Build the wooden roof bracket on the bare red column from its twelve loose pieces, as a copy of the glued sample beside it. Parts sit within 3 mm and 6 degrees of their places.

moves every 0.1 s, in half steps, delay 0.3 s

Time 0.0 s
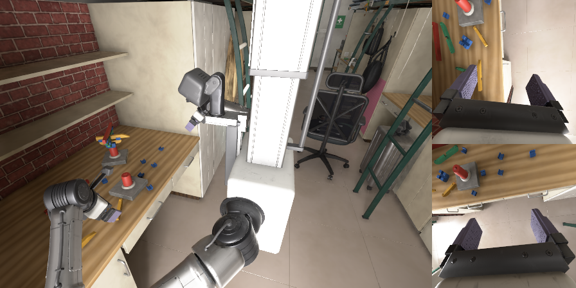C531 R463629509441580511528507596094e555629537 L406633367502584554584528453094e434636278

hold
B500496496
B500486485
B500472471
B501458458
B502448448
B504442441
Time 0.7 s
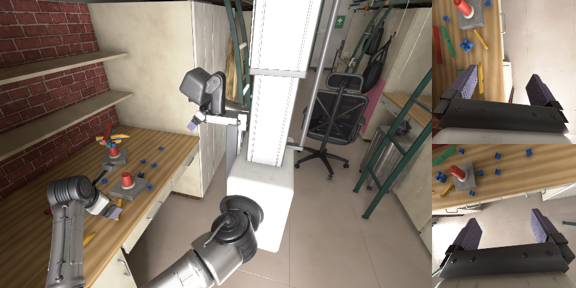C531 R468629513442580512531508595094e558629539 L407632373503585553582528451094e433636283

B507441439
B509443442
B511450448
B511460457
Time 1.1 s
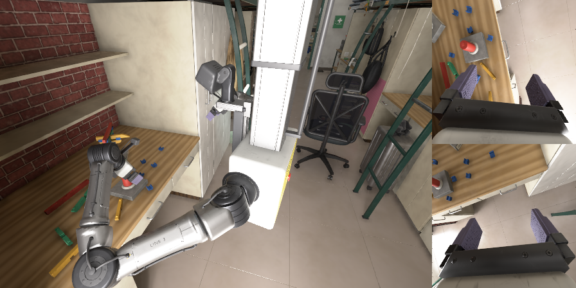C531 R496629546444580522546507589094e587629554 L413633418512584552573528438094e425636320

B508472469
B505485483
hold
hold
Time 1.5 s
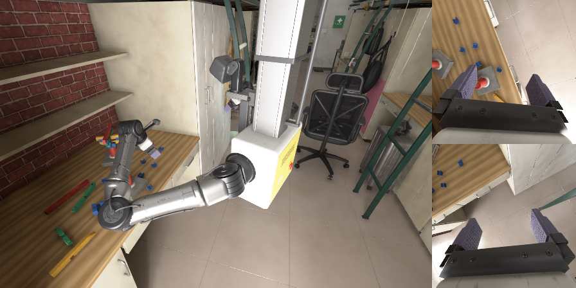C531 R523628573448580530558507581094e617629567 L422633459520584550563528428094e419636362

hold
hold
hold
hold
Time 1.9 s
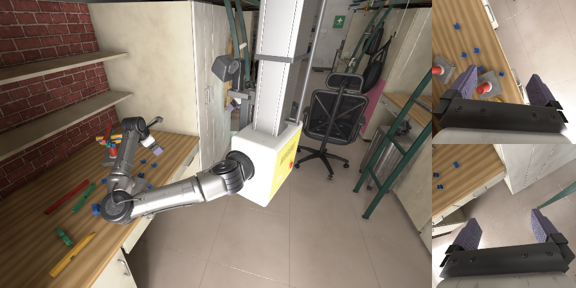C531 R526629574449580531560508580094e622629569 L423632462520585549562528427094e418636369

hold
hold
hold
hold
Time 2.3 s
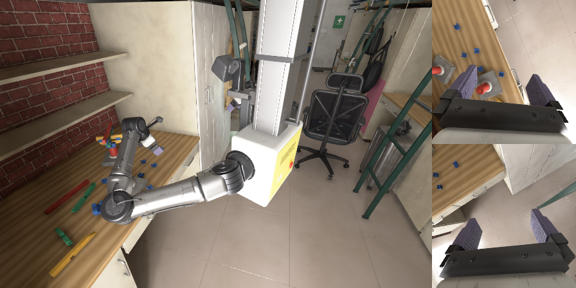C531 R526629575449580531560507580094e622629569 L423632462520584550562528427094e418636369

E507499
E528494
E558488
E591481
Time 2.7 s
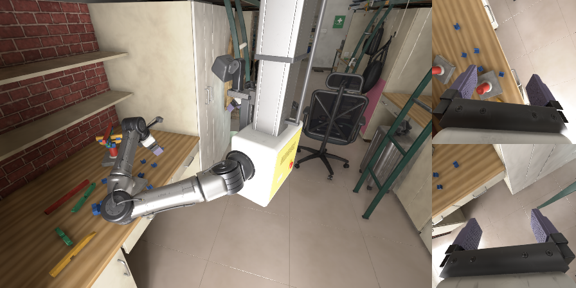C531 R526629575449580531560507580094e622629569 L423633462520584550562528427094e418636369

E620476
E639472
E646470
E641471
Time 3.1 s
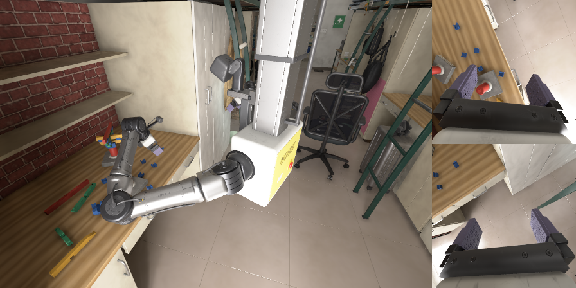C531 R526629575449580531560507580094e622629569 L423633462520584550562528427094e418636369

E625474
E598480
E563487
hold
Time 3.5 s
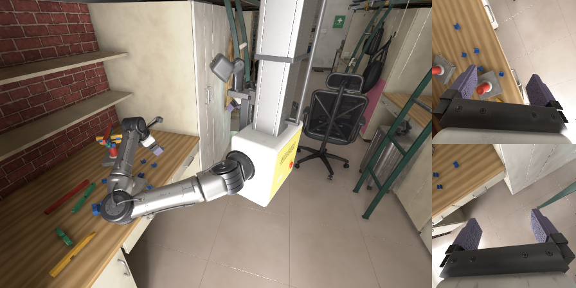C531 R526629575449580531560507580094e622629569 L423633462520584550562528427094e418636369

hold
hold
hold
hold
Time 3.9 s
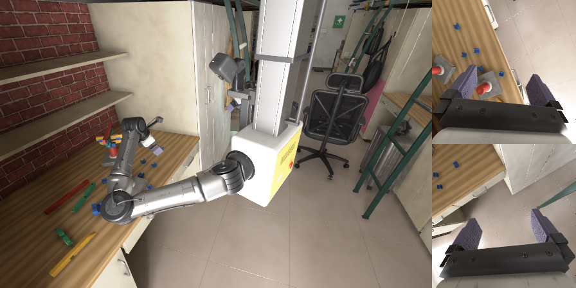C531 R526629575449580531560507580094e622629569 L423633462520584550562528427094e418636369

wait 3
L494500503503500504500
L487498507505500507500
L478496511510498510500
L469496515513498514500
L459494517516498520500
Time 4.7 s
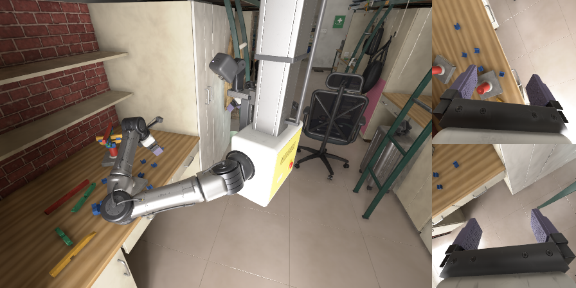C531 R526629575449580531560507580094e622629569 L423632462519584550562529427094e418636369

L451492519518498526500e502500492
L444488520520496531500e502496488
L435482519522496539500e502498492
L425478516523498546500e503500490
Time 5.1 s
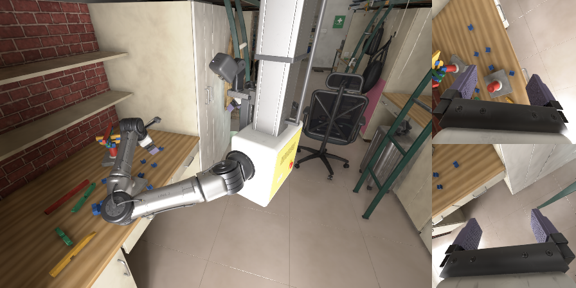C531 R526629575449580531560507580094e622629569 L416632465510581558558543431094e418636369

L418472513523498551500e503498490
L416466509520498559500
L412458503517498566500
L411450497516498572500
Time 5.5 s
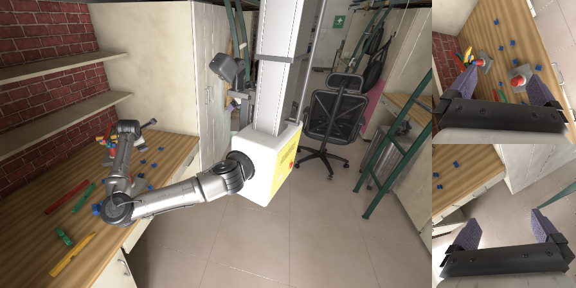C531 R526629575449580531560507580094e622629569 L402628470487570570544567440094e419636367

L412444491510498578500
L417440485503498586500
L426434478498496592500
L436430475493496596500
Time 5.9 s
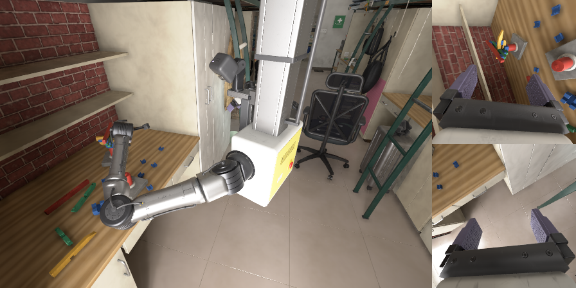C531 R526629575449580531560507580094e622629569 L383619470458547578506587451094e419636365

L449430472487496600500
L462434470480494605500
L475438471473492608500
L488448475467490607500
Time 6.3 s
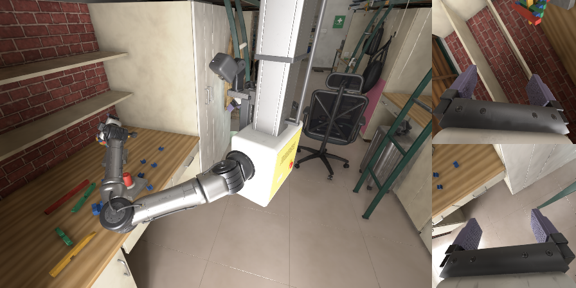C531 R526629575449580531560507580094e622629569 L367605466437511577451571449094e420637362

L502460480463490607500
L512472486458490607500
L520486493456490601500
L522500498455492596500
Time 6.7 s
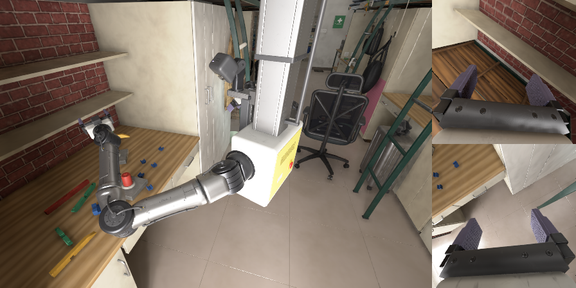C531 R526629575449580531560507580094e622629569 L361592460439475575422505438094e422636358

L523516503452494592500
L521530502450496589500e504494488
L517546502446498582500e505502491
L508558498444498579500
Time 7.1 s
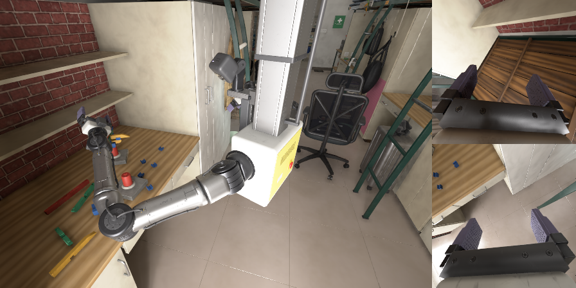C531 R526629575449580531560507580094e622629569 L365588459459462583452432445094e423636355

L501570494443498576500
L493574487443500572500e504494488
L487580482442502564500e505502491
L480580473441502559500e504502493
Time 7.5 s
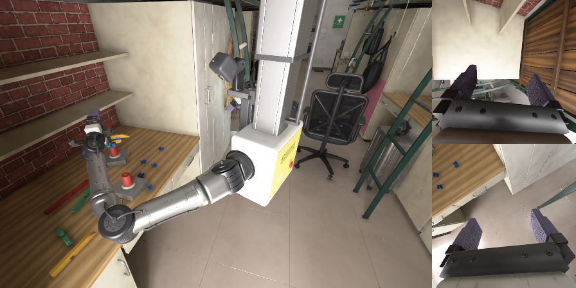C531 R526629575449580531560507580094e622629569 L368598459478479595509402481094e424635353

L477580467442502553500e506498489
L474576461443502546500e502492492
L470572454444504540500e501492494
L470564450449504536500e504500493
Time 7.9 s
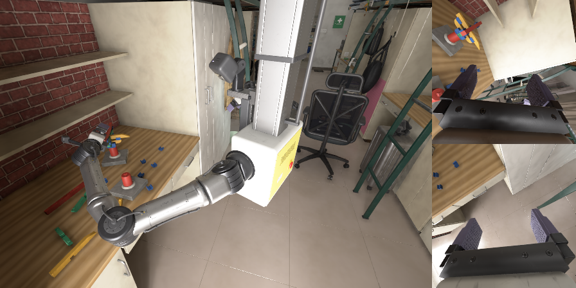C531 R526629575449580531560507580094e622629569 L366615455481512597556420521094e425635351

L471556448452502531500e504500493
L473550449454502525500e503498495
L474542452459502521500e502498496
L476534455465500518500e503498495
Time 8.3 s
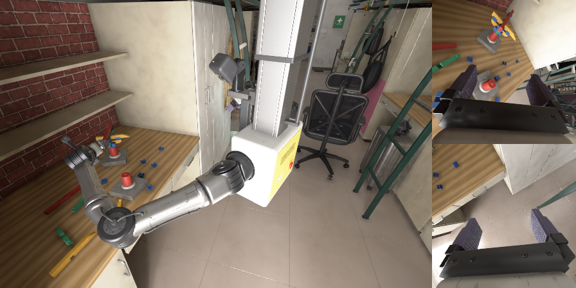C531 R526629575449580531560507580094e622629569 L360631445475544586578456545094e426634349

L481528460470500513500
L485524465475500509500
L489516474480500507500
L492512482485500506500
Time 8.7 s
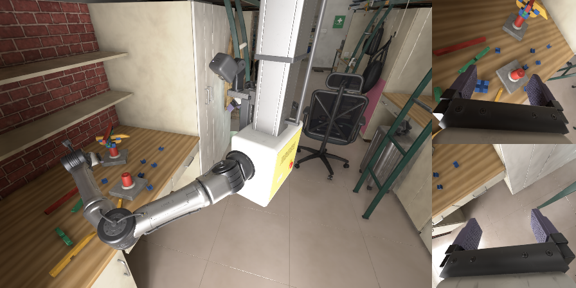C531 R526629575449580531560507580094e622629569 L354640434466563570583486553094e426634348

L495506488
L498502495497500501500
hold
hold
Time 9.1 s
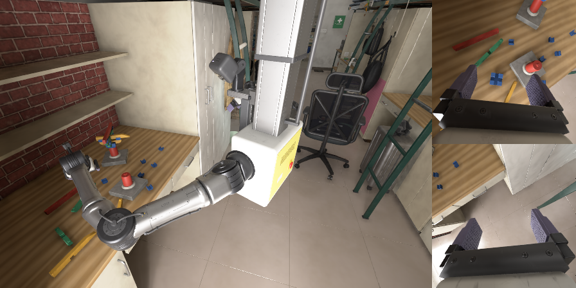C531 R526629575449580531560507580094e622629569 L351644428462571559584499554094e426633347

L500514500500500500484
L500530500
L502550501
L502564501
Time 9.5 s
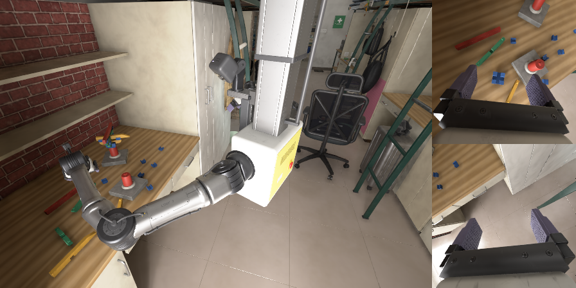C531 R526629575449580531560507580094e622629569 L351645427462572558584500554094e427633347

L500580500
L501592498
L501600498500502500500
L500600500
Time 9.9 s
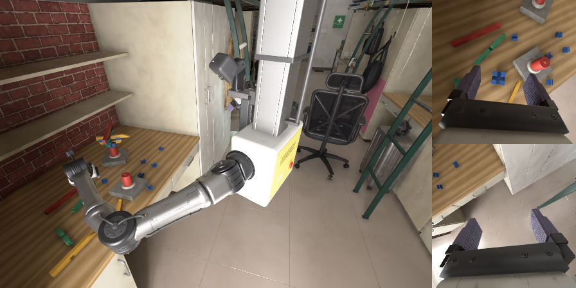C531 R526629575449580531560507580094e622629569 L351655427462572558584500554078e428636346

L500594500
L502582501
L501566498
L501552498
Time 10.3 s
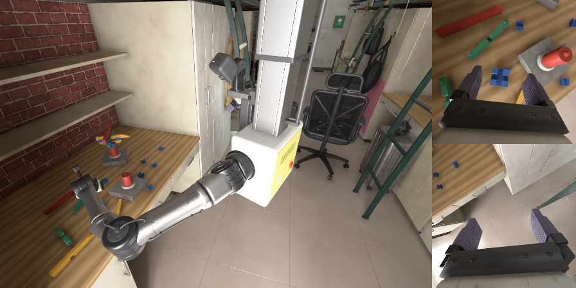C531 R526629575449580531560507580094e622629569 L351676427463572558584500554078e429642345

L500536500
L500522500501500498500
hold
L500502500
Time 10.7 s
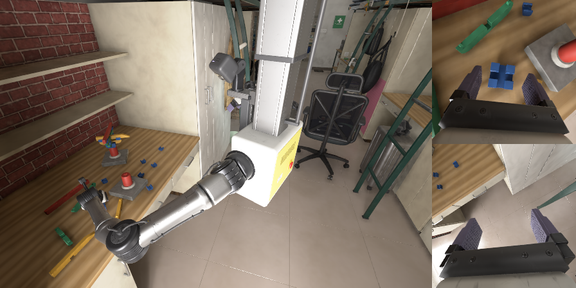C531 R526629575449580531560507580094e622629569 L352691427463572559584500554078e430647347

hold
hold
L493512508
L488526514499500502500
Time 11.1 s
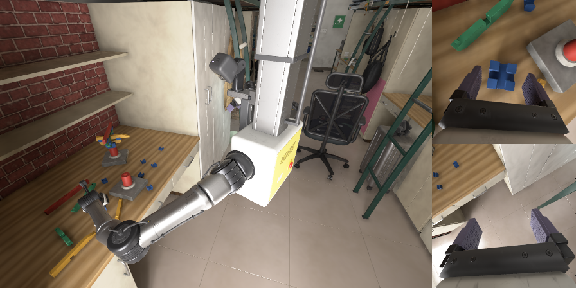C531 R526629575449580531560507580094e622629569 L352694427463572559584499554078e430648347

L489534517
L491536513499498502460
L495530509500498500460
L496520503500500500460
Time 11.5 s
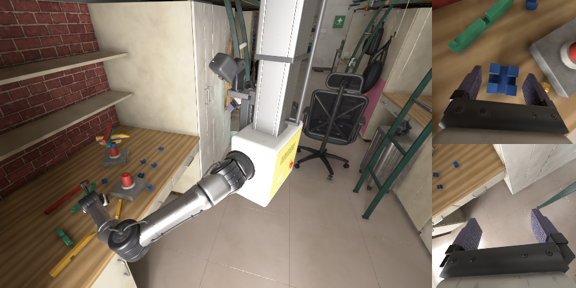C531 R526629575449580531560507580094e622629569 L350697429463572559584500554078e429650350

L497510501
L500504500500500500460
L502500501500500500460
L500500500500500500490
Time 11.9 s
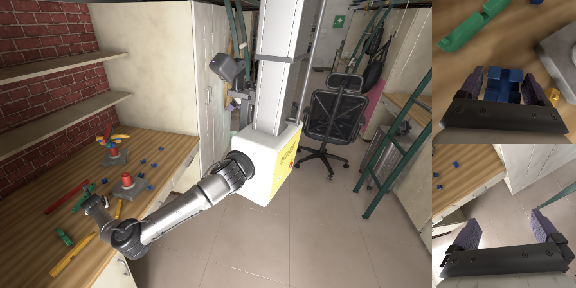C531 R526629575449580531560507580094e622629569 L349703431462572558584500554068e429654353

L500500500500500500490
L500500500500500500490
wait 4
L500486500
L500468500
L503448504500496500500
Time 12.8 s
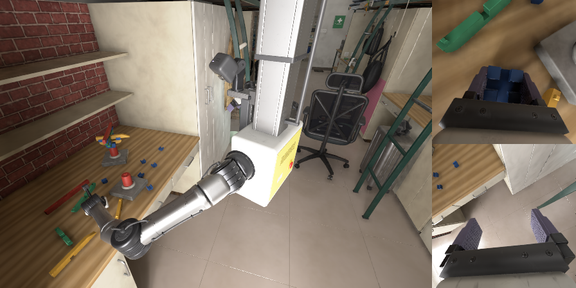C531 R526629575449580531560507580094e622629569 L349703431462572558584500554058e429654354

L509434512500490500500
L521430525500482500500
L531428539500472500500
L541434550500466500500
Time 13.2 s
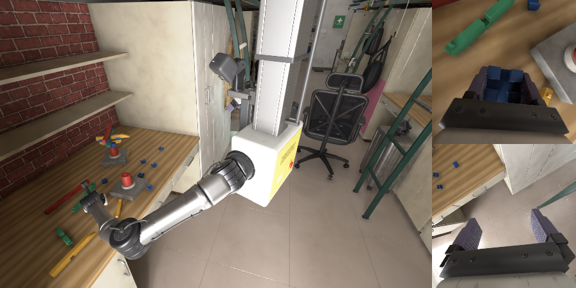C531 R526629575449580531560507580094e622629569 L349697431461572558584500555058e428651352

L547440555500464500500
L550448559501462498500
L552452560503462499500
L553456563502462501500
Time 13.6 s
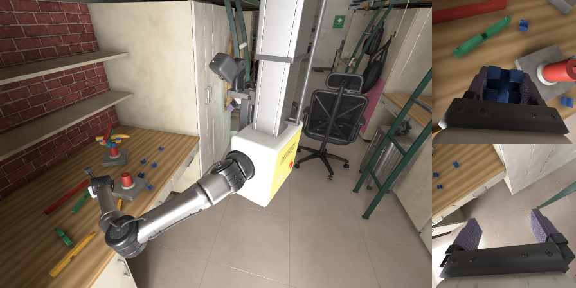C531 R526629575449580531560507580094e622629569 L356682439451572549571501570058e427646351

L554462564500464500500
L553470563500468500500
L551480557498472499500
L541498545498482499500
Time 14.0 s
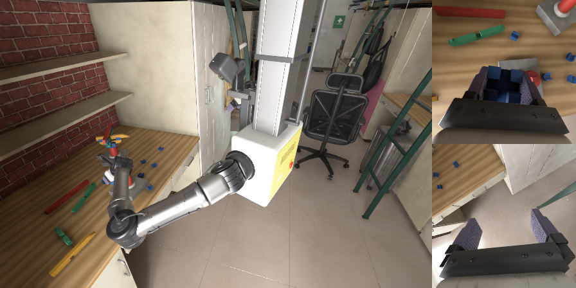C531 R526629575449580531560507580094e622629569 L367671452439571534549500587058e424649360

L529516531500492500500
L514524517
L504520505
L500512500
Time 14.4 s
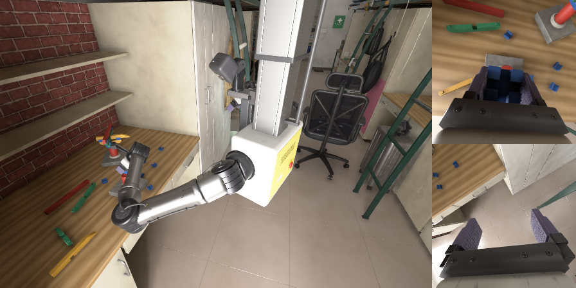C531 R526629575449580531560507580094e622629569 L377667464433572521531501595058e421652375

hold
hold
hold
hold
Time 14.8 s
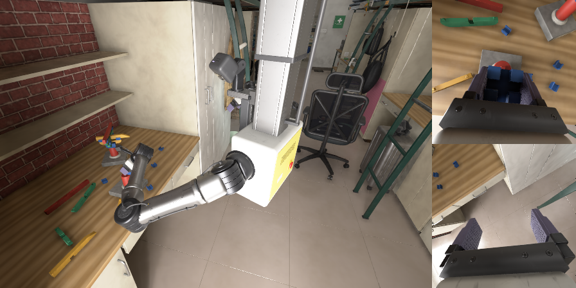C531 R526629575449580531560507580094e622629569 L379671466433571521530500595058e421654377

L489500503
L476502507501498498500
L465502510
L461502513
L473504508
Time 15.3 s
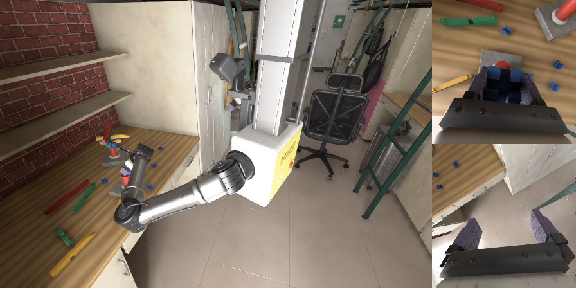C531 R526629575449580531560507580094e622629569 L378671466433571521530500595058e421654377

L486506504
L497510501
L500512500
L500510500
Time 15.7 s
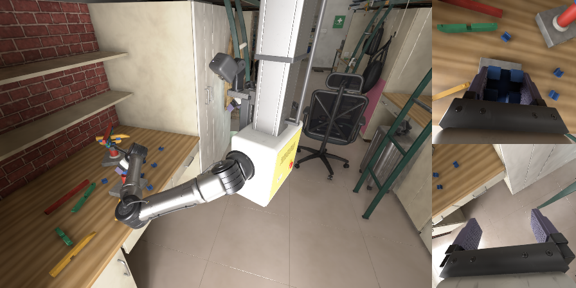C531 R526629575449580531560507580094e622629569 L371671468434572520529500596058e421654381

L500510500
L500512500
L500512500
L500512500
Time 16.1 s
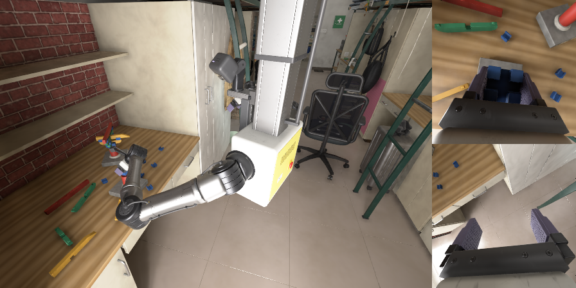C531 R526629575449580531560507580094e622629569 L371674468434572520529500596058e421655381

L500510500
hold
hold
hold
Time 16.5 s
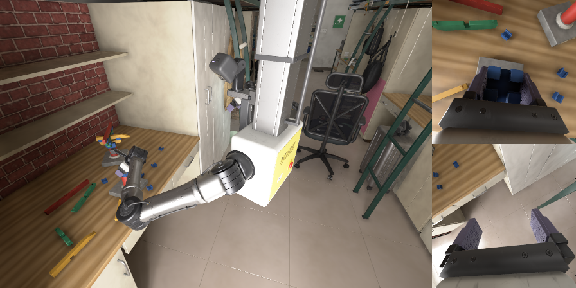C531 R526629575449580531560507580094e622629569 L371676468434572520529500596058e421656381

L500500500500500500512
hold
hold
hold
hold
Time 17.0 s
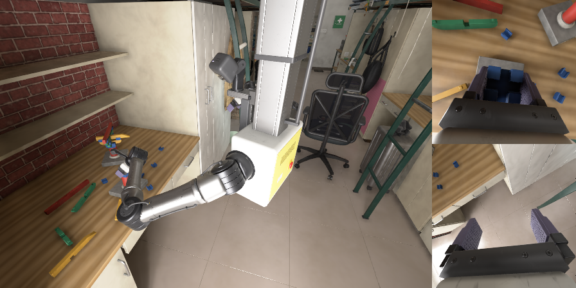C531 R526629575449580531560507580094e622629569 L371677468434572520529500596058e422656381

hold
L500492500
L500476500
L498458499
L497442494
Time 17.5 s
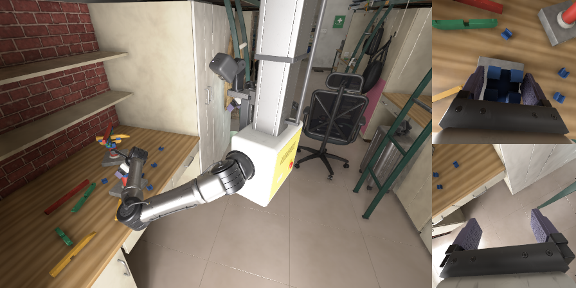C531 R526629575449580531560507580094e622629569 L371677468434572520529500596070e422657381

L491444470500502500466
L480460437500504500500e498468440
L472484410498506499500
L470502400498508499500
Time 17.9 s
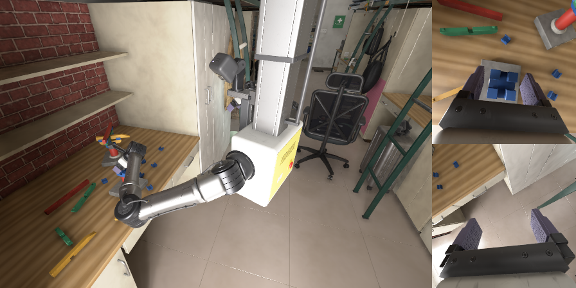C531 R526629575449580531560507580094e622629569 L370667467434572521529500596070e420653381

L470516400500510500500
L470526400500510500500
L472530401500510500500
L471532402500510500500
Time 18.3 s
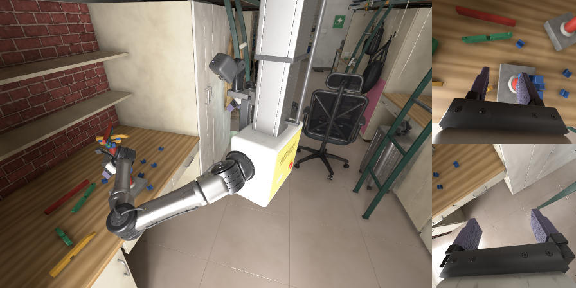C531 R526629575449580531560508580094e622629569 L364664448435572523534500594048e422647365

L469534401500512500500
L471536402500512500500
L472536405500510500500
L472538405500510500500
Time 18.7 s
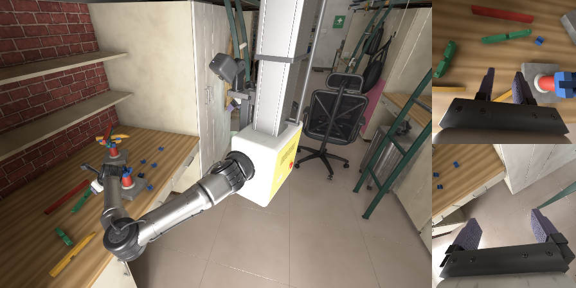C531 R526629575449580531560508580094e622629569 L358671426437572529541500591036e429643346

L473538403500510500500
L473538403500510500500
L473538408500510500500
L475538416500508500500
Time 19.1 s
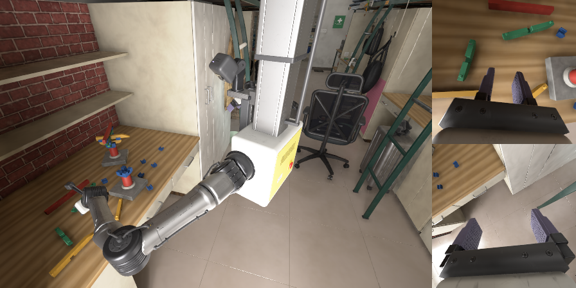C531 R526629575449580531560507580094e622629569 L352679405440572534549500587036e436637333

L479536430
L484534446500502500500
L490532465
L496526486
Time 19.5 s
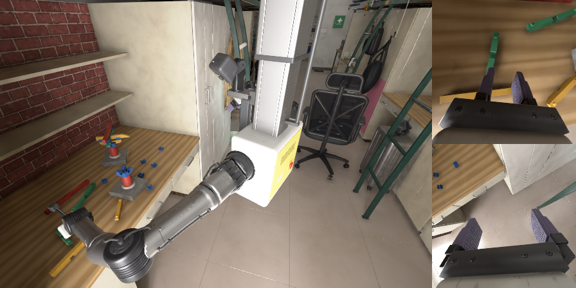C531 R526629575449580531560507580094e622629569 L346687386442572538554500584036e441633328

L500516500
hold
L500502500
hold
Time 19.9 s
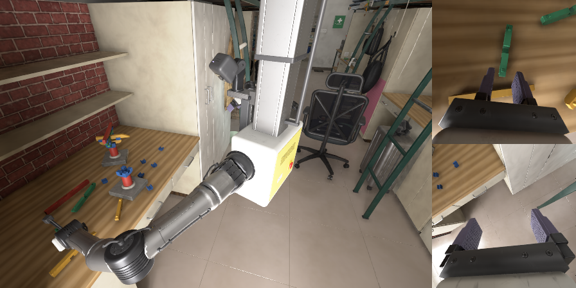C531 R526629575449580531560507580094e622629569 L345694380442572538555500583036e441634328

hold
L490506506
L480512512
L472520519500502500500
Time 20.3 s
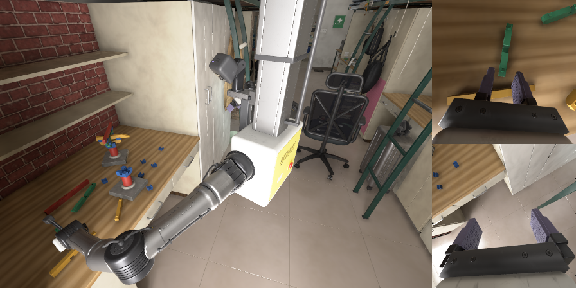C531 R526629575449580531560507580094e621629569 L345694380442572538555500584036e441634328

L472528519500504500500e476530535
L478530515
L484526509500500500464
L491522504500500500500
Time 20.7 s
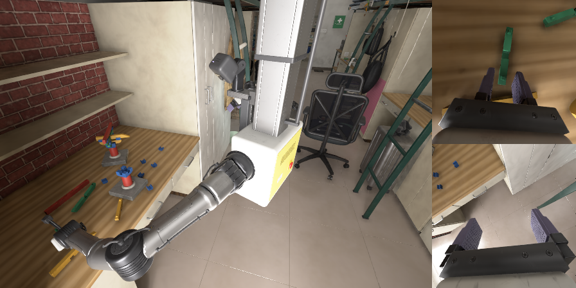C531 R526629575449580531560507580094e621629569 L340698383443572539556500583036e438639332

L496514503
L499508502
hold
hold
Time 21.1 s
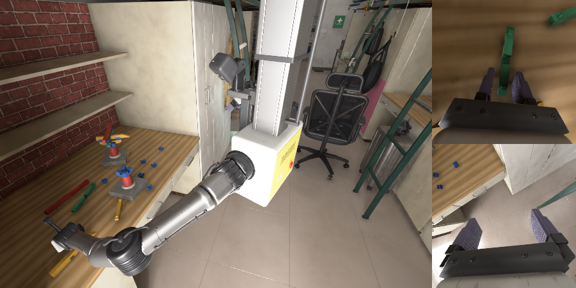C531 R526629575449580531560507580094e622629569 L337703384443572539557500582035e435644337

hold
L498484499
L501468503
L507454517500504500500
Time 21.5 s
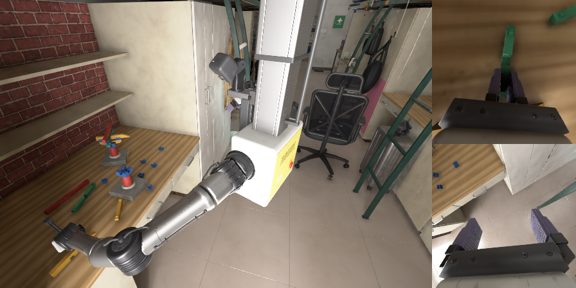C531 R526629575449580531560507580094e622629569 L337703385443572539557500582015e435644337

L515448535500508500500
L523444554500518500500
L528448565500528500500
L530452571500536500500
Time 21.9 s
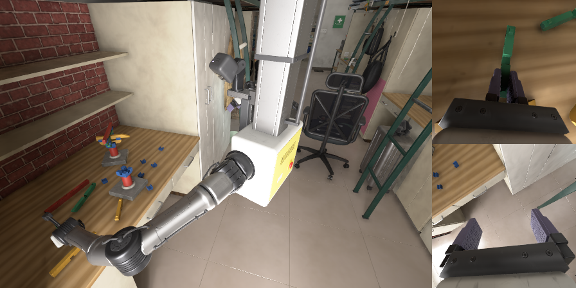C531 R526629575449580531560507580094e622629569 L338696387444572540558500581015e435642336

L531458569501538498500
L530460566503538499500
L530462566502538501500
L528462565500536500500
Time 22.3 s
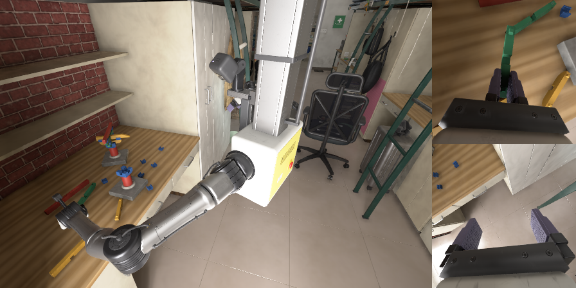C531 R526629575449580531560507580094e622629569 L344685401454572551575500567015e435639336

L531464565500536500500
L531462565500538500500
L531464565501538498500
L530464566501536498500
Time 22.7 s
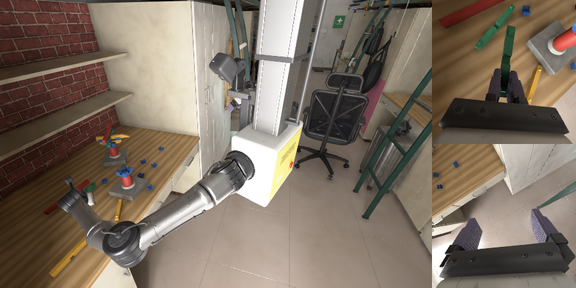C531 R526629575449580531560507580094e622629569 L350677415470572562590500544015e432640340

L530466566500536500500
L533466565500538500500
L533468565500538500500
L532470567500536500500
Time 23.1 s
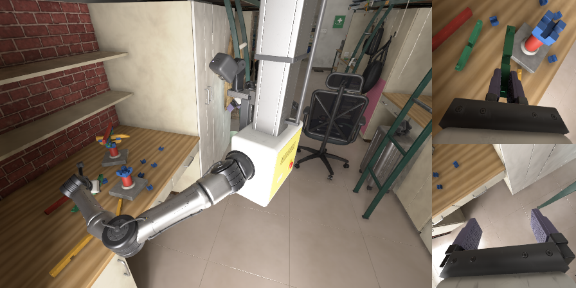C531 R526629575449580531560507580094e622629569 L357669430489572568599500517015e428642347

L534474568500536500500
L534480571500532500500
L533488573501526498500
L526506557501518498500
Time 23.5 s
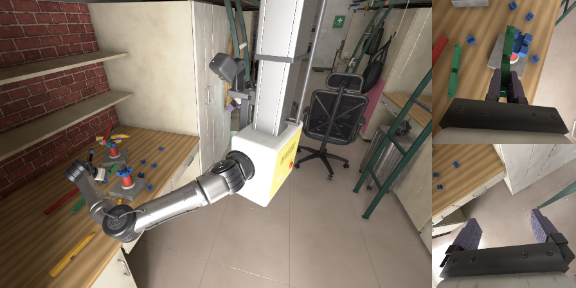C531 R526629575449580531560507580094e622629569 L364662444508572569599500488015e423642359

L518522539
L509528516500502500500
L503522504
L498512499
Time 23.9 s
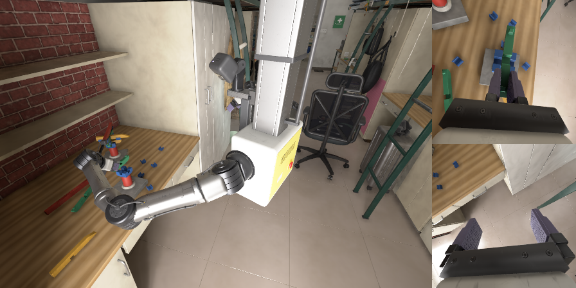C531 R526629575449580531560507580094e622629569 L371661458520572566596499471015e419643371

hold
hold
hold
hold
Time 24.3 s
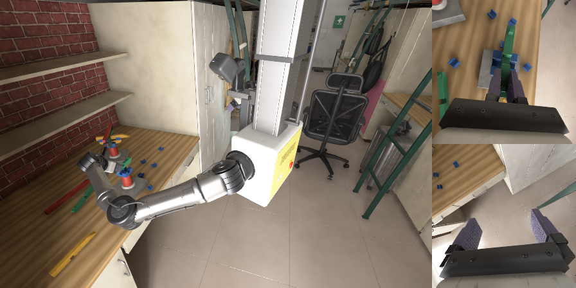C531 R526629575449580531560507580094e622629569 L371665459521572566596499471015e419645372

L500506500502500501500
L502512501
L503516499
L500516500
L498516499
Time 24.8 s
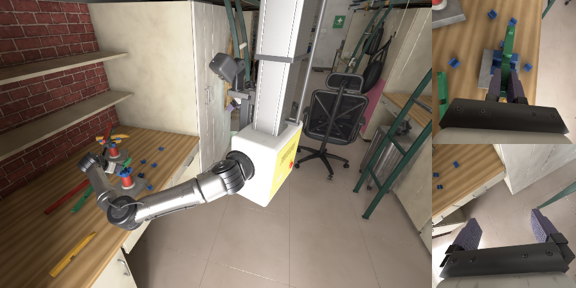C531 R526629575449580531560507580094e622629569 L371666459520572567596500471015e419646372

L500514500
L500514500
L500514500
L500508500
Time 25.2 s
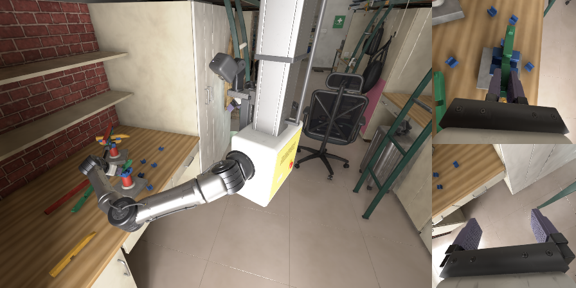C531 R526629575449580531560507580094e622629569 L371670459520571567596500471015e420647372

hold
hold
L500500500499500502513
hold
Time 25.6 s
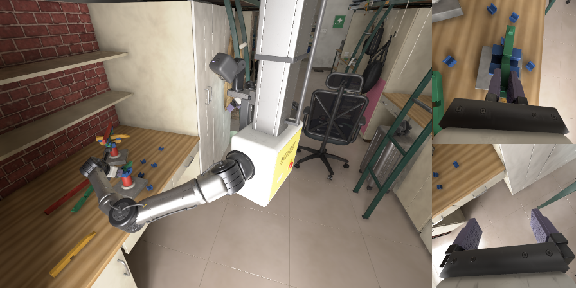C531 R526629575449580531560507580094e622629569 L372672459520571567596500471015e420648372

hold
hold
hold
hold
L500492500
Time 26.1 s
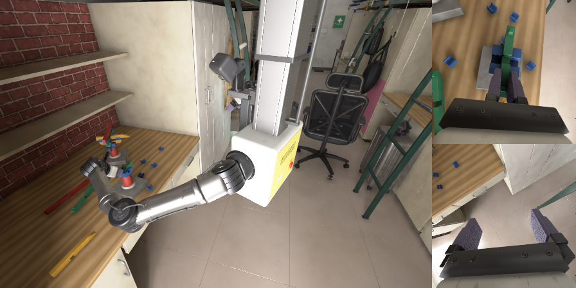C531 R526629575449580531560507580094e622629569 L372672459520572567596501471017e420648372

L500478500
L500464496
L501452485500496500500
L504462463500488500508
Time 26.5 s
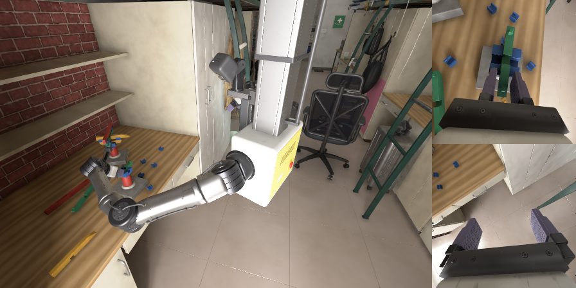C531 R526629575449580531560507580094e622629569 L372671459520572567596501471028e420648372

L507486438500478500500
L509518425501470498500
L510542428501466498500
L505562444500466500500
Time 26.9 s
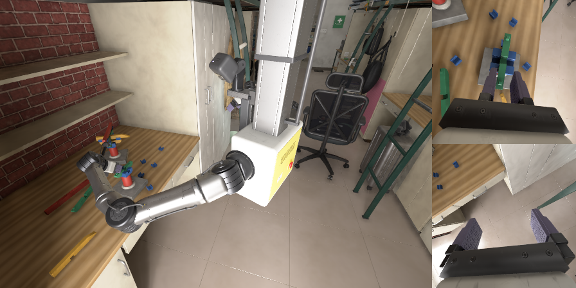C531 R526629575449580531560507580094e622629569 L372663456517572567597501475028e420645367

L501574460500466500500
L500580475500468500500e524502461
L500578484500470500500e515504476
L498568492500478500500
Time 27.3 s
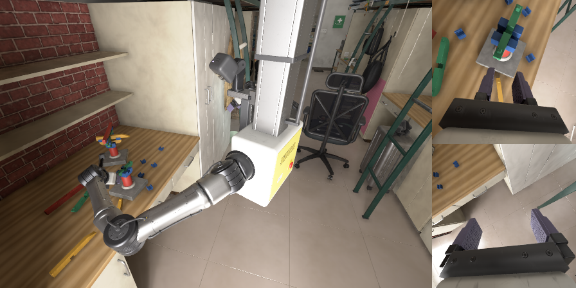C531 R526629575449580531560508580094e622629569 L373671441500572570600500499036e428644348

L497556496500488500500
L498542499500494500500
L500528500
L501516498
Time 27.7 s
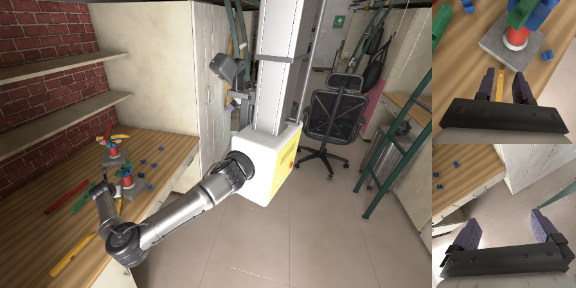C531 R526629575449580531560507580094e622629569 L373687437485572568598500521036e432646343

L500506500
hold
hold
L500500500
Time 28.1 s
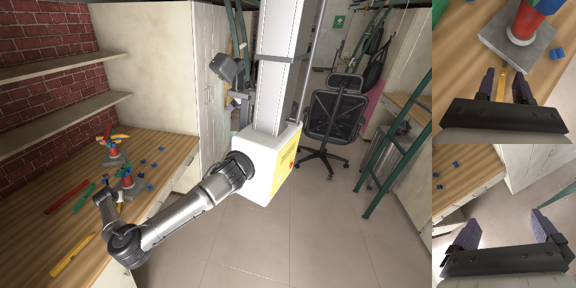C531 R526629575449580531560507580094e622629569 L373694437484572568597500523036e432648343

L500506504
L497518514
L496530520
L497536519500498500500
L498534512500498500464
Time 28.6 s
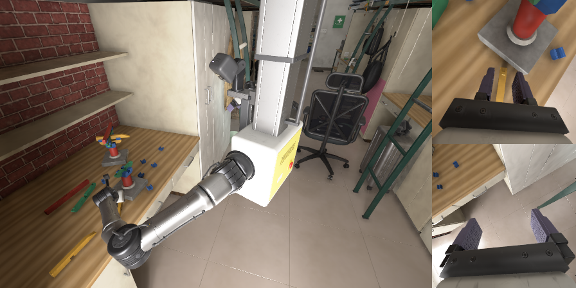C531 R526629575449580531560507580094e622629569 L373694437484572568597500523036e432648344

L499526506
L499516502
hold
hold
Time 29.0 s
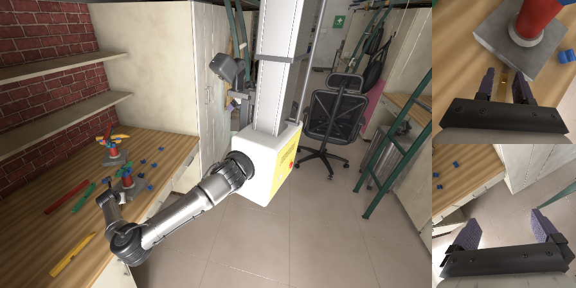C531 R526629575449580531560507580094e622629569 L372701441483572568597500524036e431653348

hold
hold
L500500500
hold
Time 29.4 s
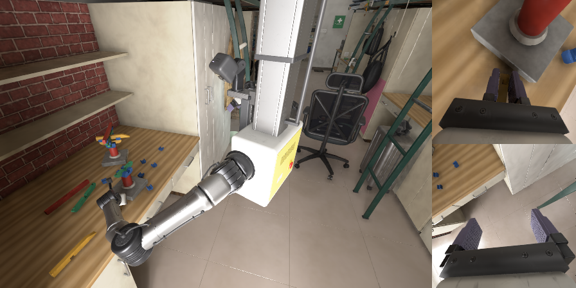C531 R526629575449580531560507580094e622629569 L372703441483572568597500524016e431654348

hold
L500484500
L500464500
L498444499500496500500
L497428501500490500500
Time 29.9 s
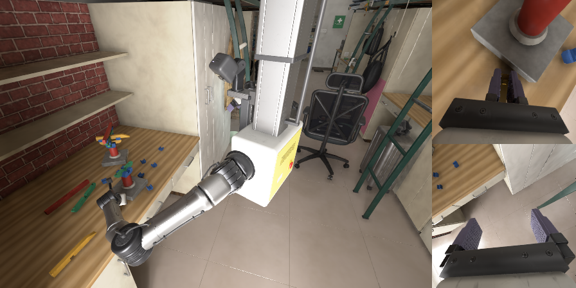C531 R526629575449580531560507580094e622629569 L372703441483572568597500524015e431654348

L496416503500480500500
L494408503500470500500
L493408505500464500500
L492408507500462500500
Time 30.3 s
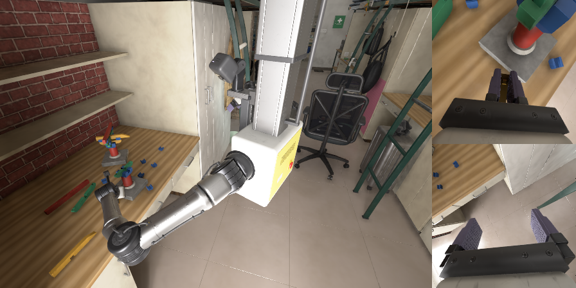C531 R526629575449580531560507580094e622629569 L372690441479572567596500529015e431649346

L492410511500462500500
L490412515500462500500
L490416522501462498500
L487420532501462498500
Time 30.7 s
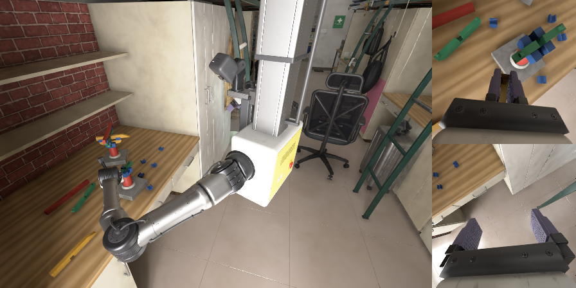C531 R526629575449580531560507580094e622629569 L370670442462572559584500554015e430642345

L481436547500462500500e465490572
L477456560500460500500e464496592
L476482574500460500500
L476512578500462500500
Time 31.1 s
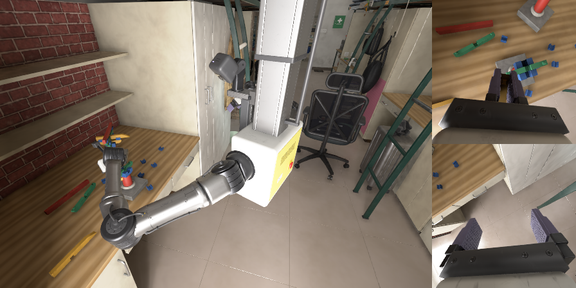C531 R526629575449580531560507580094e622629569 L368652448448572546566499575015e425640353

L477536572499466502500
L480550562499472502500
L488556543500480500500
L494556524500490500500
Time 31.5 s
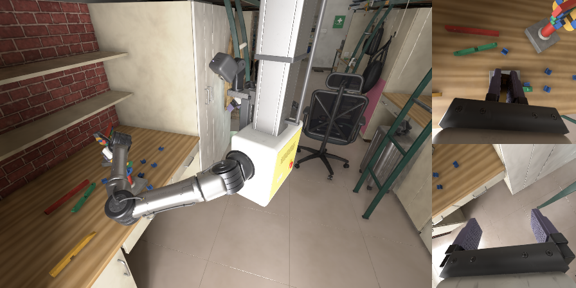C531 R526629575449580531560507580094e622629569 L362650463437572529541499591015e418641374

L496544507
L500530500
hold
L500504500
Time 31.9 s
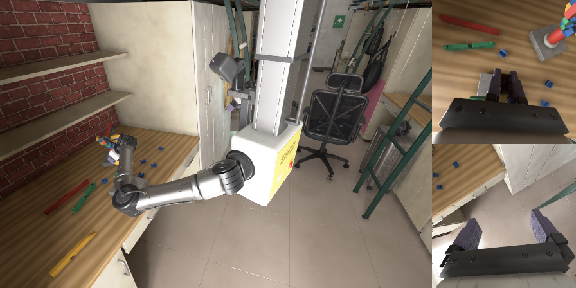C531 R526629575449580531560507580094e622629569 L360661472433572521529500596015e418646387

hold
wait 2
L500506500498498499500
L499512502
L499514502
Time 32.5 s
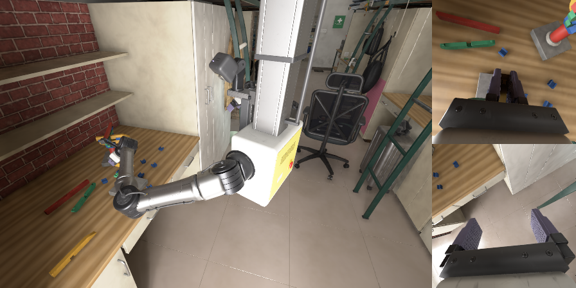C531 R526629575449580531560507580094e622629569 L360664472433572521529500596015e418648387

L500514500
L501516498
L500516500
L500516500
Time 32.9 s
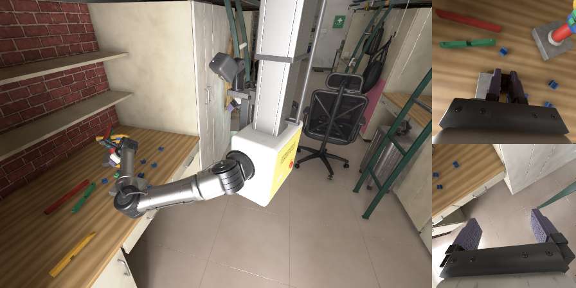C531 R526629575449580531560507580094e622629569 L360666472433572520529500596015e418648388

L500516500
L500514500
L500512500
L500508500
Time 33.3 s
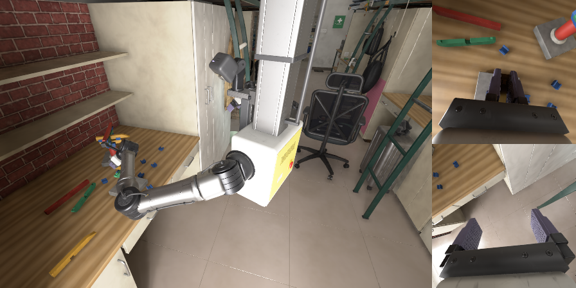C531 R526629575449580531560507580094e622629569 L360669472433572520529500596015e419650387

hold
hold
hold
L500500500500500500513
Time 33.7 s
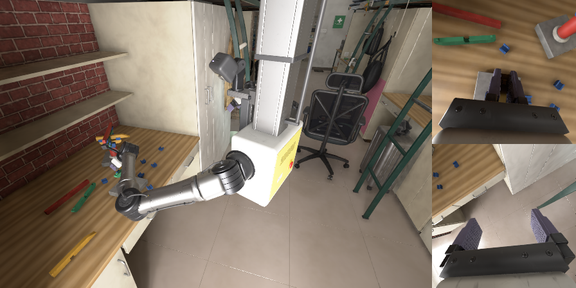C531 R526629575449580531560507580094e622629569 L360672472433572520529500596015e419651387

hold
hold
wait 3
L500492500
L500478500
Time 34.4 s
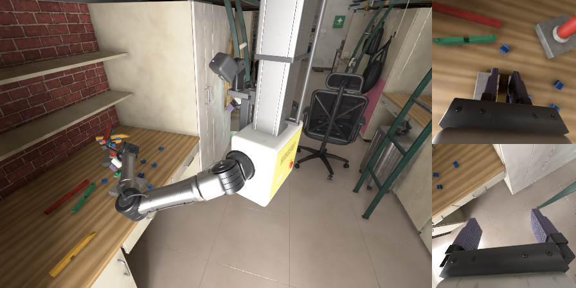C531 R526629575449580531560507580094e622629569 L360672472433572520529500596028e419651387

L505462498500502500500
L518450496
L540448494500506500511
L567454491501516503500
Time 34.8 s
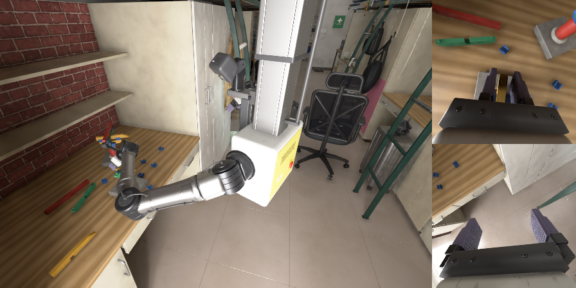C531 R526629575449580531560507580094e622629569 L360669472433572520529500596028e419650387

L586464488501522503500
L595470483501526503500
L599484485501530503500e507494445
L599506485502530501500e510498444
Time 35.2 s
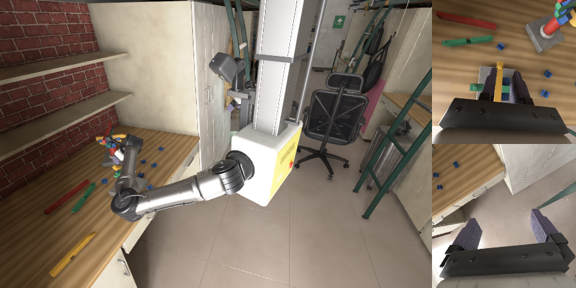C531 R526629575449580531560507580094e622629569 L371658470434571526537500593028e418647383

L589536487502530501500
L571566491504530502500
L553588495504530502500
L538598498503530504500
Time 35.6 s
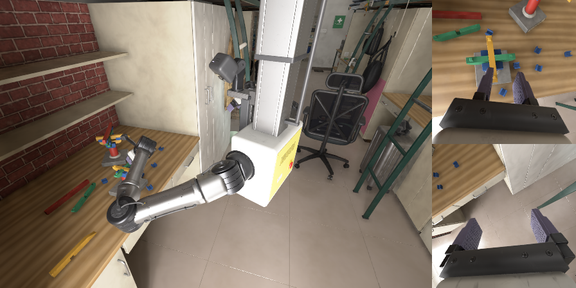C531 R526629575449580531560507580094e622629569 L392656467440569540556500583039e420646371

L523596499503528504500
L514588499502522501500
L507576499503514499500e513516484
L504562500502508501500
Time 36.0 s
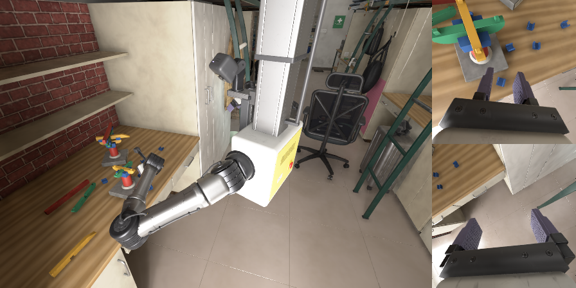C531 R526629575449580531560507580094e622629569 L402675466449567554573501569039e425652361

L503544499500504500500
L500530500
L500516500
L500506500
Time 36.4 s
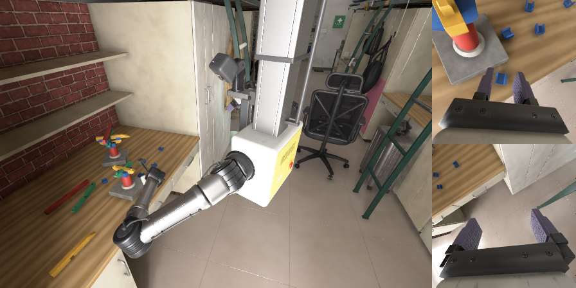C531 R526629575449580531560507580094e621630569 L404691466454566559579500561039e428657357

hold
hold
L493512508
L488526514
L489534517502502501500
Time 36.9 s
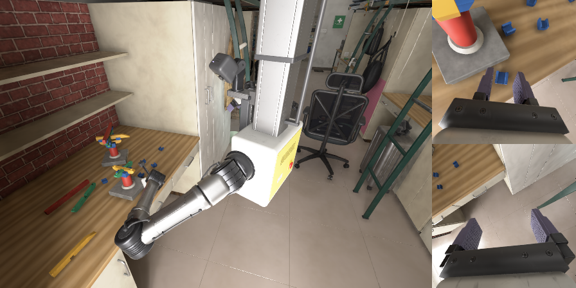C531 R526629575449580531560507580094e621630569 L404694466454566559579500561039e429659357

L491536513502502501461
L494532506
L496520503
L497510501
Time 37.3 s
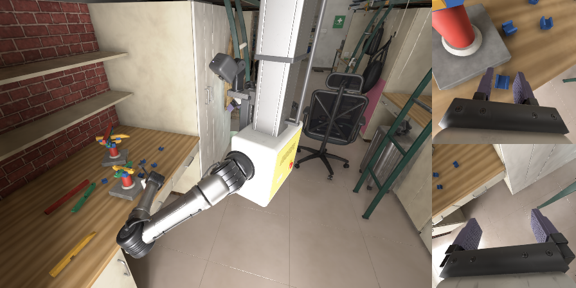C531 R526629575449580531560507580094e621630569 L402698468454566560579500561039e429661359

hold
hold
hold
hold
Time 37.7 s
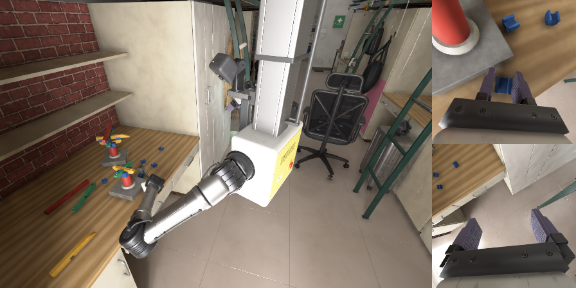C531 R526629575449580531560507580094e621630569 L401703469454566560580500561029e430664361

L502484501
L502464501
L498444499
L496428498500496500500e484464500
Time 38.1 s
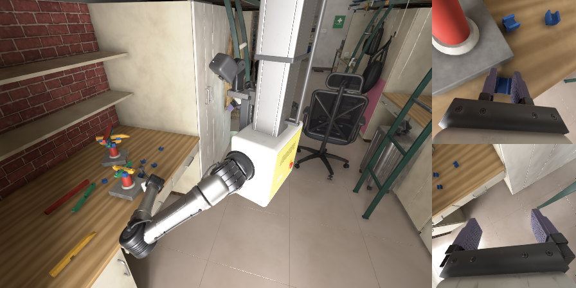C531 R526629575449580531560507580094e621630569 L401703469454566560580500561028e430664361

L496410500500488500500
L496398500500484500500
L493392501500480500500
L489392499500476500500
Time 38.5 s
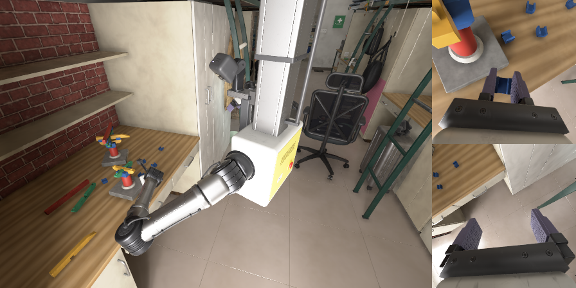C531 R526629575449580531560507580094e622629569 L401689469453565559578500562028e428659360

L485390499500474500500e476462537
L481390501500474500500e474458540
L472392501500474500500
L462398502500474500500
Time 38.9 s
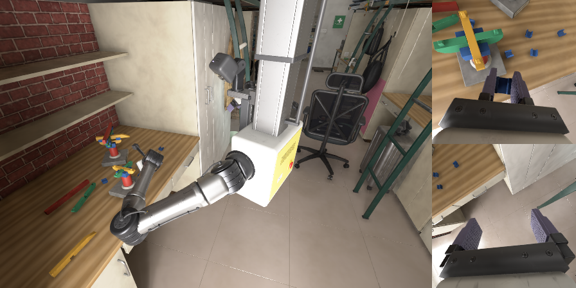C531 R526629575449580531560507580094e622629569 L399666469444565551567500574028e424652364

L441422504500476500500
L419456506500476500500
L408502507499474502500
L408544507499476502500
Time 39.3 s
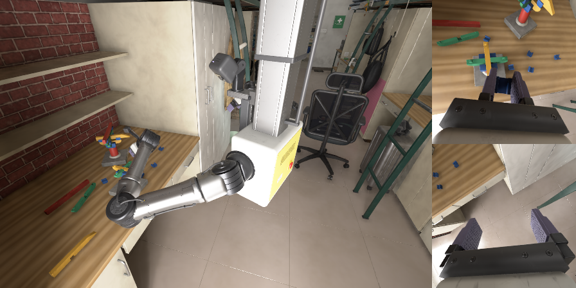C531 R526629575449580531560507580094e621630569 L392643469435565539552499586028e419644374

L415562506499480502500
L426564506500484500500
L444558504500490500500
L460550503501496503500
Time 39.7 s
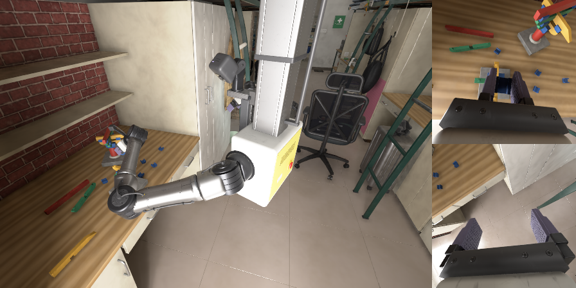C531 R526629575449580531560507580094e621630569 L372646470430566526535500594028e417642381

L479540500
L494528499
L500514500500500500500
hold
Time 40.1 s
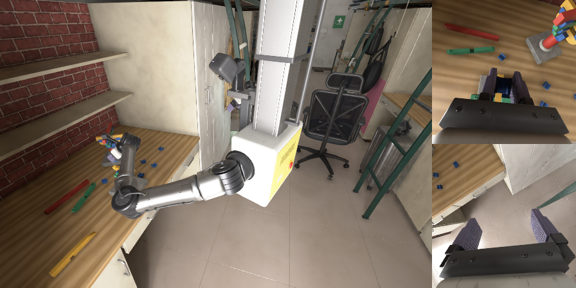C531 R526629575449580531560507580094e621630569 L361657471428565522529500596028e418646385

hold
hold
L500500500
hold
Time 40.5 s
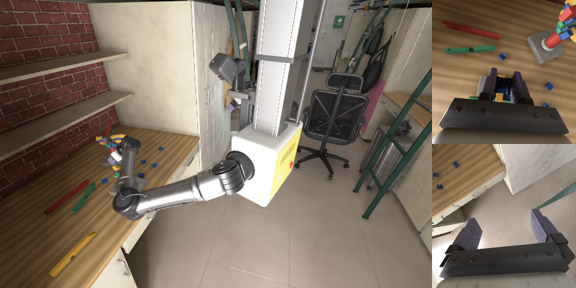C531 R526629575449580531560507580094e621629569 L361660471428565522529500596028e418648385

hold
L491504504
L484508505500498500500
L485510503
L492510502500498500500
L497514501
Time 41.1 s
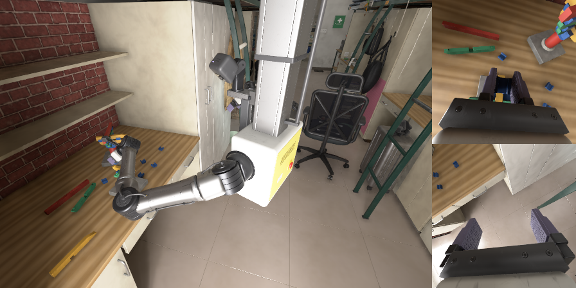C531 R526629575449580531560507580094e621629569 L360660471428565522529500596028e418648386

L500518500
L500516500
L500512500
L500508500500502500500
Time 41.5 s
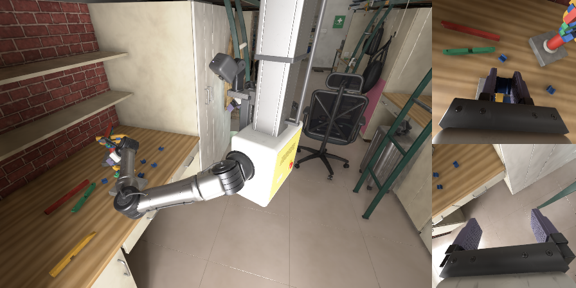C531 R526629575449580531560507580094e621629569 L358662472427566521528500596028e418649387

L500508500500504500500
hold
hold
hold
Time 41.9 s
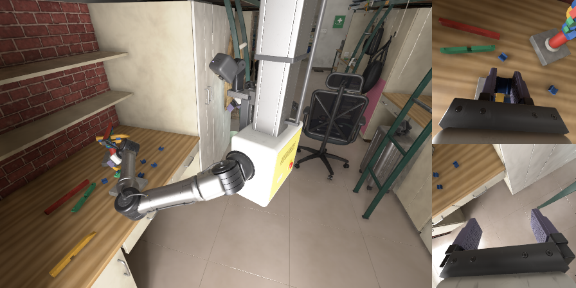C531 R526629575449580531560507580094e621629569 L358665472428566521528500596028e419650387

L501500503500500500513
hold
L500500500
hold
hold
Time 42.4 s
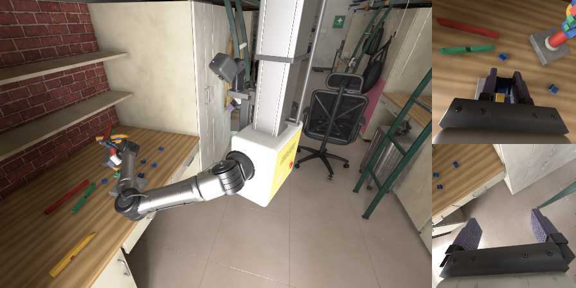C531 R526629575449580531560507580094e621629569 L358666472428566522529500596028e419650386

hold
L500490500
L500476500
L501460489500498500500e494476490
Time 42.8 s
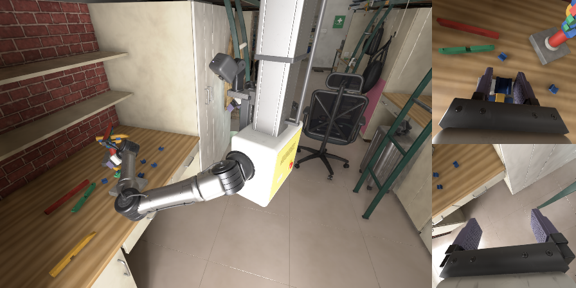C531 R526629575449580531560507580094e621629569 L358666472428566522529500596041e419650386

L501450469
L503450440500494500508
L506456413500486500500
L506464396500480500500
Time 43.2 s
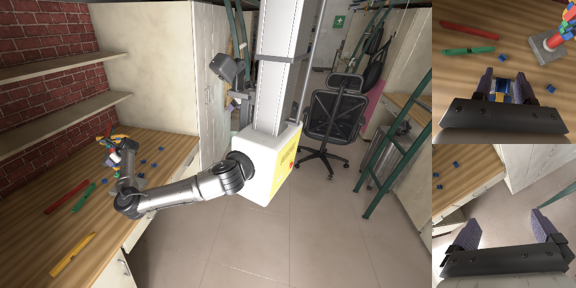C531 R526629575449580531560507580094e622629569 L358661471428566522529500596041e418648386

L505470389501474503500
L506474387501472503500
L507476386499472502500
L506478385500470500500
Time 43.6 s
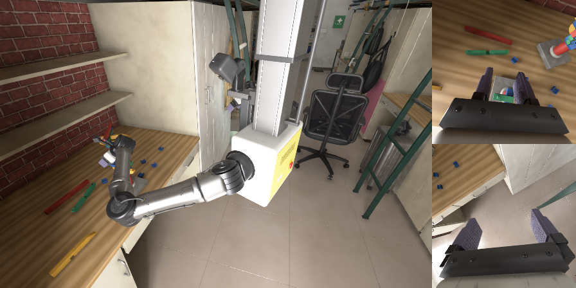C531 R526629575449580531560507580094e622629569 L359651454426565515520500598041e419643373

L506478385500470500500
L507482386499470502500
L508484384499470502500
L508484384499472502500
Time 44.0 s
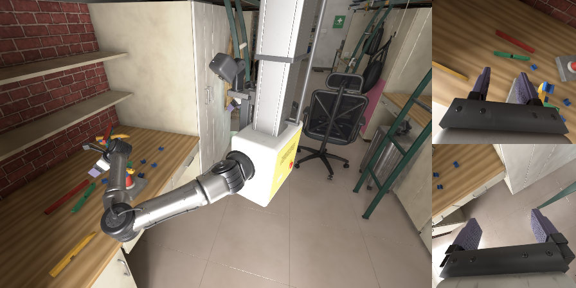C531 R526629575449580531560507580094e622629569 L361646429423564499499500600049e423639356

L508482384499472502500
L508484384499470502500
L509486387499470502500
L510486389500474500500
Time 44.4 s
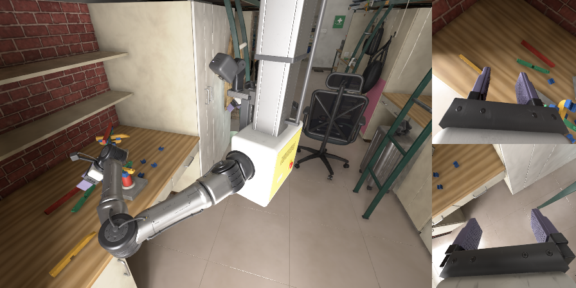C531 R526629575449580531560507580094e622629569 L363642404424563482477500597049e431633340

L509486396500480500500
L507488408499484502500
L505492428498490499500
L504494447
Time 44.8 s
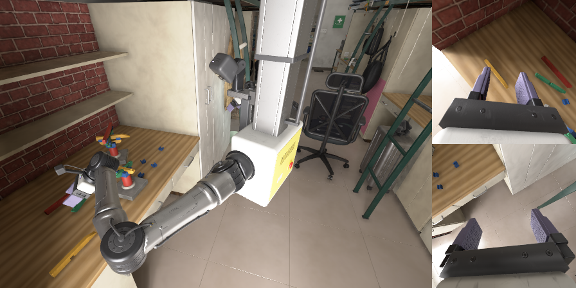C531 R526629575449580531560507580094e622629569 L365638379429562467457500590049e441624327

L502496467500498500500
L502498480
hold
hold
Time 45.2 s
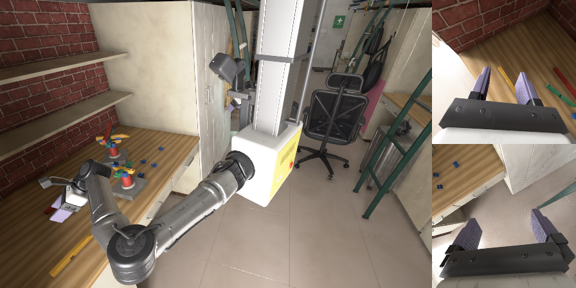C531 R526629575449580531560507580094e622629569 L366636363432562461450500587049e450616319

hold
B500500497
B500500488
B500500475
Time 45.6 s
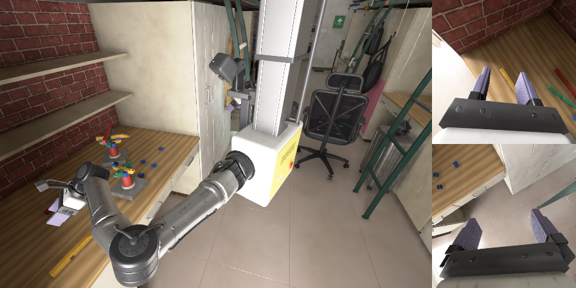C531 R526629575449580531560507580094e622629569 L367636360432562460450500586049e452615317

B500500462
B500500450
B500500440
B500500433
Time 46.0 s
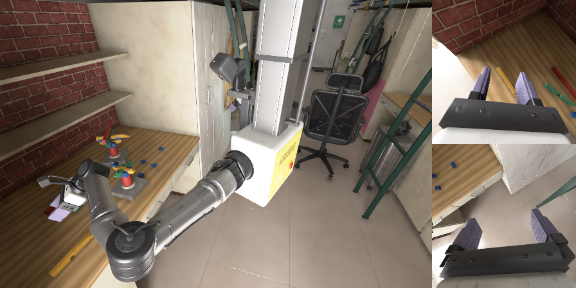C531 R531629575450580533563507578094e627629566 L364636367430562463453500588049e447615321

B500500428
B500500426
B500500426
B500500428
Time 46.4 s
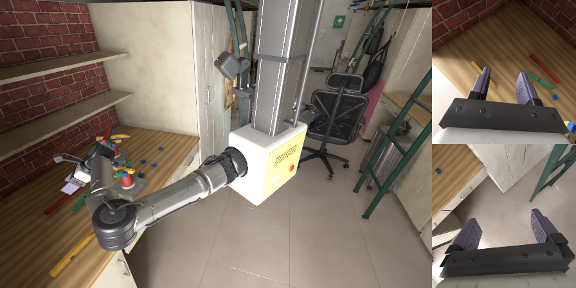C531 R556629577456580541575507565094e649629551 L356636401425562476469500595049e430615341

B500500433
B500500440
B500500449
B500500460
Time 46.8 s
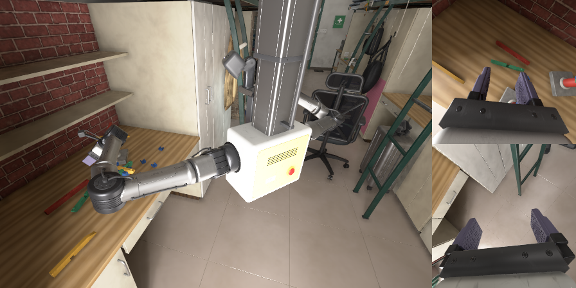C531 R588629572467580550588508547094e673629526 L353636445422562493491500600049e412615370

B500500473
B500500487
B502498497
B508494501
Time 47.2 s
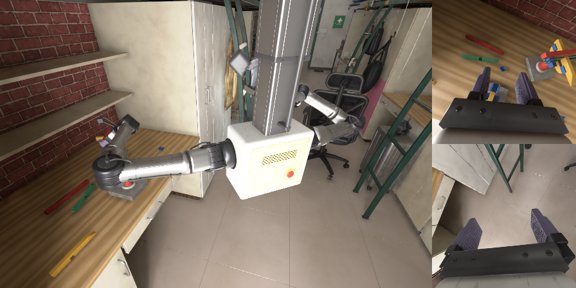C531 R610629565475580554594508533094e686629506 L358636477421562505507500600049e404615393

B516489501
B525484500
B533478499
B539473500
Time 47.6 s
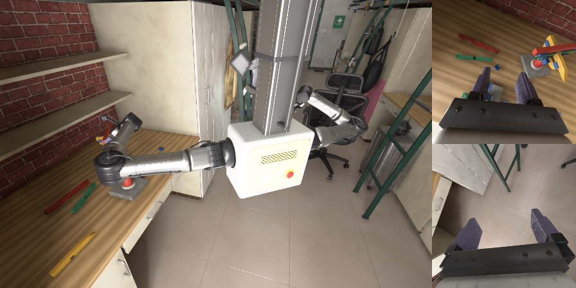C531 R613629564476580555595508530094e688629505 L359636482421562507509500600049e404615398

B544470500
B548467500
B552464500
B555462501
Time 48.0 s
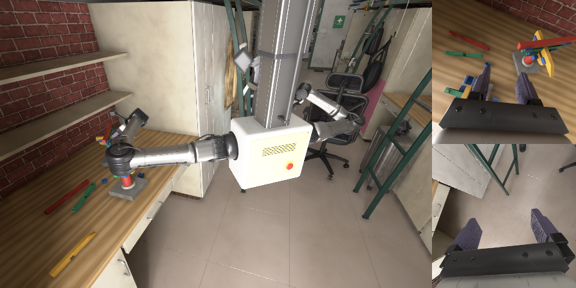C531 R618629580476580555595507530094e693629520 L364636498422562507509500600049e408615414

B556462500
B556462500
B554463500
B552465501
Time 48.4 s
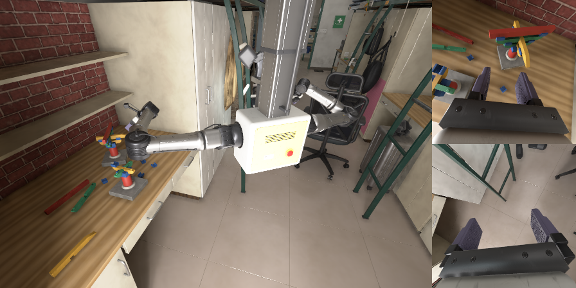C531 R626629606476580555595507530094e701629546 L372636524422562507509500600049e417615439

B548467500
B543470500
B537475500
B531479501
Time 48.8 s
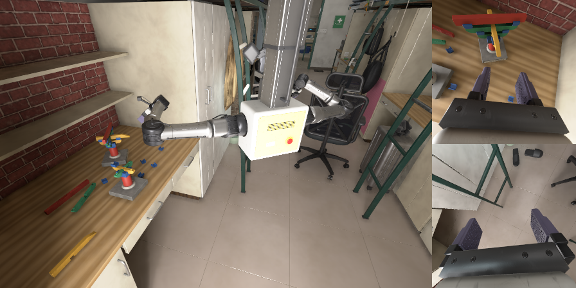C531 R634629634476580555595507531094e709629574 L381636551422562507509500600049e425615467

B523484500
B515489500
B507495500
hold
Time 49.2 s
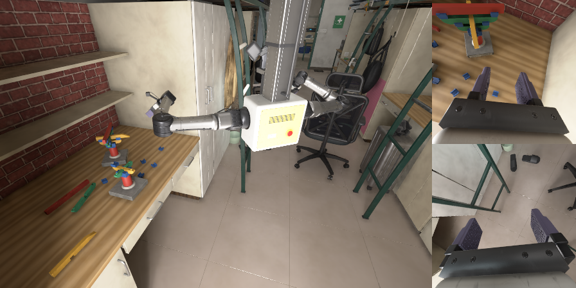C531 R640629654476580555595507531094e715629594 L386636571422562507509500600049e431615486

hold
hold
hold
hold
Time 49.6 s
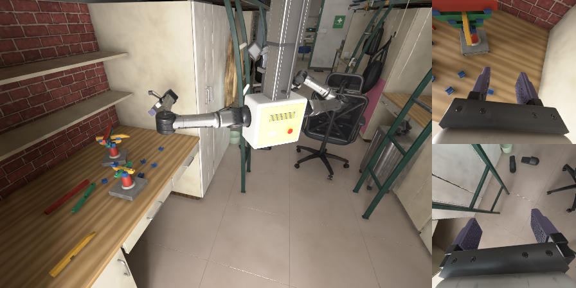C531 R642629659476580555595507531094e716629598 L388636576422562507509500600049e432615491

hold
hold
L493506489
L485514476
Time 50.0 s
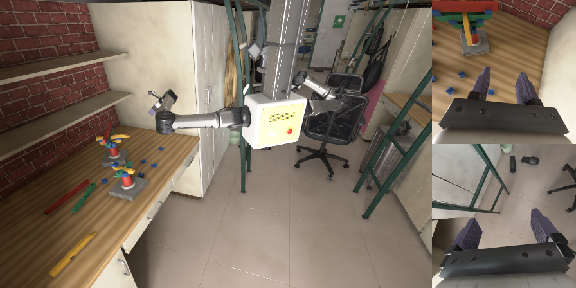C531 R642629658476580555595507531094e716629598 L388636575422562507509500600049e432615491

L475522459500496500500
L467530445500494500500
L460538432500488500500
L455542425500482502500
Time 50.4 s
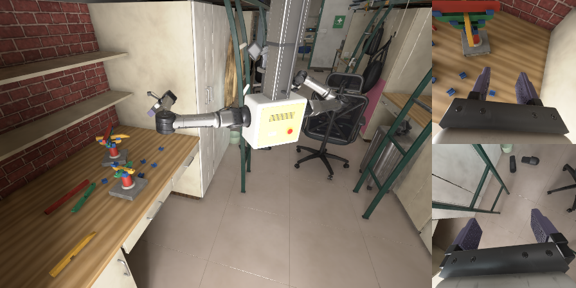C531 R642629659476580555595507531094e716629598 L386637573422562507509500600049e433613489

L452544419500478502500
L452546415500476502500
L451546413500476502500
L450546415498476500500
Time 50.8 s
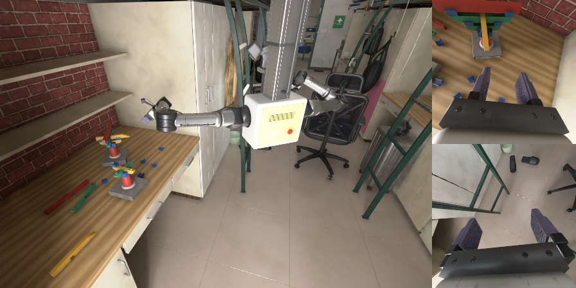C531 R642629658476580555595507531094e716629598 L378645559421561500500500600049e437607481

L452546415498474500500
L452546415500474502500
L452548415500476502500
L452548415498476502500
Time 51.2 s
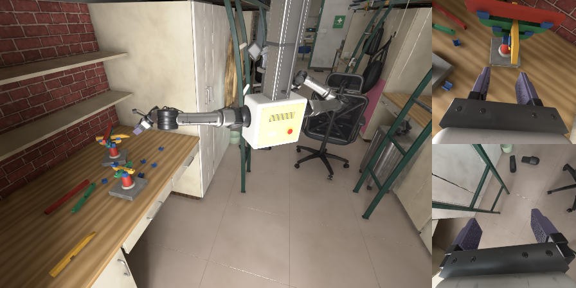C531 R642629658476580555595507531094e716629598 L367656540421560485482500598049e439604478

L452548417498474502500
L452548419500474502500
L452548417500476500500
L454548417498476500500
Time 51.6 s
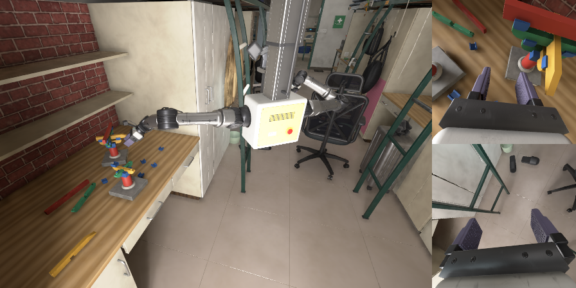C531 R642629658476580555595507531094e716629598 L356666521425559470463500593049e439605478

L454550417498476502500
L454550421498476502500
L457548427500482500500
L462546436500488500500
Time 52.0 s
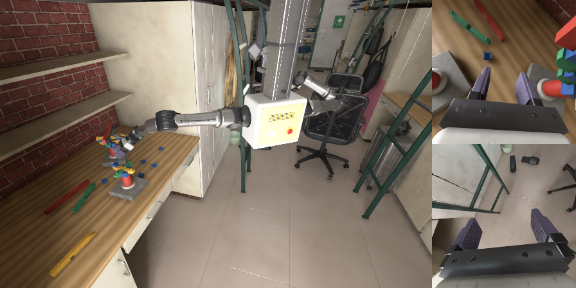C531 R642629658476580555595507531094e716629598 L346676503431558456446500584049e436610482

L470540449500492500500
L478534464
L488528481
L498522496
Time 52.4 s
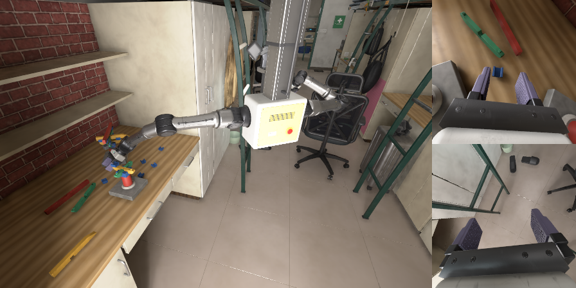C531 R642629658476580555595507531094e716629598 L336687486438557447435500576049e433619490

L500512502
hold
L500502502
hold
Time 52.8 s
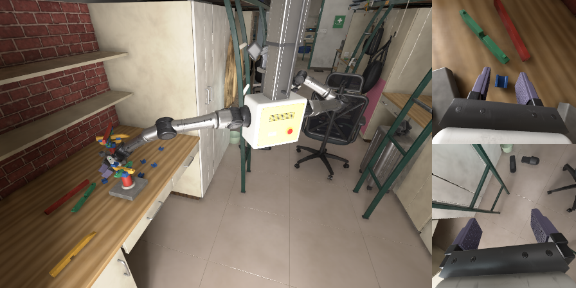C531 R642629658476580555595507531094e716629598 L333693481438557446434500575049e431625494

L500502500
L493512495
L487526490
L487536490498502500500
L489538491498502500460
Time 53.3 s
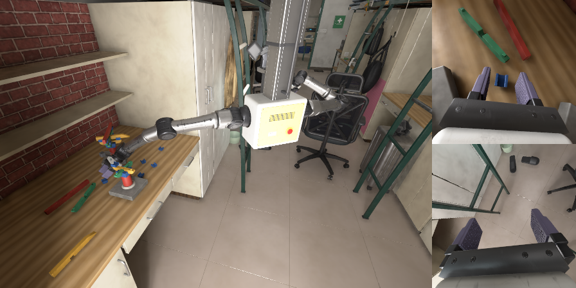C531 R642629658476580555595507531094e716629598 L333694481438558446434500575049e431626495

L493530495500500500460
L496520498500500500460
L498508498500500500460
L500502500500500500466
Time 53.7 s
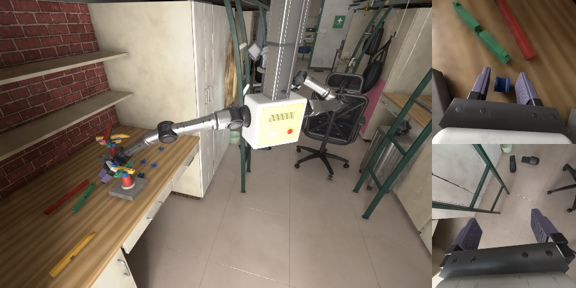C531 R642629658476580555595507531094e716629598 L330701479438557446435500576049e431635500

hold
L500500500
hold
hold
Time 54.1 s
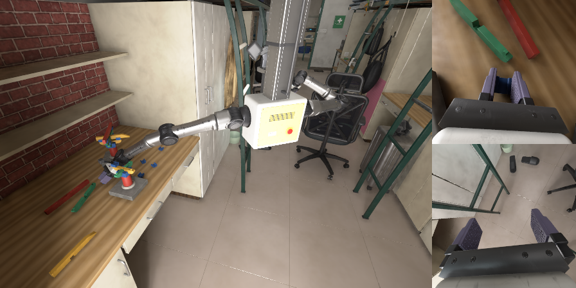C531 R642629658476580555595507531094e716629598 L330703478438557446435500576029e431639502

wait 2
L500486500
L500470500
L500450498500498500500
L500436498500496500500
L503420496500488500500
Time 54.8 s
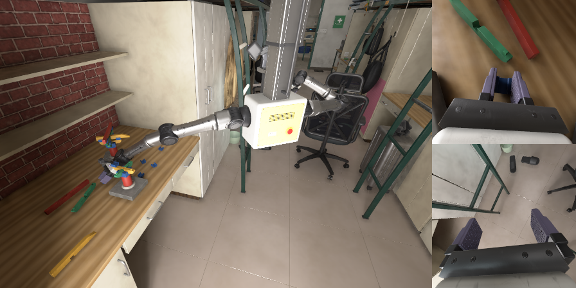C531 R642629658476580555595507531094e716629598 L330702479438557446435500576028e431638502

L509410493500482500500
L517402490500478500500
L522402485500474500500
L534406478500472500500e517460458
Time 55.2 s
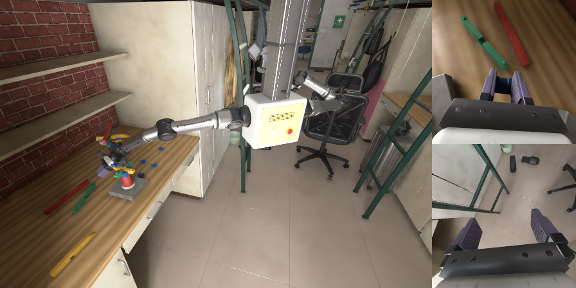C531 R642629658476580555595507531094e716629598 L330689478441557443431500573028e431627496

L545414470500474500500
L562430460500474500500
L575448453500472500500
L587468449500472500500
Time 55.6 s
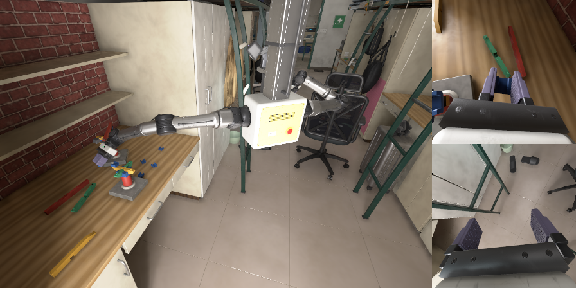C531 R642629658476580555595507531094e716629598 L335667475452557434419500559028e434616487

L590488447500474498500
L585500450500478498500
L575504455500482498500
L558512465500488498500
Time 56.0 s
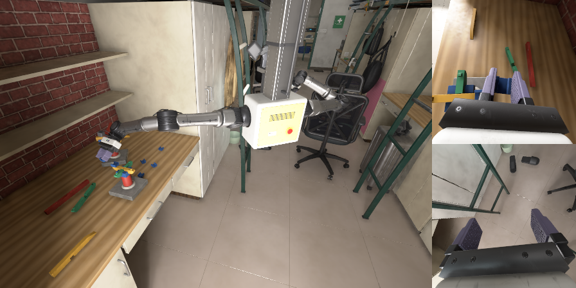C531 R642629658476580555595507531094e716629598 L351655466465557426409499542028e441604475

L541520475e519494476
L523522487
L508520497500498500500
hold
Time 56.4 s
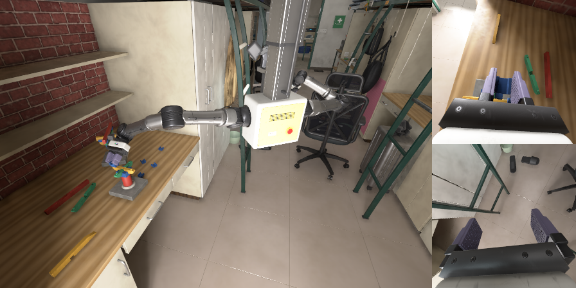C531 R642629658476580555595507531094e716629598 L367655456475557422405500530028e449597466

L498504500
hold
hold
hold
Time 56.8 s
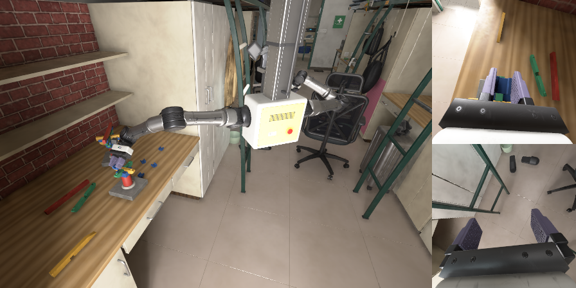C531 R642629658476580555595507531094e716629598 L370659455476557421404500529028e450598464

hold
L497502490502500500500
L496506482502498500500
L498510484
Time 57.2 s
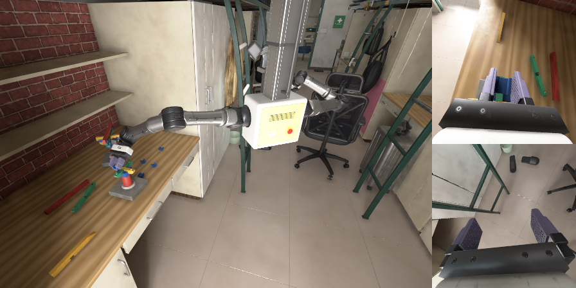C531 R642629658476580555595507531094e716629598 L370659455476557421404500529028e449598464

L497512492
L498514496
L500518500
L502516500
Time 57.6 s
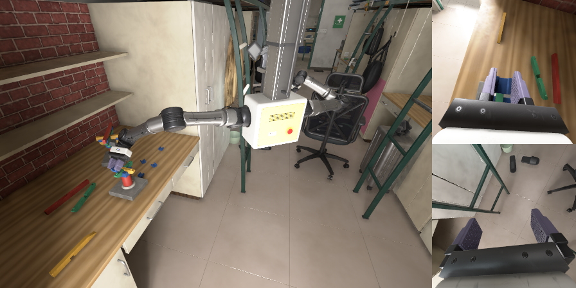C531 R642629658476580555595507531094e716629598 L369661452477557421404500528028e449598464

L500512500
L500510500
L498508502500502500500
hold
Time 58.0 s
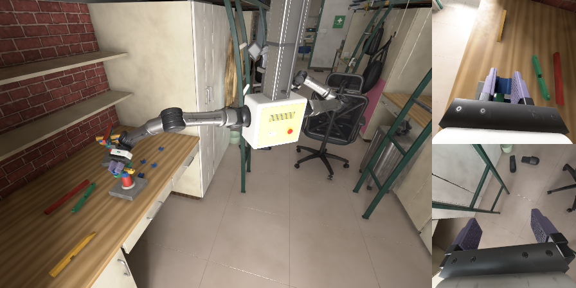C531 R642629658476580555595507531094e716629598 L369664452477557421404500528028e448599465

hold
hold
L500500500500500500513
hold
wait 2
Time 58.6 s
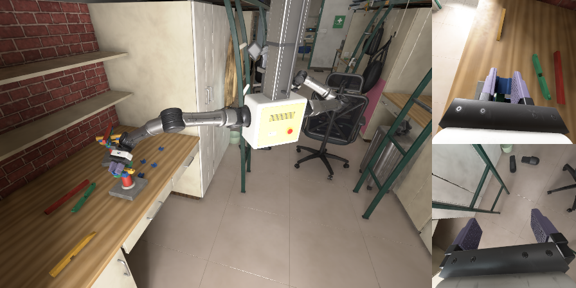C531 R642629658476580555595507531094e716629598 L369666452476557422404500529028e448600465

hold
hold
L500490500
L500476500
L503466510
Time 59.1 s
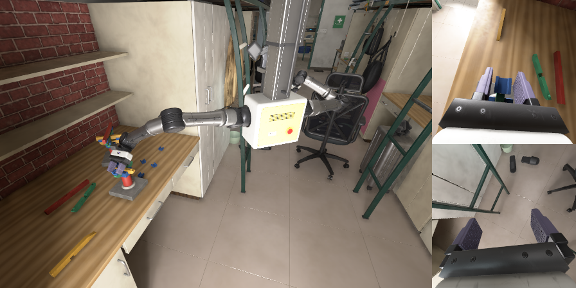C531 R642629658476580555595507531094e716629598 L369666452476557422404500529041e448600465

L510462529502500500500
L517470554504498500508
L526486580506498497500e497500504
L530504595508498497500e491508509
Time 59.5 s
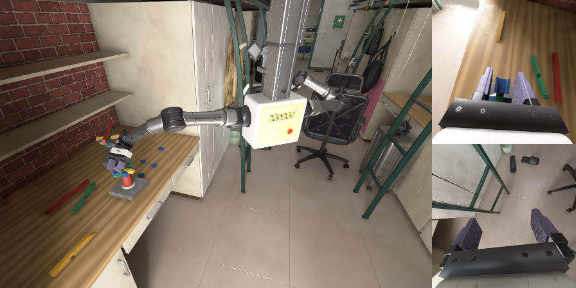C531 R642629658476580555595507531094e716629598 L369661453476557422404500529041e449598465

L530514601510496497500e484514516
L530528597510496497500e478522521
L527548591510498497500
L526568580510498497500
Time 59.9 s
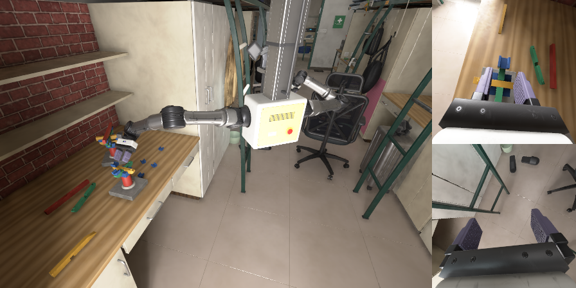C531 R642629658476580555595507531094e716629598 L374658469478561424404500528047e449597465

L522584564512496497500
L513590545510496497500
L507590527508498497500
L504580514506500499500
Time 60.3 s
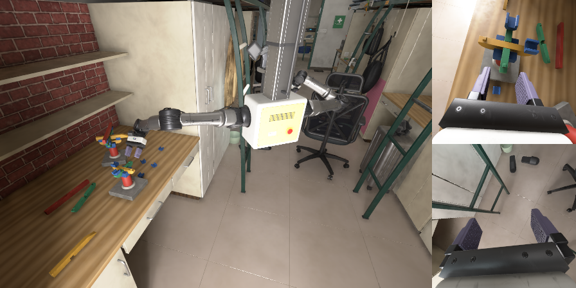C531 R642629658476580555595507531094e716629598 L380667488480567428404500526049e444603471

L503564508504500500500
L502546504
L500530502502500500500
L500516500
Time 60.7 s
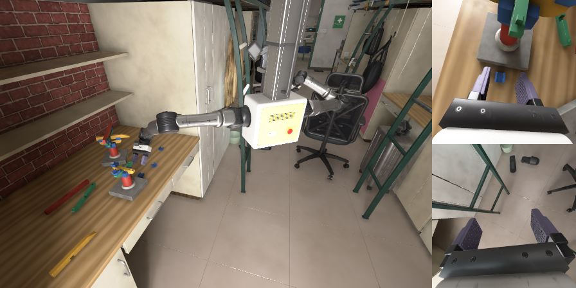C531 R642629658476580555595507531094e716629598 L382686495483571432403500525049e438609478

hold
hold
hold
L497512490
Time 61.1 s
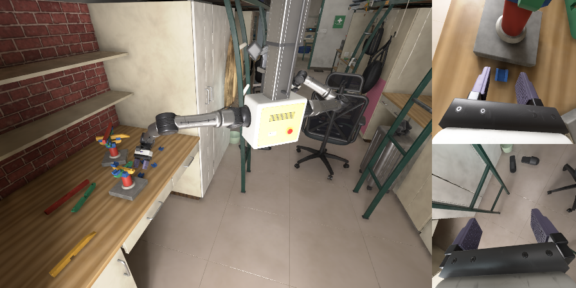C531 R642629658476580555595507531094e716629598 L383694496483572433403500524049e437612480

L496526480500498500500
L497536478
L498538482500498498460
L499530490500500500460
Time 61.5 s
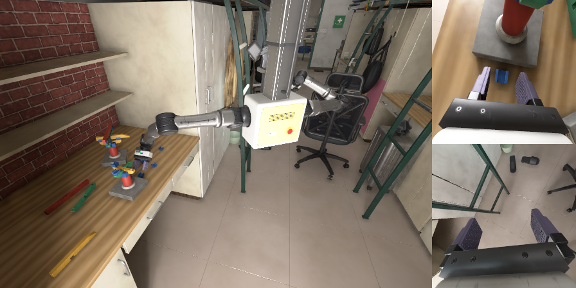C531 R642629658476580555595507531094e716629598 L382696494483572433403500524049e437612481

L500520496500500500460
L500510498
L500502498500500500460
L500500500500500500467
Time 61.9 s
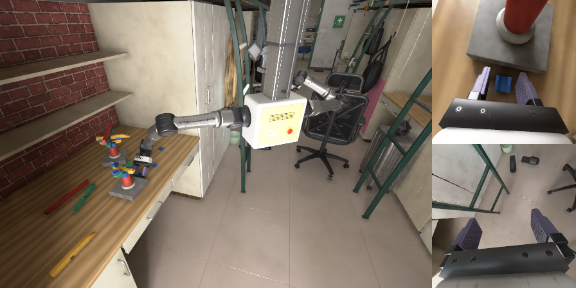C531 R642629658476580555595507531094e716629598 L382703491484572433403500524047e435614483

hold
hold
hold
hold
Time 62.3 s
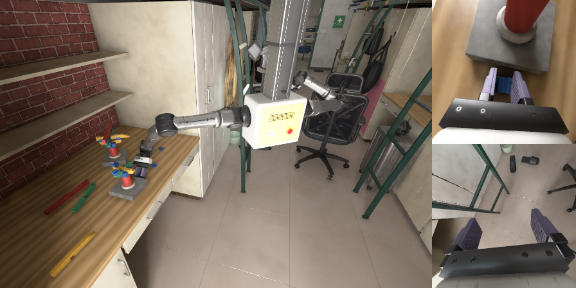C531 R642629658476580555595507531094e716629598 L382704491484572433403501523029e435615483

hold
L500484500
L500466500e510492479
L500446498
L500432498
L498416498498502500500
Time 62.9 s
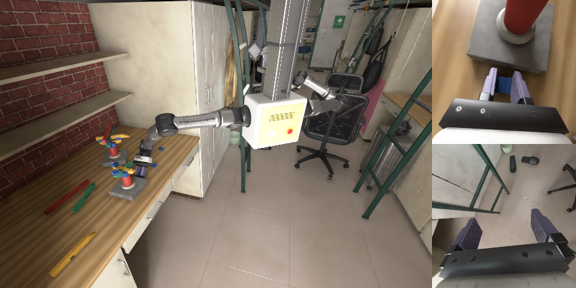C531 R642629658476580555595507531094e716629598 L382701491484572433403501523028e435614483

L498404498
L498396496500502500500
L497394494500504500500
L497394492e526470469
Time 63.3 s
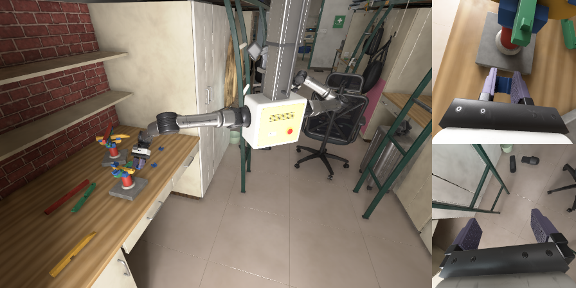C531 R642629658476580555595507531094e716630598 L382685491483572433403500524028e439609476

L495394491500502500500e525472473
L492396481500504500500e525472475
L488410469e524474479
L484468454500502500500e516488484
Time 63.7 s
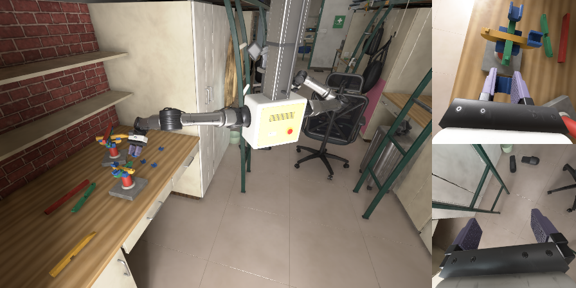C531 R642629658476580555595507531094e716629598 L381662490482572433404500526028e445601469

L482528448e507502489
L485552458498502500500e500510496
L491550475
L495538489
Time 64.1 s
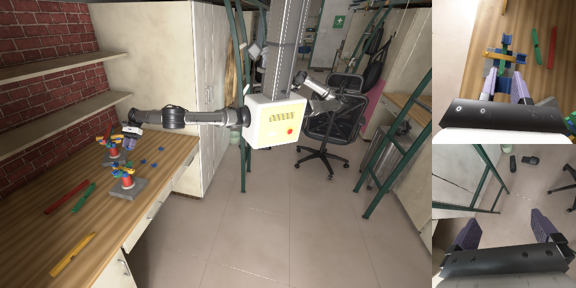C531 R641629658476580555595507531094e716630598 L378650482481572434404500528028e450596464

L498522496
L500512500
hold
hold
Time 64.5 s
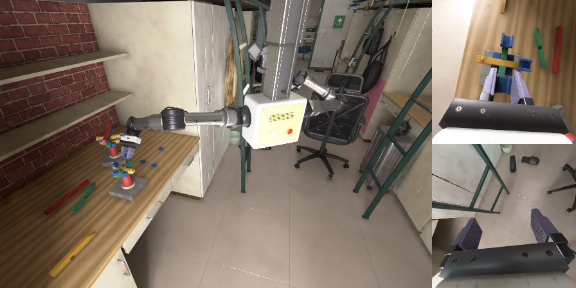C531 R642629658476580555595507531094e716630598 L376659477480572433404500529028e449598464

hold
hold
L502508500
L502516500502502502500
L500520502
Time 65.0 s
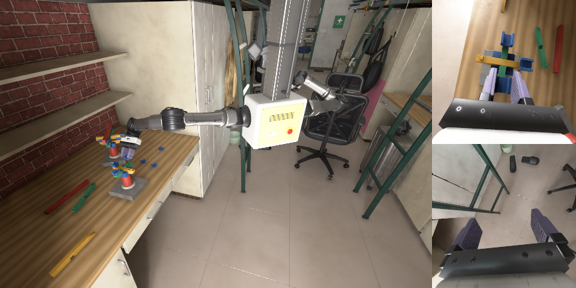C531 R642629658476580555595507531094e716630598 L376660477480572433404500529028e449599464

L500518500500500500500
L500516500
L500512500
L500508500
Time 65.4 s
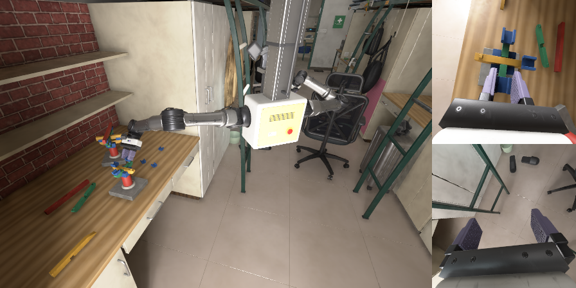C531 R642629658476580555595507531094e716630598 L377663477479572434405500530028e449599464

L500506498
L500504498
hold
hold
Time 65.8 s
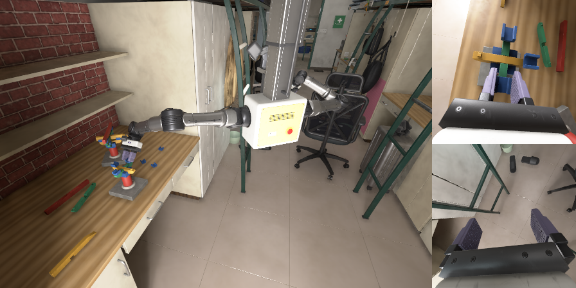C531 R642629658476580555595507531094e716630598 L377666477479572434405500530028e448600465

L500500500500500500513
hold
hold
hold
L500498500
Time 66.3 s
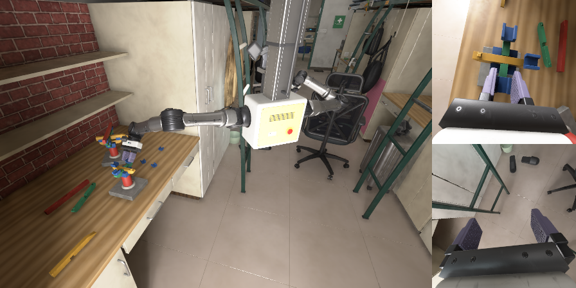C531 R642629658476580555595507531094e716630598 L377666477479572434405500530029e448600465

L500486500
L502470504
L506460517500504500500
L508460535500510500508
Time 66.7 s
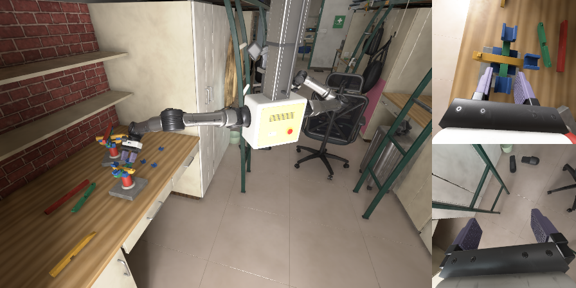C531 R642629658476580555595507531094e716630598 L377666477479572434405500530041e448600465

L513466555500520500500e507494493
L516474569502530500500
L521480576502534498500
L521486578502534498500
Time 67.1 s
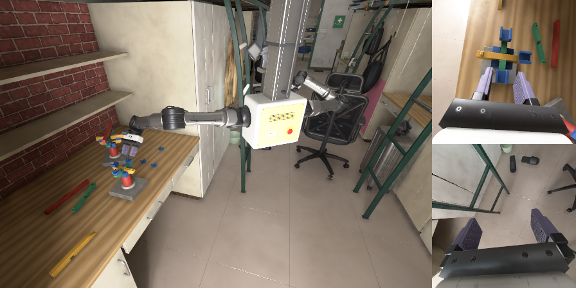C531 R642629658476580555595507531094e716630598 L378658482476572435406500535041e450597464

L517490575502532500500
L516492567502528500500
L515492557500522500500
L514494547500514500500
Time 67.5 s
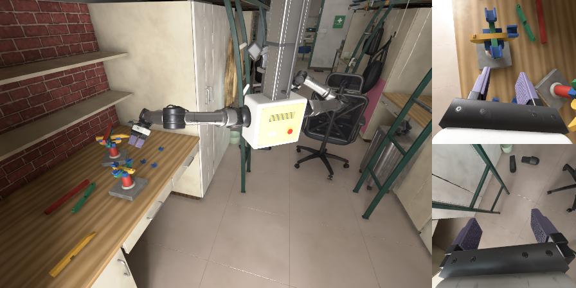C531 R642629658476580555595507531094e716629598 L382653499461573444418500557049e450596464

L510496533
L505498522500502500500
hold
L500500502
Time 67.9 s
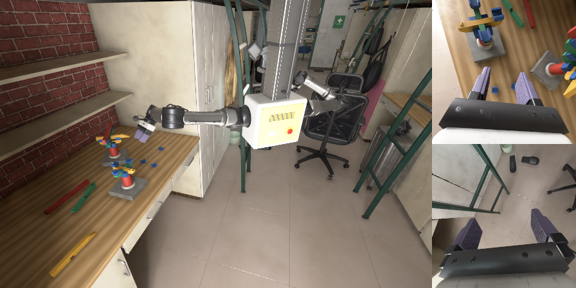C531 R642629658476580555595507531094e716629598 L385652510453573451427500568049e449597466

hold
hold
B498501500
B494504499
B488509497
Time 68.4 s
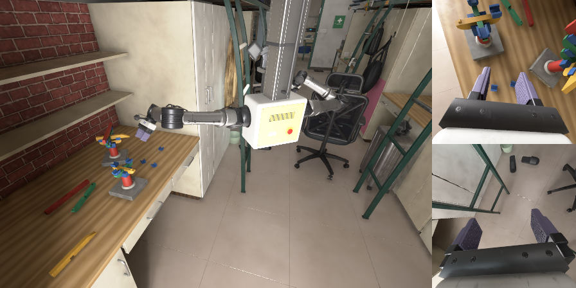C531 R642629658476580555595507531094e716629598 L386652512453573451427500569049e448597467

B481513495
B474517494
B469521493
B463525492
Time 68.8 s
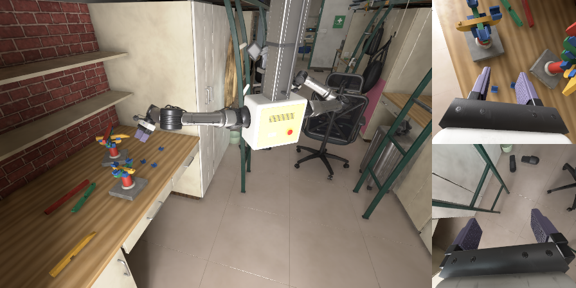C531 R641629654476580555595507530094e716629595 L384652510453573451428500569049e446597465

B458528490
B454530489
B450532488
B446534488
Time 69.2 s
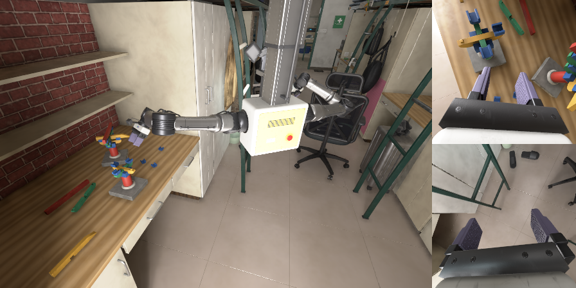C531 R639629636478580555596507528094e713629577 L379652498452573452429500571049e441597452

B443535487
B440536487
B439536487
B438535486
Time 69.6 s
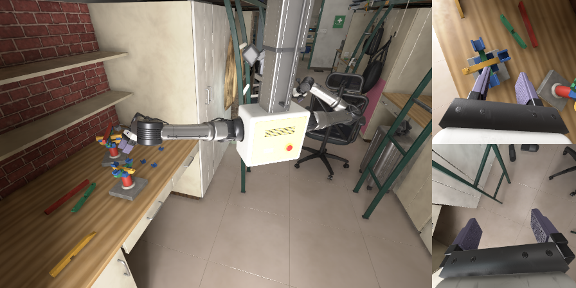C531 R636629608480580556597507524094e707629547 L371652479450573454432500573049e431597432

B439534486
B440533487
B442531488
B444530488
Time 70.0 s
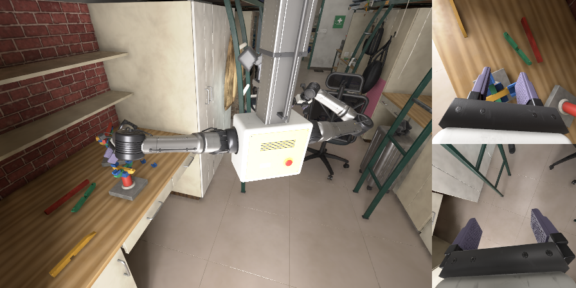C531 R632629575482580557598507520094e701629512 L362652457448573456435500576049e420597408

B447527488
B451524489
B457521491
B462518492
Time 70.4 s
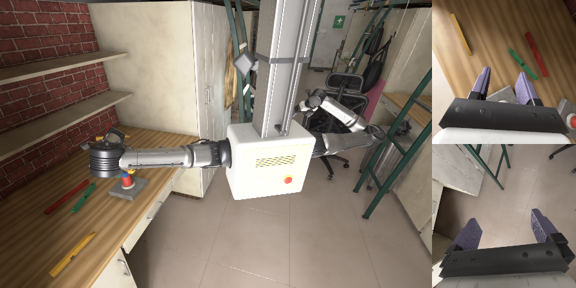C531 R628629545484580557598507517094e694629478 L354652437446573458438500578049e410597386

L501500504 B468515493
B474512494
B480509496
B487506498
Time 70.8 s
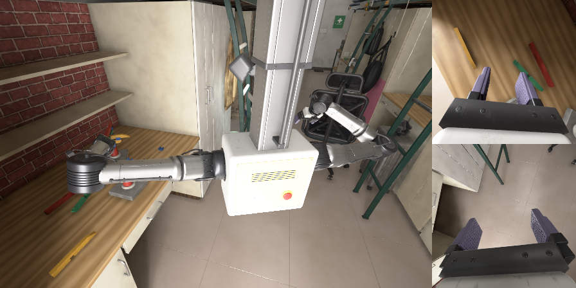C531 R625629523486580558599507514094e689629453 L348652423445573459440500580049e402597369

hold
hold
hold
hold
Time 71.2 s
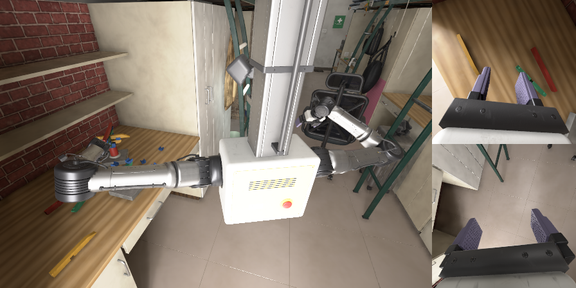C531 R624629514486580558599507513094e687629442 L346652416445573460441500581049e399597361

hold
hold
hold
hold
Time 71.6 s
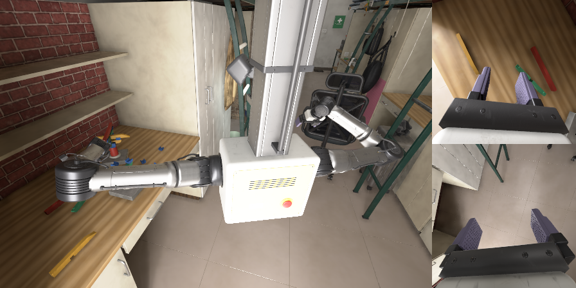C531 R624629514486580558599507513094e687629442 L346652417445573460441500581049e399597361

L509500514
L516498531500502500500
L524496549500506500500
L532496563500510500500
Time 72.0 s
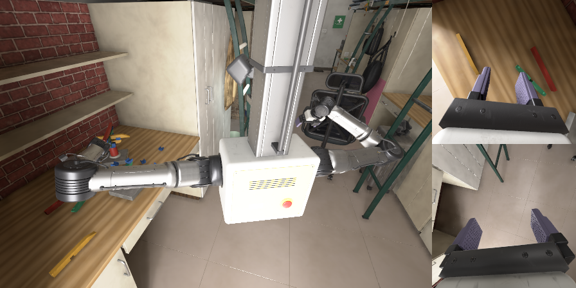C531 R624629514486580558599507513094e687629442 L347652417445573460441500581049e399597361

L540498580500518500500
L545500591501528497500
L546500595501534497500
L546500593499536498500
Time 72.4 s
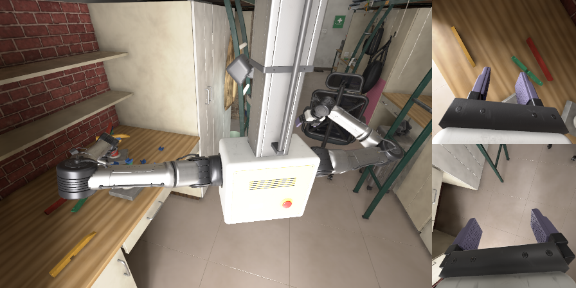C531 R624629514486580558599507513094e687629442 L352651429443573464446499584049e396600367

L546504593499538498500
L546506595501538497500
L546508595501538497500
L546510593502538499500
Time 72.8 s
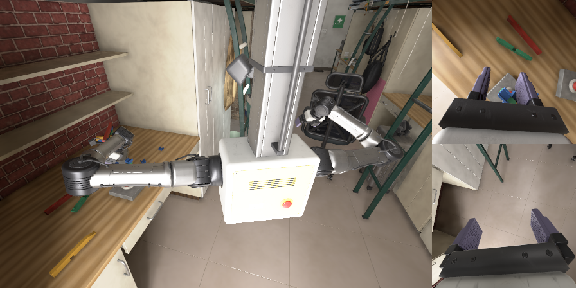C531 R624629514487580558599507513094e687629442 L362651450436574479469500595049e391606377

L546514593502538499500
L545516591499538498500
L547520590499538498500
L547524590499538498500
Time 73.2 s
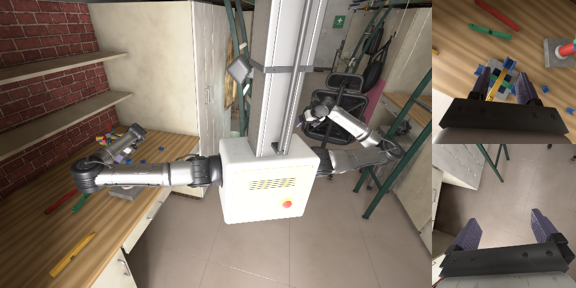C531 R624629514487580558599507513094e687629442 L372653470434575499497500600049e388616389

L546530588501538497500
L546536586501538497500e507534555
L545546582499538498500e510534551
L541552577500538500500
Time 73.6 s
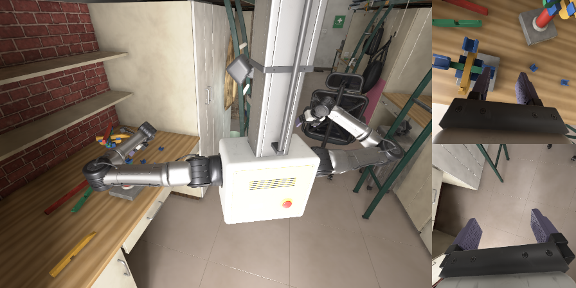C531 R624629514487580558599507513094e687629442 L382658490438576517526500597049e387627403

L538568570499538498500
L534578561499536498500
L525586547499530498500
L518586532500522500500
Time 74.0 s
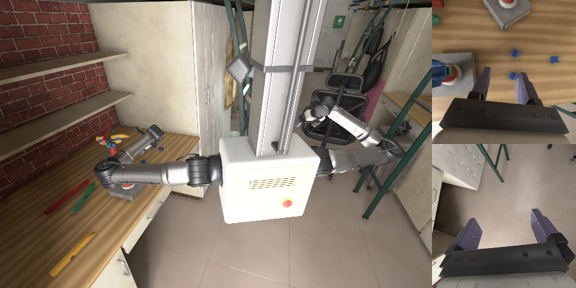C531 R624629514486580558599507513094e687629441 L392668508446577533552500585049e389635415

L512578517500512500500
L504562507500506500500
L500544500
L499528498
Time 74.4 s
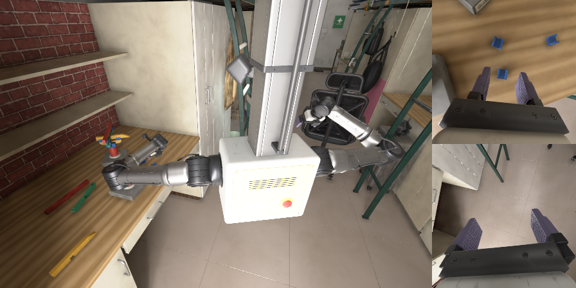C531 R624629514486580558599507513094e687629441 L397686518454578543568500573049e392644420

hold
hold
L500500500
hold
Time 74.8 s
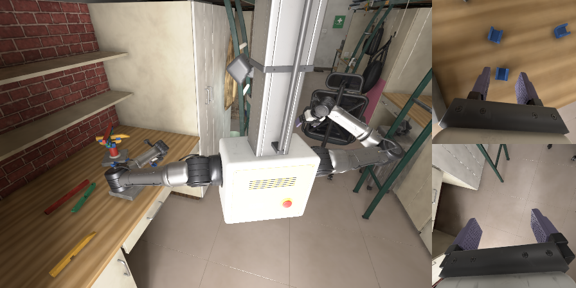C531 R624629514486580558599507513094e687629441 L397694518454578543569500572049e394648421

L498502501
L492514507
L487526512
L487534512e504506511
L488536510502500499460e504510507
L492528507502500499460e506514505
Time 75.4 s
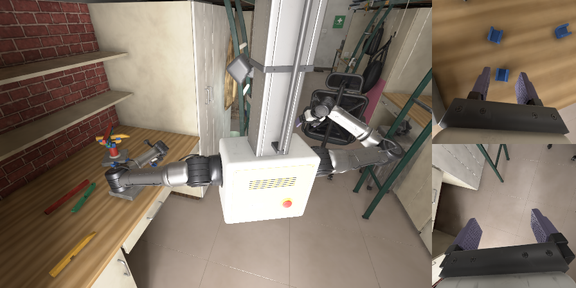C531 R624629514486580558599507513094e687629441 L397696519454578543569500572049e394648421

L496522501500500500460e503508503
L498510501500500500460
L498502501500500500465
hold
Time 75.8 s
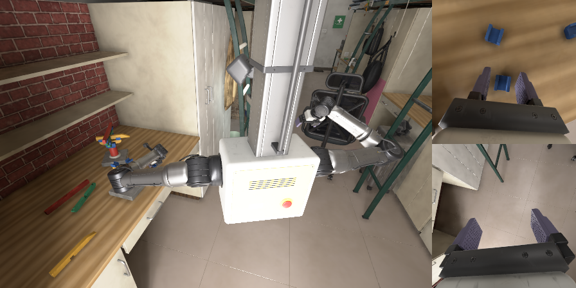C531 R624629514486580558599507513094e687629442 L394703521455578544569500572044e395651423

hold
hold
hold
hold
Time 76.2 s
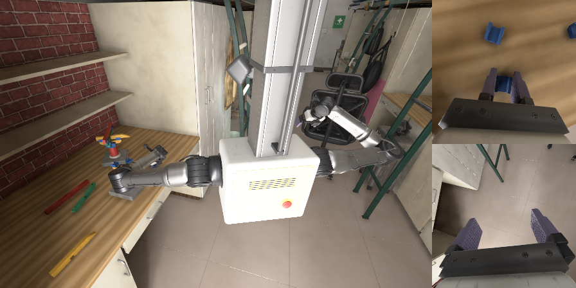C531 R624629514486580558599507513094e687630442 L394704521455578544569500572028e395651423

L500484500
L500466500
L498446492500498500500
L497434482500496500500
L493422464499490498500
L488416449499484498500
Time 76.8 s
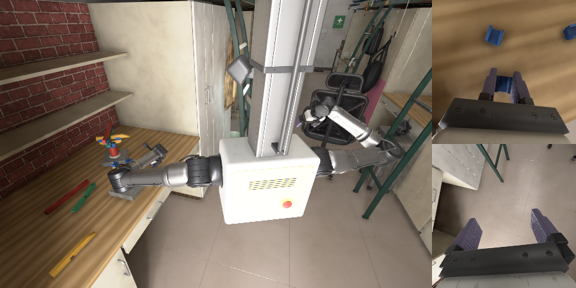C531 R624629514486580558599507513094e687630442 L394701521455578544569500572028e394650423

L486416435500480500500
L486420427498480501500
L484424421500478500500
L483428417500478500500
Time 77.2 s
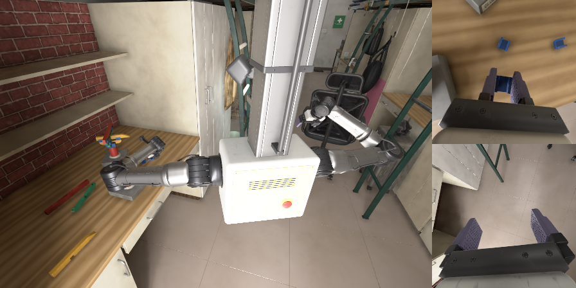C531 R624629514486580558599507513094e687630442 L392684514452578541564499577028e391642417

L482430416498478501500
L481432414497478499500
L482438409499478498500
L481448405500478500500
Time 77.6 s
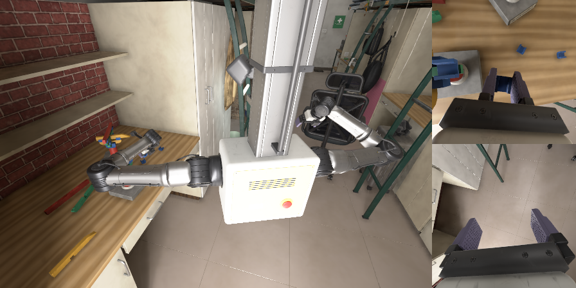C531 R624629514486580558599507513094e687630442 L389667497446578533551499586028e388630404

L482470407500482500500
L485496417499486498500e519442427
L490522442497490499500e513470454
L495540472500494500500
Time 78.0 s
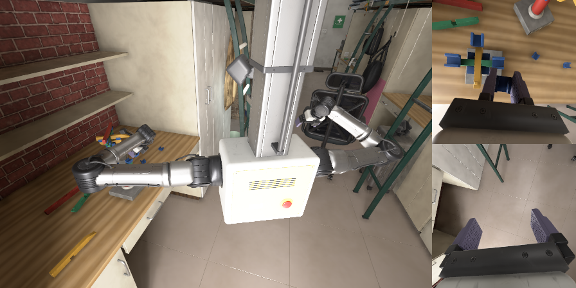C531 R624629514486580558599507513094e687630442 L386654477442578523536499593028e388615388

L498538492
L500526500
L500512500
hold
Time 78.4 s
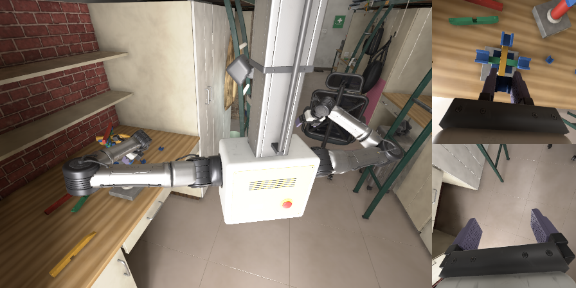C531 R624629514486580558599507513094e687630442 L383657464440578519529499596028e391607378

hold
hold
hold
L501508502498500501500
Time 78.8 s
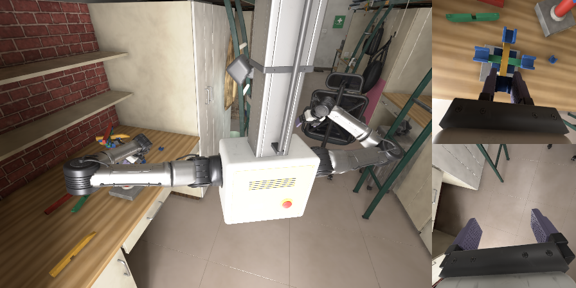C531 R624629514486580558599507513094e687630442 L383661464440578519529499596028e391608378

L501516502
L501520502
L500518500
L500514500
L500512500
L500510500
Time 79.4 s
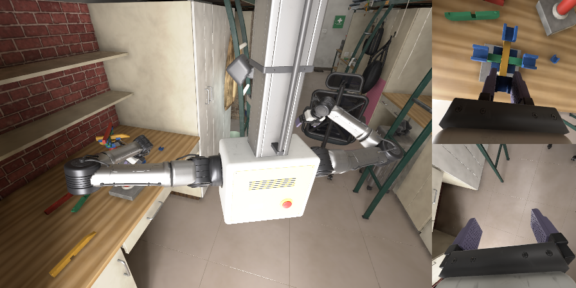C531 R624629514486580558599507513094e687630442 L383664465440578518529500596028e390608380

L500508500
hold
hold
hold
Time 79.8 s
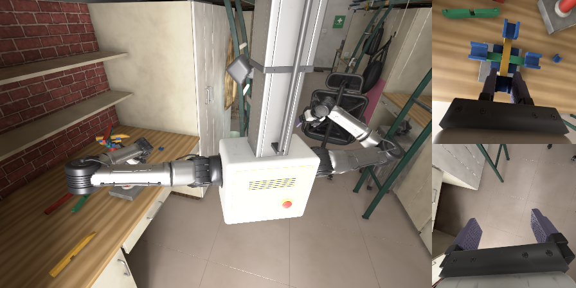C531 R624629514486580558599507513094e687630442 L383666465440578518529500596028e390609380

L500500500500500500513
hold
hold
hold
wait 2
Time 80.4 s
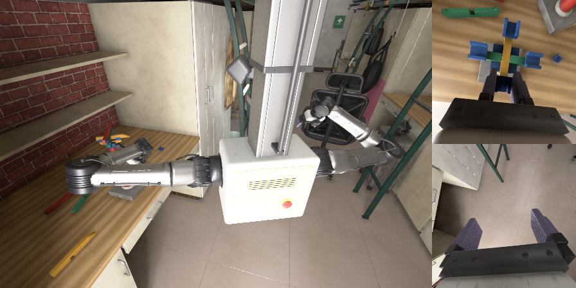C531 R624629514486580558599507513094e687630442 L383667465440578518529500596028e390609380

L500490500
L500476500
L494458495500502500500
L484444490500506500500
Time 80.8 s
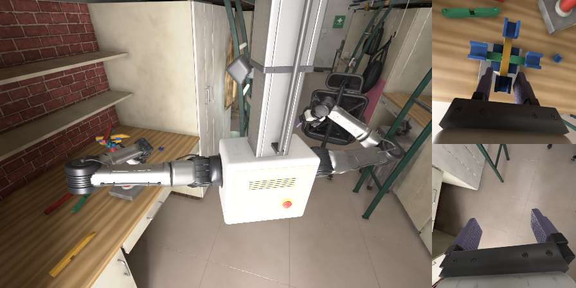C531 R624629514486580558599507513094e687630442 L383667465440578518529500596041e390609380

L466446479500512500495
L443464463500522500500
L429486455500532500500
L429504453500538500500
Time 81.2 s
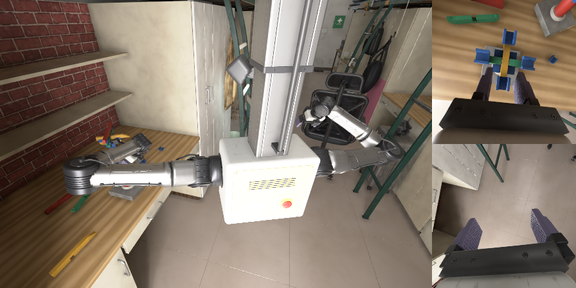C531 R624629514486580558599507513094e687630442 L382658464440578519531500595041e391606377

L434514456500538500500
L436520457500538500500
L437524459500538500500
L439528458500538500500e514488483
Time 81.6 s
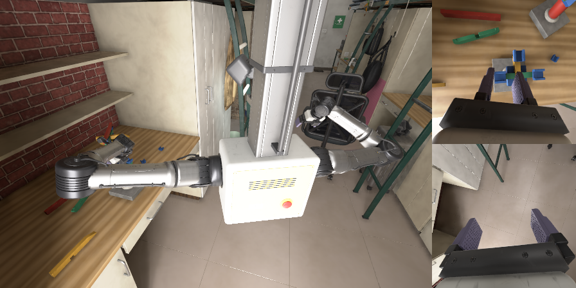C531 R624629514486580558599507513094e687630442 L368654455446578532551500586036e399595362

L441528460500538500500e505500490
L444526463501534502500e500516487
L447526464501532502500e495550478
L447530464500534500500e492580473
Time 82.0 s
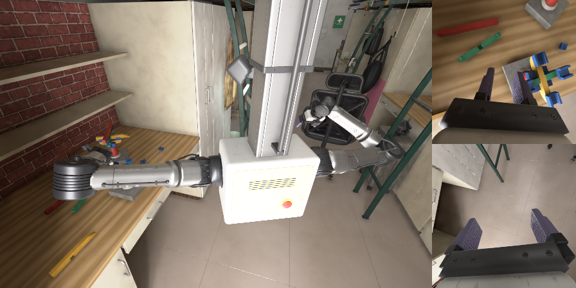C531 R624629514486580558599507513094e687630442 L355660446458578545573500568036e404591356

L446534462500536500500
L446538462500538500500
L446540462500540500500
L447544464498540501500
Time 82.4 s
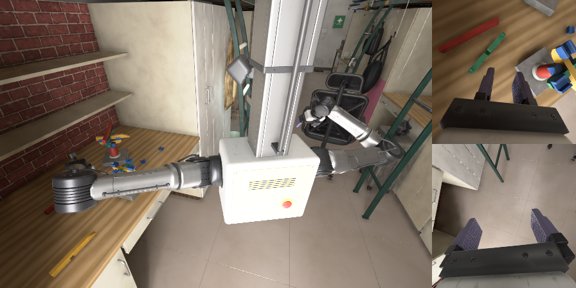C531 R624629514486580558599507513094e687630442 L342666437470578555588500548036e403601352

L447548464499538503500
L449558465501534502500
L456564466500528500500
L469560476498518501500
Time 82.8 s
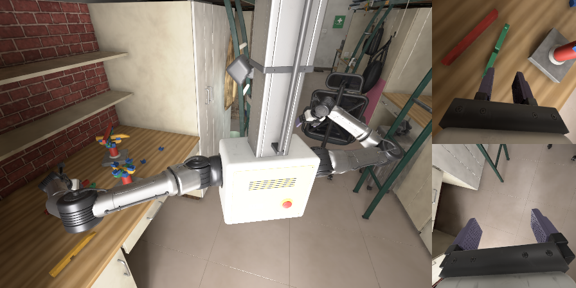C531 R624629514486580558599507513094e687630442 L331675429488578561598499520036e400619353

L481554487499510503500
L490542495
L497528497
hold
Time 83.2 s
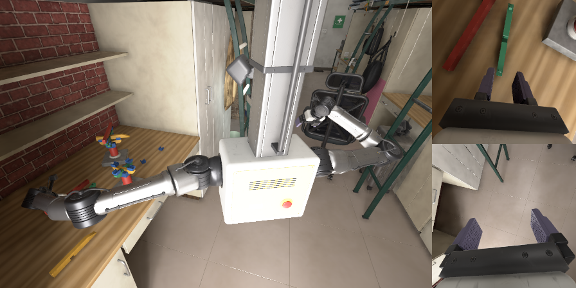C531 R624629514486580558599507513094e687630442 L321687422501578563600499499036e394629365

L499504498
hold
hold
L500502515
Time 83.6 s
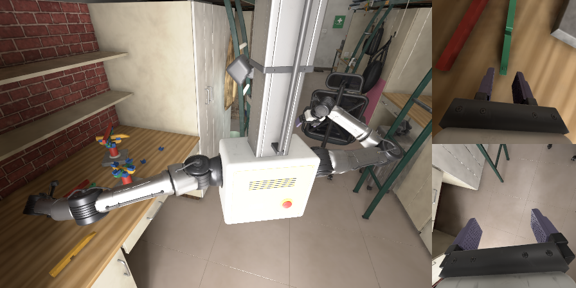C531 R624629514486580558599507513094e687630442 L320694422501578563600500498036e393631368

L501506531
L501510552
L502516566
L501520571
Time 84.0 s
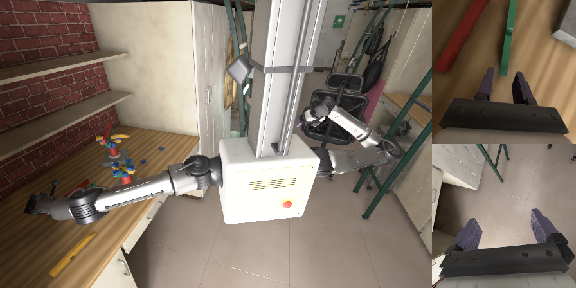C531 R624629514486580558599507513094e687630442 L320694423501578563600500498036e393631369

L502522568
L500522554e488484562
L499522538500498500464e489480566
L500522521e493488550
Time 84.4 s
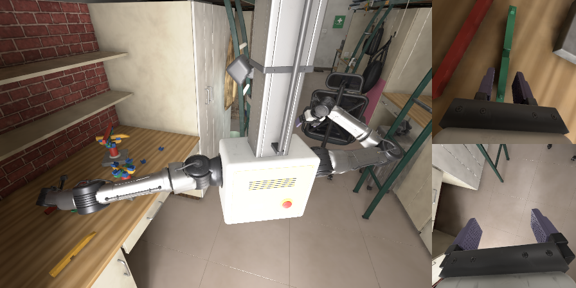C531 R624629514487580558599507513094e687630442 L321698437501578563600500498036e390631378

L501518510500500500500e496496535
L501510502e500500519
Le500502506
L500500500
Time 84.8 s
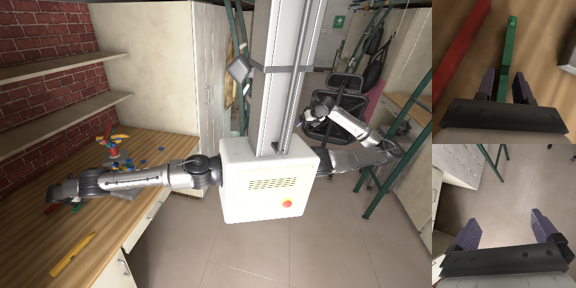C531 R624629514486580558599507513094e687629442 L321703445501578563600500499032e388628391

hold
hold
L500486500
L501470502
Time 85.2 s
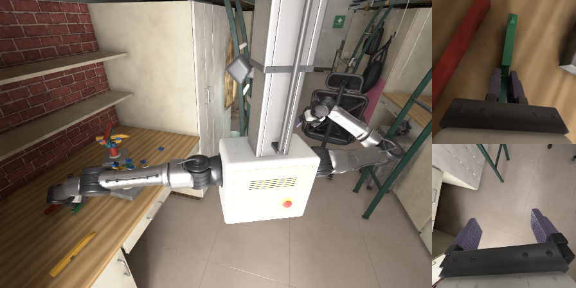C531 R624629514486580558599507513094e687629442 L321704445501578563600500498015e388628393

L503452501
Re501500502 L507438502500502500500e506488452
L516424503502504499500
L526414511501508497500
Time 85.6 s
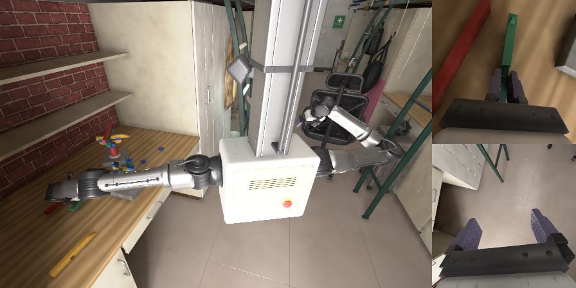C531 R624629514486580558599507513094e687629442 L321699445501578563600500498015e388627389

L538408515502510499500
L550412518500512500500
L559418521500512500500
L567424525502512499500
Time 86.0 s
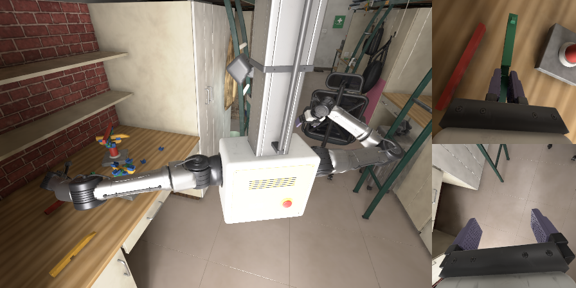C531 R624629514486580558599507513094e687629441 L325682447504578563600500494015e390625378

L572430528501512497500
L576434529499512498500
L581440531500512500500e507494481
L583444531501512497500
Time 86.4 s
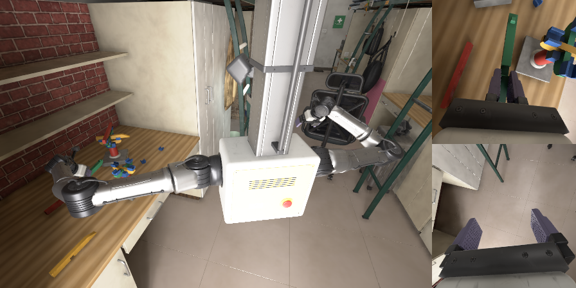C531 R624629514486580558599507513094e687629441 L338665451508578562599501486015e393620367

L585450532501512497500
L587462531501512497500
L580490529501510497500
L568516525500508500500
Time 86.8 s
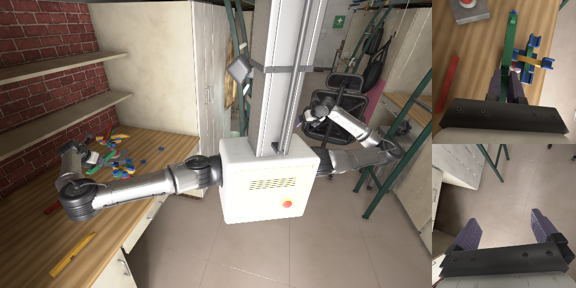C531 R624629514486580558599507513094e687630442 L356651458513578561598500478015e395618362

L543534516500506500500e499506503
L519542507e499508503
Re501496497 L505534503e500506500
L500522500
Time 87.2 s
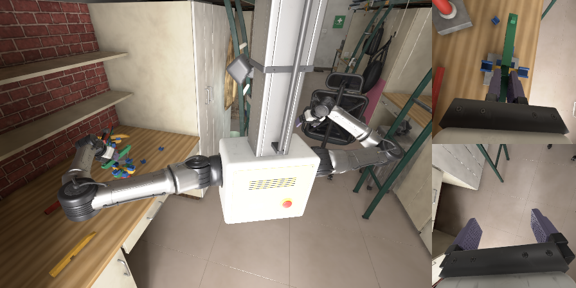C531 R624629514487580558599507513094e687630442 L372651464517578560596501472015e396616361

L500512500
hold
hold
hold
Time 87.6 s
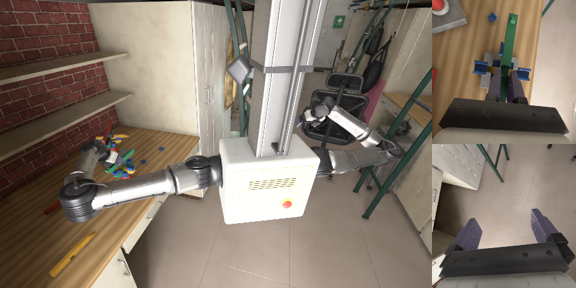C531 R624629514486580558599507513094e687629442 L373657464518578560596500471015e396617361

hold
L501506502
L501512502502500499500
L500514500
L500514500
L500512500
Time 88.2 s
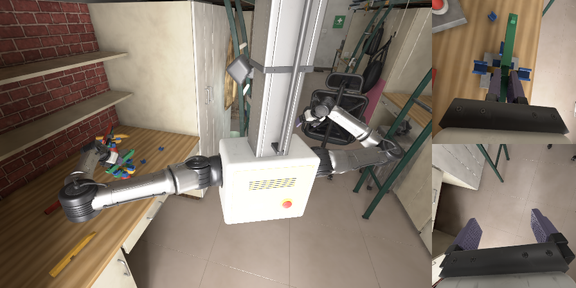C531 R624629514486580558599507513094e687629442 L373658464518578560596500471015e396617361

L500510500
L500510500
L499510498
hold
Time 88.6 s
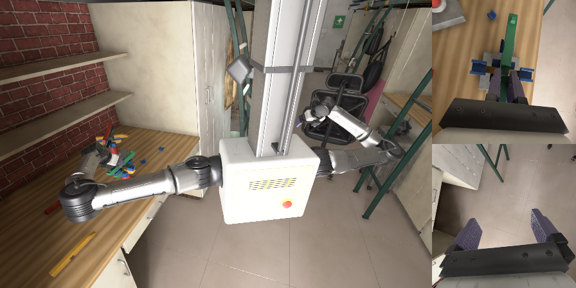C531 R624629514486580558599507513094e687629442 L373661465518577561596500471015e395618361

hold
L500500500
hold
L500500500500500500513
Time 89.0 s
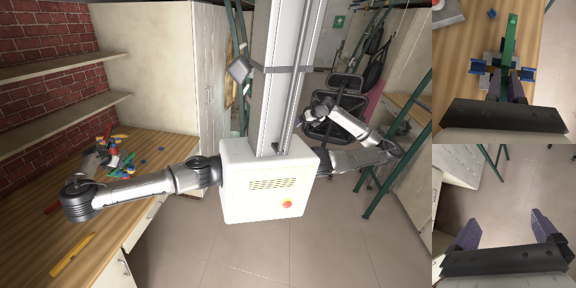C531 R624629514486580558599507513094e687629442 L373663464518577561596500471015e395618361

hold
hold
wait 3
L500498500
L500484500
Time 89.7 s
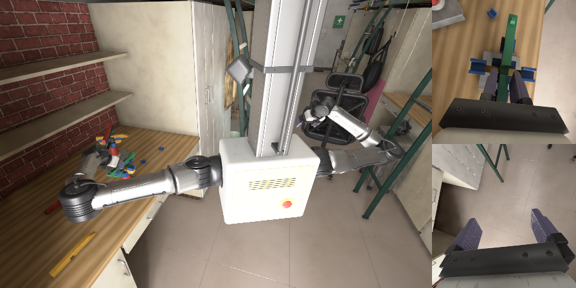C531 R624629514486580558599507513094e687629442 L373663464518577561596500471028e395618361

L499468498
L496452489500496500500
L492444475500490500508
L486458456500478500500e521492460
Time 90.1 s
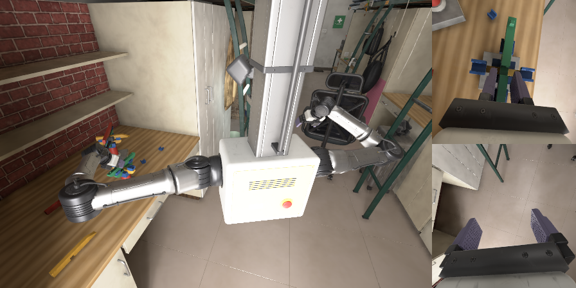C531 R624629514486580558599507513094e687629442 L373661464518577561596500471028e396618361

L483480445500468500500e530490447
L483496445500464500500e531488446
L485504452499462498500
L485508459500462500500
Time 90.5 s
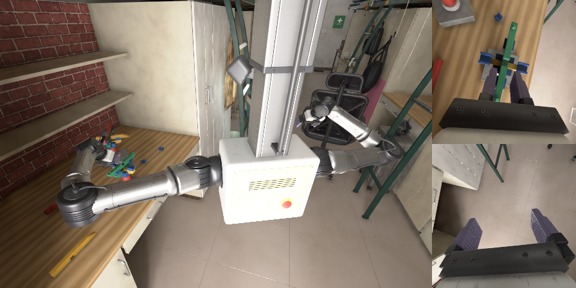C531 R624629514486580558599507513094e687630442 L371651457511577562599500483031e398616356

L484510463500462500500
L486510462500462500500
L486512462500462500500
L486512462500462500500e523476478
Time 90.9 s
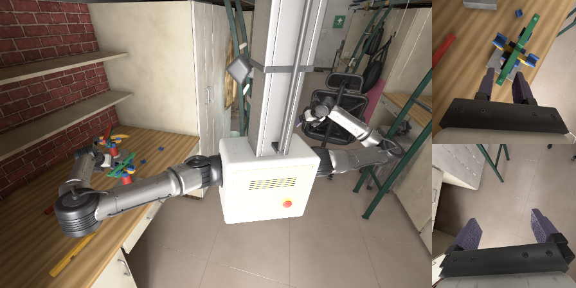C531 R624629514486580558599507513094e687629441 L367652447493577563599500511036e405612345

L486514462500462500500
L486514462500462500500
L488514462500462500500
L488514462500462500500
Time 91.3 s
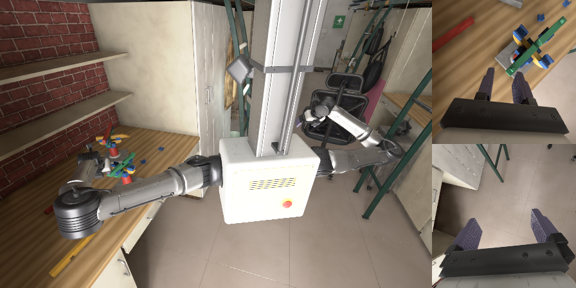C531 R624629514486580558599507513094e687629441 L364654439475577558592500539036e410606340

L488516462499462498500
L488516462499462498500e509506489
L486516462500462500500e507518487
L488516462500462500500
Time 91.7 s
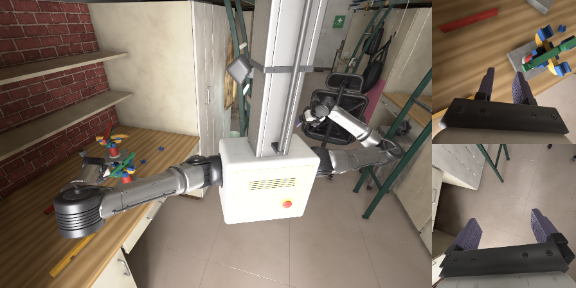C531 R624629514486580558599507513094e687629442 L362658431460577549577500564036e414601337

L488516462500462500500
L488516462498462501500
L490516461498462501500
L490518461500462500500
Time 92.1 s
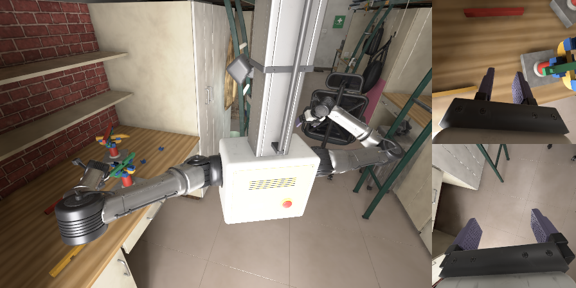C531 R624629514486580558599507513094e687629441 L359661422448578536556499583036e416603334

L490518461500462500500
L490518461500462500500
L490518461500462500500
L490518461500462500500
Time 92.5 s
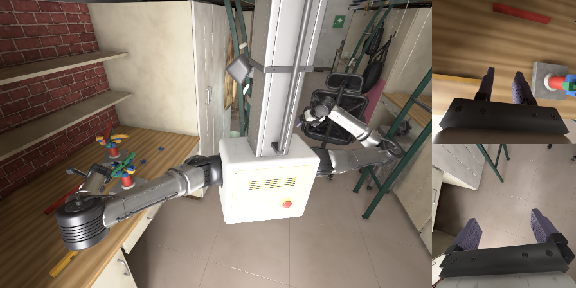C531 R624629514486580558599507513094e687629441 L357665414440578519530500595036e417606333

L493518463499462498500
L493516463499462498500
L492518461498462501500
L493518463498462501500
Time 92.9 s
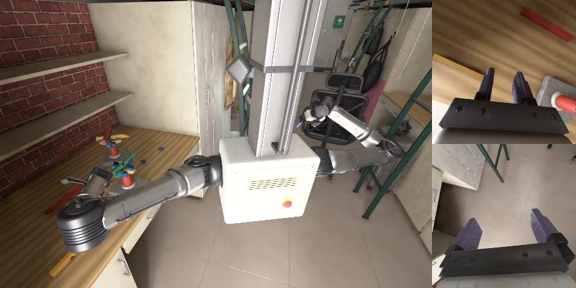C531 R624629514486580558599507513094e687629441 L354669405437578501501499600036e416608333

L493518463500462500500
L493518463500462500500
L494516462500462500500e494512506
L494518462500462500500e493518504
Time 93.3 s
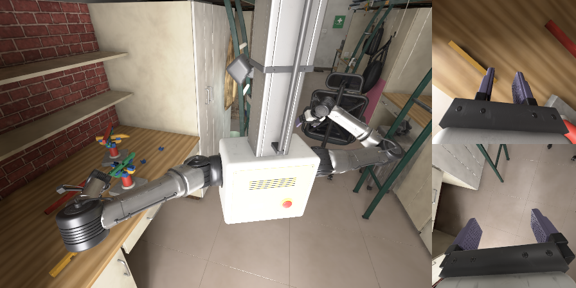C531 R624629514486580558599507513094e687629441 L353673397440578483473500596036e414610335

Re500500500 L494518462499462498500
L494518462499462498500
L494520462500462500500
L493518464500462500500
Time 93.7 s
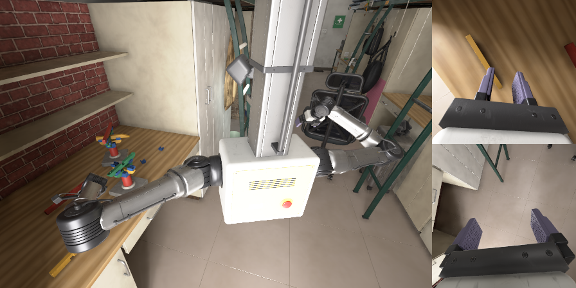C531 R624629514486580558599507513094e687629442 L351676388447578467446499584036e413613336

L495518464498462501500
L496520461498462501500
L495522458500462500500
L491528452500464500500
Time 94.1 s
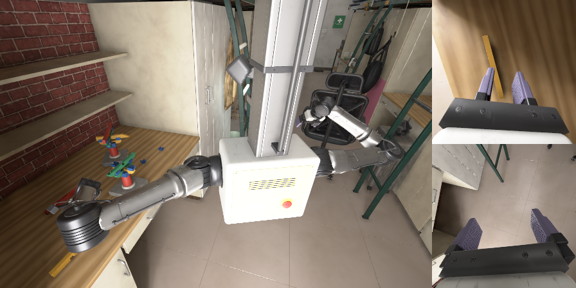C531 R624629514486580558599507513094e687629442 L350681380459578453424500565036e411616337

L490532449500468500500
L490534449500478500500e503520495
L491534457500486500500
L496532474
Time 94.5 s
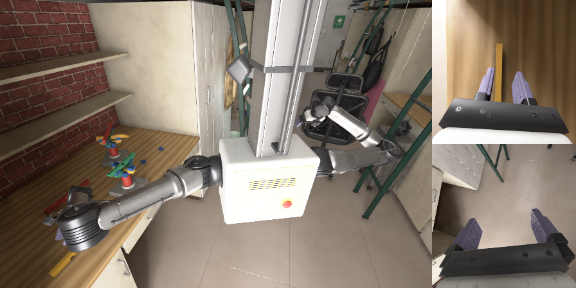C531 R624629514486580558599507513094e687629442 L349686370474578443409500542036e409618339

L500524492
L498512501
hold
hold
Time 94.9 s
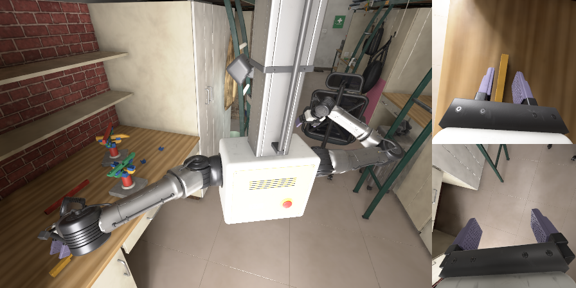C531 R624629514486580558599507513094e687629441 L348694362479578441406500533036e410621339

hold
L497512490
L495526483
L494534481
L495534485500500500464
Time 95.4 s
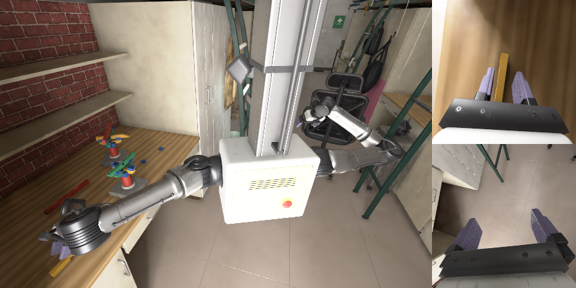C531 R624629514486580558599507513094e687629442 L347694362479578441406500534036e409622339

L497528490
L499520496
L500510500
hold
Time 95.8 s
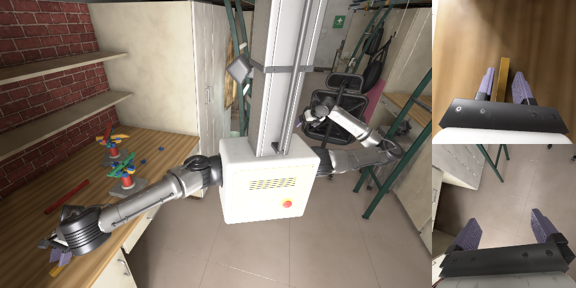C531 R624629514486580558599507513094e687629442 L346701359479578441406500533036e409623340

hold
L500484500e506502492
L501464502
L502448512500502500500
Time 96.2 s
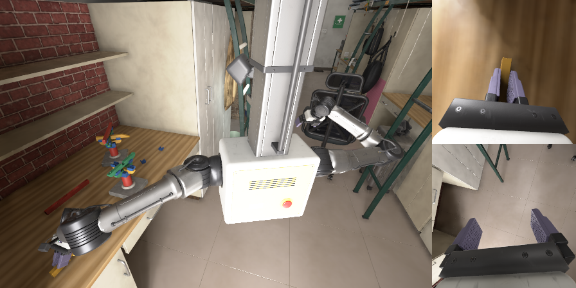C531 R624629514486580558599507513094e687629442 L346704358479578441406500533016e408624340

L505438528500506500500
L508432552500514500500
L509430570499524498500e499478503
L510436581499532498500e494482508
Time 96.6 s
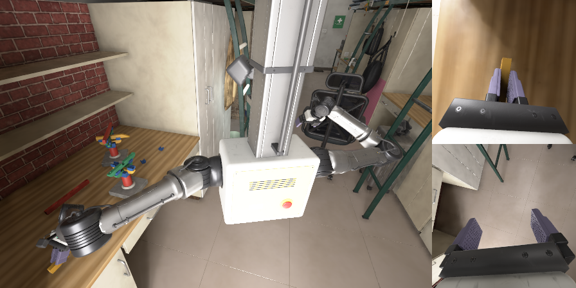C531 R624629514486580558599507513094e687630442 L346697359479578441406500534015e410622339

L510444581500536500500e494484508
L510450581500538500500e494486508
L511454582500538500500e490488514
L509456583500538500500e488488516
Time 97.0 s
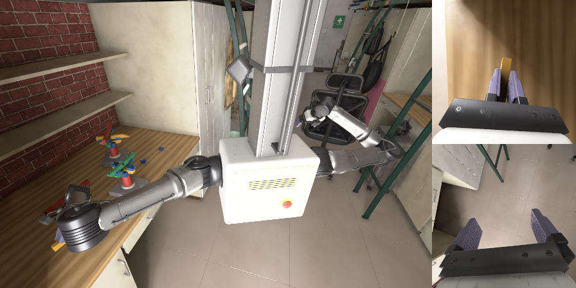C531 R624629514486580558599507513094e687629442 L348682373470578445413501549015e410617339

L512458584500538500500e487490519
Re499502503 L512458584500538500500e485498519
L512458586500538500500
L512460586500538500500
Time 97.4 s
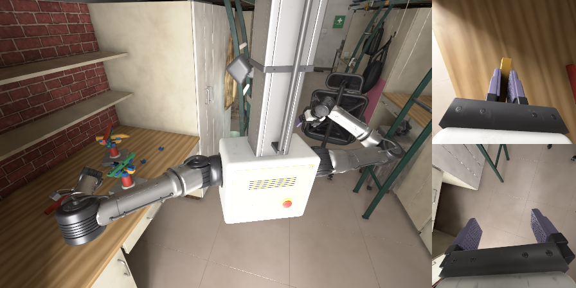C531 R624629514487580558599507513094e687629442 L350671391455578456431500572015e408614342

L513462588500538500500
L513462588502538499500
L515464588502538499500e479508534
L515464588501538502500e478512536
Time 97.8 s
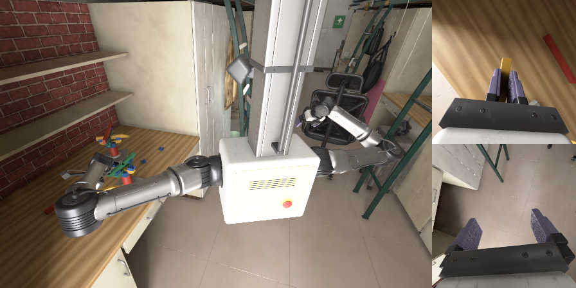C531 R624629514487580558599507513094e687629442 L353662410444578471454501589015e404613347

L515464589501538502500e477512541
L516468591500538500500
L514470592500538500500
L515474596502538499500
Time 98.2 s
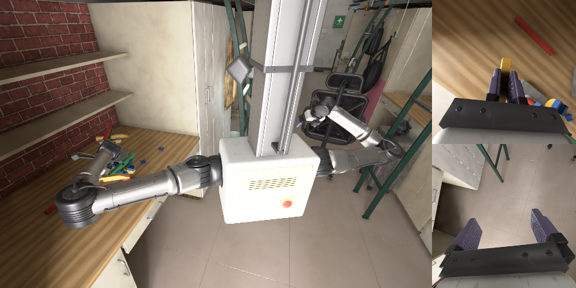C531 R624629514486580558599507513094e687629441 L356654430438578488482500598015e399614355

L518480597502536499500
L520492597500530500500
L518508591500524500500
L513526567500514500500
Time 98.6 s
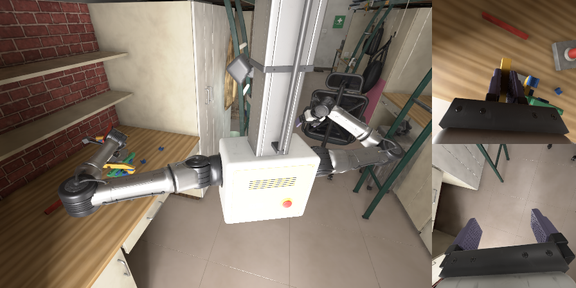C531 R624629514486580558599507513094e687629441 L359648450438578506510500599015e394615365

L507540537500506500500
L504538513
L501526502
L500512500
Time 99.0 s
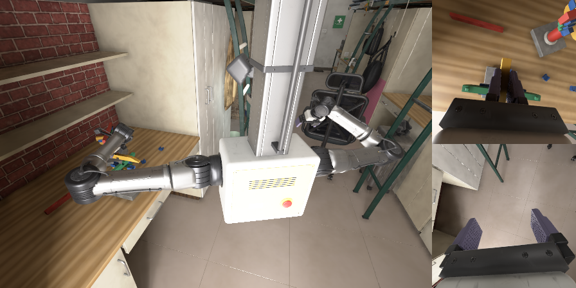C531 R624629514487580558599507513094e687629441 L363649469440578517528500596015e390617379

hold
hold
hold
hold
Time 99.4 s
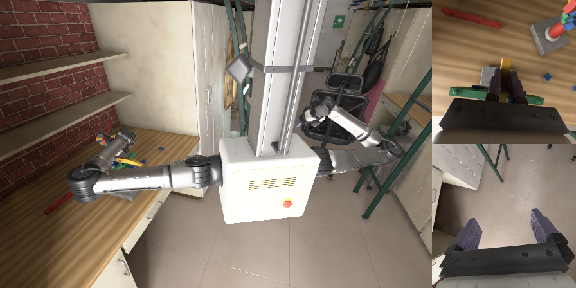C531 R624629514486580558599507513094e687629441 L363655471440578518529500596015e389618381

L500504500
L502510499502502499500
L502514499
L499516498
L500518500
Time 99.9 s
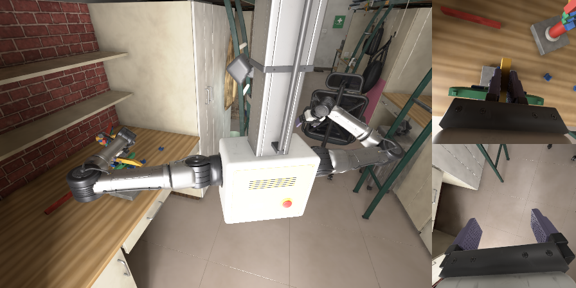C531 R624629514486580558599507513094e687629441 L363656471440578518529500596015e389618381

L500518500
L500516500
L500516500
L500514500
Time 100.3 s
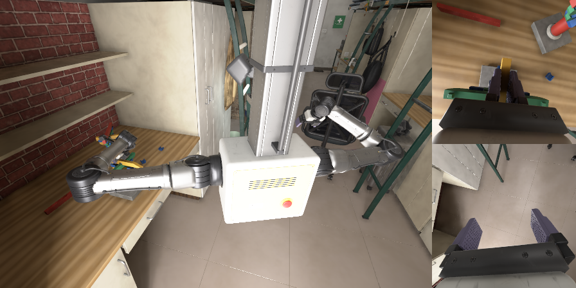C531 R624629514486580558599507513094e687629441 L364659471440578519530500595015e389617380

L500510500
L500506500
hold
hold
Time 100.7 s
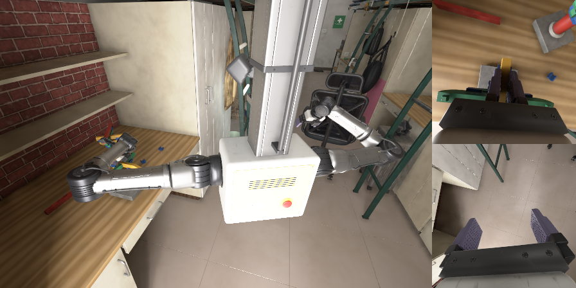C531 R624629514486580558599507513094e687629441 L364663471440578519530499595015e389617381

L500500500501500502513
hold
hold
hold
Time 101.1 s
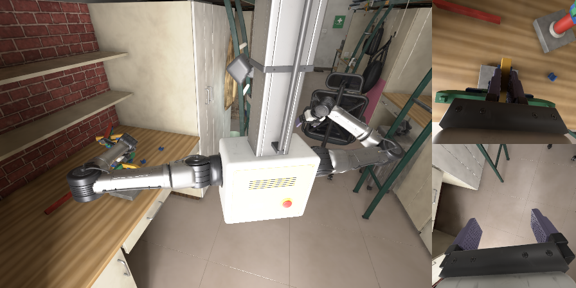C531 R624629514486580558599507513094e687629441 L363663471440578519530499595015e389618381

L500496500
L500484500e499508498
L501468502
L503458518499498498500
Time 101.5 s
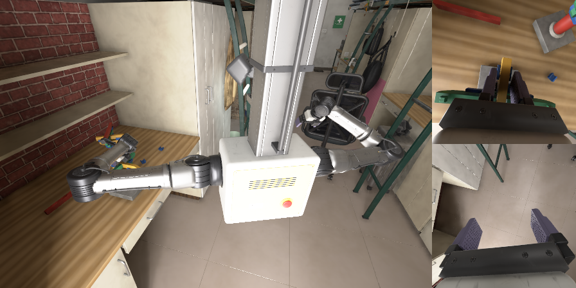C531 R624629514486580558599507513094e687629441 L363663470440577519530499595028e389618381

L508456539499494498521
L513468567499484498500
L517484589499474498500
L520498598499468498500
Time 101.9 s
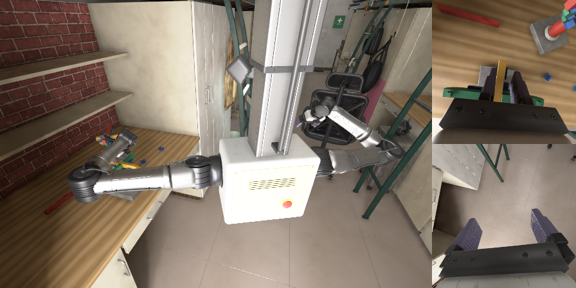C531 R624629514486580558599507513094e687629442 L364656473440578518529499596028e389619382

L521504596499464496500
L523510593499462496500
L521514594501462497500
L520524592501464497500
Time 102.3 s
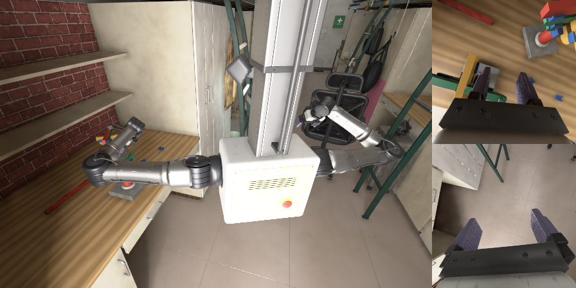C531 R624629514487580558599507513094e687629442 L368653492439579506509500600049e387623404

L521536588501464496500
L521552579501464496500
L518564570501464497500
L513578557501464497500
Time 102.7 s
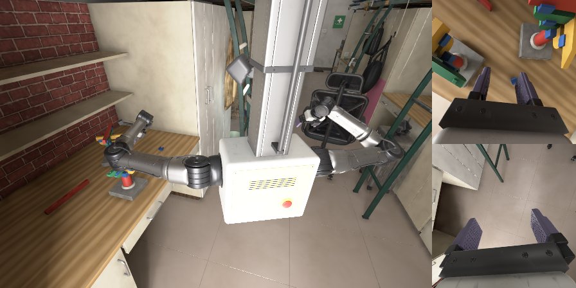C531 R624629514487580558599507513094e687629442 L372657512443581489480500598049e393627433

L511588543501464497500
L507592529501468497500
L504590520504476499500
L500578508502486499500
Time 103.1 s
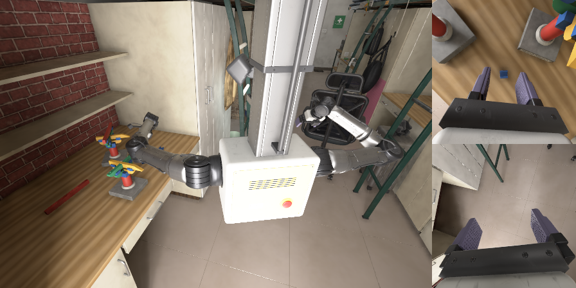C531 R624629514487580558599507513094e687629442 L376672526451583474454500589049e406633455

L499562503502494499500
L498542501
L498526501
hold
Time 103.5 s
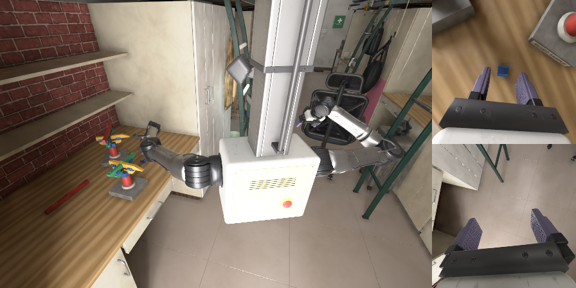C531 R624629514487580558599507513094e687629442 L377690530457584467440501580049e418640467

hold
L500500500
hold
L497504499
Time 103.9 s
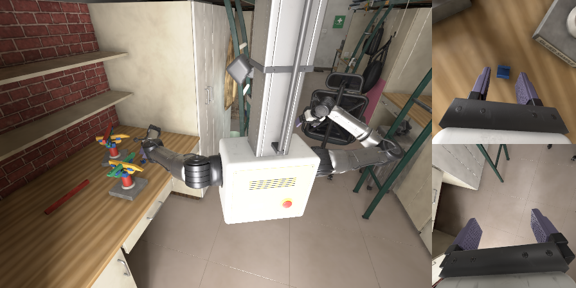C531 R624629514486580558599507513094e687629442 L377695530457584468440500580049e420643468

L492514494500498500500
L484526490
L484534490
L487536492498500501460
L492530494498500501460
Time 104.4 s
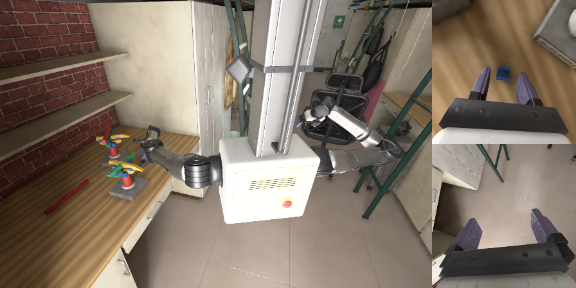C531 R624629514486580558599507513094e687629442 L375697529457584467439500580049e420643468

L495520497501500502460
L497510499
L497504499500500500460
L500500500500500500462
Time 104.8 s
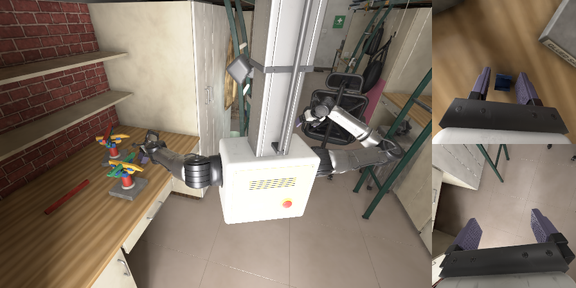C531 R624629514487580558599507513094e687629442 L373704528457584467439501579049e423646470

hold
hold
hold
hold
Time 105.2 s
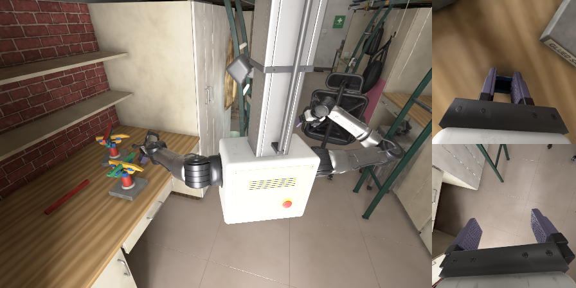C531 R624629514486580558599507513094e687629442 L373704528456584467439500579029e424647470

hold
L500484500
L500466500
L498446501
L497432497499504498500
L498416494499510498500
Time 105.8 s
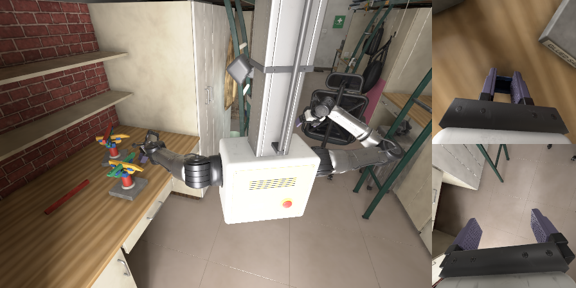C531 R624629514486580558599507513094e687629442 L373702528456584467439500580029e423646469

L498404488500516500500
L497400478500522500500
L494400468500528500500
L493404458499530498500
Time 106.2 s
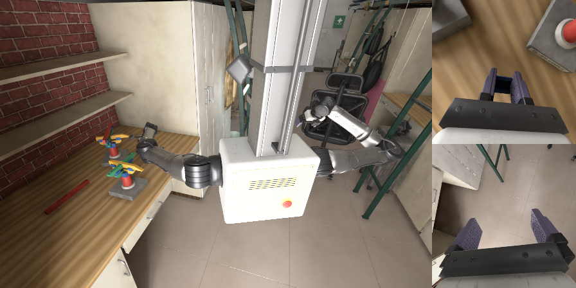C531 R624629514486580558599507513094e687629442 L373686527455584469444500583029e415640463

L493410445497530499500
L491422432498530501500
L490432421500530500500
L489448411499530498500
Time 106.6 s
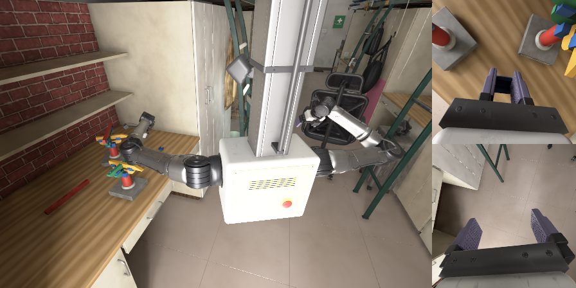C531 R624629514486580558599508513094e687629442 L372665519449584480462500593029e402632449

L489462403499530498500
L489476399499530498500
L489486397499530498500
L489492397500530500500
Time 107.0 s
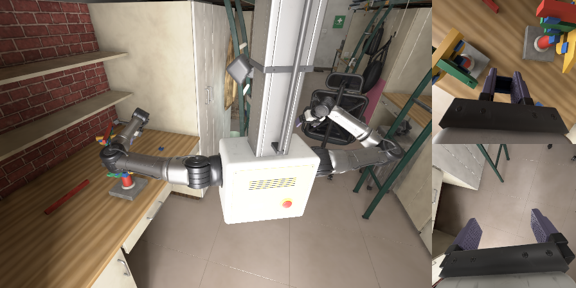C531 R624629514486580558599508513094e687629442 L370651501446584492484500599029e392626428

L488496395500532500500
L488498395497530499500e509478367
L489498397499528498500e521482374
L491502402499522498500e528484382
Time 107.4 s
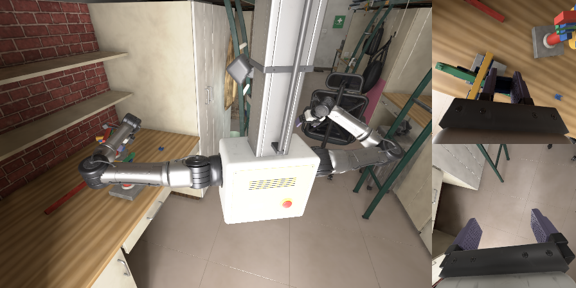C531 R624629514486580558599508513094e687629442 L368648479445583504507500600029e387621400

L494504412500516500500e532486396
L494508428500510500500
L494514447
L495518472
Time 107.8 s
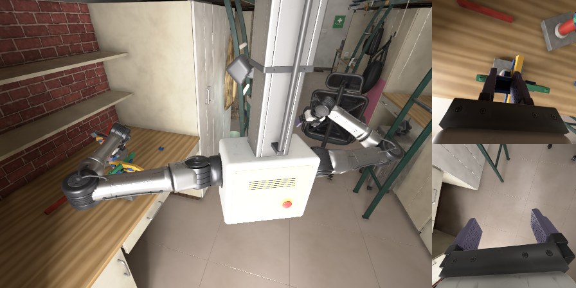C531 R624629514486580558599508513094e687629442 L366648457447584514526500597029e392617372

L497518490
L500512500
hold
hold
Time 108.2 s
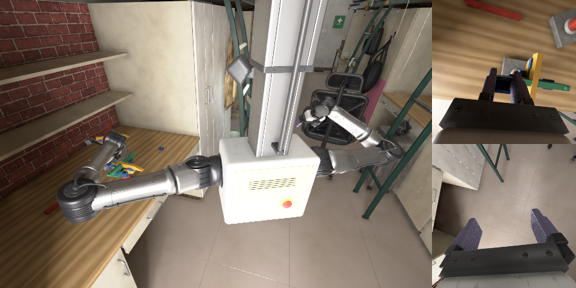C531 R624629514486580558599507513094e687629442 L365651447448584516529500596029e397615359

hold
hold
L498508501
L497516499
L497520499
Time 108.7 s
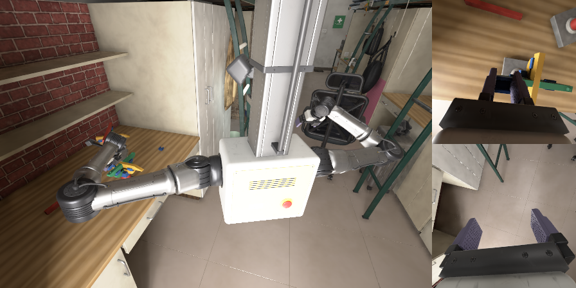C531 R624629514486580558599507513094e687629442 L365652447448584515529500596029e397615359

L499518498500502500500
L500516500
L500512500
L501510502
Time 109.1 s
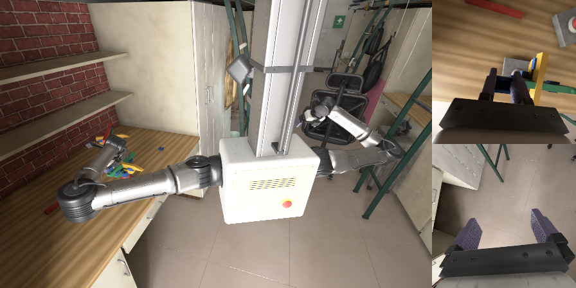C531 R624629514486580558599507513094e687629442 L364655447448584516529500596029e397615359

L501508502
hold
hold
hold
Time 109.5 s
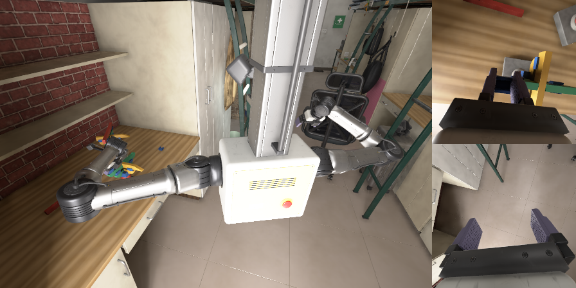C531 R624629514486580558599507513094e687629442 L365658447448584516530500595029e397615359

L500500500500500500513
hold
hold
hold
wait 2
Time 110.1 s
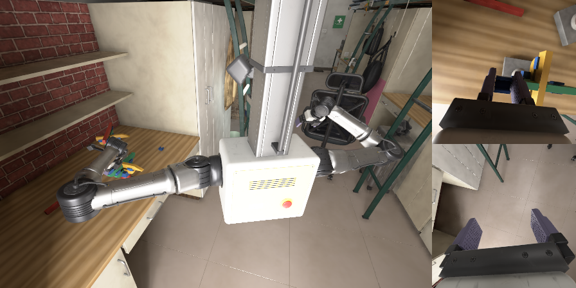C531 R624629514486580558599507513094e687629442 L365658447448584516530500595035e397615359

L500490500
L500476500
L503466510
L509460529
L515466554501500502508
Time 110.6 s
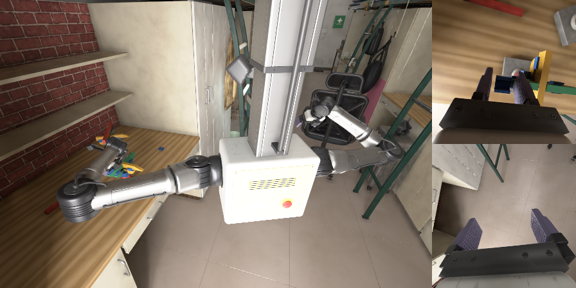C531 R624629514486580558599507513094e687629442 L365657447448584516530500595042e397615359

L522478579
L527492594501498504500
L528498602502498508500
L528502602502500508500
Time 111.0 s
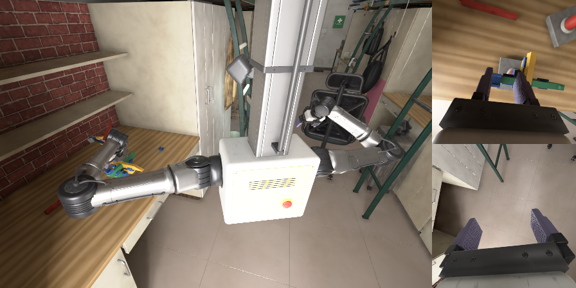C531 R624629514486580558599507513094e687629442 L366650453447584516530500596042e394615364

L529508600502500508500
L530508602502500508500
L528510602502500508500
L528512602503500510500e505520605
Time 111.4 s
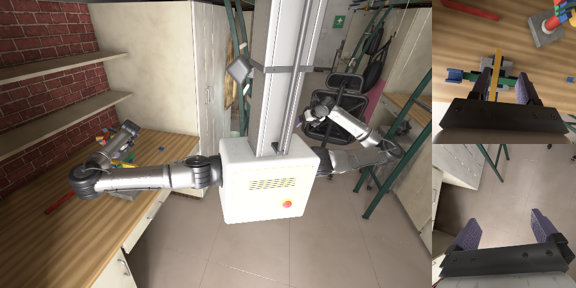C531 R624629514487580558599507513094e687629442 L372649475444581517529500596050e388619386

L529512600503500510500e513516601
L529512600504500507500e519514601
L527514600504500507500
L528514602503500510500
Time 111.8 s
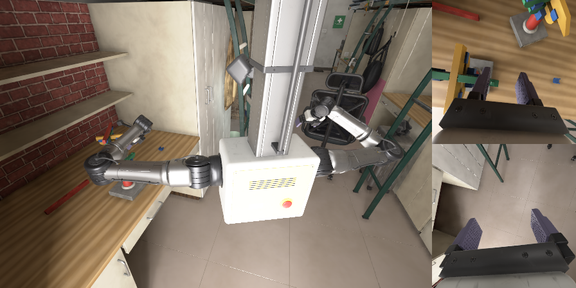C531 R624629514487580558599507513094e687629442 L378651497439577518528501596050e388624410

L530514602503500510500
L529516600502500508500
L528516598502500508500
L527516600502500508500
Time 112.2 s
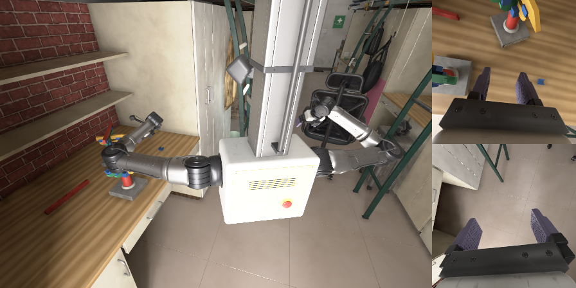C531 R624629514487580558599507513094e687630442 L384654519435573519528500596050e393627432

L527516600502500508500
L528516596504500507500
L526516590504500505500
L522514577501500504500
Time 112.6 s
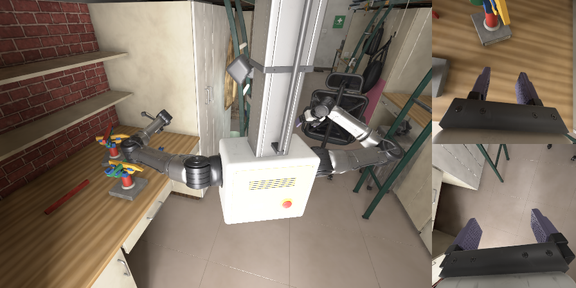C531 R624629514487580558599507513094e687630442 L390657541431569519527500596050e404630453

L515510562
L510508545
L506506527
L502502514
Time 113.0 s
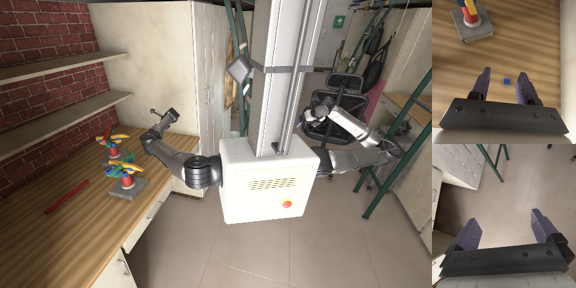C531 R624629514487580558599507513094e687630442 L396661561428566520527500596050e420632471

L500500506
L498500501501500502500
hold
hold
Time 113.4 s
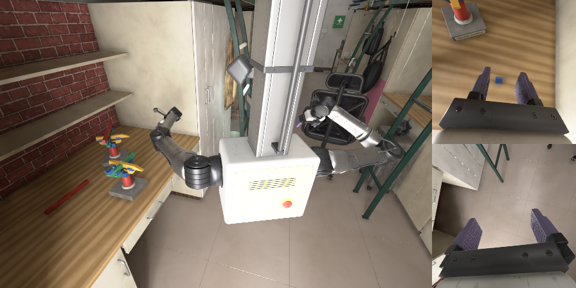C531 R624629514487580558599507513094e687630442 L398662568428566520527500596050e429631477

R500504500 L500504500
R500514500e500512500 L500514500e497508499
R500528500e498528501 L500528500e498522501
R500540500e500540500 L500540500e499538498
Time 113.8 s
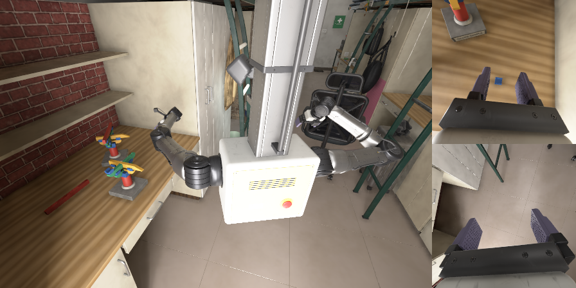C531 R624629514486580558599507513094e687629442 L398662568427565520527500596050e429631477

R500548500e502538493 L500550500e500546500
R502556499e503540491 L500558500e499552498
R501552497e502542493 L500552500e499548498
R500544500e500546500 L500544500e499546498
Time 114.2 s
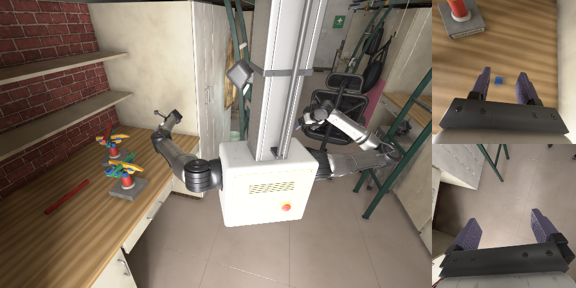C531 R624635514486580558599507513094e687634441 L398668568427565520527500596050e429636477

R500542500e499548503 L500540500e497544499
R500546500e500546500 L500544500e497546499
R500546500e500544500 L500546500e500546500
R500544500e499546503 L500546500e500544500
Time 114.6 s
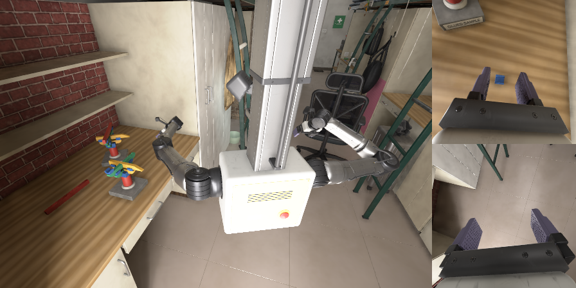C531 R624646514486580558599507513094e687644440 L398679568427565520527500596050e429647477

R500540500e499548504 L500540500e497542499
R500532500e495552512 L500530500e497538499
R500516500e497534509 L498516501e499522498
hold
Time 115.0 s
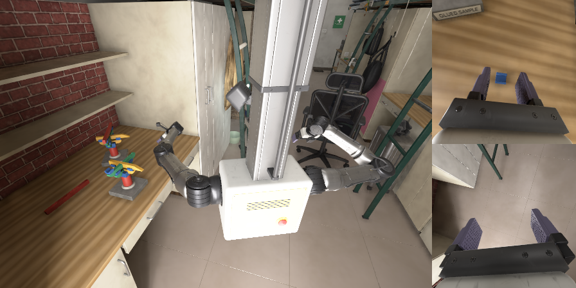C531 R624656514486580558599507513094e687654440 L398689568427566520527500596050e429657477

hold
hold
hold
hold
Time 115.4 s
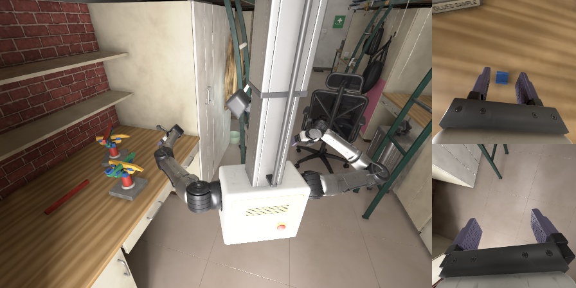C531 R624660514486580558599507513094e687661442 L397693568427565520527500596050e429662477

L490514503
L483528505
L483536505500502500500
L487538506500502500460e512508505
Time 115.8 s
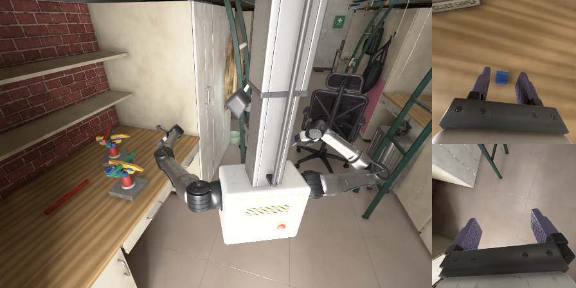C531 R624660514486580558599507513094e687661442 L397694568427565520527500596050e429662477

L490532503500500500460e510502505
L494520502502500499460e503502503
Le500508500
L500502500500500500460
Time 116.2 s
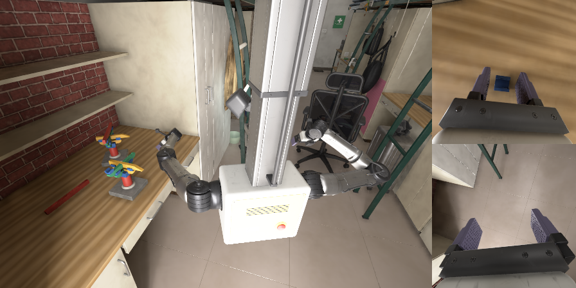C531 R624660514486580558599507513094e687660442 L394702569427566521528500596050e431664478

L502502499500500500467
hold
L500502500
hold
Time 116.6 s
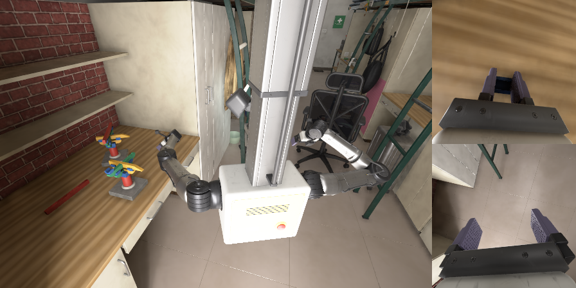C531 R624660514486580558599507513094e687660441 L393703570427565521527500596029e432665479

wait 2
L500486500
L500468500
L500444500
L497428497
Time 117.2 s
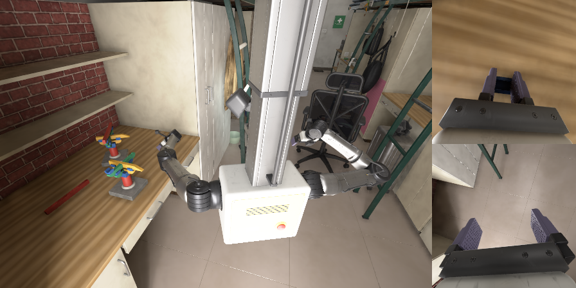C531 R624660514486580558599507513094e687660441 L393703570427566521528500596029e432665479

L498410494
L497400490
L495396483
L494396475
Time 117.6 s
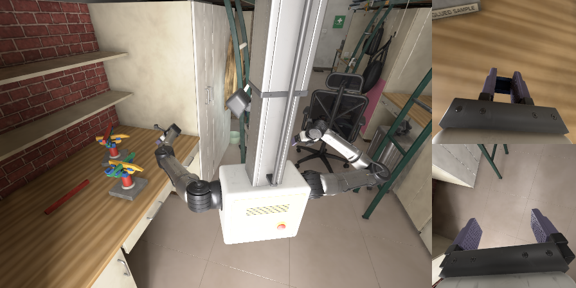C531 R624660514486580558599507513094e687660441 L393690569428566521528499596029e429660478

L493398463
L490402453
L485412440498502501500
L483424426
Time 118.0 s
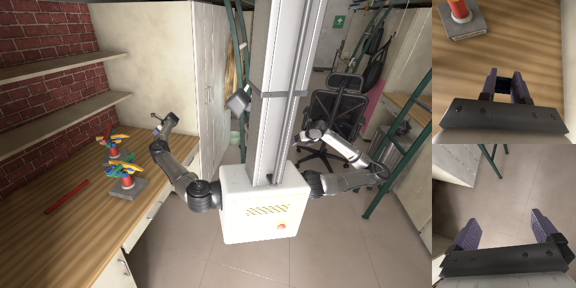C531 R624660514486580558599507513094e687660441 L392667565428566521528499596029e425649475

L481440412
L479456404
L477476398e438494415
L477490394499500498500
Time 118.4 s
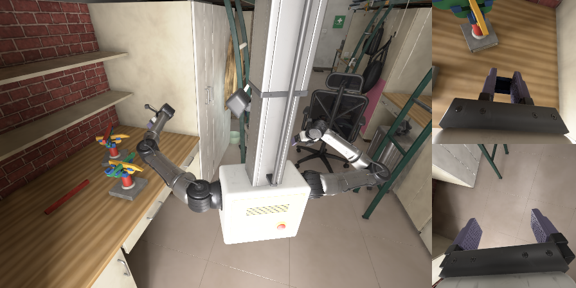C531 R624660514486580558599507513094e687660441 L389648550428565522529500596029e414642464

L476500390
L476504390
L477510392
L477512394
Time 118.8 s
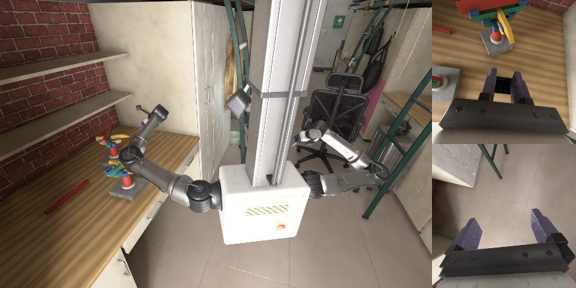C531 R624660514486580558599507513094e687661442 L385643528428565522529500596029e400641446

L477512400
L480514408
L483518426
L487520445
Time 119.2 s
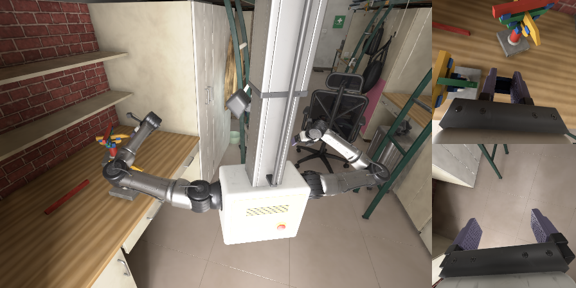C531 R624660514486580558599507513094e687661442 L380645504428565522529499596029e391645425

L493522471
L497520490
L500512500
hold
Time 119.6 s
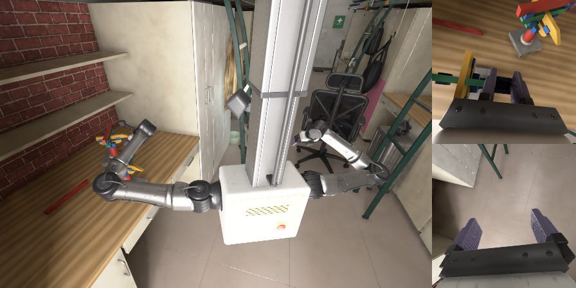C531 R624660514486580558599507513094e687661442 L377648490428566522529500596029e388648408

hold
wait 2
L501508502500502500500
L501516502
L500520500
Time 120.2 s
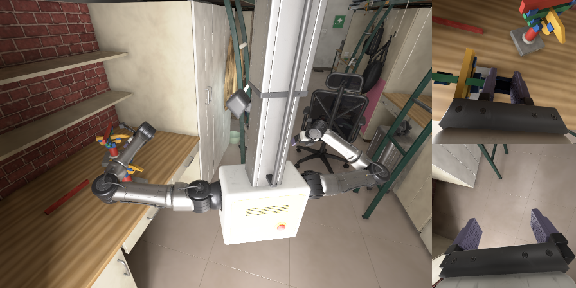C531 R624660514486580558599507513094e687661442 L377651489428566522529500596029e388649406

L499520498
L500516500
L500512500
L500510500
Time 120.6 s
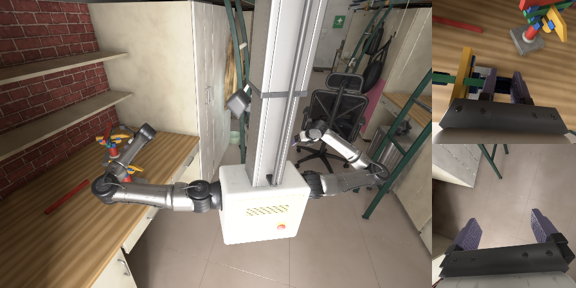C531 R624660514486580558599507513094e687661442 L377653490428566523530500595029e387649405

L500508500
hold
hold
hold
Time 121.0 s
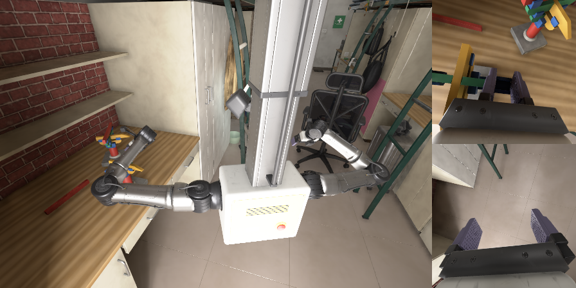C531 R624660514486580558599507513094e687661442 L377656489428566523530500595029e387650404

L500500500501500502513
hold
hold
hold
hold
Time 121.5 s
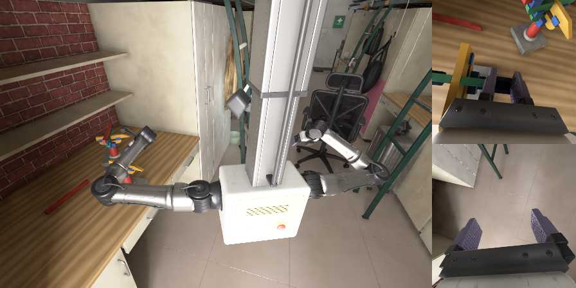C531 R624660514486580558599507513094e687661442 L377657489428565523530500595029e387650404

hold
L500492500
L500476500
L491460497
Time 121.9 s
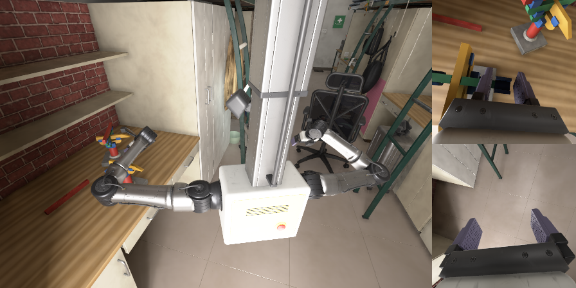C531 R624660514486580558599507513094e687661442 L377657489428565523530500595042e387650404

L472452492500504500500
L447464483500510500518
L421492474500520500500
L404516469500530500500
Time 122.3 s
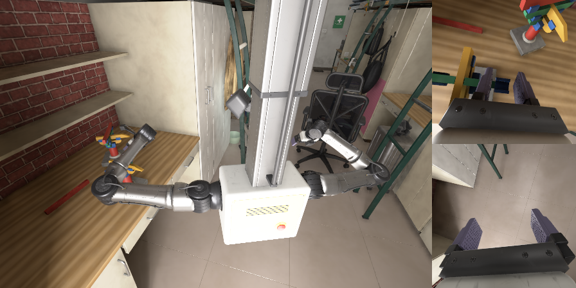C531 R624660514486580558599507513094e687661442 L376652489428565523530500595042e387649405

L402532468500536500500
L403540470500538500500
Re498500501 L405544471500538500500e509516436
L408548472503538501500
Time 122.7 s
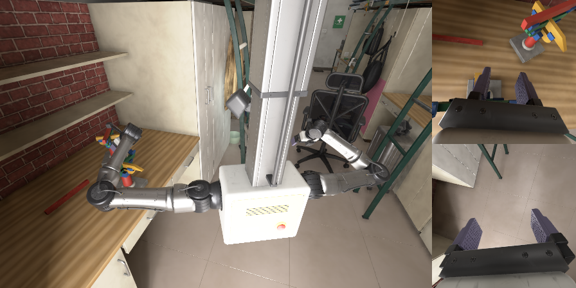C531 R624660514486580558599507513094e687661442 L361649484432566532543500590053e387650394

L409550472503540501500
L409556472500540500500
L411554471500538500500
L412558473500538500500
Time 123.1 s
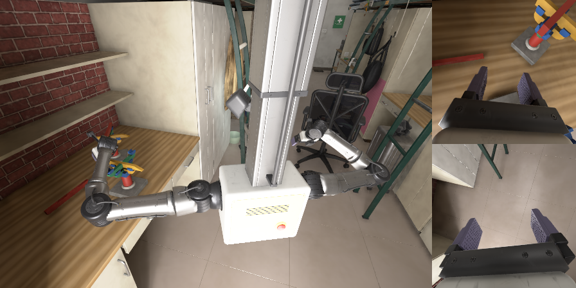C531 R624660514486580558599507513094e687661442 L340658478444566550567500575060e389653381

L414562474500538500500
L421564474500534500500
L430566476500528500500
L446564481501520502500
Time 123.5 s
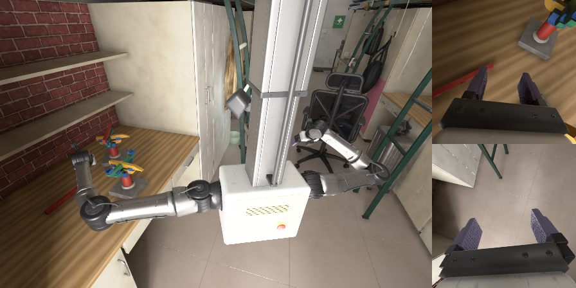C531 R624660514486580558599507513094e687661442 L321670472461566564585500552060e389653380

L465558490501510502500
L481548493500504500500
L491534497
L497520499
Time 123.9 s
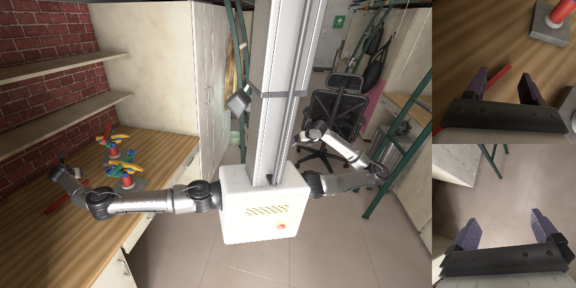C531 R624660514486580558599507513094e687661442 L305684467476566571595500533060e387653392

hold
hold
hold
L499514509
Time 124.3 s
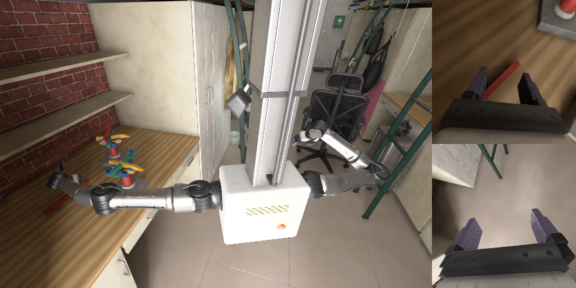C531 R624660514486580558599507513094e687661442 L303692466477565572595500531060e387654398

L495528516
L496534520501500502500
L497536516501500502460
L496530508500500500460
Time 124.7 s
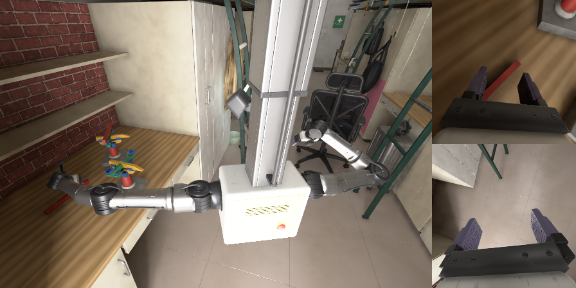C531 R624660514486580558599507513094e687661442 L303693466477566572595500531060e387654399

L499520503500500500460
L498510501
L500504500498500501460
L501500502500500500460
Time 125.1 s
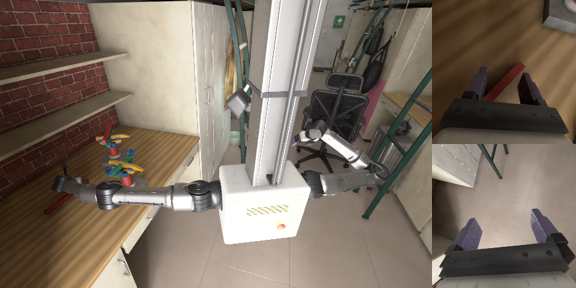C531 R624660514487580558599507513094e687661442 L302700469477565572595500531060e388657406

L500500500500500500490
L500500500500500500490
L500500500500498500490
L500500500500500500484
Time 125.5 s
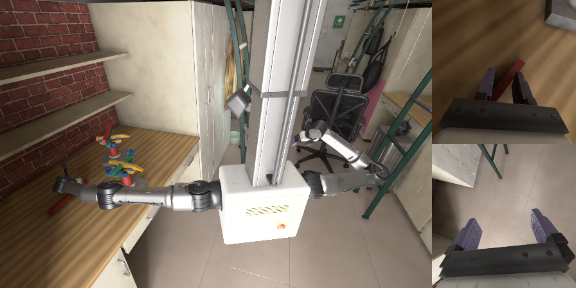C531 R624660514486580558599507513094e687661442 L302702470476565572595500531031e388658406

L500500500
L501500502500500500500
hold
hold
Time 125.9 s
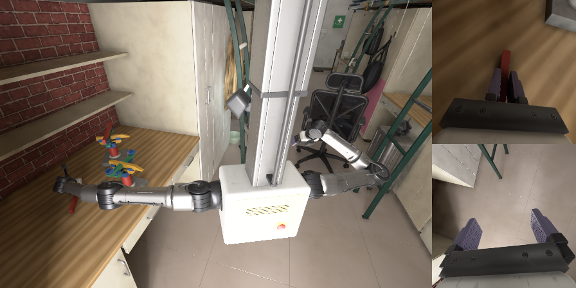C531 R624660514486580558599507513094e687661442 L302702469476565572595501531015e388658406

hold
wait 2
L502486499
L506470498
L508452500
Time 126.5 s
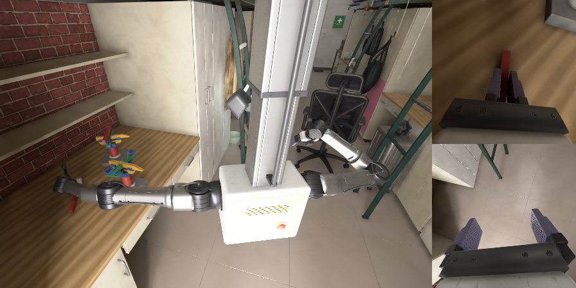C531 R624660514486580558599507513094e687661442 L302702470476565572595500531015e388658406

L513438502500504500500
L531430507499508498500
L552426511499512498500
L567424513500518500500
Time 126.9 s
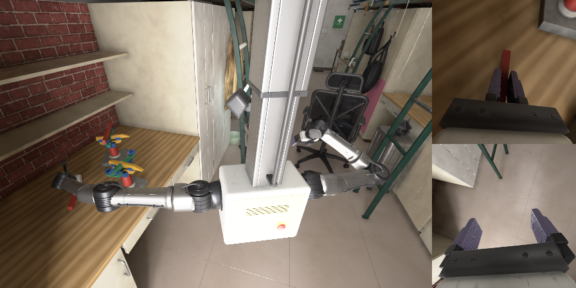C531 R624660514486580558599507513094e687661442 L303694470476565572595501531015e387655402

L576428514500522500500e504504453
Re498500501 L580432515502524499500e505508463
L583434516502524499500e504508472
L587436517499524498500e504504478
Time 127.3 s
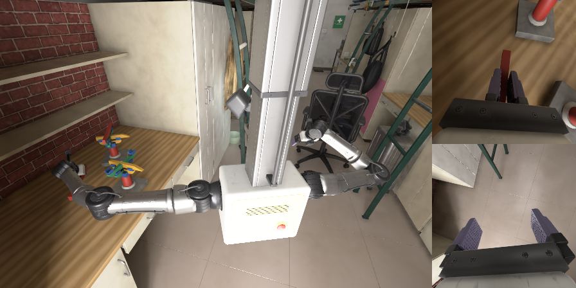C531 R624660514486580558599507513094e687661442 L315678472484566574598501521015e388653391

L589442516499524498500e503504484
L589442518500524500500
L589444518500524500500
L591446518499524498500
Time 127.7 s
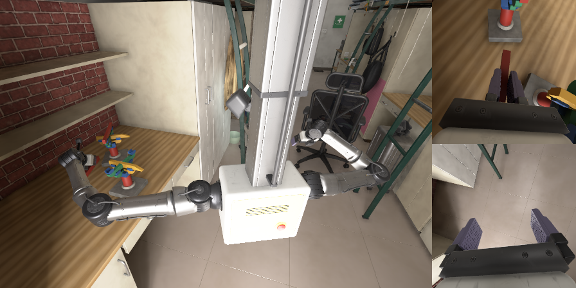C531 R624660514486580558599507513094e687661442 L333664475496566575600501504015e389655383

L591446518499524498500
L594450519499524498500
L594454519499524498500
L591464518499518498500
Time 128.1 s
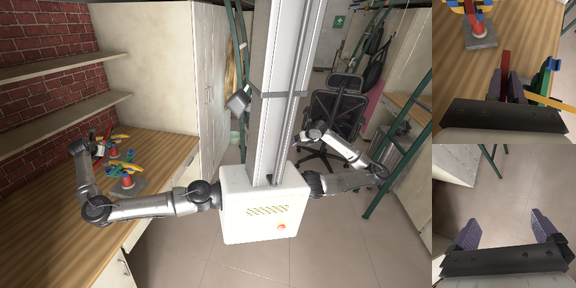C531 R624660514486580558599507513094e687661442 L352651479509566575599501487015e389654382

L583478516499514498500
L562502512
L540520508
L518526503500502500500e504510492
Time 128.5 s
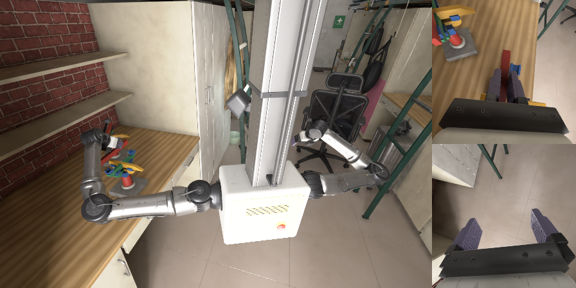C531 R624660514486580558599507513094e687661442 L372642483519566573597501474015e389653383

Re499496498 L504522501e499512496
Le499504498
L500502500
hold
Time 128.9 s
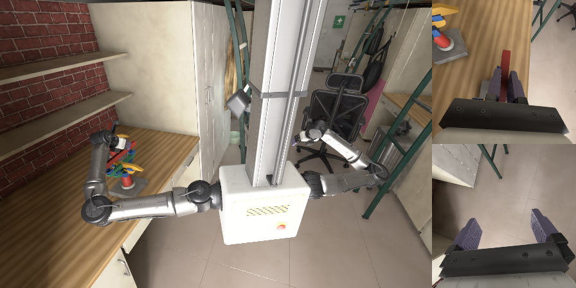C531 R624660514486580558599507513094e687661442 L379646484521566572596501471015e389654382

hold
hold
L500504500499500498500
L498510501
L497514499
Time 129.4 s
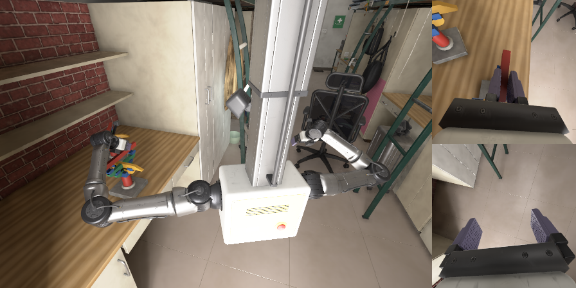C531 R624660514486580558599507513094e687660442 L379647484521566572596501471015e389655381

L499514498
L500512500
L500512500
L500510500
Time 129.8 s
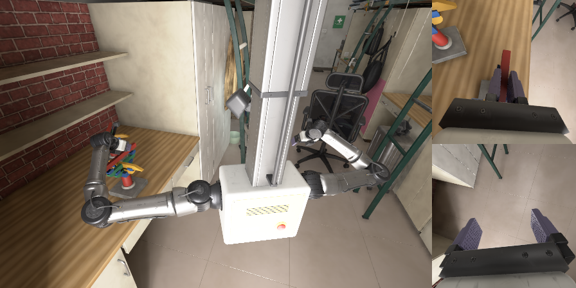C531 R624660514486580558599507513094e687660442 L379649484522566572596500471015e389655381

L500510500502502499500
hold
L500502500500500500500
hold
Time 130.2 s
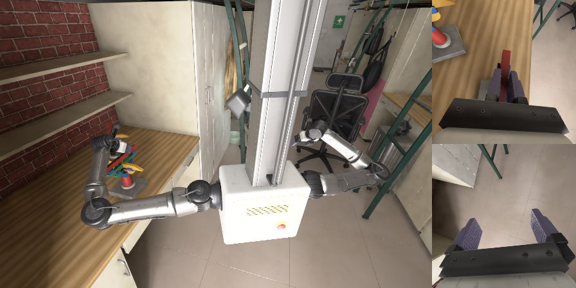C531 R624660514486580558599507513094e687660442 L379651484522566572596500471015e389655379

hold
L500500500500500500513
hold
hold
hold
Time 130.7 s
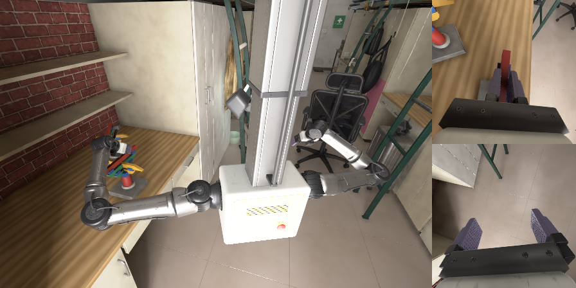C531 R624660514486580558599507513094e687661442 L379652484523565572596500470015e390656379

hold
hold
L500490500
L500474500
L503458491
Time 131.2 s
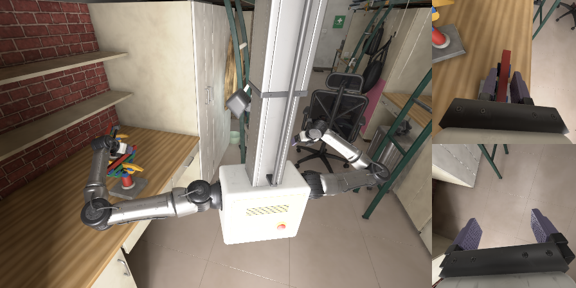C531 R624660514486580558599507513094e687661442 L379652484523565572596500470028e390656379

L505446475
L510440457
L515440441
L516446438
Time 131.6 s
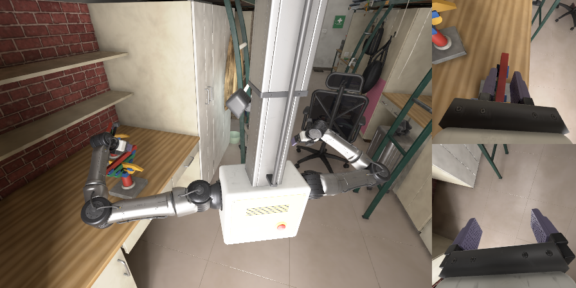C531 R624660514486580558599507513094e687660442 L379647483523565572596500470028e389655380

L513458448e503510491
L509470462
L507482475
L504490486
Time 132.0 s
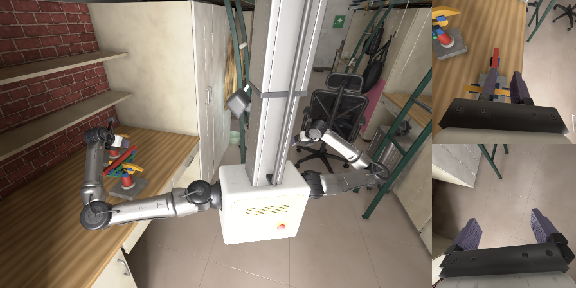C531 R624660514486580558599507513094e687660442 L382634472522565572596500471028e390655377

hold
hold
hold
hold
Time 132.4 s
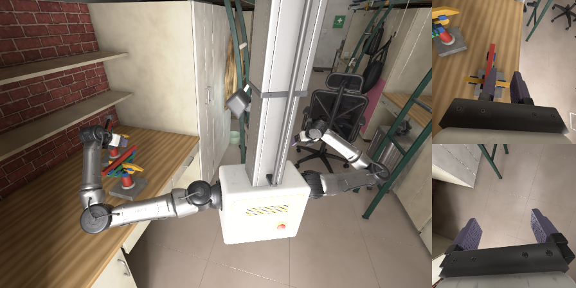C531 R624660514486580558599507513094e687661442 L384630466522565572596500471028e390657376

hold
hold
hold
hold
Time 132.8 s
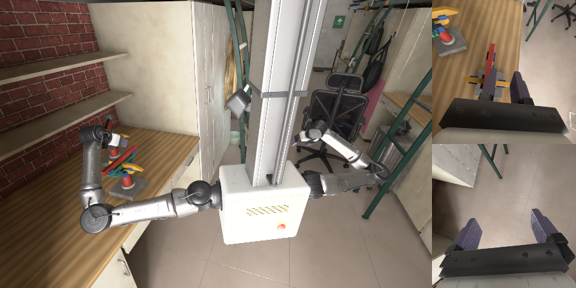C531 R624660514486580558599507513094e687661442 L384629465523565572596500470028e390656376

hold
hold
hold
hold
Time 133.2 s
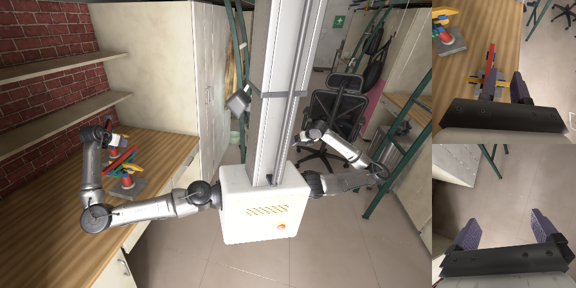C531 R624660514486580558599507513094e687661442 L384630465523565572596500470028e390656376

done
